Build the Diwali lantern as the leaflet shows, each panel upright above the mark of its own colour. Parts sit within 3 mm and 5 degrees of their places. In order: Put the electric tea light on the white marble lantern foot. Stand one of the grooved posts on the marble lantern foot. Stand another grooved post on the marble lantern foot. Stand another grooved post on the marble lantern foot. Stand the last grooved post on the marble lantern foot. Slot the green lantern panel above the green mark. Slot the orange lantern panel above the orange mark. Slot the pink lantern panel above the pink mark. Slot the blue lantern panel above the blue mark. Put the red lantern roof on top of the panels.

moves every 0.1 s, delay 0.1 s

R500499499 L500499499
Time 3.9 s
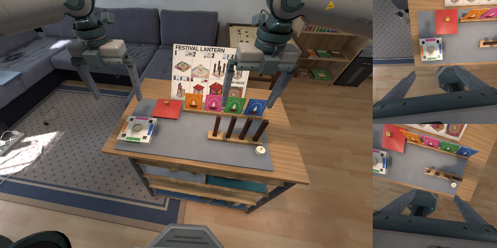C549 R545581341500600500600500496128e625528316 L443583350500600500600500496128e367529314

B500505500
B501517500
B503533500
B504546500
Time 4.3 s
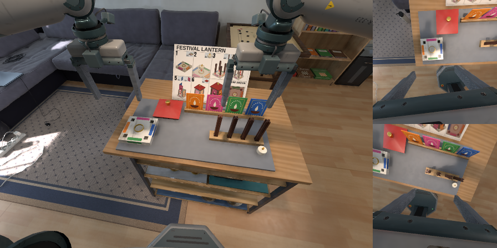C549 R545582341499600500600501496128e623528316 L442583351499600500600501496128e365529315

B504555501
B504557501
R501499498 B504553500
B503543500
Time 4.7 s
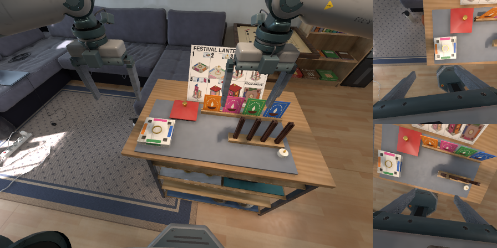C549 R545581341500600500600500496128e629527316 L443584350500600500600500496128e371529313

B502528500
B501512501
L505498498
hold
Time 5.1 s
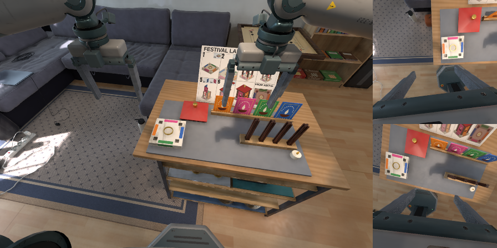C549 R546581341500600500600500496128e627528315 L444583350500600500600499496128e369529314

hold
hold
hold
hold
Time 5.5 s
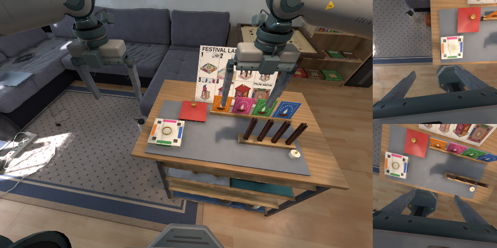C549 R545581341500600500600500496128e625528316 L443583350500600500600500496128e367529314

hold
hold
hold
hold
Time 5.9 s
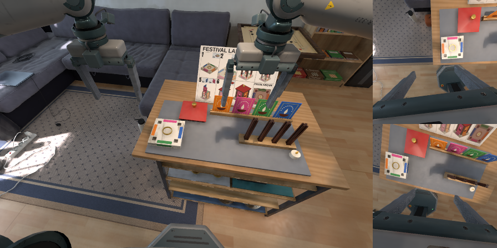C549 R545581341500600500600500496128e625528316 L443583350500600500600500496128e367529314

hold
R506504498500500500460 L493499500
R515510498501500500460 L485499501
R531523496502501500460 L468499503
R546534495503502500474 L451499505
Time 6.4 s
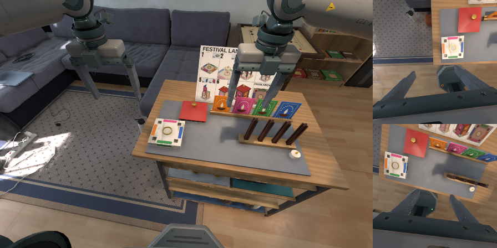C549 R547583341500600500600500496088e628530314 L441583351500600500600500496128e365530312

R560545493503502500500 L435499507
R569551492503502500500e553537449 L425499508
R574554492503502499500e553535442 L423499509
R576556492504503499500e548533438 L427499508
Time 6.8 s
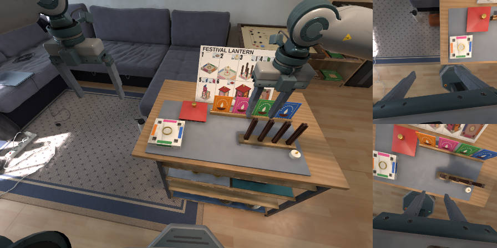C549 R562594340500600503600500494061e639538305 L425583353501600500600499496128e357533304

R577556492504503499500e545532434 L441499506e480507472
R577557492504503499500e540530433 L457499504
R577556491504502499500e534525434 L475498502
R577556491504502499500 L488499501
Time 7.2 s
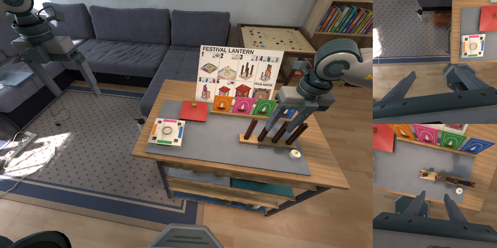C549 R585611339500600506600500491061e654547286 L405583355501600500600499496128e350536294

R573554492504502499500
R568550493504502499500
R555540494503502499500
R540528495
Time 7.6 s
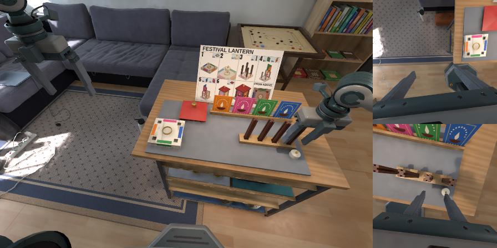C549 R609630337501599510599500489061e663554263 L402583356500600500600500496128e348536293

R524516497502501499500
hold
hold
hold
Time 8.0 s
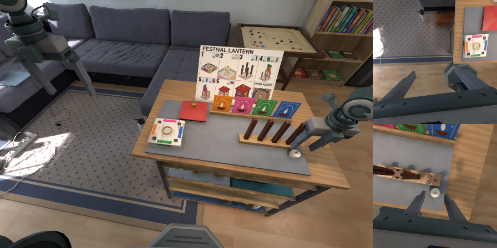C549 R617635336501599512599500488061e664555259 L402583356500600500600500496128e349536293

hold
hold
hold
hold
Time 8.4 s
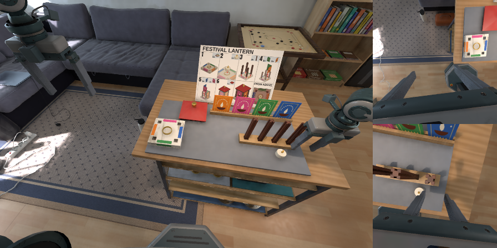C549 R617635336502599512599500488061e664555259 L402583356500600500600500496128e349536293

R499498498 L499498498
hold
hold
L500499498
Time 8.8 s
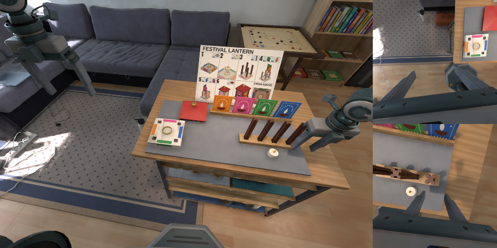C549 R617635336502599512599500488061e664555259 L402583355500600500600500496128e349536292

hold
hold
R494500499
R486500500
R470501501
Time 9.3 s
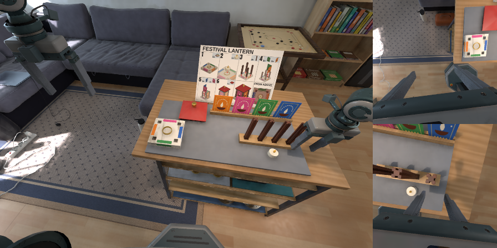C549 R616635336502599512599500488061e664555260 L402582355500600500600500496128e348536293

R455502502
R441507502e486506545
R437513502e482508551
R450524501
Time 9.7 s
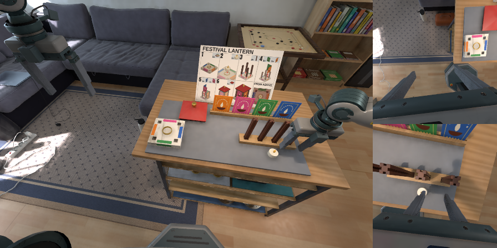C549 R603637336502599512599500488061e662556267 L402583355500600500600500496128e349536293

R469532500
R486532499
R495526499
R499516499
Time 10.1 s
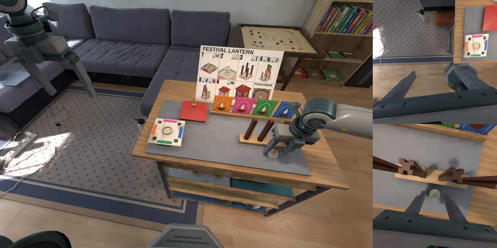C549 R593647337502599512599499488061e658561278 L402583355500600500600500496128e349536292

hold
hold
hold
hold
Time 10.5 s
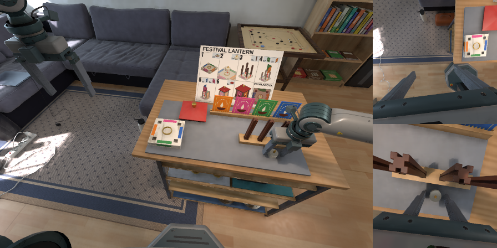C549 R593649337502599512599500488061e658562278 L402583355500600500600500496128e349536292

R500500499500500500466
hold
hold
hold
R500494499
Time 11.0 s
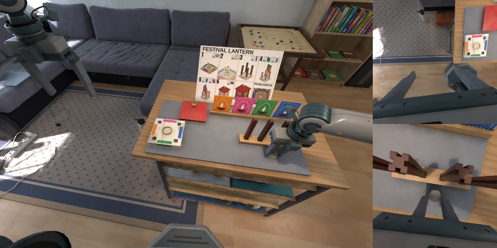C549 R593649337502599512599500488036e658562278 L402583355500600500600500496128e349536292

R500484499
R500472499
R500462500
R500463499
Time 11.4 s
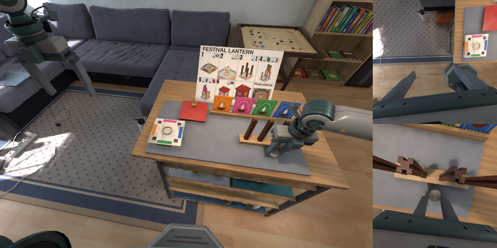C549 R593644337502599512599500488036e658561277 L402583355500600500600500496128e349536292

R500473499
hold
hold
hold
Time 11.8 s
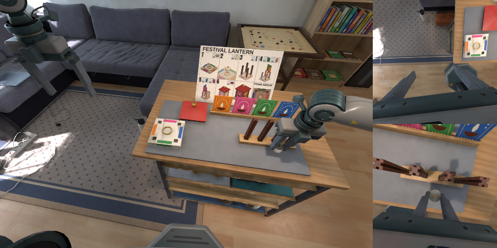C549 R593636337502599512599500488036e659558277 L402583355500600500600500496128e349536292

hold
hold
R492499501
R481499504
R461499509e481503539
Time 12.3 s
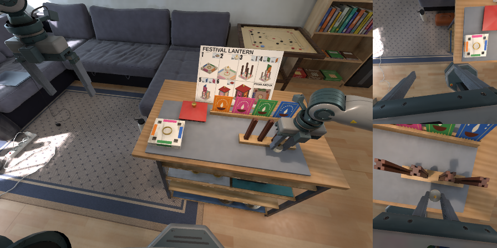C549 R591636337502599512599500488036e658558278 L402583355500600500600500496128e348536293

R442499514e468504558
R424499518e457505572
R413499520
R407499521
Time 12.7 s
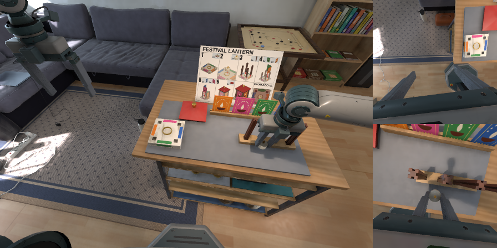C549 R575636341502599512599499488036e651559291 L402583355500600500600500496128e348536292

R405499521
R405499521
R405499521
R405498521e415505558
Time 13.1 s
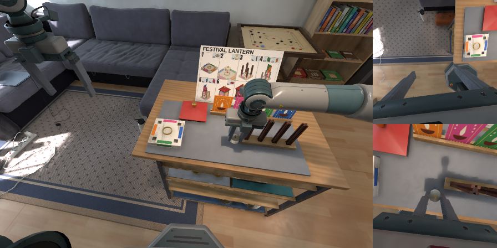C549 R547636347502599511599499488036e630562314 L402583355500600500600500496128e349536292

R404498521
R404498521
R405499521
R405498521
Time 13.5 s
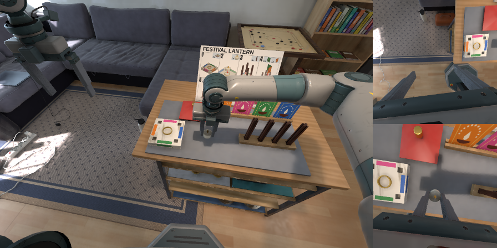C549 R515636355503599511599499488036e597563334 L402583355500600500600500496128e349536292

R406499521
R411498520
R419499518
R438502514502500502500
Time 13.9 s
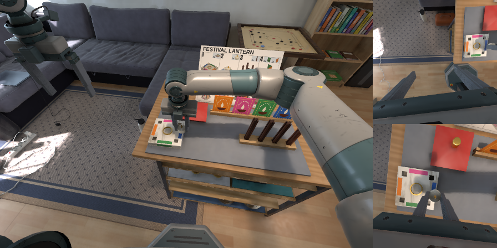C549 R488636361503599511599499488036e570564340 L402583355500600500600500496128e349536292

R458506510
hold
R492504503
hold
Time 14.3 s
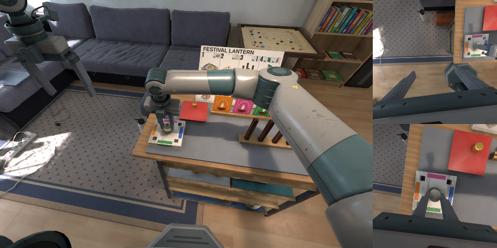C549 R477638363501599512599500487036e560565340 L403583355500600500600500496128e349536292

hold
hold
hold
R501499499
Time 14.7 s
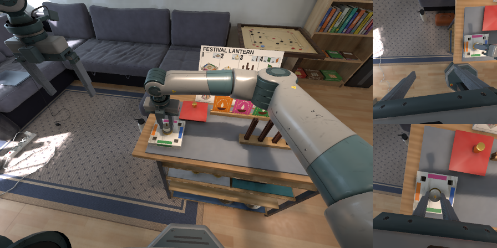C549 R477638363501599513599501488036e560565340 L403583355500600500600500496128e349536292

hold
hold
R502499499
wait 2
R501500498
R501502498
R501505497
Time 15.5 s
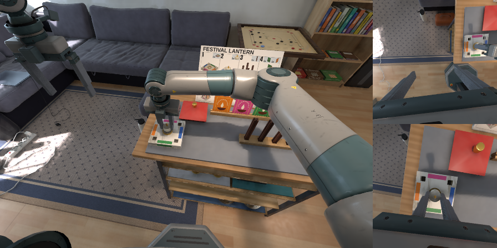C549 R477638363501599513599501488036e560565340 L403583355500600500600500496128e349536292

R501505498
R501504498
R501504499
R501505499
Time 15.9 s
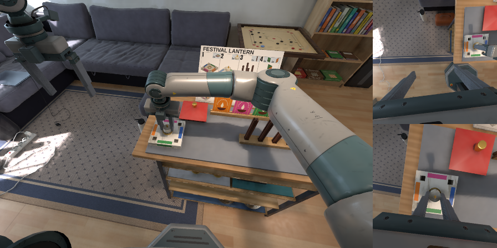C549 R477640363501599513599500488036e560566340 L403583355500600500600500496128e349536292

R500506499
R500506499
hold
hold
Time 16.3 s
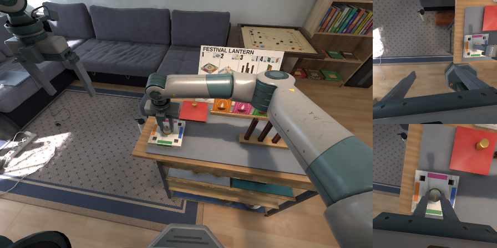C549 R477642363501599513599501488036e560568340 L403583355500600500600500496128e349536292

hold
hold
R501500499500500499526
hold
hold
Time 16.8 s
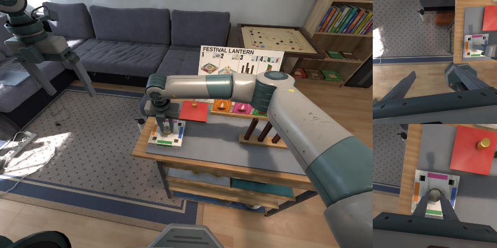C549 R477642363501599513599500488047e560568340 L403583355500600500600500496128e349536292

hold
R501498498
R501492498
R501483498499500501500
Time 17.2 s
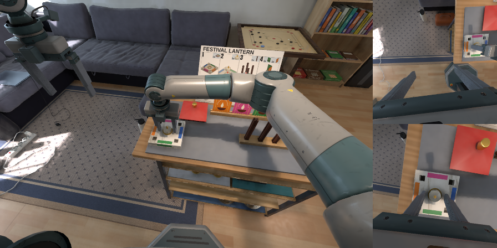C549 R477642363502599513599500488062e559568340 L403583355500600500600500496128e349536292

R501463499
R502443499498500501500
R507426499
R515418497497500500482
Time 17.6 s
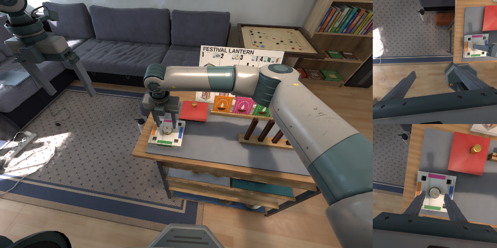C549 R477632363501599511599500487062e560563340 L403583355500600500600500496128e349536292

R536429495497501500500
R559448493496501500500
R580470491
R592485490497501500500
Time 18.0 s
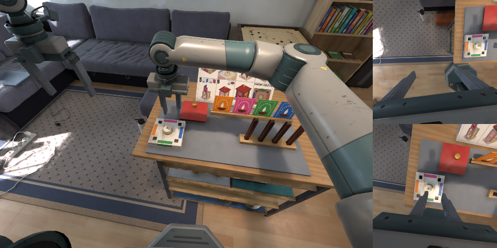C549 R491611362501600508599500487044e574549340 L403583355500600500600500496128e350536292

R597494490497501500500
R598498489496501500500
R598500489
R598500489496500500500
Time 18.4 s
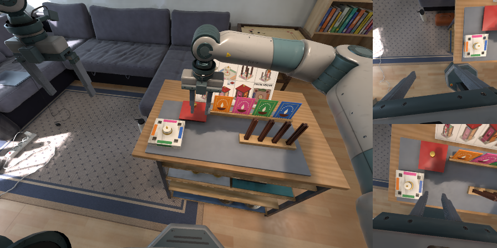C549 R515609360500600506599500486044e594549336 L402583355500600500600500496128e349536292

R599501489
R599500489497500500500
R595500489497501500500
R590500490497501500500
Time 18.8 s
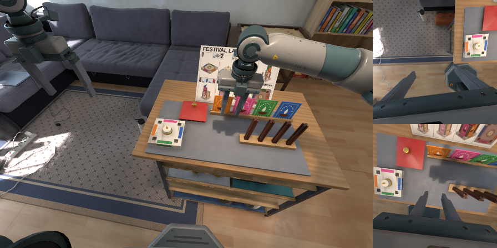C549 R548609357500600503599501486044e625551319 L402583355500600500600500496128e349536292

R573501492497501500500
R554503494
R532503496
R516502497
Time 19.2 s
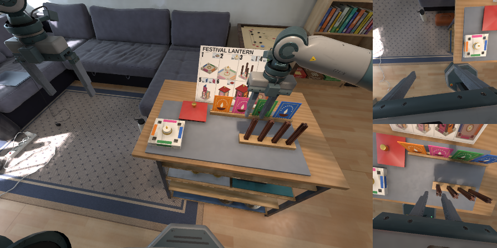C549 R566610356499600501599501485044e636552310 L402583355500600500600500496128e348536292

hold
hold
hold
R500508499
R500518499
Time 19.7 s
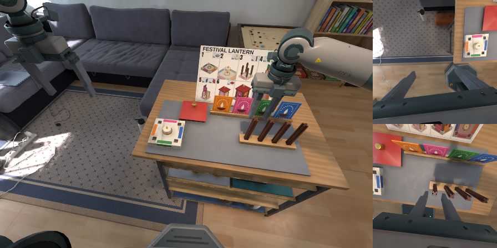C549 R569610355500600500599500485044e639553307 L402583355500600500600500496128e349536292

R500535499
R500545500e500520499
R500545499
R500536499
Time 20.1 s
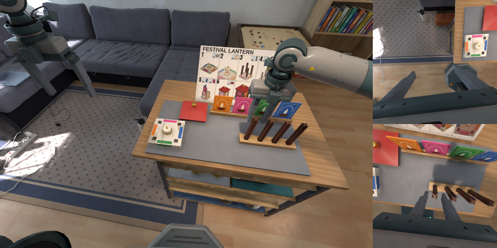C549 R569620355500600500599500485044e639558307 L402583355500600500600500496128e349536292

R500523499
hold
hold
hold
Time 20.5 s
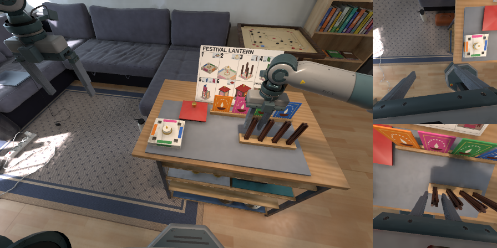C549 R569627355500600500599500485044e639560307 L402583355500600500600500496128e349536292

hold
R501499499500499500460
R501499499500499500460
R501499499500500500468
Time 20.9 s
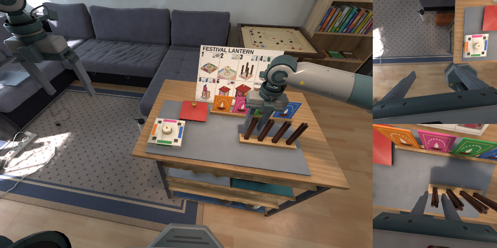C549 R569628355500600500599500485019e639560307 L402583355500600500600500496128e349536292

hold
R500497499
R500489499
R500479499
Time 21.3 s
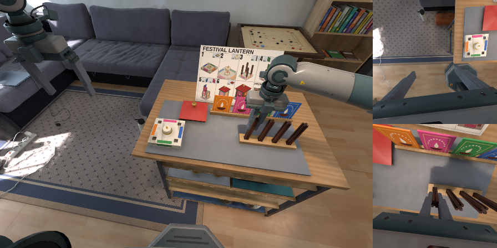C549 R569627355500600500599500485017e639560307 L402583355500600500600500496128e349536292

R500467499
R500461499
R500467499
hold
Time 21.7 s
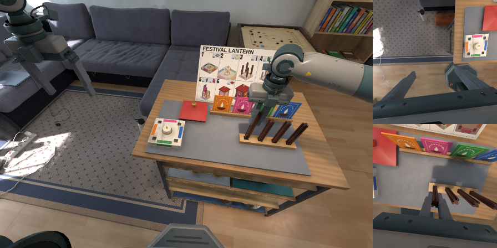C549 R569618356500600500599500485017e639557307 L402583355500600500600500496128e349536292

hold
hold
hold
hold
R496494499
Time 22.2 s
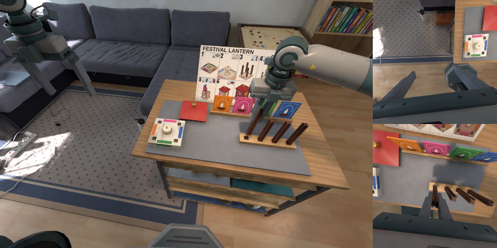C549 R569615356500600500599500485017e638554307 L402583355500600500600500496128e349536292

R489489501500499501500
R471489505
R451492510499499502500
R432496514
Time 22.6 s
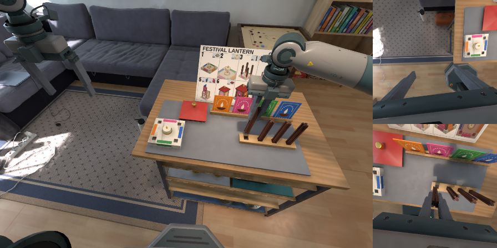C549 R562613357499600500599501486017e634554312 L402583355500600500600500496128e348536292

R419498517498500502500e438499550
R413499519499500502500
R410499519499500503500
R410498518499499503500
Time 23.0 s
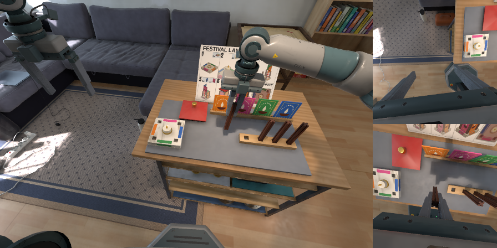C549 R537612362497600497599502486017e615553326 L402582355500600500600500496128e349536292

R410499518499499503500
R410499518499499503500
R410499519499499503500
R410499519499499503500
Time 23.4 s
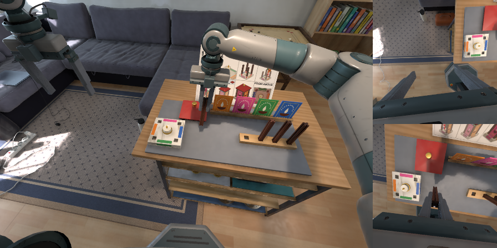C549 R513612367495600495599504487017e597553334 L402582355500600500600500496128e349536292

R410499519499500503500
R411499518499500503500
R415500517499500503500
R428503515500500503500
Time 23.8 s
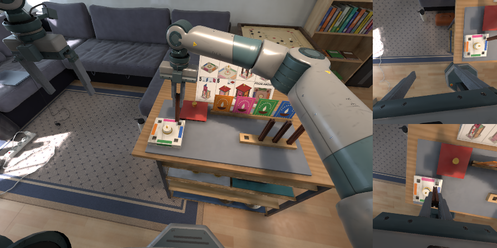C549 R486612373493599493599506487017e571553340 L402582355500600500600500496128e349536292

R443507512500499503500
R464511508
R480514504
R492511501501500501500
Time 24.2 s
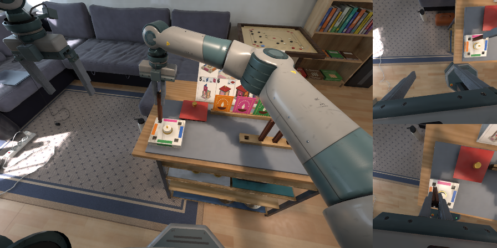C549 R469614377491599492599508488017e549554340 L403582355500600500600500496128e350536292

R498507500
hold
hold
R501499499
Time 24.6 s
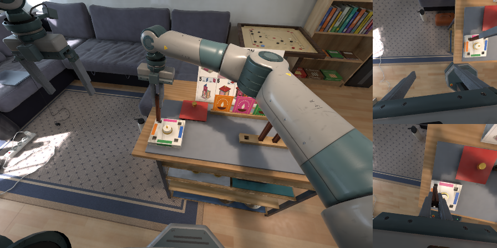C549 R467616377490599492599509488017e549555340 L403582355500600500600500496128e349536292

hold
R501499499
R501501500
R501503501
R501505502
R502505503
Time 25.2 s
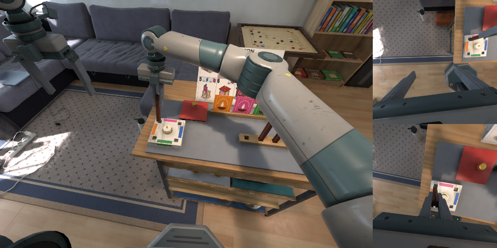C549 R467617377491599492599509488017e548555340 L403582355500600500600500496128e349536292

R502505503
R501505502
R501505500
R500504499
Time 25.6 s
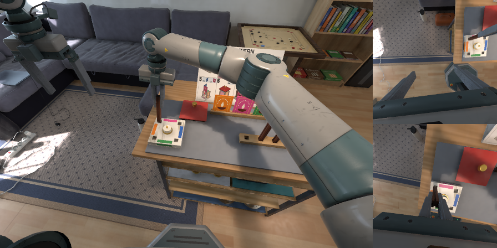C549 R468619378490599492599509488017e548556340 L403582355500600500600500496128e349536292

R502504499
R503503501
R505502502
R504502501501500499500
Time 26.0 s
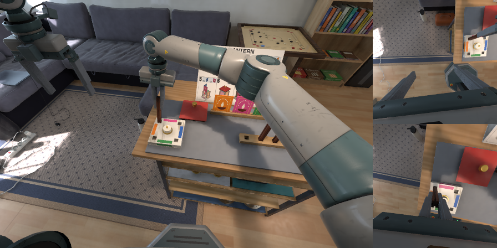C549 R468621379490599492599509488017e548557340 L403582355500600500600500496128e349536292

R502502499501500498500
R500503498503501496500
R498503497504500495500
R498503496504500495500
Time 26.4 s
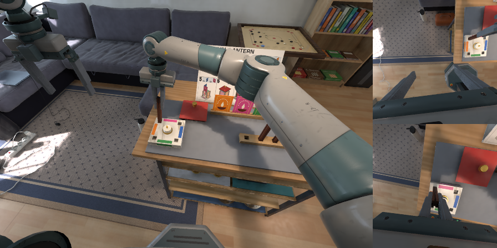C549 R468621379492600494599507488017e547557340 L403582355500600500600500496128e350536292

R497503496504500495500
R497503496504500495500
R497503496504500495500
R497504496504500496500
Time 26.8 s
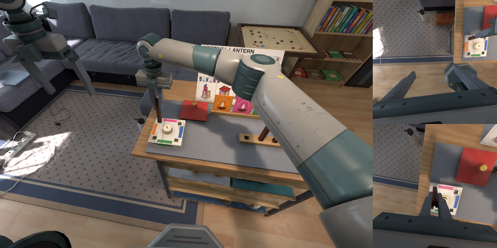C549 R467623378498600498599502488017e544556339 L403582355500600500600500496128e350536292

R498504497
R500505498
R501505498
R501505499
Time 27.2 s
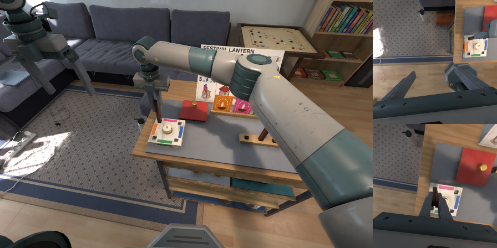C549 R466624377500600500599500488017e543556339 L403582355500600500600500496128e350536292

R501504499
hold
hold
R501500499500500500527
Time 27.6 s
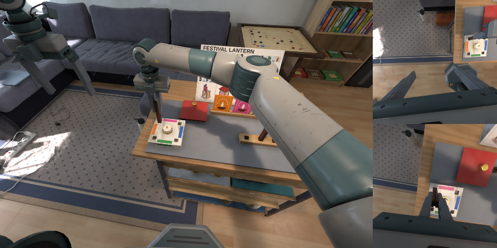C549 R466625377500600500599500488017e543557339 L403582355500600500600500496128e349536292

hold
hold
hold
R501498498
R501491498
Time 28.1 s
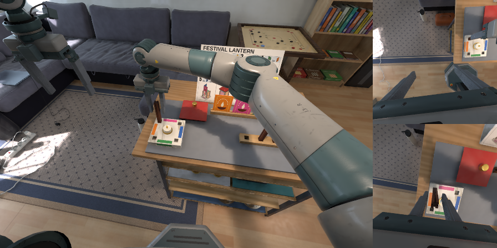C549 R466626377500600500599500488044e543557339 L403582355500600500600500496128e350536292

R501482498
R501462499
R502442499
R512427497
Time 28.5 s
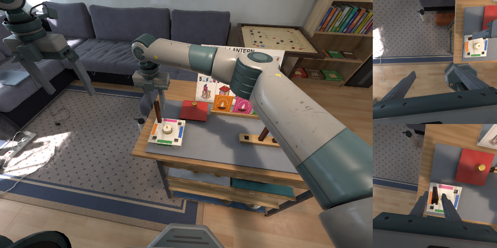C549 R466617377500600500599500488044e543552339 L403582355500600500600500496128e349535292

R527422493
R550438487500501500500
R572459483
R587480480
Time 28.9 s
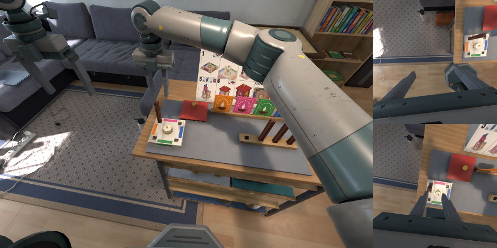C549 R477598375500600501599500487044e555541340 L403582355500600500600500496128e350536292

R596492479
R598497478
R599499477
R599500476
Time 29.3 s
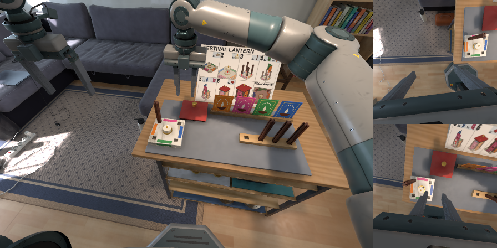C549 R505595369499600501599501487044e584541338 L402582355500600500600500496128e349536292

R599500476
R600501477
R599501477499501499500
R599501477
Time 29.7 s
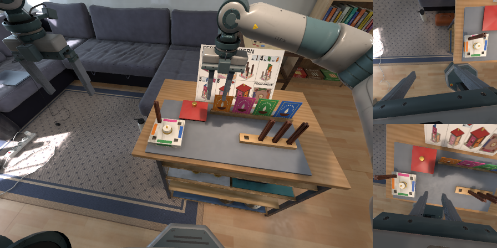C549 R531595364499600501599501487044e605543331 L402582355500600500600500496128e349536292

R599500476
R599501476
R598502477
R589515479
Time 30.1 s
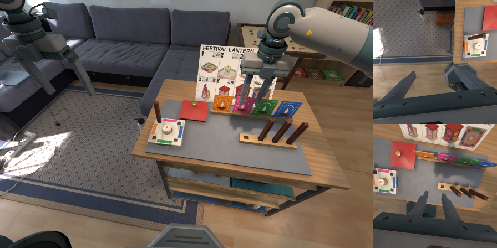C549 R560596358500600501599500486044e629545316 L402582355500600500600500496128e349536292

R575530482e547517448
R553539487e532517462
R531538492
R514527496
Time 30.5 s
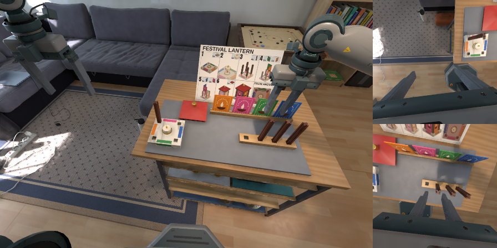C549 R583605354500600500599500486044e646551298 L402582355500600500600500496128e348536292

R505515498
hold
hold
hold
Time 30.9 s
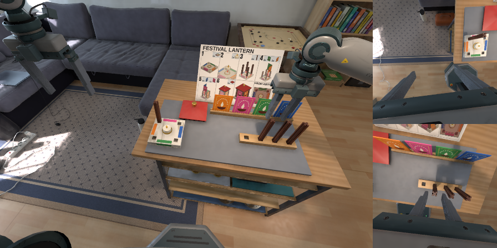C549 R584609353500600500599500486044e647552297 L402582355500600500600500496128e349536292

hold
hold
hold
R499499499
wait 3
R500508499
R500518499
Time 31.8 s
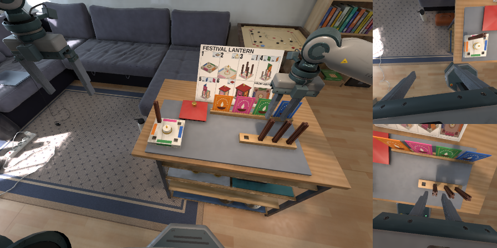C549 R584609353500600500599500486044e647552297 L402582355500600500600500496128e349536292

R500534499
R500545500
R500545499
R500537499
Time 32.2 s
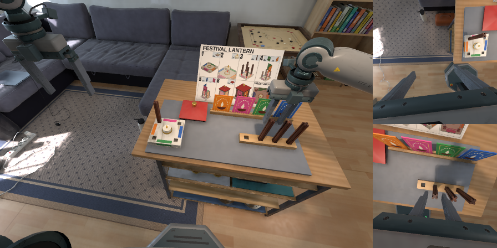C549 R584617353500600500599500486044e647556297 L402582355500600500600500496128e349536292

R500523499
hold
hold
hold
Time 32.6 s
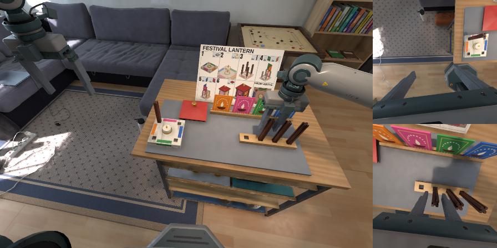C549 R584626353500600500599500486044e647560296 L402582355500600500600500496128e349536292

hold
R500499499500500500460
R500499499500500500460
R500499499500500500473
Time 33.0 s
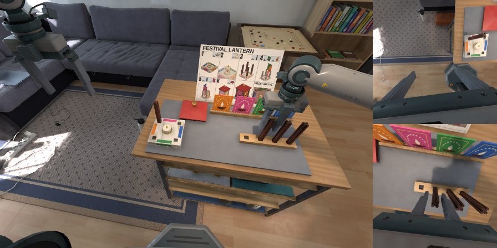C549 R584627353500600500599500486017e647561296 L402582355500600500600500496128e349536292

hold
R500498499
R500489499
R500479499
R500467499
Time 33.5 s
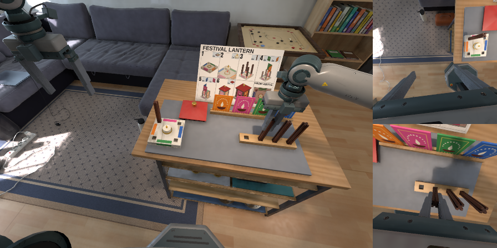C549 R584625353500600500599500486017e647560296 L402582355500600500600500496128e349536292

R500461499
R500467499
hold
R501490499
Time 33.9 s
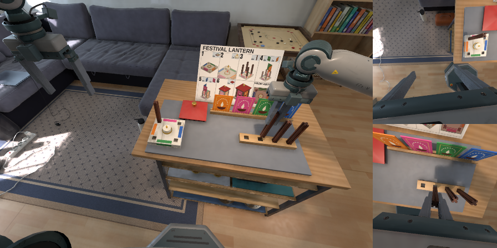C549 R584615353500600500599500486017e647556297 L402582355500600500600500496128e349536292

hold
hold
hold
R491499499
R480499499
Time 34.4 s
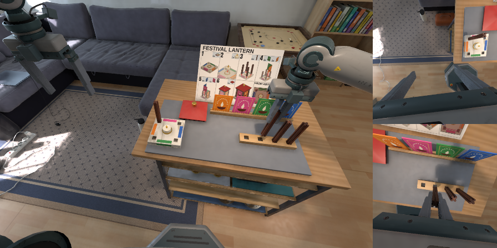C549 R584614353500600500599500486017e647555297 L402582355500600500600500496128e349536292

R459499499500500501500e481499525
R440499499499499502500e468500538
R422499499e457501548
R410499499498499503500e447502554
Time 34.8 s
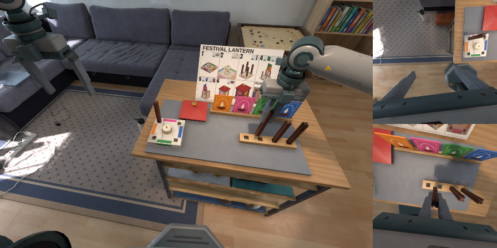C549 R575614353500600500599500486017e642555303 L402582355500600500600500496128e349536292

R405499499
R402499499498500503500
R402499498499500503500
R402499498499500503500
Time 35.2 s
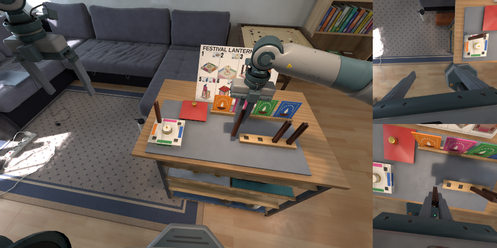C549 R544615353498600497599502487017e620556323 L402582355500600500600500496128e349536292

R402499498499499503500
R402498498499499503500
R402499498498499503500
R402499498499500503500
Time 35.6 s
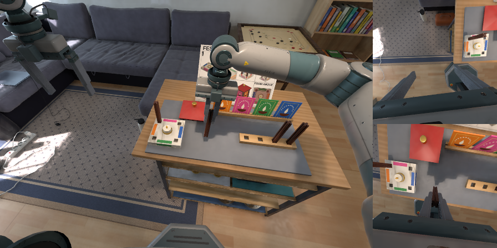C549 R518614353496600496599504487017e602557332 L402582355500600500600500496128e349536292

R403499499499500503500
R404499499499500503500
R409498499499500504500
R417499499
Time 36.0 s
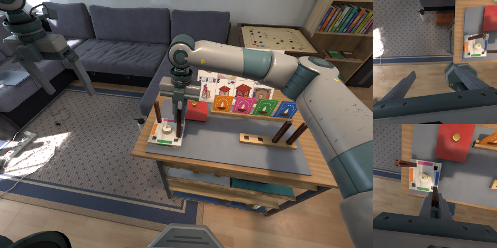C549 R485615352493600493599506487017e569558340 L402582355500600500600500496128e349536292

R438503499
R459506499
R479506499
hold
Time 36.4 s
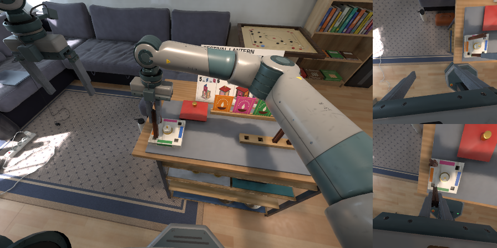C549 R467615352491599492599508487017e556558341 L403582355500600500600500496128e350536292

R498501499500500501500
R500500499
hold
hold
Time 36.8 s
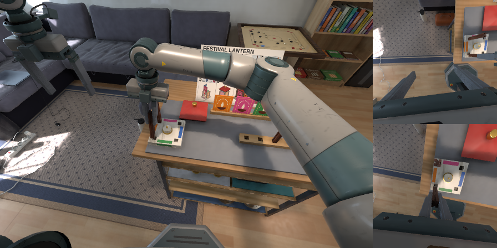C549 R464617352490599493599509487017e554559340 L403582355500600500600500496128e349536292

R501500500
R501502501
R501504502
R502505503
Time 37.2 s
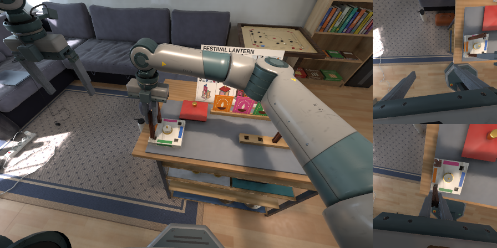C549 R464617352490599492599509487017e554559340 L403582355500600500600500496128e349536292

R502506503
R502506502
R501505501
R501504500
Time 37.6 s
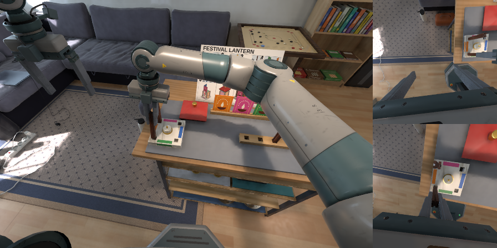C549 R464619353490599492599509487017e554560340 L403582355500600500600500496128e349536292

R501504499
R503503500
R504502501
R505502502
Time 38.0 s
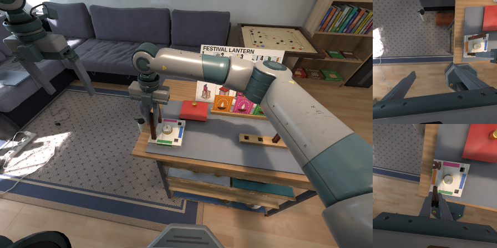C549 R465621354490599492599508487017e554561340 L403582355500600500600500496128e349536292

R502502500501500499500
R500503499502500497500
R498503498504500496500
R497503497505500495500
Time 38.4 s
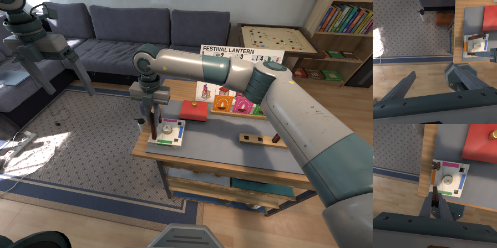C549 R465622354491599493599508487017e554561340 L403582355500600500600500496128e349536292

R497502497505500495500
R497503497505500496500
R497503497504500496500
R497504497504500496500
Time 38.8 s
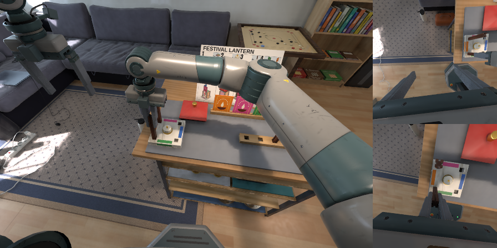C549 R464623353497600497599503488017e549560340 L403582355500600500600500496128e349536292

R497504497
R499505498502500498500
R500506498
R500506498
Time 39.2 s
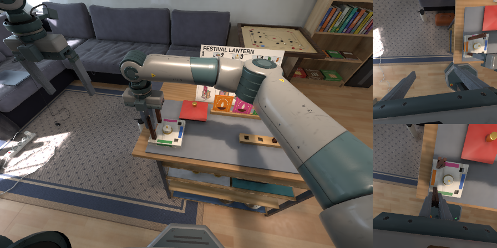C549 R463624353500600499599500488017e547559340 L403582355500600500600500496128e350536292

hold
R500502499
hold
hold
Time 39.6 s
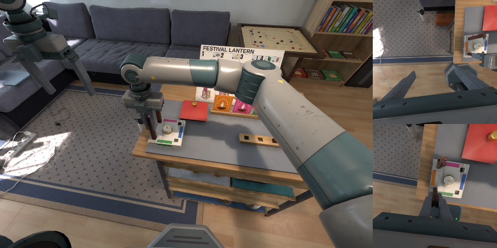C549 R463626352500600500599500488017e547560340 L403582355500600500600500496128e349536292

R501500499500500500527
hold
hold
hold
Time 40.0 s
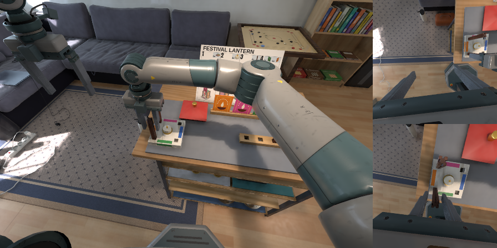C549 R463626352500600499599499488044e547560340 L403582355500600500600500496128e350536292

R501496499
R501489499
R501476499
R501457499
R504440499
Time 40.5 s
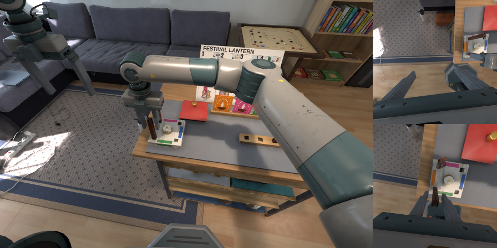C549 R463624352500600499599500488044e547559340 L403582355500600500600500496128e349536292

R513427498
R528428498
R550444497500501500500
R571464498500501500500e566475500
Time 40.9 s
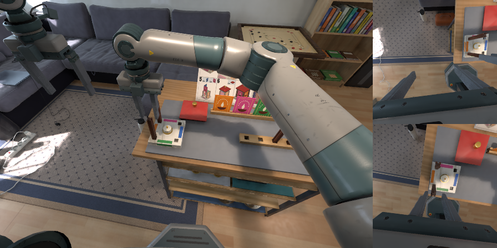C549 R467602352500600500599500488044e553545340 L403582355500600500600500496128e350536292

R585482497e582478496
R592492497e589484491
R594497496
R594499496
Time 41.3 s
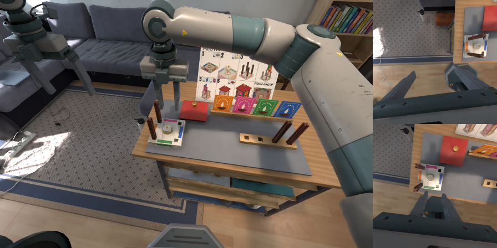C549 R487596352500600501599500487044e571540340 L403582355500600500600500496128e349536292

R594500496
R595500496
R595501496
R595500496
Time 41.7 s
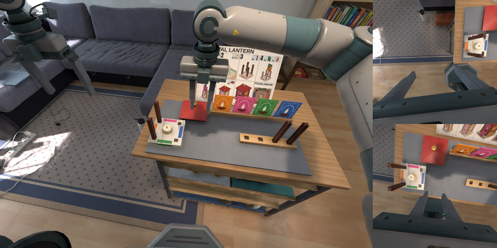C549 R515595352499600500599501487044e598540334 L402582355500600500600500496128e349536292

R594500496500501499500e576505456
R594500496
R594500496
R594499497
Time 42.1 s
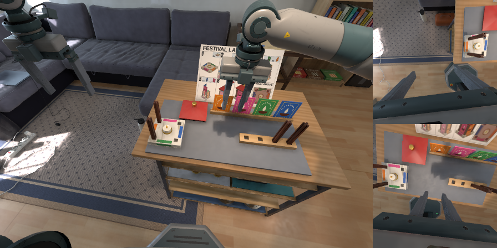C549 R546596352500600501599501486044e627543318 L402582355500600500600500496128e349536292

R594499497
R594500497
R594502496e547506443
R588509496e541506445
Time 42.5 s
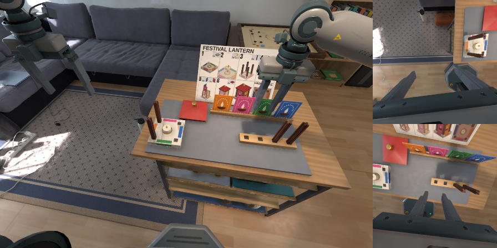C549 R571595352500600501599501486044e640545305 L402582355500600500600500496128e349536292

R574524496
R556536497500501500500
R535538498
R518531499
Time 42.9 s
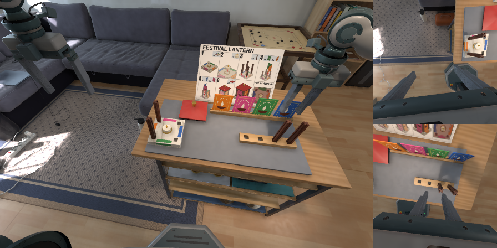C549 R596602351499600500599501486044e653548288 L402581355500600500600500496128e349535293

R507519499
R502509499500500499500
hold
hold
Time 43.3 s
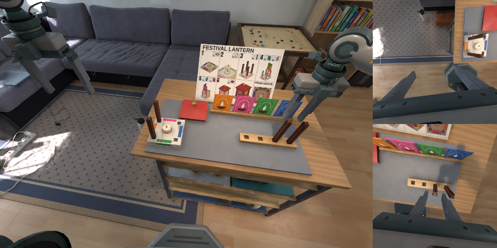C549 R599608351499600500599501485044e654550286 L402581355500600500600500496128e349535292

hold
R500508499e500499501 Le500495501
R500518499
R499534498
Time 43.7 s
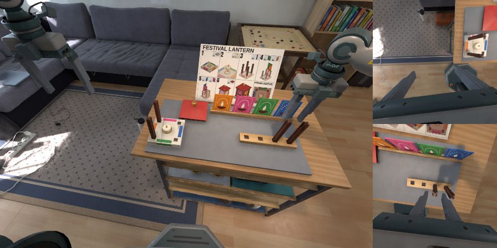C549 R599610351500600500599500486044e654551286 L402582355500600500600500496128e349535292

R500546498
R500545499
R500536499
R500522499
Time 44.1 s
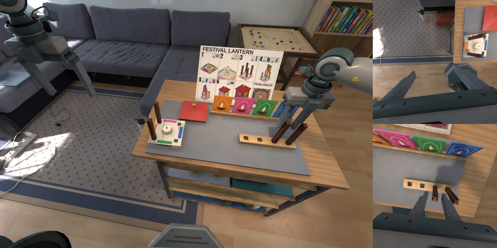C549 R599624351500600499599500486044e654557286 L402583355500600500600500496128e348536292

hold
R500504499
hold
R500500499
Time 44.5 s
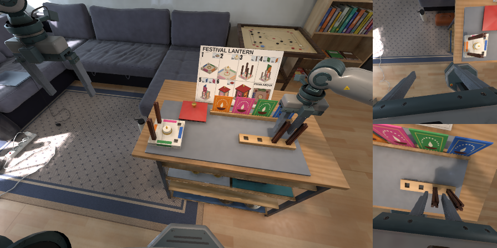C549 R599628351500600500599500486044e654558286 L402583355500600500600500496128e349536292

R500499499500500500460
R500499499500500500460
R500499499500500500476
hold
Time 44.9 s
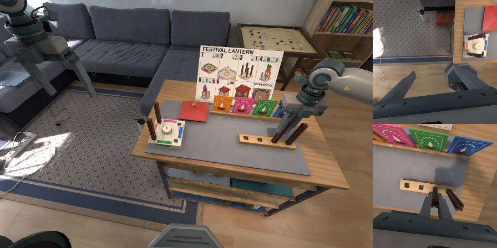C549 R599628351500600500599500486017e654558286 L402583355500600500600500496128e349536292

R500498499
R500489499
R500479499
R500466499
R500460499
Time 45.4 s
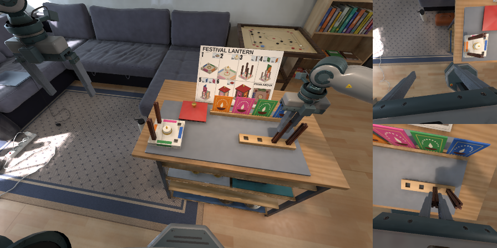C549 R599625351500600500599500486017e654558286 L402583355500600500600500496128e348536292

R500467499
hold
hold
hold
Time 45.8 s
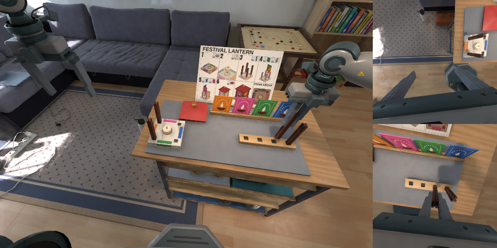C549 R599616351500600500599500486017e654554286 L402583355500600500600500496128e349536292

hold
hold
R492499500
R483499503e493498513
R465499507500499501500e484497527
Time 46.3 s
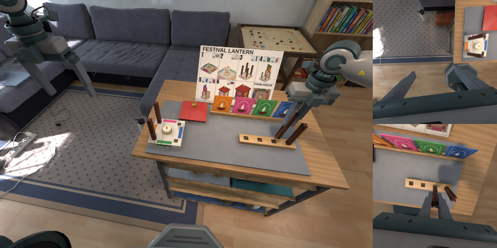C549 R599616351500600500599500485017e654554286 L402583355500600500600500496128e348536292

R448499511499499502500
R431499514
R420498517498500502500
R414498518499500503500
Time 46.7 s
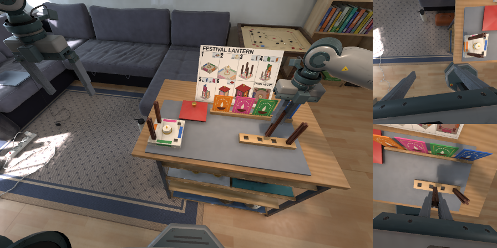C549 R586615354499600499599501486017e648553296 L402582355500600500600500496128e349536292

R411498518499500503500
R410499518499499503500
R410498518499499503500e435500555
R410499518499499503500
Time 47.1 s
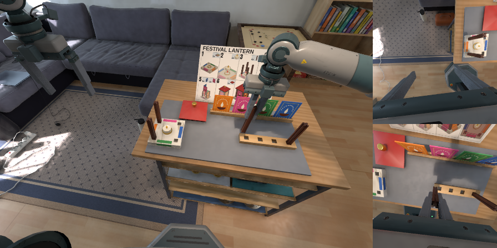C549 R560615360497600497599503486017e632554313 L402582355500600500600500496128e349536292

R411498518499500503500
R411499518499500503500
R411499518499499503500
R411499518499499503500
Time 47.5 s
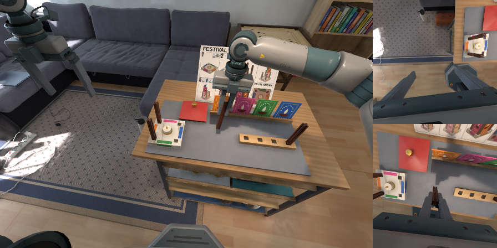C549 R530615366494600495599505487017e606554331 L402583355500600500600500496128e349536292

R412498518499499503500
R418498517
R428499515500500503500
R447503511
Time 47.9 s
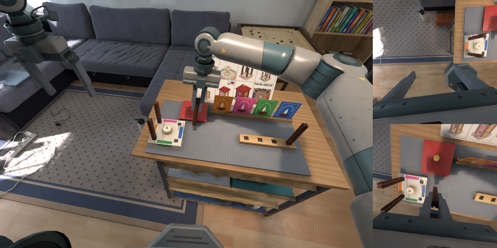C549 R504615371492599492599507488017e582555339 L402583355500600500600500496128e349536292

R466506507
R483507504
R493504501
hold
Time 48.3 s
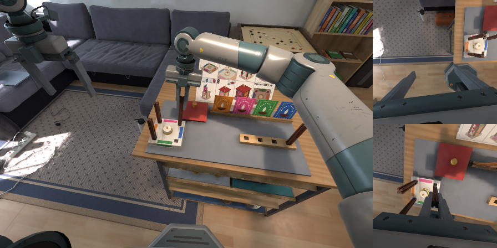C549 R492617374491599493599509488017e575556340 L403583355500600500600500496128e349536292

hold
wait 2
R501499499
R501501500
R501503502
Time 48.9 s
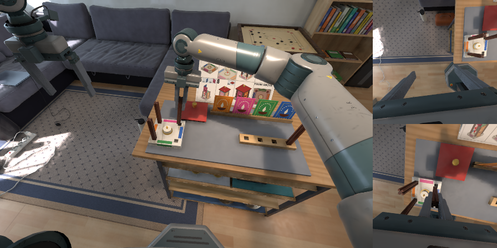C549 R492617374490599493599509488017e574556340 L402583355500600500600500496128e349536292

R501505503499500500500
R502506503
R502506503
R502505501
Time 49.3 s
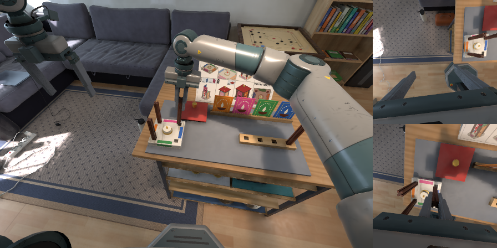C549 R492619375490599492599509488017e574557340 L402583355500600500600500496128e349536292

R501504500
R501504499
R501503500
R503503501
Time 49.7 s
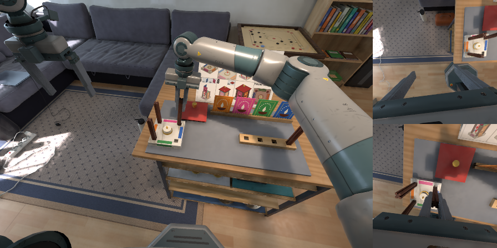C549 R492621375490599492599509488017e574558340 L402583355500600500600500496128e349536292

R505502502
R504502501501500499500
R502502500502500498500
R499502497503500497500
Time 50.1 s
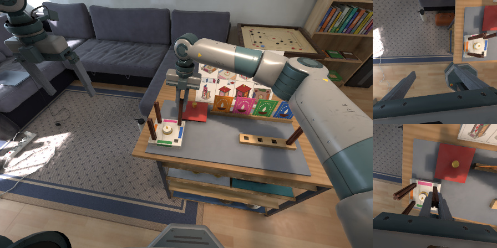C549 R493622376491599492599508488017e574558340 L402583355500600500600500496128e349536292

R497503497504500496500
R497504496504500495500
R497504496504500495500
R497503496504500496500
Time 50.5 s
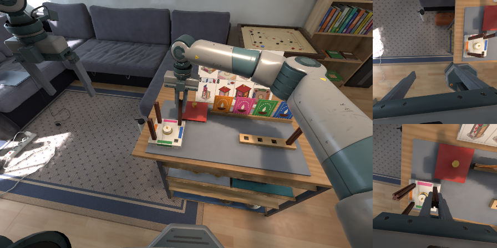C549 R492623375494600495599505488017e572558340 L402583355500600500600500496128e349536292

R497503496504500496500
R497504496504500496500
R498504497
R499505498
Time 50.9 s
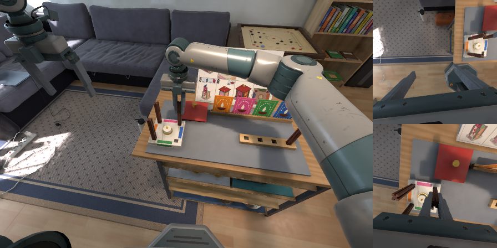C549 R491624374499600499599501488017e569557340 L403583355500600500600500496128e349536292

R500506498500500500500
R500506499
hold
hold
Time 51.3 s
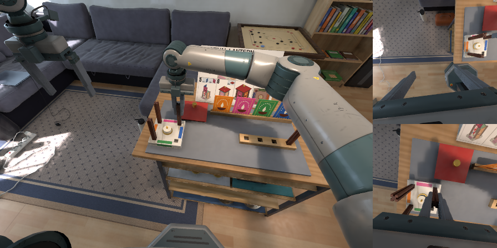C549 R490626374500600500599500488017e569558340 L403583355500600500600500496128e349536292

hold
hold
R501499498500500500527
hold
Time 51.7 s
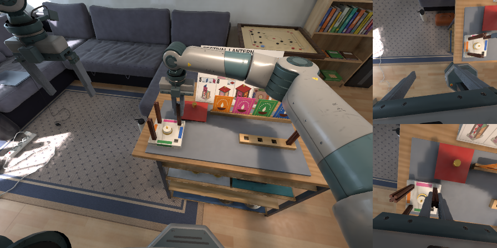C549 R490627374500600500599500488020e568558340 L402583355500600500600500496128e349536292

R501499499
R501499499
R501496499
R501489499
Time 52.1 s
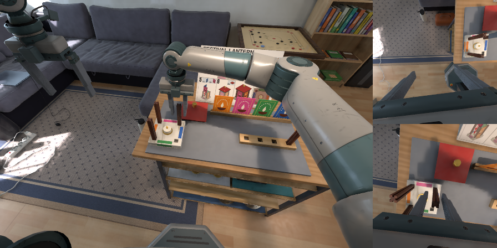C549 R490626374500600499599499488044e568558340 L403583355500600500600500496128e349536292

R501476499
R501458499
R506443497
R518435495
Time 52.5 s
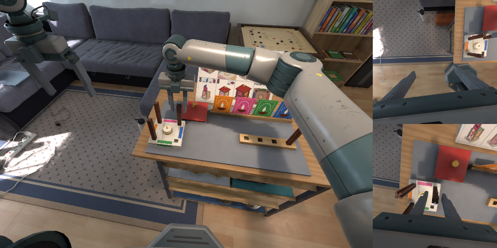C549 R490619374500600500599500488044e569555340 L403583355500600500600500496128e349536292

R535440491
R557458487
R574477483
R585491481
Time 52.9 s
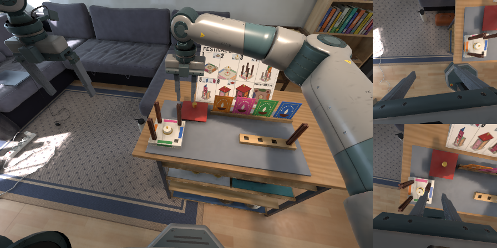C549 R501603372500600500599500488044e577545340 L403583355500600500600500496128e349536292

R589497480
R591499479
R591500479
R591500479e578502458
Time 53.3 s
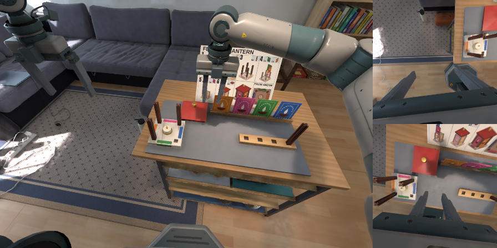C549 R530601366500600500599500488044e607546330 L402583355500600500600500496128e349536292

R591500479
R592500479
R592500479
R591499479500501500500
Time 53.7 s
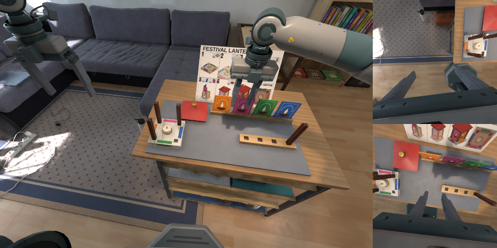C549 R557601361500600500599500488044e629546316 L402583355500600500600500496128e349536292

R591499479
R591499479
R591500479e547503439
R591500479e542500438
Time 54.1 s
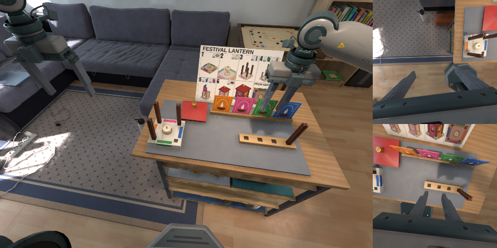C549 R581601356499600500599501487044e643547302 L402583355500600500600500496128e349536292

R587503480
R579511481
R563519485
R541524490
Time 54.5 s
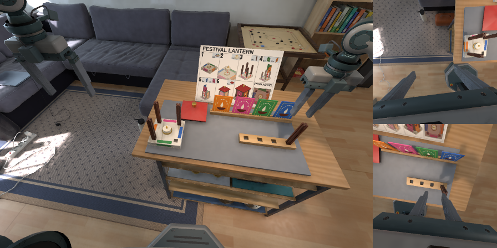C549 R609604350499600500599501487044e657549280 L402583355500600500600500496128e348536292

R522522494
R508515497
hold
R500502499
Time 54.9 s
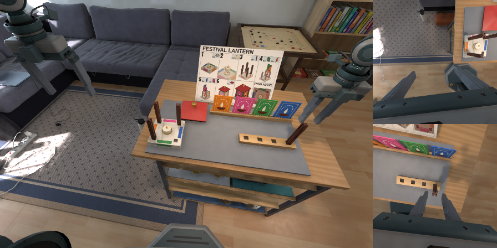C549 R614610349500600500599500487044e659551276 L402583355500600500600500496128e349536292

hold
hold
R500508499
R499519499
R499535499
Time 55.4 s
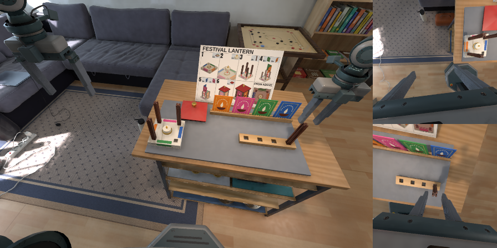C549 R614612349500600500599500487044e659552276 L402583355500600500600500496128e349536292

R500546499
R500545499
R500537498
R500522498
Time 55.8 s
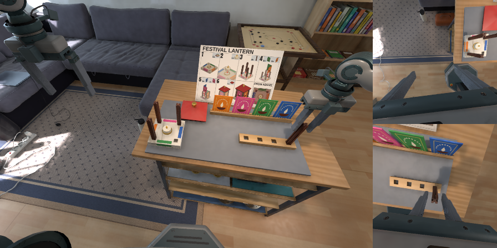C549 R614623349500600500599500487044e659555276 L402583355500600500600500496128e348536292

hold
R499504499
R499501499
hold
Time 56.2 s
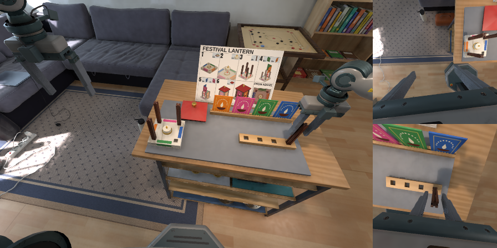C549 R614628349500600500599500487044e659557276 L402583355500600500600500496128e349536292

R500499499500500500460
R500499499500500500460
R500499499500500500467
hold
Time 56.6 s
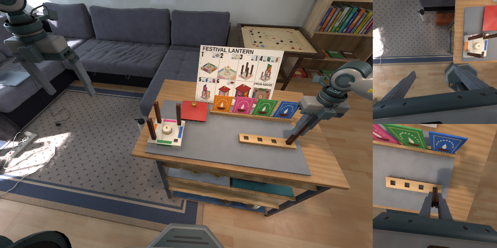C549 R614628349500600500599500487017e659557276 L402583355500600500600500496128e349536292

R500497499
R500489499
R500479499e499492503
R500467499e499488503
R500460499e499484504
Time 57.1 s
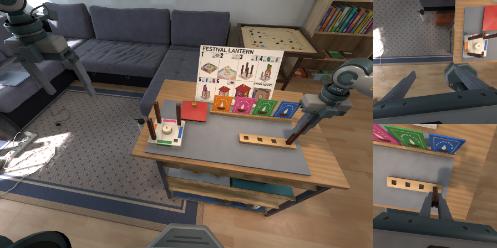C549 R614624349500600500599500487017e659556276 L402583355500600500600500496128e348536292

R500467499
hold
hold
hold
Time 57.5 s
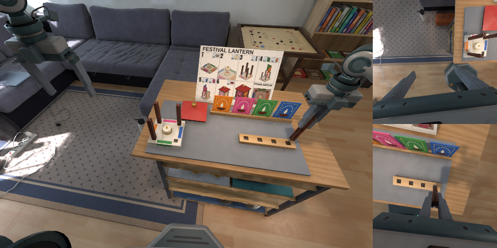C549 R614616349500600500599500487017e659553276 L402583355500600500600500496128e349536292

R500498499
hold
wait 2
R492499499
R482499499
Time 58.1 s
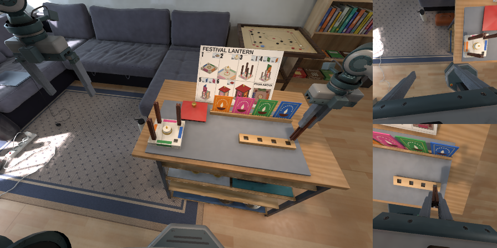C549 R614616349500600500599500487017e659552276 L402583355500600500600500496128e348536292

R463499500499499501500
R445499500
R428499500499499502500
R416499500499500502500
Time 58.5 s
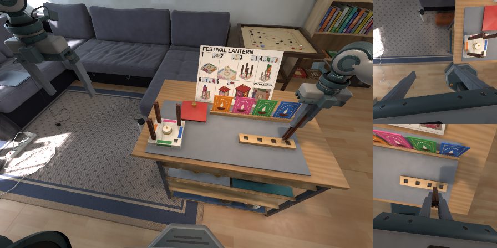C549 R603616349499600499599501488017e657553281 L402583355500600500600500496128e348536292

R410499500498500503500e466501556
R408499500
R407499499498500503500
R407498499
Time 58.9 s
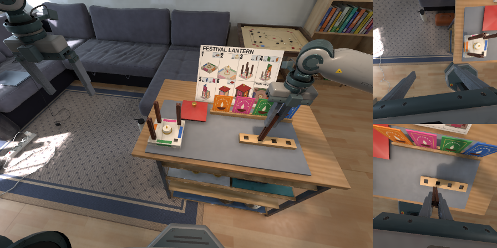C549 R574615349497600497599502487017e644553301 L402582355500600500600500496128e349536292

R407498499498500503500
R407499499
R407499499499500503500
R407499499499499503500e432502550
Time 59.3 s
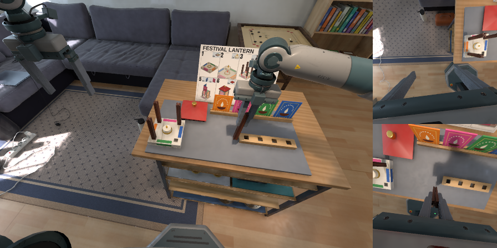C549 R546614349495600495599504487017e627554318 L402582355500600500600500496128e349536292

R407498499499499503500
R407498500499500503500
R407499499499500503500
R409499500499500503500
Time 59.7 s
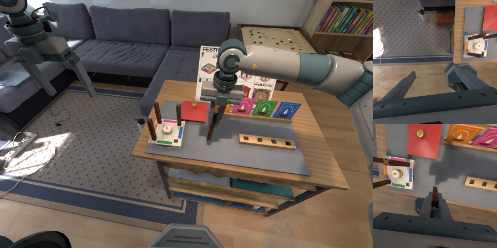C549 R518616349493600494599506488017e604556332 L402584355500600500600500496128e349536292

R415499499
R425499499499500502500
R444503499
R464507499500500502500
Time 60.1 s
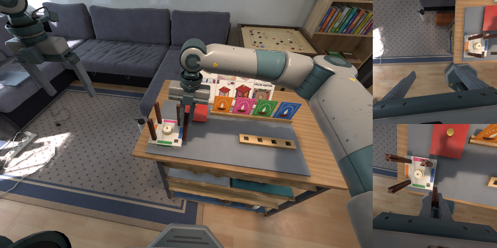C549 R494616349492599492599507488017e583556338 L402584355500600500600500496128e349536292

R481507499
hold
hold
hold
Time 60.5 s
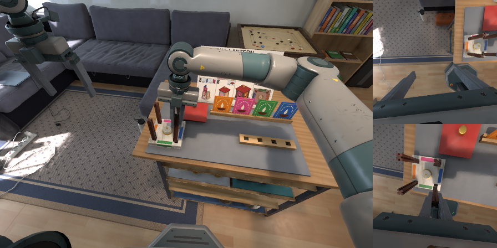C549 R489618349490599492599509488017e579558339 L403583355500600500600500496128e349536292

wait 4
R502499499
hold
R502499499
hold
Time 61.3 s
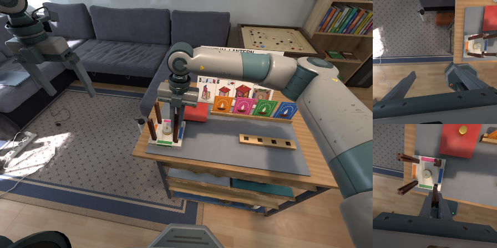C549 R489618349490599492599509488017e579558339 L402584355500600500600500496128e349536292

hold
R501500499
R501502501
R501504502
R502505503
R502506503
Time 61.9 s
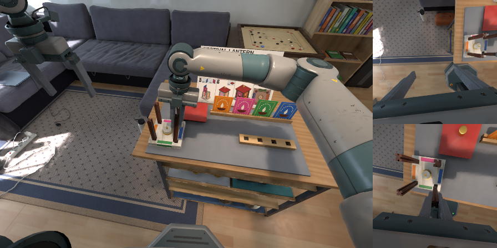C549 R489619349490599492599509488017e579558339 L402584355500600500600500496128e349536292

R502505502
R501505501
R501505500
R501504499
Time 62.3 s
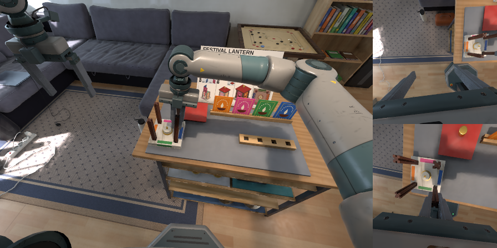C549 R489621350490599492599509488017e579560339 L402584355500600500600500496128e349536292

R502504500
R504502501
R504502502
R503502500501500499500
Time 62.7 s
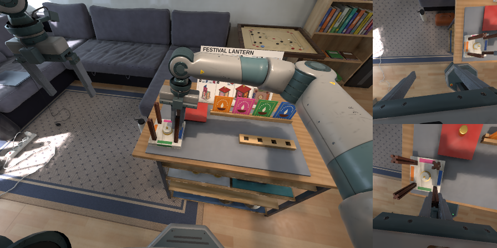C549 R490622351490599492599509488017e580560339 L402584355500600500600500496128e349536292

R500503498502500497500
R498503497503500496500
R497504496504500495500
R497504496504500495500
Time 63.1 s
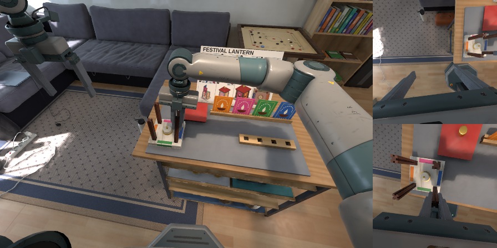C549 R489623351492600494599507488017e579560339 L402584355500600500600500496128e349536292

R497503496504500495500
R497503496504500495500
R497503496503500495500
R498504497
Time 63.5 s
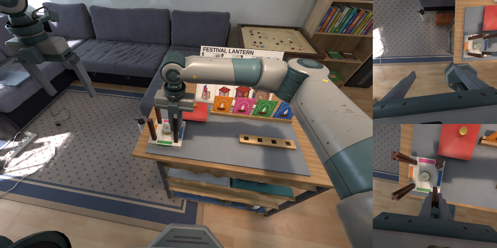C549 R488624350498600498599502488017e574559340 L403584355500600500600500496128e349536292

R499505497
R500506498501500499500
R501506498
hold
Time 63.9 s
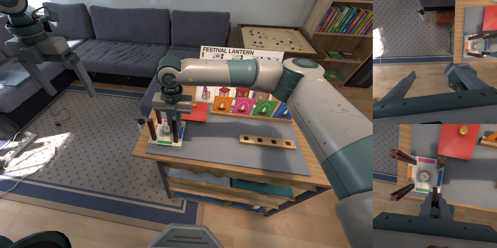C549 R488626349500600499599500488017e572559340 L403584355500600500600500496128e349536292

R501502499
hold
R501500499
hold
hold
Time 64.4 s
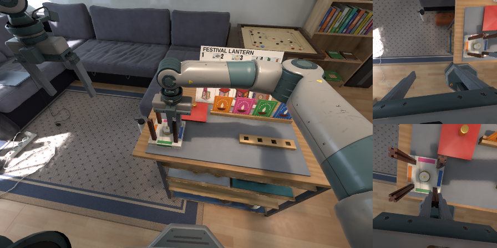C549 R488627349500600500599500488017e572560340 L403584355500600500600500496128e349536292

R501499499500500500527
hold
hold
hold
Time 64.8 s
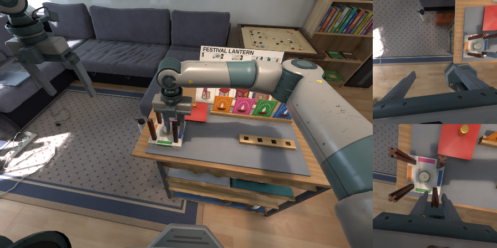C549 R488627349500600500599500488044e572560340 L403584355500600500600500496128e349536292

R501496499500501500500
R501488499500504500500
R501473499500508500500
R500451499500515500500
R506434500500522500500e503458500 Le501500501
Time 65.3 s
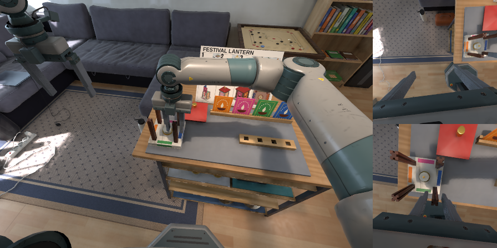C549 R488623349500600500599500483044e572558340 L403584355500600500600500496128e349536292

R518424505500529500500
R537429511500534500482
R559448520500535500500
R577470526500534500500
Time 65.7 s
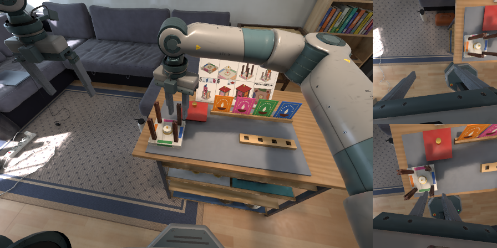C549 R496600352500600500587500451026e580542339 L403583355500600500600500496128e350535292

R588487531500532500500
R593495533500532500500
R594498533500531500500
R594499533500531499500
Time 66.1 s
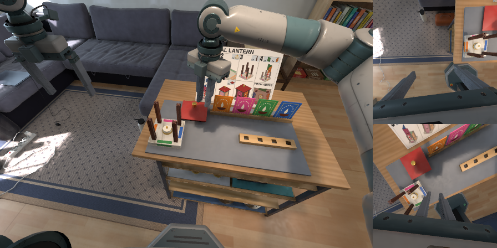C549 R522596363499600500566500425026e601541333 L402583355500600500600500496128e349535292

R594499532500531499500
R594499533500531499500
R595499533500531499500e548500470
R595499533500531500500 Le501503503
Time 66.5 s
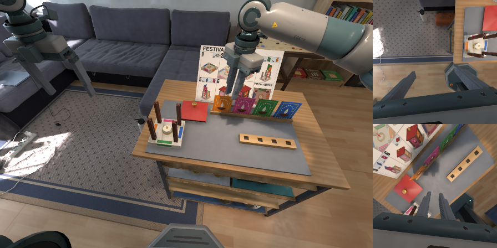C549 R546596372500600499543500410026e614542326 L402583355500600500600500496128e349535292

R595499533501531499500
R595501533501532499500
R594505533501533499500
R586516530501530499500
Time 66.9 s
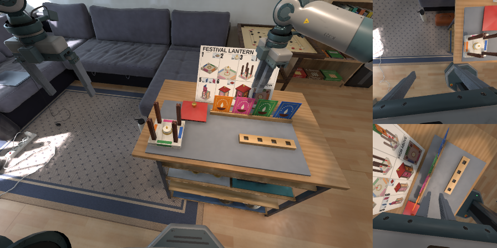C549 R574597383500600499511500401026e626543318 L402583355500600500600500496128e349536292

R568536523500523499500
R546550515501514499500
R525551508
R511540503
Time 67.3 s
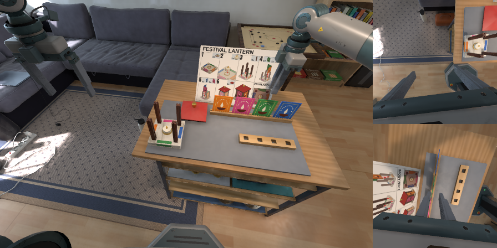C549 R595609390500600499486499401026e632549314 L402583355500600500600500496128e348536292

R504524500
hold
hold
R500500499500500500500
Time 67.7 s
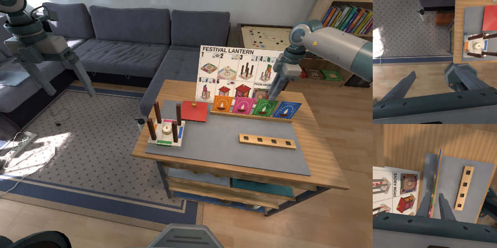C549 R596615391500600500486500401026e632552313 L402583355500600500600500496128e349536292

hold
hold
R500507500
R500517500
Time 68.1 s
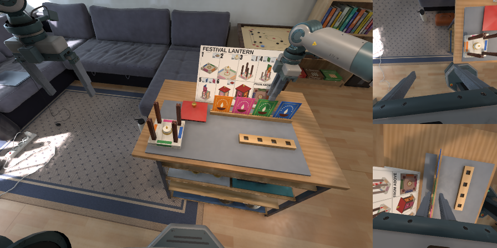C549 R596615391500600500486500401026e632552313 L402583355500600500600500496128e349536292

R500532500
R500542499
R500541499
R500534499
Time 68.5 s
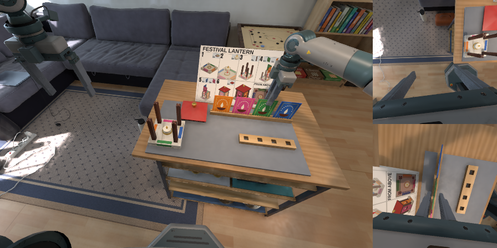C549 R596626391500600500486500401026e632557313 L402583355500600500600500496128e349536292

R500521499
hold
hold
hold
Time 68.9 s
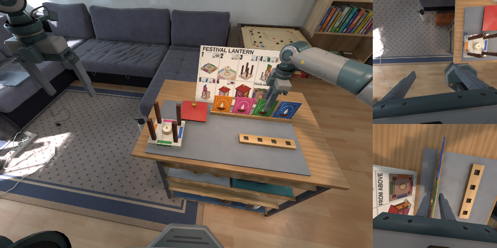C549 R596632391500600500486500401026e631560313 L402583355500600500600500496128e349536292

hold
R500499499500500500474
hold
hold
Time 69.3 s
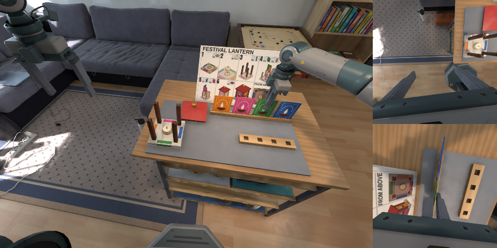C549 R596632391500600500486500401002e631560314 L402583355500600500600500496128e349536292

hold
R500494499e499494501
R500484499
R500472499
R500461499
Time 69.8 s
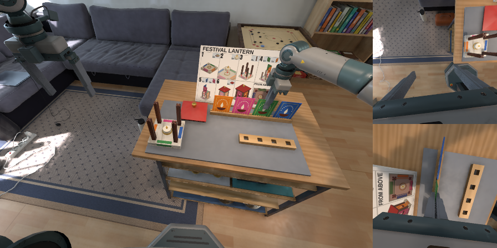C549 R596630391500600500486500401002e632557314 L402583355500600500600500496128e349536292

R501463499
R501473499
hold
R500494499
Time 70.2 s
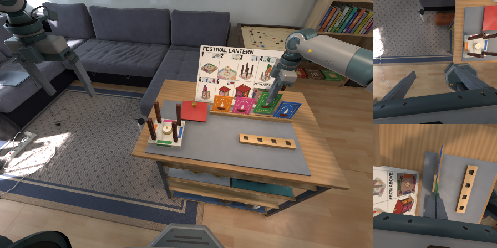C549 R596620391500600500486500401002e632553314 L402583355500600500600500496128e349536292

hold
hold
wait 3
R499499498
hold
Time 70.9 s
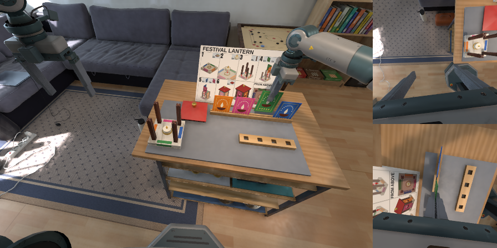C549 R596619391500600500486500401002e632553314 L402583355500600500600500496128e349536292

hold
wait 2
R500492499
R500482499
R500462499
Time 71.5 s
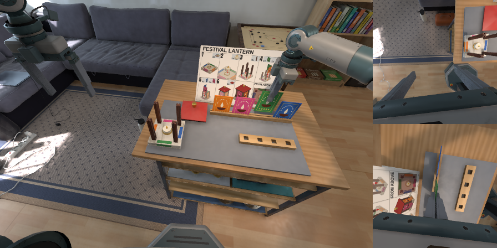C549 R595619391500600500486500401002e632553314 L402583355500600500600500496128e349536292

R500443499
R496426498
R488420495
R467432488
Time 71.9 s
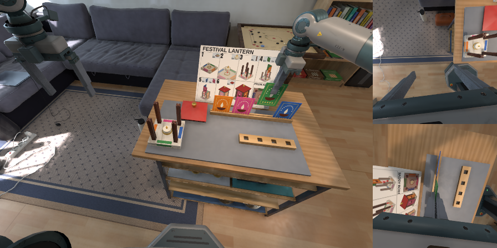C549 R595602391500600500486500401002e631544314 L402583355500600500600500496128e348536292

R445451481
R427472475
R418486472500499500500e475491519
R413495470e471493521
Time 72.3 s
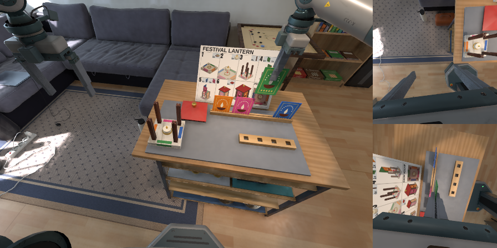C549 R579587386501600500486500401002e626538318 L402583355500600500600500496128e349536292

R412498469
R412499469
R411499469
R411499470
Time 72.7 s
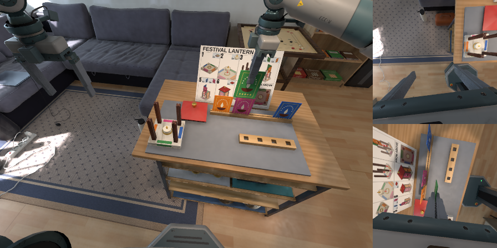C549 R553587377501600500487501401002e615536324 L402583355500600500600500496128e349536292

R411499469
R412499469
R412499469500499501500
R412499469
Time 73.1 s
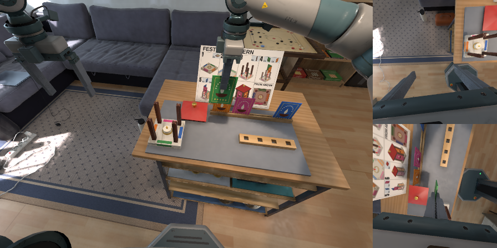C549 R529586369501600500487500401002e604534331 L402583355500600500600500496128e349536292

R412499469e430492520
R412499470
R413500470
R418500472
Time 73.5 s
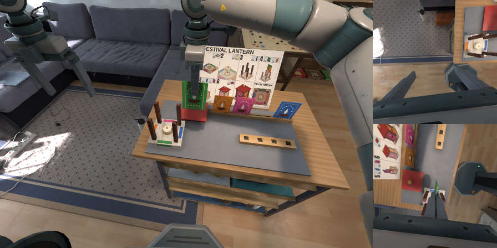C549 R503586360501600500487500401002e583532337 L402583355500600500600500496128e349536292

R427500474
R446503480500499501500
R465507486
R482507492
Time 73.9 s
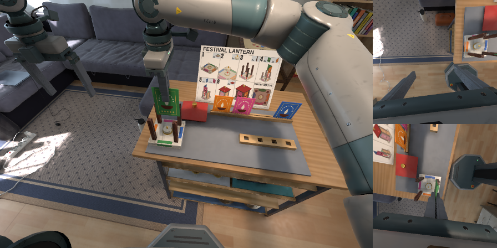C549 R478587352501600500488500401002e561531339 L403583355500600500600500496128e350536292

hold
hold
hold
hold
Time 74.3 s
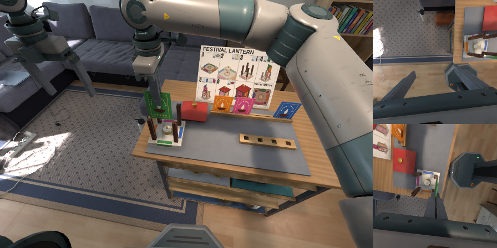C549 R475589350500600500488500401002e559532339 L403583355500600500600500496128e349536292

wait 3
R502499499
hold
R502499499
R502499499
hold
hold
R501500499
R501503500
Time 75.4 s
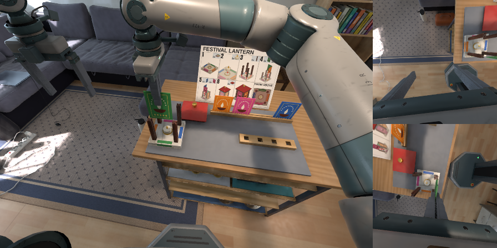C549 R475589350500600500488500401002e559532339 L403583355500600500600500496128e349536292

R502505500
R502507500
R502506499
R501506499
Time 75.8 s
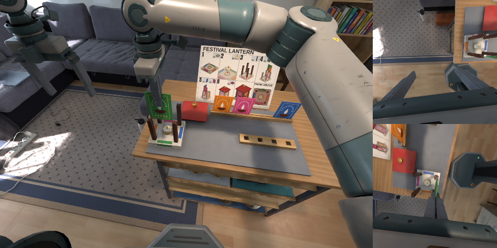C549 R476591351500600500488500401002e559532339 L403583355500600500600500496128e349536292

R501505499
R501505499
R501505499
R501505499
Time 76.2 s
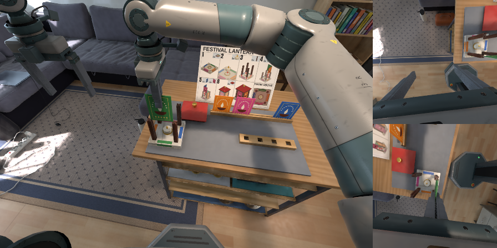C549 R476593351500600500488500401002e560534340 L403583355500600500600500496128e349536292

R501505499
hold
hold
hold
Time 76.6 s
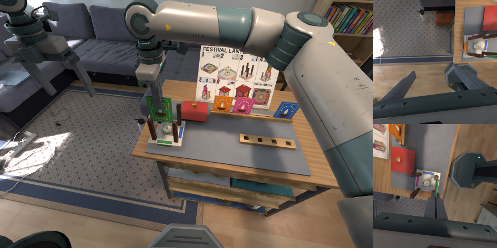C549 R475594351500600500488500401002e560535340 L403583355500600500600500496128e349536292

hold
R501507498
R501516498
R501532498
R501544499
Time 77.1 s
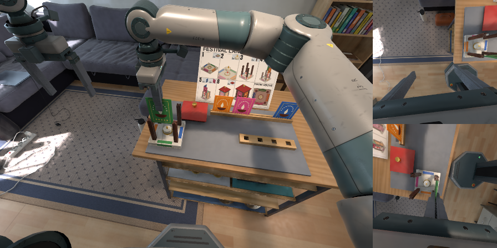C549 R476598351500600500488500401002e560537340 L403583355500600500600500496128e349536292

R501554499
R501557499
R501555499
R501548498
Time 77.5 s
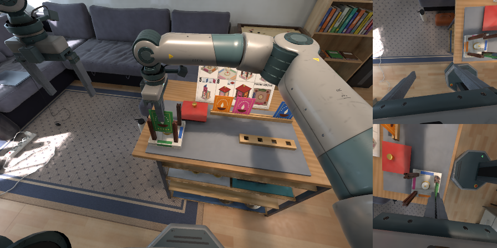C549 R476613351500600500488500401002e560545341 L403583355500600500600500496128e349536292

R501536498
R501525499
R501514499
hold
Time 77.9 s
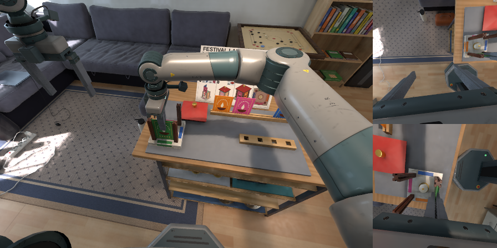C549 R476625351500600500488500401002e560553341 L403583355500600500600500496128e349536292

hold
hold
R501500499500501500524
hold
hold
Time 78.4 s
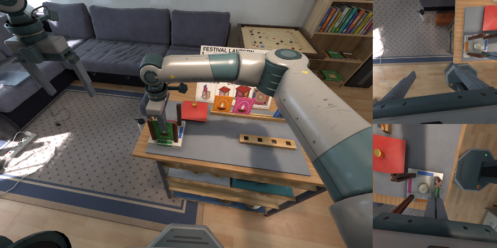C549 R476625351500600500488500401026e560554341 L403583355500600500600500496128e349536292

R501499498501500500500
R501497498
R501491498
R501481499500500500500
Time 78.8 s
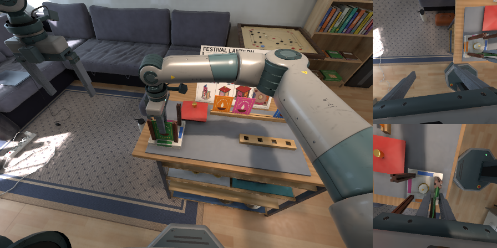C549 R476625351500600500488500401026e560554341 L403583355500600500600500496128e349536292

R501462499
R503445501
R515438509
R530442518
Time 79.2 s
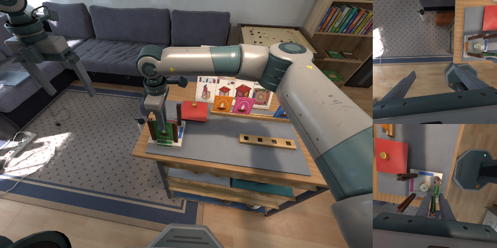C549 R476617351500600500488500401026e560549341 L403583355500600500600500496128e349536292

R549459531
R564476540
R574490547500501500500
R578496549
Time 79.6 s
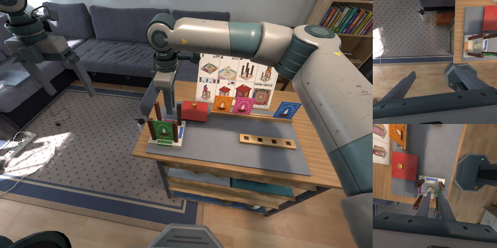C549 R487603359500600500488500401026e570541340 L403583355500600500600500496128e349536292

R579498550
R579499550
R579499550
R580499550
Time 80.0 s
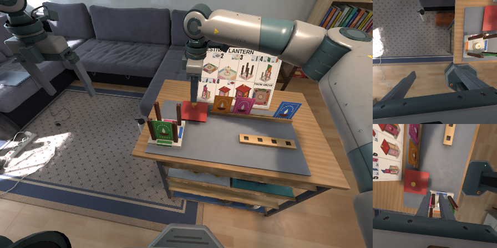C549 R512602376500600500487500401026e590542336 L402583355500600500600500496128e349536292

R580499550500501499500
R578502548
R564518540
R548534529501501500500
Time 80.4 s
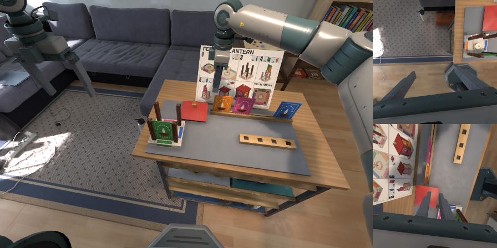C549 R533602390500600499486499401026e597542334 L402583355500600500600500496128e349536292

R529541517
R515536508
R506523503
R502512500
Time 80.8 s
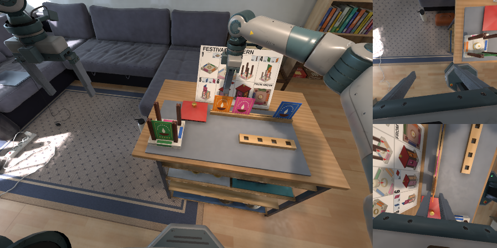C549 R545613398500600499486499401026e601549333 L402583355500600500600500496128e349536292

hold
hold
hold
hold
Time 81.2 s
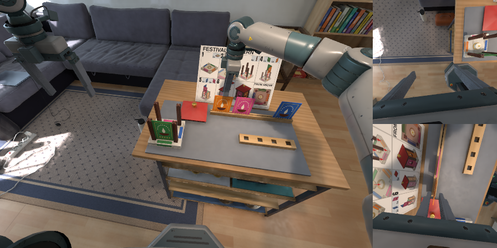C549 R545615398500600500486500401026e601550333 L402583355500600500600500496128e349536292

R501507499
R500516499
R500531499
R500541499
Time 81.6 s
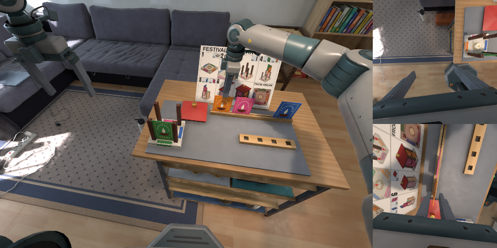C549 R545619398500600500486500401026e601552333 L402583355500600500600500496128e349536292

R501541499
R501534499
R501521499
hold
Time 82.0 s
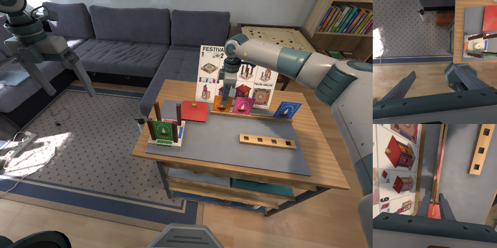C549 R545630398500600500485500401026e600558333 L402583355500600500600500496128e349536292

hold
hold
hold
R500499499500500500474
hold
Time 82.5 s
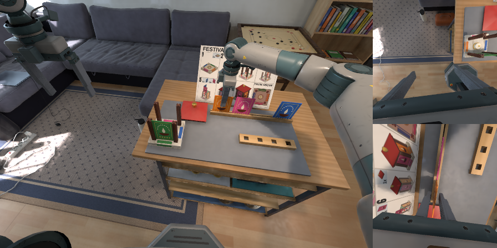C549 R545632398500600500486500401026e600559333 L402583355500600500600500496128e349536292

hold
hold
R501493499
R501484499
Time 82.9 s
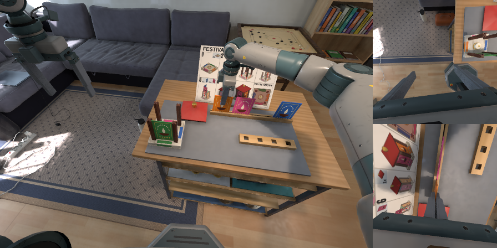C549 R545631398500600500486500401002e600558333 L402583355500600500600500496128e349536292

R501472499
R501462499
R501463498
R501473499
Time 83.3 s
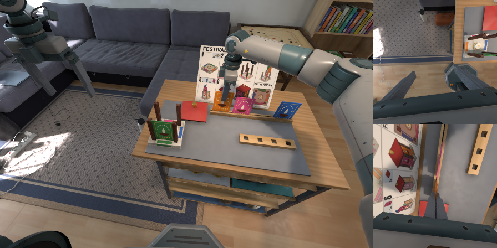C549 R545624398500600500486500401002e600555333 L402583355500600500600500496128e349536292

hold
hold
hold
hold
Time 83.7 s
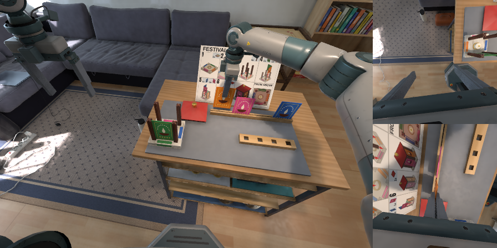C549 R545619398500600500486500401002e600552333 L402583355500600500600500496128e349536292

hold
R501491498500497500500
R501481498500493500500
R501461499500486500500e496476501
R499443498500478500500
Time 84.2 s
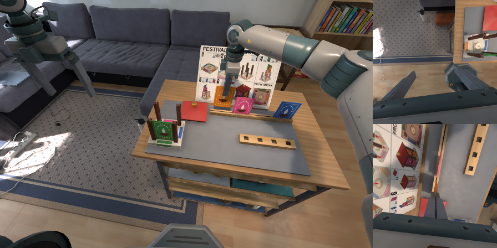C549 R545616398500600500489500401002e600551333 L402583355500600500600500496128e349536292

R492428495500470500500
R481423491500464500500
R463434483500460500500
R445451476500458500500
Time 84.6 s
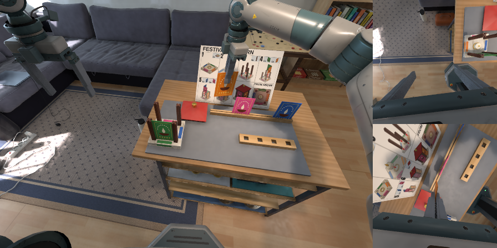C549 R542596397500600500519500402002e599540333 L402583355500600500600500496128e349536292

R430471469500459500500
R420485466500461500500
R416493464499463500500
R414497463499464500500
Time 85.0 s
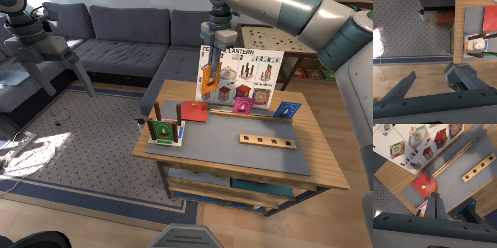C549 R521587389500600501558500419002e589534336 L402583355500600500600500496128e349536292

R414499463500464500500
R413499462500464501500
R413499462500464501500
R414499463500464501500
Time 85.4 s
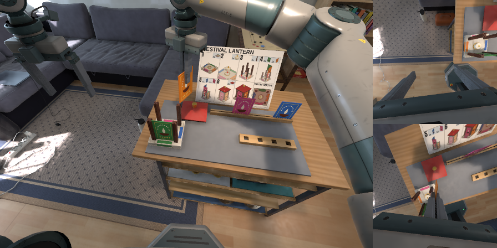C549 R495587378501600500584500446002e572533339 L402583355500600500600500496128e349536292

R420500465500466500500
R429500469500470500500
R447504476500477500500
R466507484500485501500
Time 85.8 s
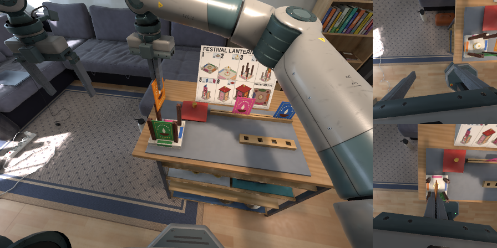C549 R471587368501600500598499478002e552533339 L403583355500600500600500496128e349536292

R483507491
hold
hold
hold
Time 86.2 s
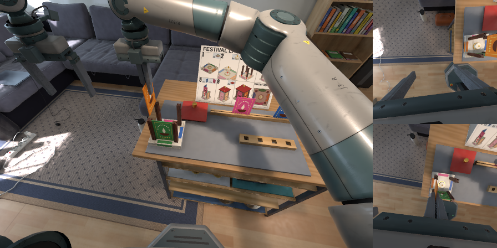C549 R465589365500600500599500488002e545534338 L403583355500600500600500496128e349536292

R500499498
hold
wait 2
R501500499
R501502498
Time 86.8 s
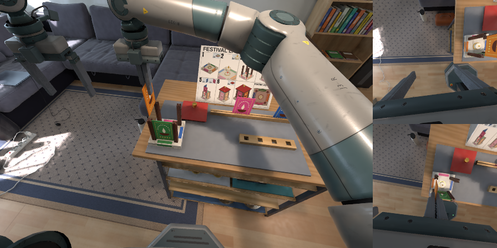C549 R464589365500600500599500488002e545534338 L403583355500600500600500496128e349536292

R501504498
R500506497
R501507497
R501506498
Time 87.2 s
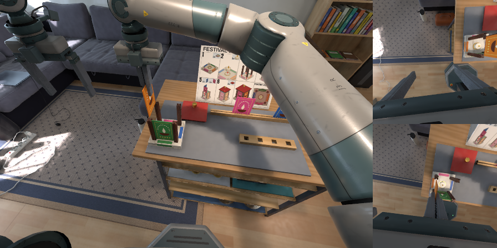C549 R464591364500600500599500488002e545535339 L403583355500600500600500496128e349536292

R501506498
R501505499
R501505498
R501505499
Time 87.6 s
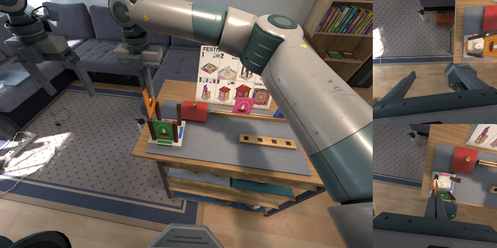C549 R464593364500600500599500488002e545536339 L403583355500600500600500496128e349536292

R501506498
R501499499
hold
hold
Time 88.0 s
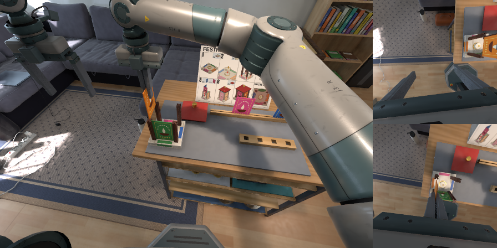C549 R464593364500600499599500488002e545536339 L403583355500600500600500496128e349536292

hold
hold
hold
hold
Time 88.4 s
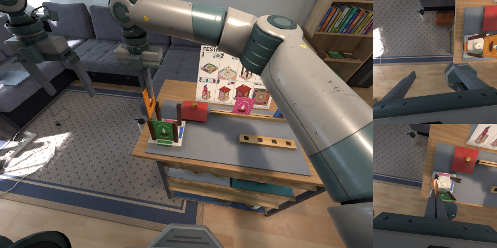C549 R464593364500600500599500488002e545536339 L403583355500600500600500496128e349536292

R501498499
hold
R501498498
hold
R501501497
R501503498
R501505498
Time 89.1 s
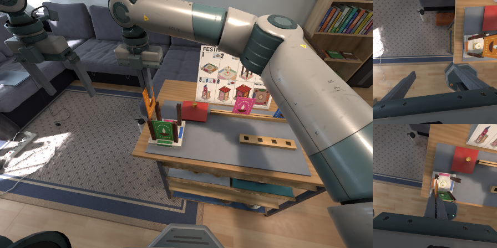C549 R464593364500600500599500488002e545536339 L403583355500600500600500496128e349536292

R501506499
R501499499
hold
hold
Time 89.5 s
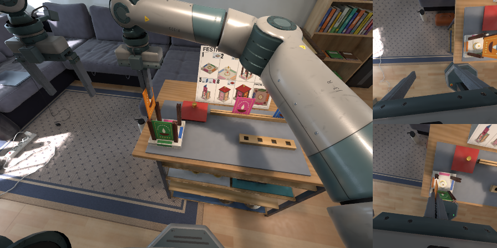C549 R464593364500600499599500488002e545536339 L403583355500600500600500496128e349536292

hold
hold
hold
R501492499
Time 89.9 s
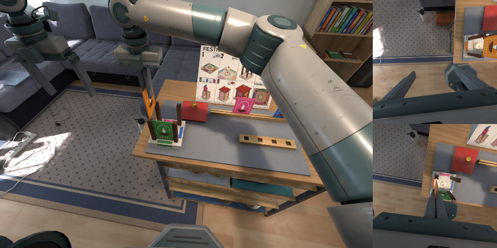C549 R464593364500600500599500488002e545536339 L403583355500600500600500496128e349536292

R501485499500501500500
R501481499500509501500
R501483499500518500500
R501488499501529500500
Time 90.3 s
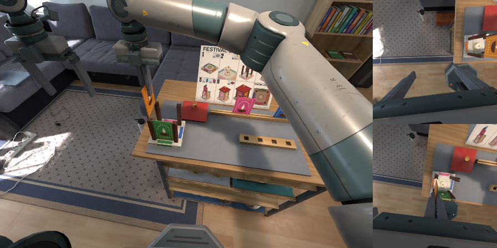C549 R464589364500600500599500484002e545534338 L403583355500600500600500496128e349536292

R501493499500536500500
R501496498500541500500
R501498498500543500500
R501498499500544500500
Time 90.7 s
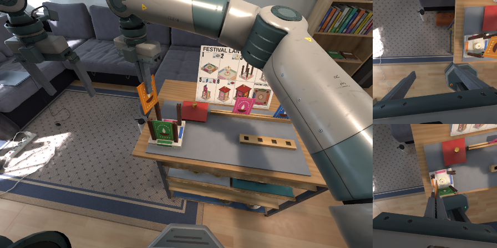C549 R464587364500600500583500445002e545532338 L403583355500600500600500496128e349536292

R501498499500544500500
R501498499500544501500
R501498499501544501500
R501498499501544500500
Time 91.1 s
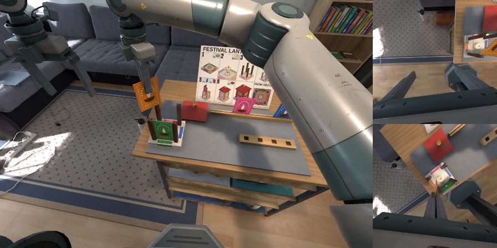C549 R464587364500600500555500416002e545531338 L403583355500600500600500496128e349536292

R502498498500543500500
R501499498500540500500
R501499498500535500500
R501499499500529500500
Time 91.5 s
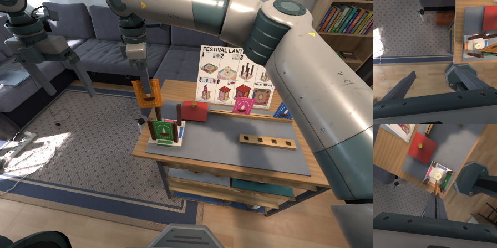C549 R464587364500600500509500400002e545529338 L403583355500600500600500496128e349536292

R501499499500523500500
R501499499500516500500
hold
hold
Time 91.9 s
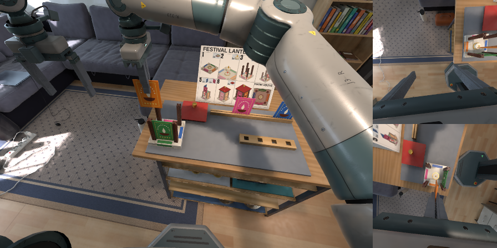C549 R464587364500600500490500401002e545529337 L403583355500600500600500496128e349536292

hold
hold
hold
R501498499500495500500
R501498499500489500500
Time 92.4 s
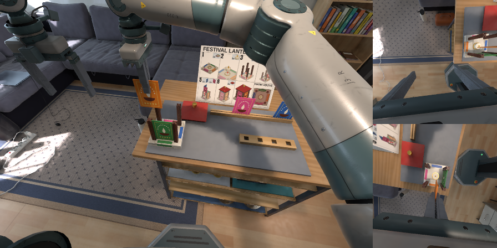C549 R464587364500600500488500401002e545529337 L403583355500600500600500496128e349536292

R502498499500482500500
R502499499500476500500
R502499499501469500500
R502499500501463500500
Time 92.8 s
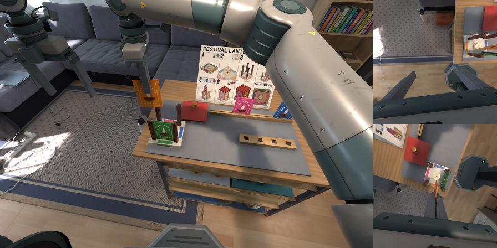C549 R464587364500600500510500401002e545529337 L403583355500600500600500496128e349536292

R501499500500460500500
R501499500500458500500
R501499500500457500500
R502499499500456500500
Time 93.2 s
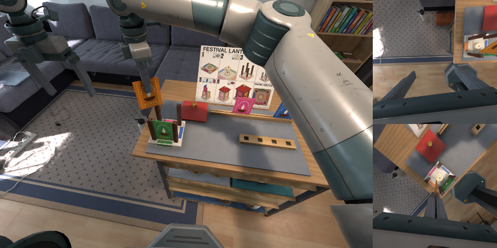C549 R464587364500600500546500411002e545530338 L403583355500600500600500496128e349536292

R502499499500456500500
R502499499500456500500
R501499500501457500500
R501499500501458500500
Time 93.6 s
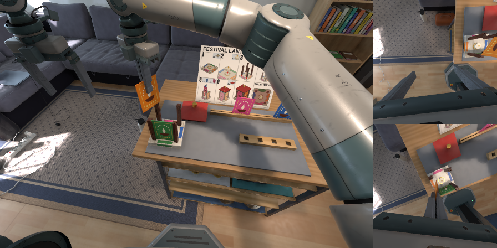C549 R465587365500600501584500445002e545532338 L403583355500600500600500496128e349536292

R501499499501462500500
R501500499500466500500
R501503500500475500500
R502506500500483500500
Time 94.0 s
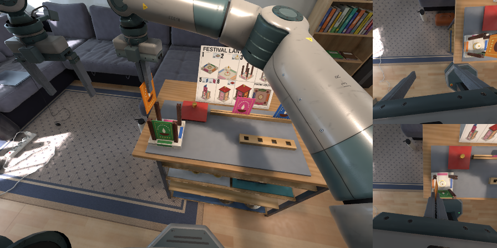C549 R465587365500600501598501480002e545532338 L403583355500600500600500496128e349536292

hold
hold
hold
hold
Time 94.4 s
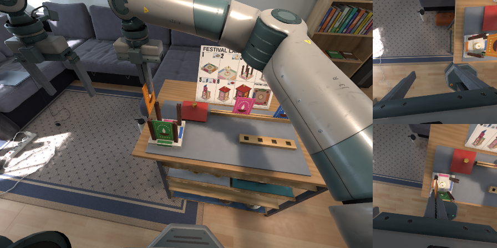C549 R465588365500600501599501487002e546533338 L403583355500600500600500496128e349536292

hold
R501501499
R501503499
R501505499
R500506499500499500500
R501506499
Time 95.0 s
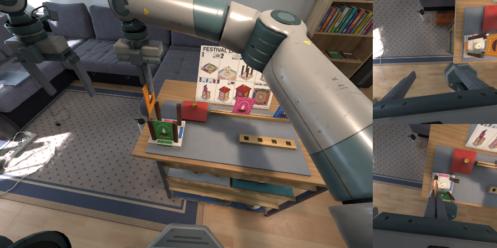C549 R465589365500600501599501487002e546534338 L403583355500600500600500496128e349536292

R501506499
R501505499
R501505499
R501505498
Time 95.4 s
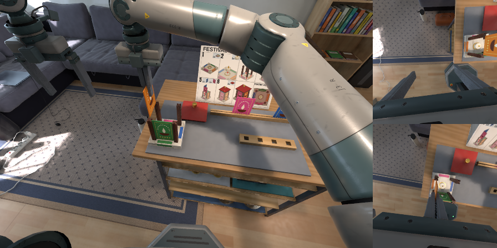C549 R465592365500600501599500488002e546536339 L403583355500600500600500496128e349536292

R501506498
hold
R501503499
hold
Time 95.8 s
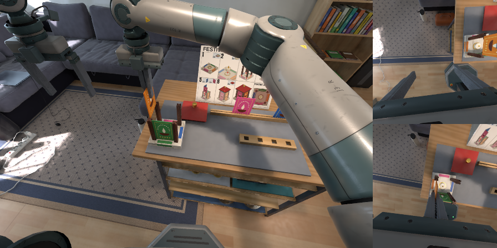C549 R465593365500600501599500488002e546536339 L403583355500600500600500496128e349536292

hold
hold
hold
R501506498
R501516498
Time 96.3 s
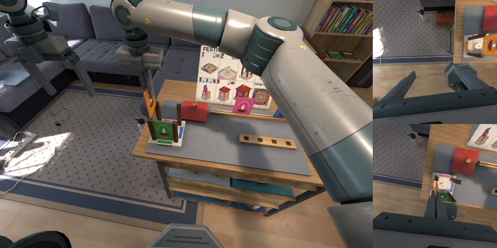C549 R464594365500600501599500488002e546537339 L403583355500600500600500496128e349536292

R501532499
R501545499
R501554499
R501558499
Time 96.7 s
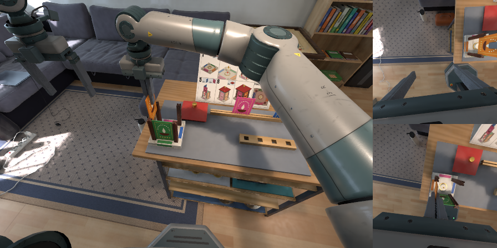C549 R465604365500600501599500488002e546541339 L403583355500600500600500496128e349536292

R501554499
R501547499
R501536498
R501525498
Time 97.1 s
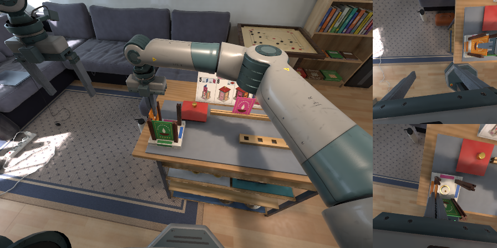C549 R464621365500600501599500488002e546553340 L403583355500600500600500496128e349536292

hold
R501506499
hold
R501500499
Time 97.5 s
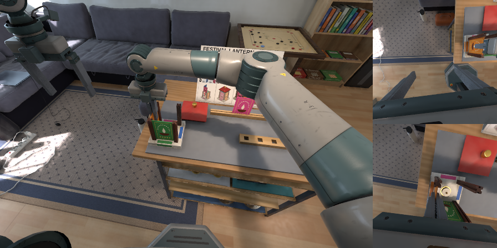C549 R465625365500600501599500488002e547555340 L403583355500600500600500496128e349536292

hold
hold
R501499499501500500524
hold
hold
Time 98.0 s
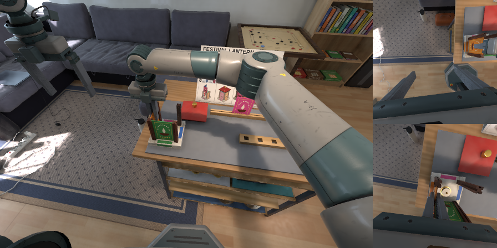C549 R465625365500600501599500488022e547555340 L403583355500600500600500496128e349536292

R501498499500500500500
R501495499
R501487499
R501472499
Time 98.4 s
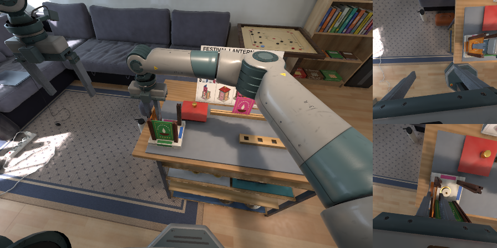C549 R465625365500600501599500488026e547555340 L403583355500600500600500496128e349536292

R501453499
R510442500500504500500
R524439504500510500500
R545451510500519500500
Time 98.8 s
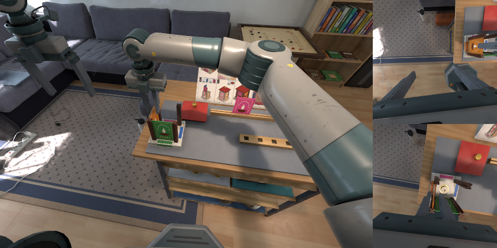C549 R467610366500600501599500485026e549546340 L403583355500600500600500496128e350536292

R565469516500527500500
R580484520499533500500
R587494522499537500500
R590497522499538500500
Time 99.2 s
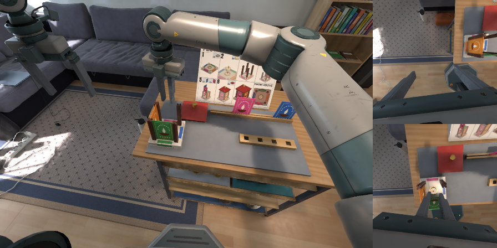C549 R487602372500600501590501456026e567541340 L403583355500600500600500496128e349536292

R590498522499539500500
R590499521500539500500
R591499522500539500500
R591499522500539500500
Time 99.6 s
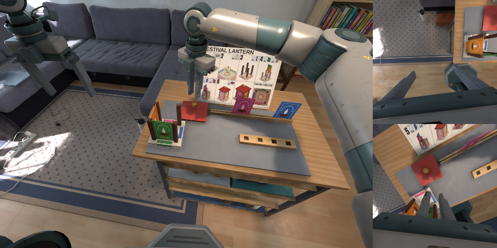C549 R513602379500600501565501424026e588542337 L402583355500600500600500496128e349536292

R591499522500539500500
R591499522499538500500
R591499522500538500500
R591500522500538500500
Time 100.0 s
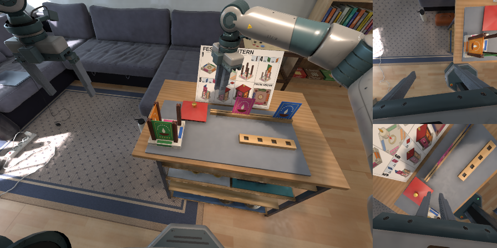C549 R540602386500600500530500405026e605543331 L402583355500600500600500496128e349536292

R591500522500539500500
R581510520500535500500
R563527515500527500500
R541539509500517499500
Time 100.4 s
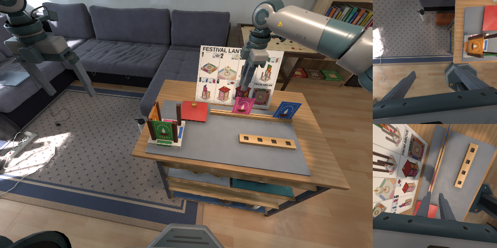C549 R563603393499600500496500400026e615543326 L402583355500600500600500496128e349536292

R522540504
R509529502
R503516500
hold
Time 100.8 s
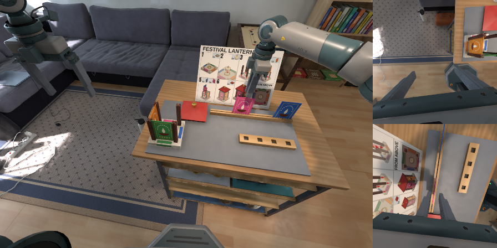C549 R570615394500600500485500401026e618550324 L402583355500600500600500496128e349536292

hold
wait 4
R500500498
hold
hold
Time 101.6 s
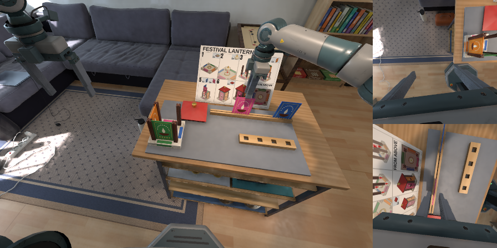C549 R570615395500600500485500401026e618550324 L402583355500600500600500496128e349536292

hold
R500507499
R500516499
R500531500
R501541500
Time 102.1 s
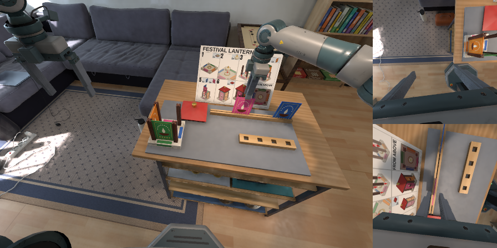C549 R570617394500600500485500401026e618551324 L402583355500600500600500496128e349536292

R501541500
R501534499
R500521499
hold
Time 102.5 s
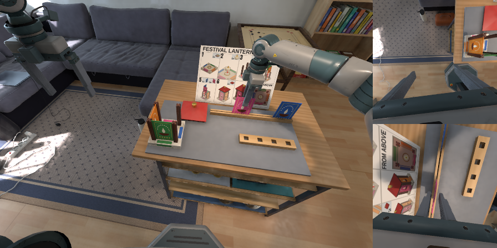C549 R570629395500600500485500401026e618557324 L402583355500600500600500496128e349536292

hold
hold
hold
R501499499500500500474
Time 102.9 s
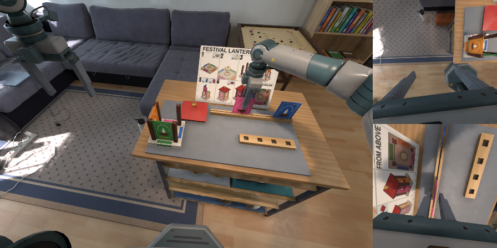C549 R570632395500600500485500401026e618559324 L402583355500600500600500496128e349536292

hold
hold
hold
R501494499
R501485499
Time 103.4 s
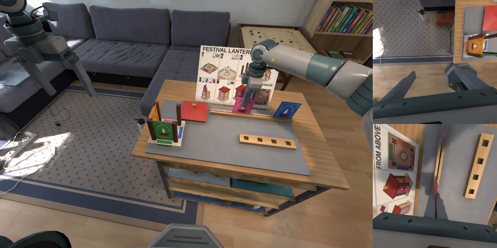C549 R570632395500600500485500401002e618559324 L402583355500600500600500496128e349536292

R500473499
R500462499
R500462499
R501473499
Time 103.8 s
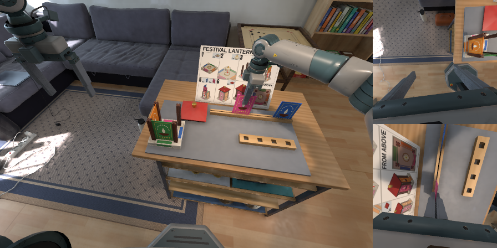C549 R570626395500600500485500401002e618556324 L402583355500600500600500496128e349536292

R501485498
hold
hold
hold
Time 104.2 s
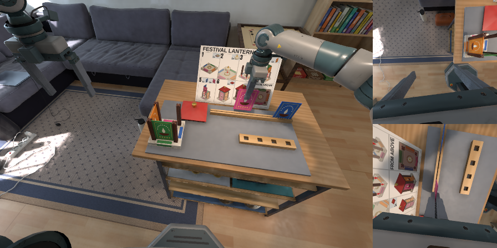C549 R570619395501600500485500401002e618552324 L402583355500600500600500496128e349536292

hold
R501491499
R501480499e498488501 Le501500502
R499460499e496476502
R495441498e494469502
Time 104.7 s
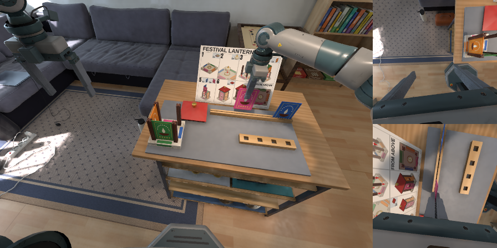C549 R570616395500600500485500401002e618550324 L402583355500600500600500496128e349536292

R482428495e487463505
R467425492
R446436488500499500500
R430451485
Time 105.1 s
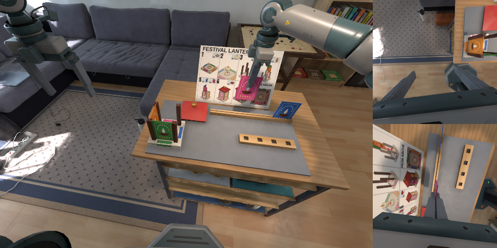C549 R566599394500600500485500401002e616541325 L402583355500600500600500496128e348536292

R417470482
R411484480
R408493480
R407498479500499501500
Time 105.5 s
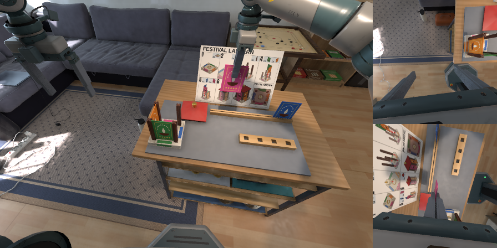C549 R540587389501600500486500401002e599534332 L402583355500600500600500496128e349536292

R406499480
R406499479
R406499479500499501500
R407499480
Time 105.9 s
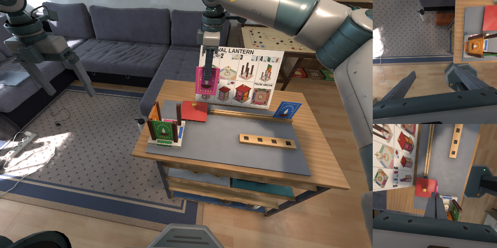C549 R515586383501600500487500401002e585533336 L402583355500600500600500496128e349536292

R413499481
R422500483
R442503486
R462507490
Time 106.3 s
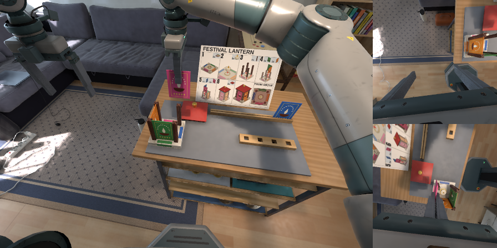C549 R489586378501600500487500401002e563532339 L402583355500600500600500496128e349536292

R480507494
hold
hold
hold
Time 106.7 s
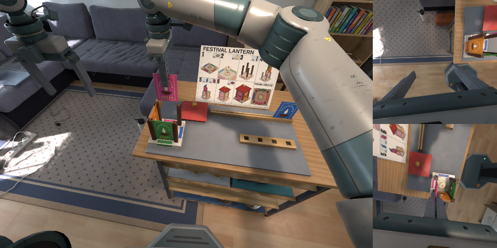C549 R479588375500600500488500401002e555533339 L403583355500600500600500496128e349536292

hold
hold
hold
R502501499
R502504499
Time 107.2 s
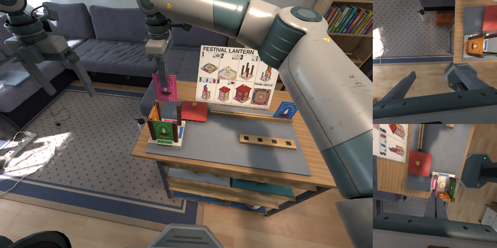C549 R478589375500600500488500401002e555533339 L403583355500600500600500496128e349536292

R502506499
R502507499
R502506499
R502505499
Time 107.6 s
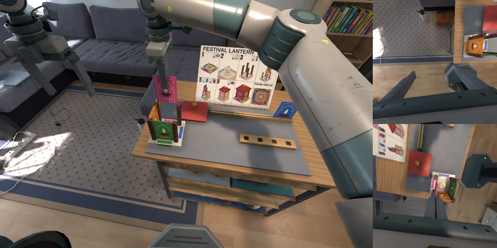C549 R479591375500600500488500401002e556534339 L403583355500600500600500496128e349536292

R501505499
R501505499
R501505499
R501505499
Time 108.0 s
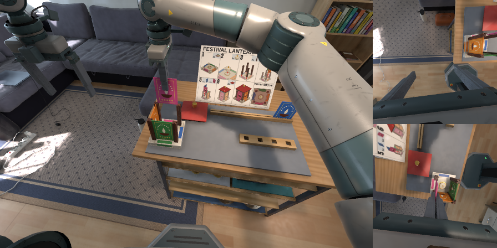C549 R479593376500600500488500401002e556535340 L403583355500600500600500496128e349536292

hold
hold
hold
hold
R501507498
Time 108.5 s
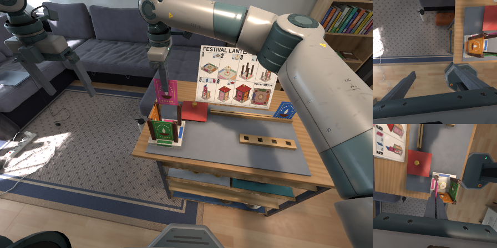C549 R479594376500600500488500401002e556536340 L403583355500600500600500496128e349536292

R501516498
R501532499
R501544499
R501554499
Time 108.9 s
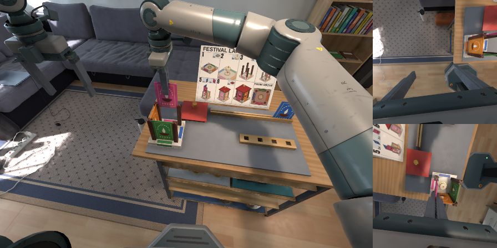C549 R479601376500600500488500401002e556540340 L403583355500600500600500496128e349536292

R501558499
R501554498
R501548498
R501536498
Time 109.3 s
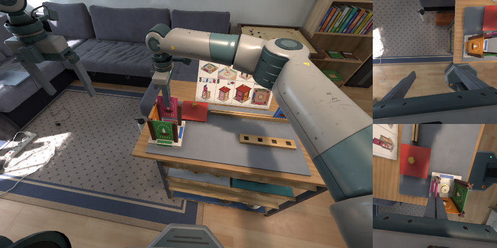C549 R479616376500600500487500401002e557548341 L403583355500600500600500496128e349536292

R501525499
R501514499
hold
hold
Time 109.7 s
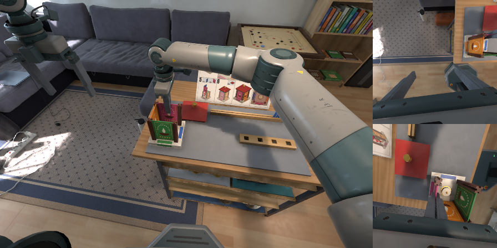C549 R479625376500600500488500401002e557553341 L403583355500600500600500496128e349536292

hold
hold
R501499499500500500524
hold
hold
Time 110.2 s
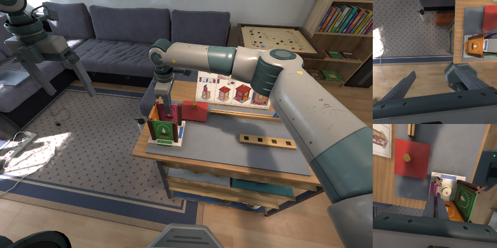C549 R479625376500600500488500401022e557554341 L403583355500600500600500496128e349536292

hold
R501498498
R501491498
R502480499
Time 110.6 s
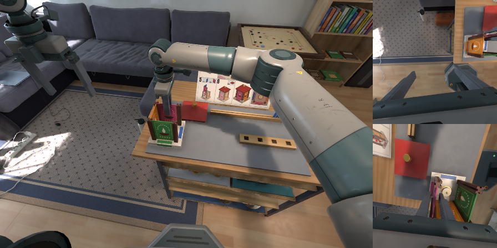C549 R479625376500600500488500401026e557554341 L403583355500600500600500496128e349536292

R506461499
R515445500
R537446501
R561457503
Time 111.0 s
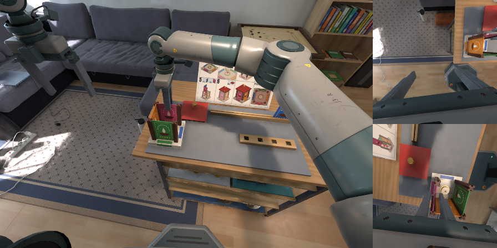C549 R481614376500600500488500401026e558549341 L403583355500600500600500496128e349536292

R581474504
R592486505
R596494505
R596497505
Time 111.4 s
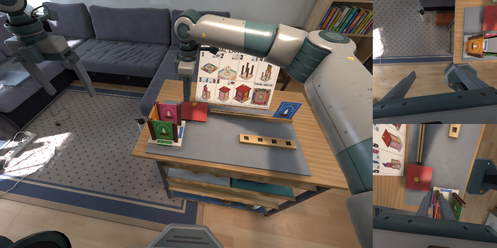C549 R507606378499600501488501401026e583543338 L403583355500600500600500496128e349536292

R596498505e574499476
R597499505500501499500
R598499505
R598500505
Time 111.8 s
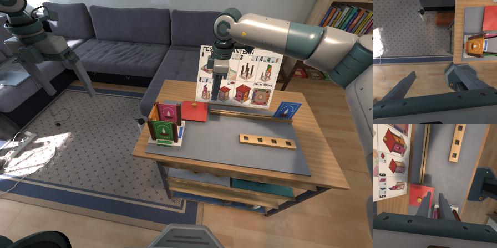C549 R532605380499600501487501401026e600543333 L402583355500600500600500496128e349536292

R598499505
R598499505
R598499505
R598499505
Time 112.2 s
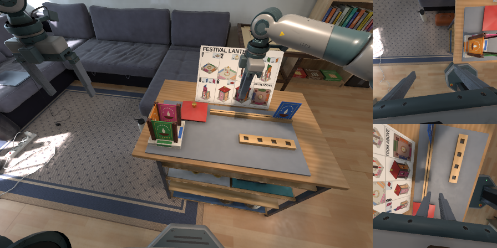C549 R564605383500600501487501401026e623544320 L402583355500600500600500496128e349536292

R598500505
R597499505500501500500
R597499505e530500471
R596501505
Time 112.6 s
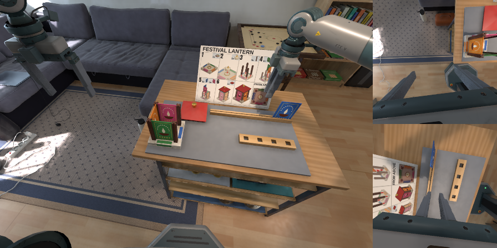C549 R590606385499600500486500401026e633545313 L402583355500600500600500496128e348536292

R588510504
R577520503
R554527502
R533527501
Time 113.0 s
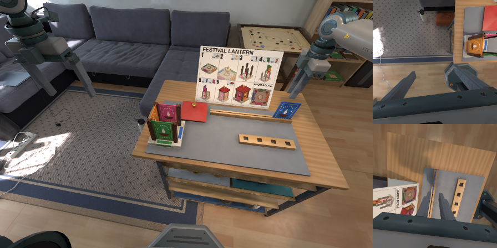C549 R616609387499600500486500401026e640547305 L402583355500600500600500496128e348537292

R515520500
hold
hold
hold
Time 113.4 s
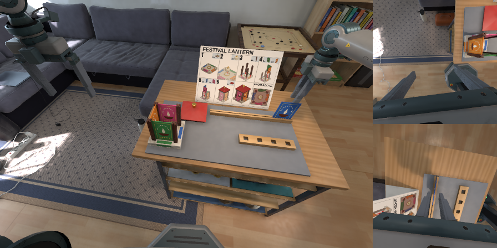C549 R622615387499600500486500401026e642550304 L402584355500600500600500496128e348536292

hold
R499507499
R498517499
R498532499
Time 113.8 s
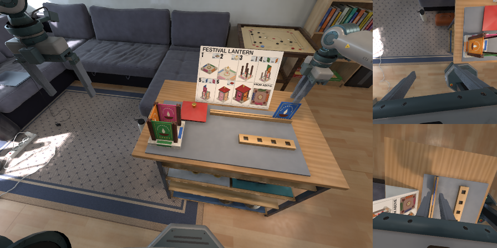C549 R622616387500600501486500401026e642550304 L402583355500600500600500496128e348536292

R499542500
R500541499
R500534499
R500520499
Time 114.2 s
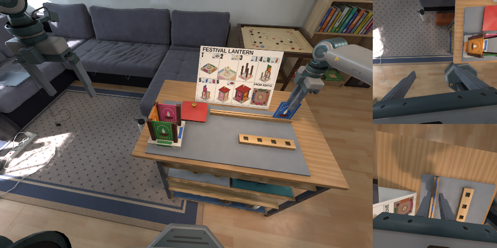C549 R621629387500600500486500401026e641556304 L402584355500600500600500496128e348536292

R499510499
hold
hold
hold
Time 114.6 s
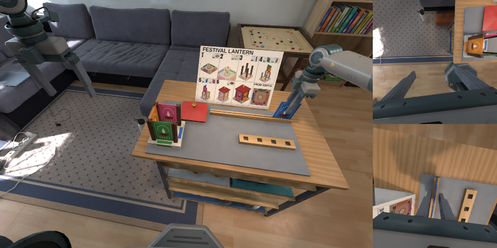C549 R621632387500600500486500401026e641557304 L402583355500600500600500496128e348536292

R500499499500500500474
hold
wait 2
R500494500
R500484500
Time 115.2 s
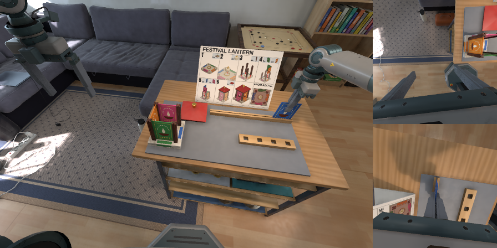C549 R621632387500600500486500401002e641557304 L402583355500600500600500496128e348537292

R500472500
R500461499
R500462499
R500473499
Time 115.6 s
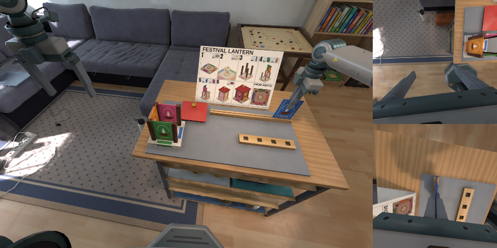C549 R621624387500600500486500401002e641554304 L402584355500600500600500496128e348536292

hold
hold
hold
hold
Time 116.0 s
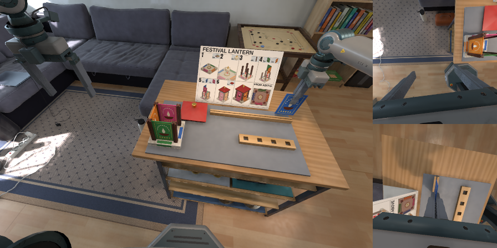C549 R621620387500600500486500401002e641552304 L402584355500600500600500496128e348536292

R500498498
R500494498
R500487498
R499471499
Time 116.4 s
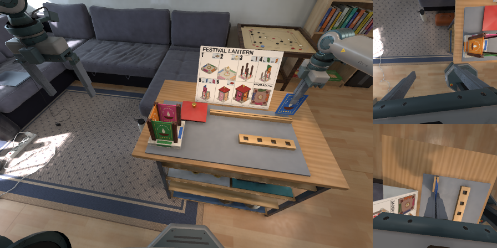C549 R621619387500600500486500401002e641552304 L402583355500600500600500496128e348537292

R498452499e496476503
R489435497500499500500
R476425494500497500500
R457429491500489500500
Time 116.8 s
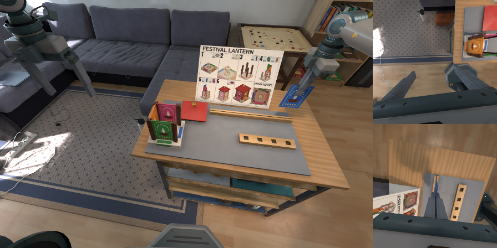C549 R620605387500600501486501401002e641546304 L402582355500600500600500496128e348536292

R438442487500479500500
R424461484499470500500
R415477482499467500500
R410489482499466500500
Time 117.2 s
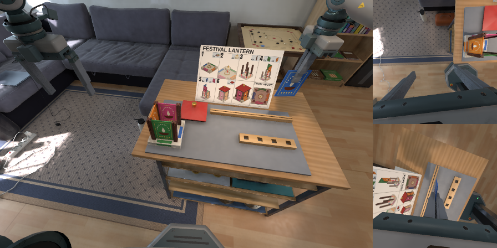C549 R599587383500600501512501401002e637536308 L402582355500600500600500496128e349536292

R407495481499467500500
R406499481499467500500e466495530
R406499481500468501500
R406499481500468501500
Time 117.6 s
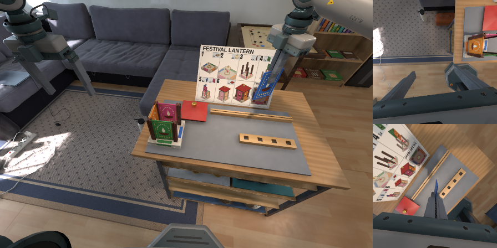C549 R575586378501600500541500409002e630535314 L402582355500600500600500496128e349536292

R406500481500468501500
R407500481500468500500
R407500481499468500500
R407500481499468500500
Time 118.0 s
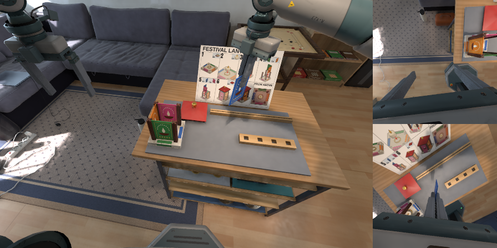C549 R543586372501600500571500430002e613534326 L402583355500600500600500496128e349536292

R407499481500468501500e433496531
R407499481500468501500
R408499481500468501500
R411500482500469501500
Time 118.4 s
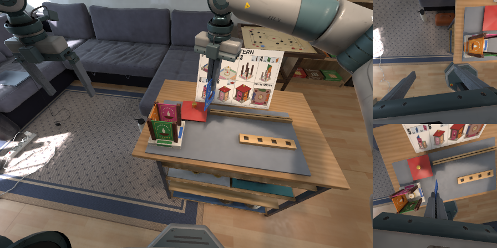C549 R515587367501600500591499457002e592533335 L402583355500600500600500496128e349536292

R417500483500471501500
R432502486500476501500
R453506489500483500500
R473507493501490500500
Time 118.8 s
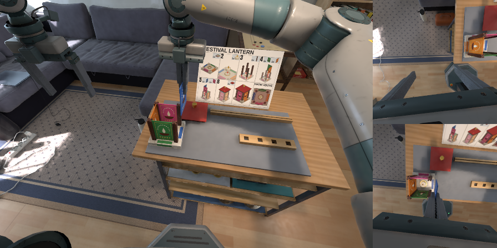C549 R493587362501600500599499484002e573533339 L403583355500600500600500496128e349536292

R488506496
hold
R499500498500499501500
hold
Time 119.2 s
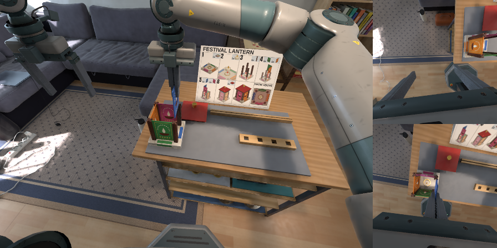C549 R489589362501600500599499488002e570534339 L403583355500600500600500496128e349536292

hold
hold
R501501499
R501503499
R501505499
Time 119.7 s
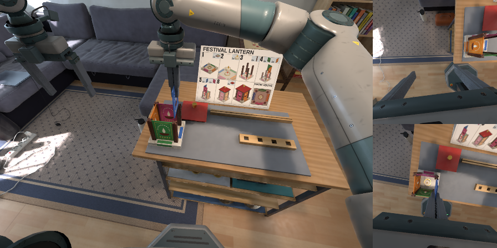C549 R489589362500600500599500488002e570534339 L403583355500600500600500496128e349536292

R500506499
R500506499
R501506499
R501506498
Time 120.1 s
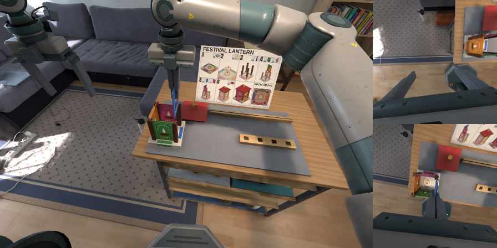C549 R489591362500600500599500488002e570535339 L403583355500600500600500496128e349536292

R501506498
R501505498
R501505499
R501504499
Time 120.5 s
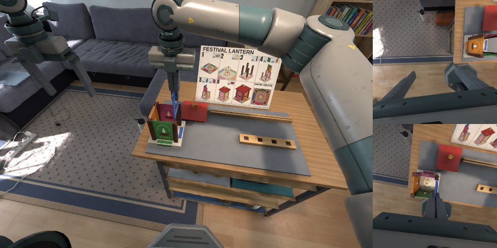C549 R489593362500600500599500488002e570537340 L403583355500600500600500496128e349536292

hold
hold
hold
R501507499
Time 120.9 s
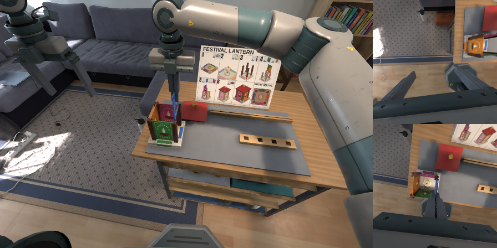C549 R489594362500600500599500488002e570537340 L403583355500600500600500496128e349536292

R501516499
R501532499
R501544499
R501554499
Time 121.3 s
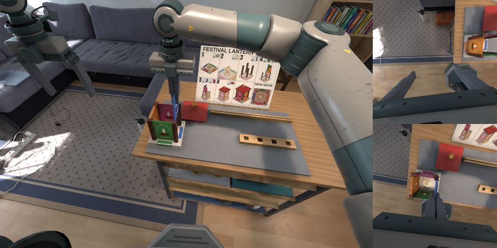C549 R489600362500600500599500488002e571542340 L403583355500600500600500496128e349536292

R501558499
R501555499
R501548498
R501536499
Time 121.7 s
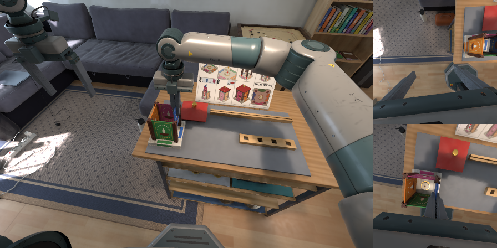C549 R489615362500600500599500488002e571550340 L403583355500600500600500496128e349536292

R501525498
hold
R501506499
hold
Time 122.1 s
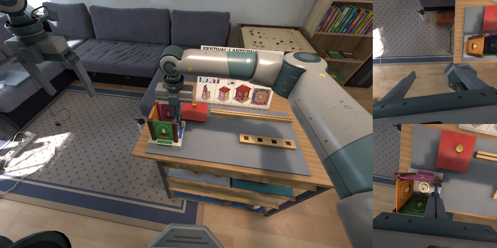C549 R489625362500600500599500488002e571556340 L403583355500600500600500496128e349536292

R501500499
hold
hold
R501500499500500500524
hold
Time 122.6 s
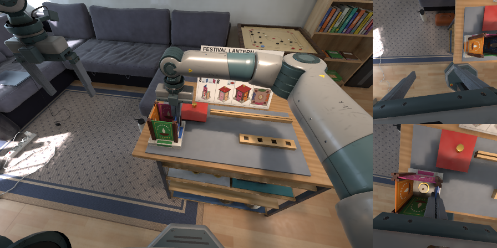C549 R489625362500600500599500488002e571556340 L402583355500600500600500496128e349536292

hold
hold
R501494499
R501486499
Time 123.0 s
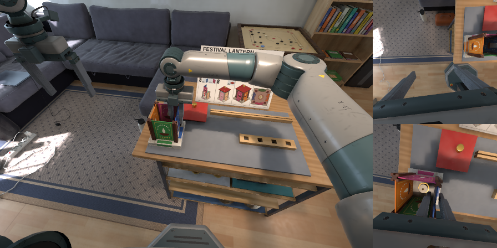C549 R489625362500600500599500488026e571556340 L403583355500600500600500496128e349536292

R502470501
R504452505
R512447519501500500526
R524458542501501500500
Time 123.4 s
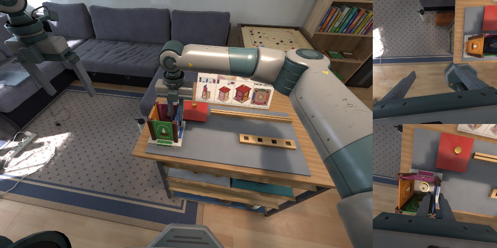C549 R489619362500600500599500488026e572552340 L403583355500600500600500496128e349536292

R535475563
R542488577500502500500
R545499581
R544509579
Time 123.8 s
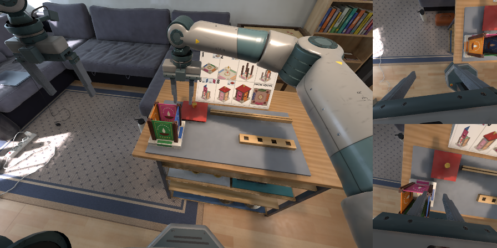C549 R497609378500600500599500487052e573546340 L403583355500600500600500496128e349536292

R537526565501501500500
R525548543
R514558522
R506553508
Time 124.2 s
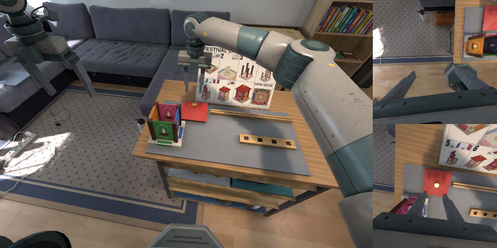C549 R508617400500600499599500486052e570552340 L402583355500600500600500496128e349536292

R503538502
R501521499
hold
hold
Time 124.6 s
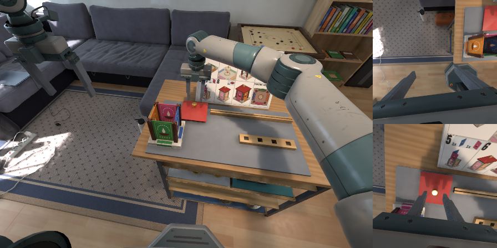C549 R509628401500600500599500486052e569557340 L402583355500600500600500496128e349536292

hold
hold
hold
R501504498
R501510498
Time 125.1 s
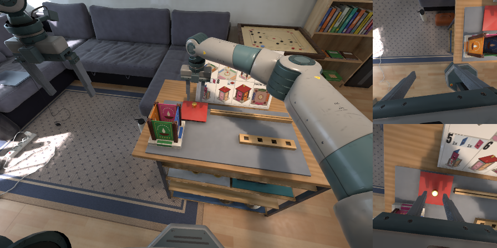C549 R509629401500600500599500486052e570557340 L402583355500600500600500496128e349536292

R501519498
R500525498
R500525499
R500521499
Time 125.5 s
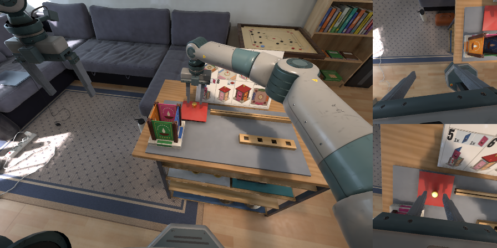C549 R509635401500600500599500486052e569561340 L402583355500600500600500496128e349536292

R501513499
hold
hold
hold
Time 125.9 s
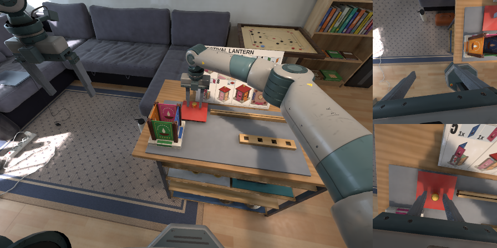C549 R509639401500600500599500486052e569563340 L402583355500600500600500496128e349536292

R501500499500500500460
R501499499500500500460
R501499498500500500460
R501499498500500500490
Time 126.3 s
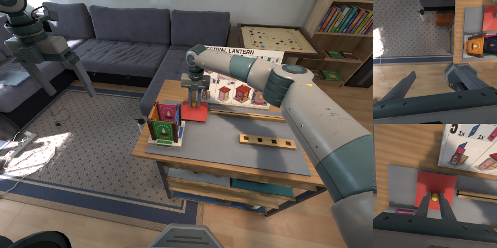C549 R509639401500600500599500486024e569563340 L402583355500600500600500496128e349536292

R501497498500500500490
R501489499500500500490
R501479499
R501466499
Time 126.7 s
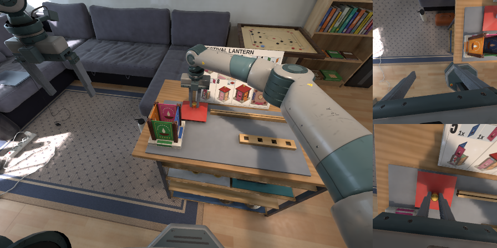C549 R509638401500600500599500486024e569563340 L402583355500600500600500496128e349536292

R501459499
R501466498
hold
hold
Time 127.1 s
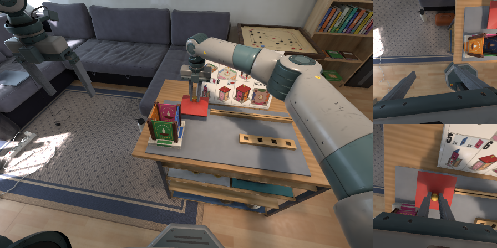C549 R509628401500600500599500486024e570556340 L402583355500600500600500496128e349536292

hold
R501497499
hold
hold
hold
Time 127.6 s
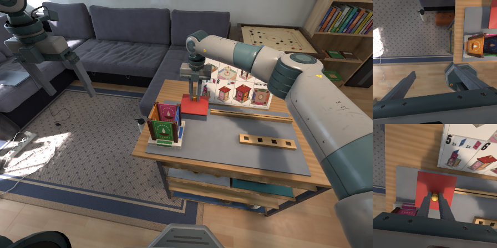C549 R509627401500600500599500486024e570556340 L402583355500600500600500496128e349536292

hold
hold
R501498498
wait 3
R501490499
R501480499
R501460499
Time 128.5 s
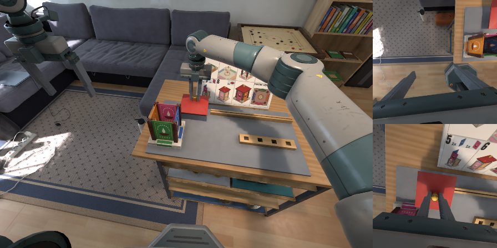C549 R509626401500600500599500486024e570555340 L402583355500600500600500496128e349536292

R500442497
R495426492500499500500
R488419484
R474428468
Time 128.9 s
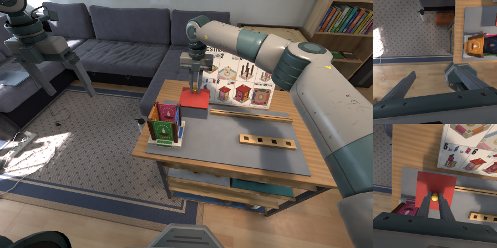C549 R509610400500600500599500486024e570544340 L402583355500600500600500496128e349536292

R462442453500499500500
R451464440
R445480434
R443491431499499500500
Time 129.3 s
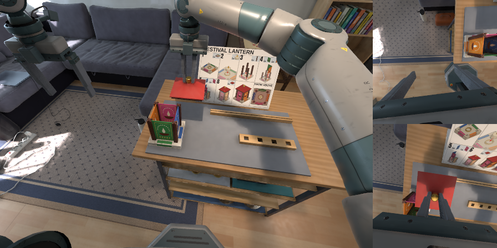C549 R497593387500600501599500487024e567536340 L402583355500600500600500496128e349536292

R444498433
R454503443
R465509456
R479514472
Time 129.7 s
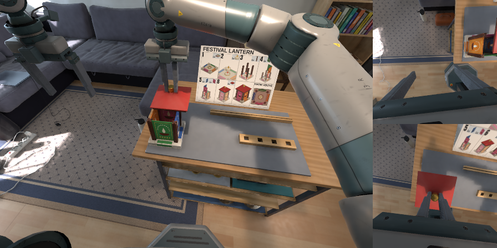C549 R483592370501600501599499488024e562535340 L403583355500600500600500496128e349536292

R488516484
R495513492
hold
hold
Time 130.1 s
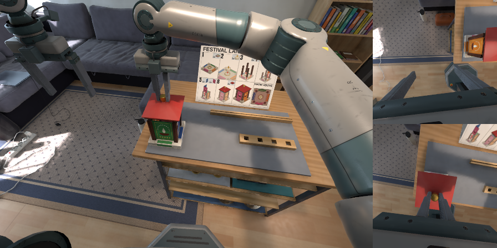C549 R477597363500600500599500488024e558538340 L403583355500600500600500496128e349536292

hold
hold
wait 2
R501501499
R501503500
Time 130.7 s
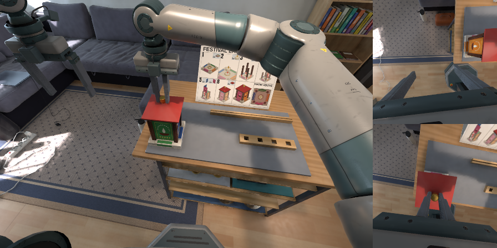C549 R477597363500600500599500488024e558539340 L403583355500600500600500496128e349536292

R501505500
R502505500
R502505499501500500500
R502504499
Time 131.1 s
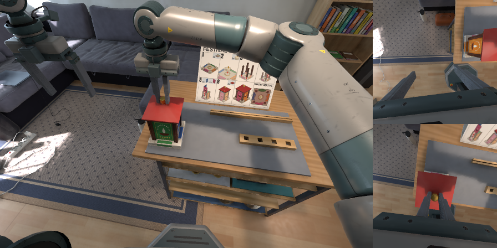C549 R477599363500600500599500488024e559540340 L403583355500600500600500496128e349536292

R501504499
R501504499
R501505499
R501505499
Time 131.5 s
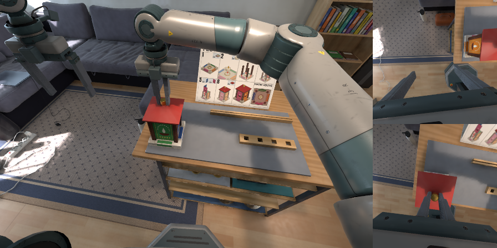C549 R477601363500600501599500488024e559540340 L403583355500600500600500496128e349536292

R501505499
R501504499
R501504499
hold
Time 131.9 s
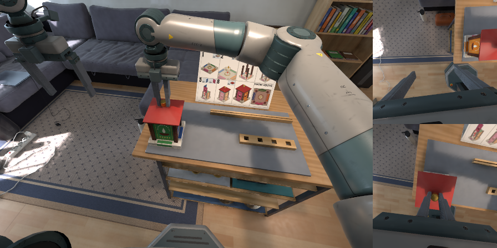C549 R477603364500600501599500488024e559542340 L403583355500600500600500496128e349536292

hold
R501500498
hold
hold
R501500499500500500528
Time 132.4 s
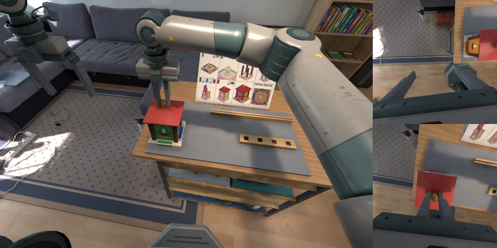C549 R477603363500600501599500488024e559542341 L403583355500600500600500496128e349536292

hold
hold
hold
hold
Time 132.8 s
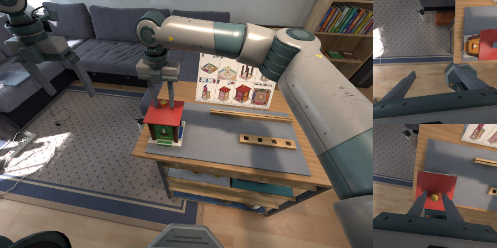C549 R477604364500600501599500488052e559542341 L403583355500600500600500496128e349536292

R501493499
R501484499
R502465498
R505446496
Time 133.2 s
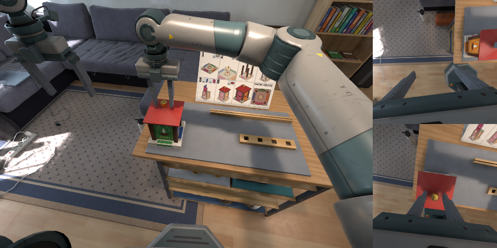C549 R477600364500600501599500488052e559540340 L403583355500600500600500496128e349536292

R522439490
R543443481e540467493
R563460474e562477491
R574476470
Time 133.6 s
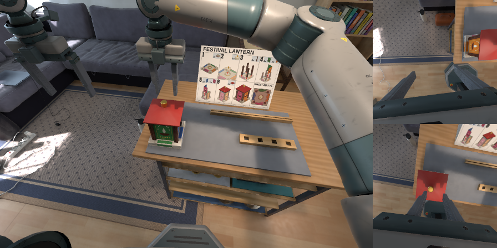C549 R484585361500600501599500488052e563532339 L403583355500600500600500496128e350536292

R568489472
R554496477
R534499484
hold
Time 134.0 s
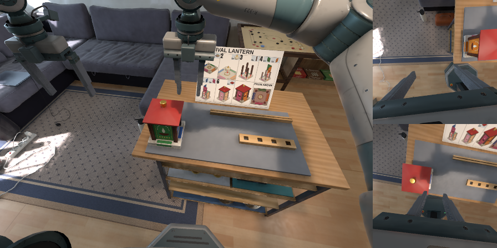C549 R502581354500600502599501488052e583529336 L402583355500600500600500496128e349536292

R508500495
hold
hold
hold
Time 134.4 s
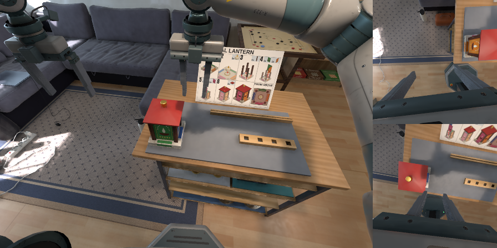C549 R506581352500600501599500488052e588529335 L402583355500600500600500496128e349536292

hold
hold
hold
hold
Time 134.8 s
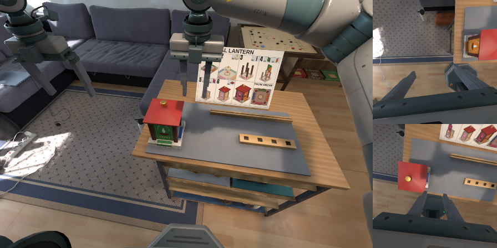C549 R506581352500600501599500488052e587529335 L402583355500600500600500496128e349536292

hold
hold
hold
hold
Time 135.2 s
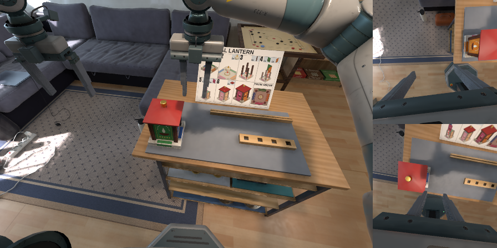C549 R506581352500600501599500488052e587529335 L402583355500600500600500496128e349536292

done
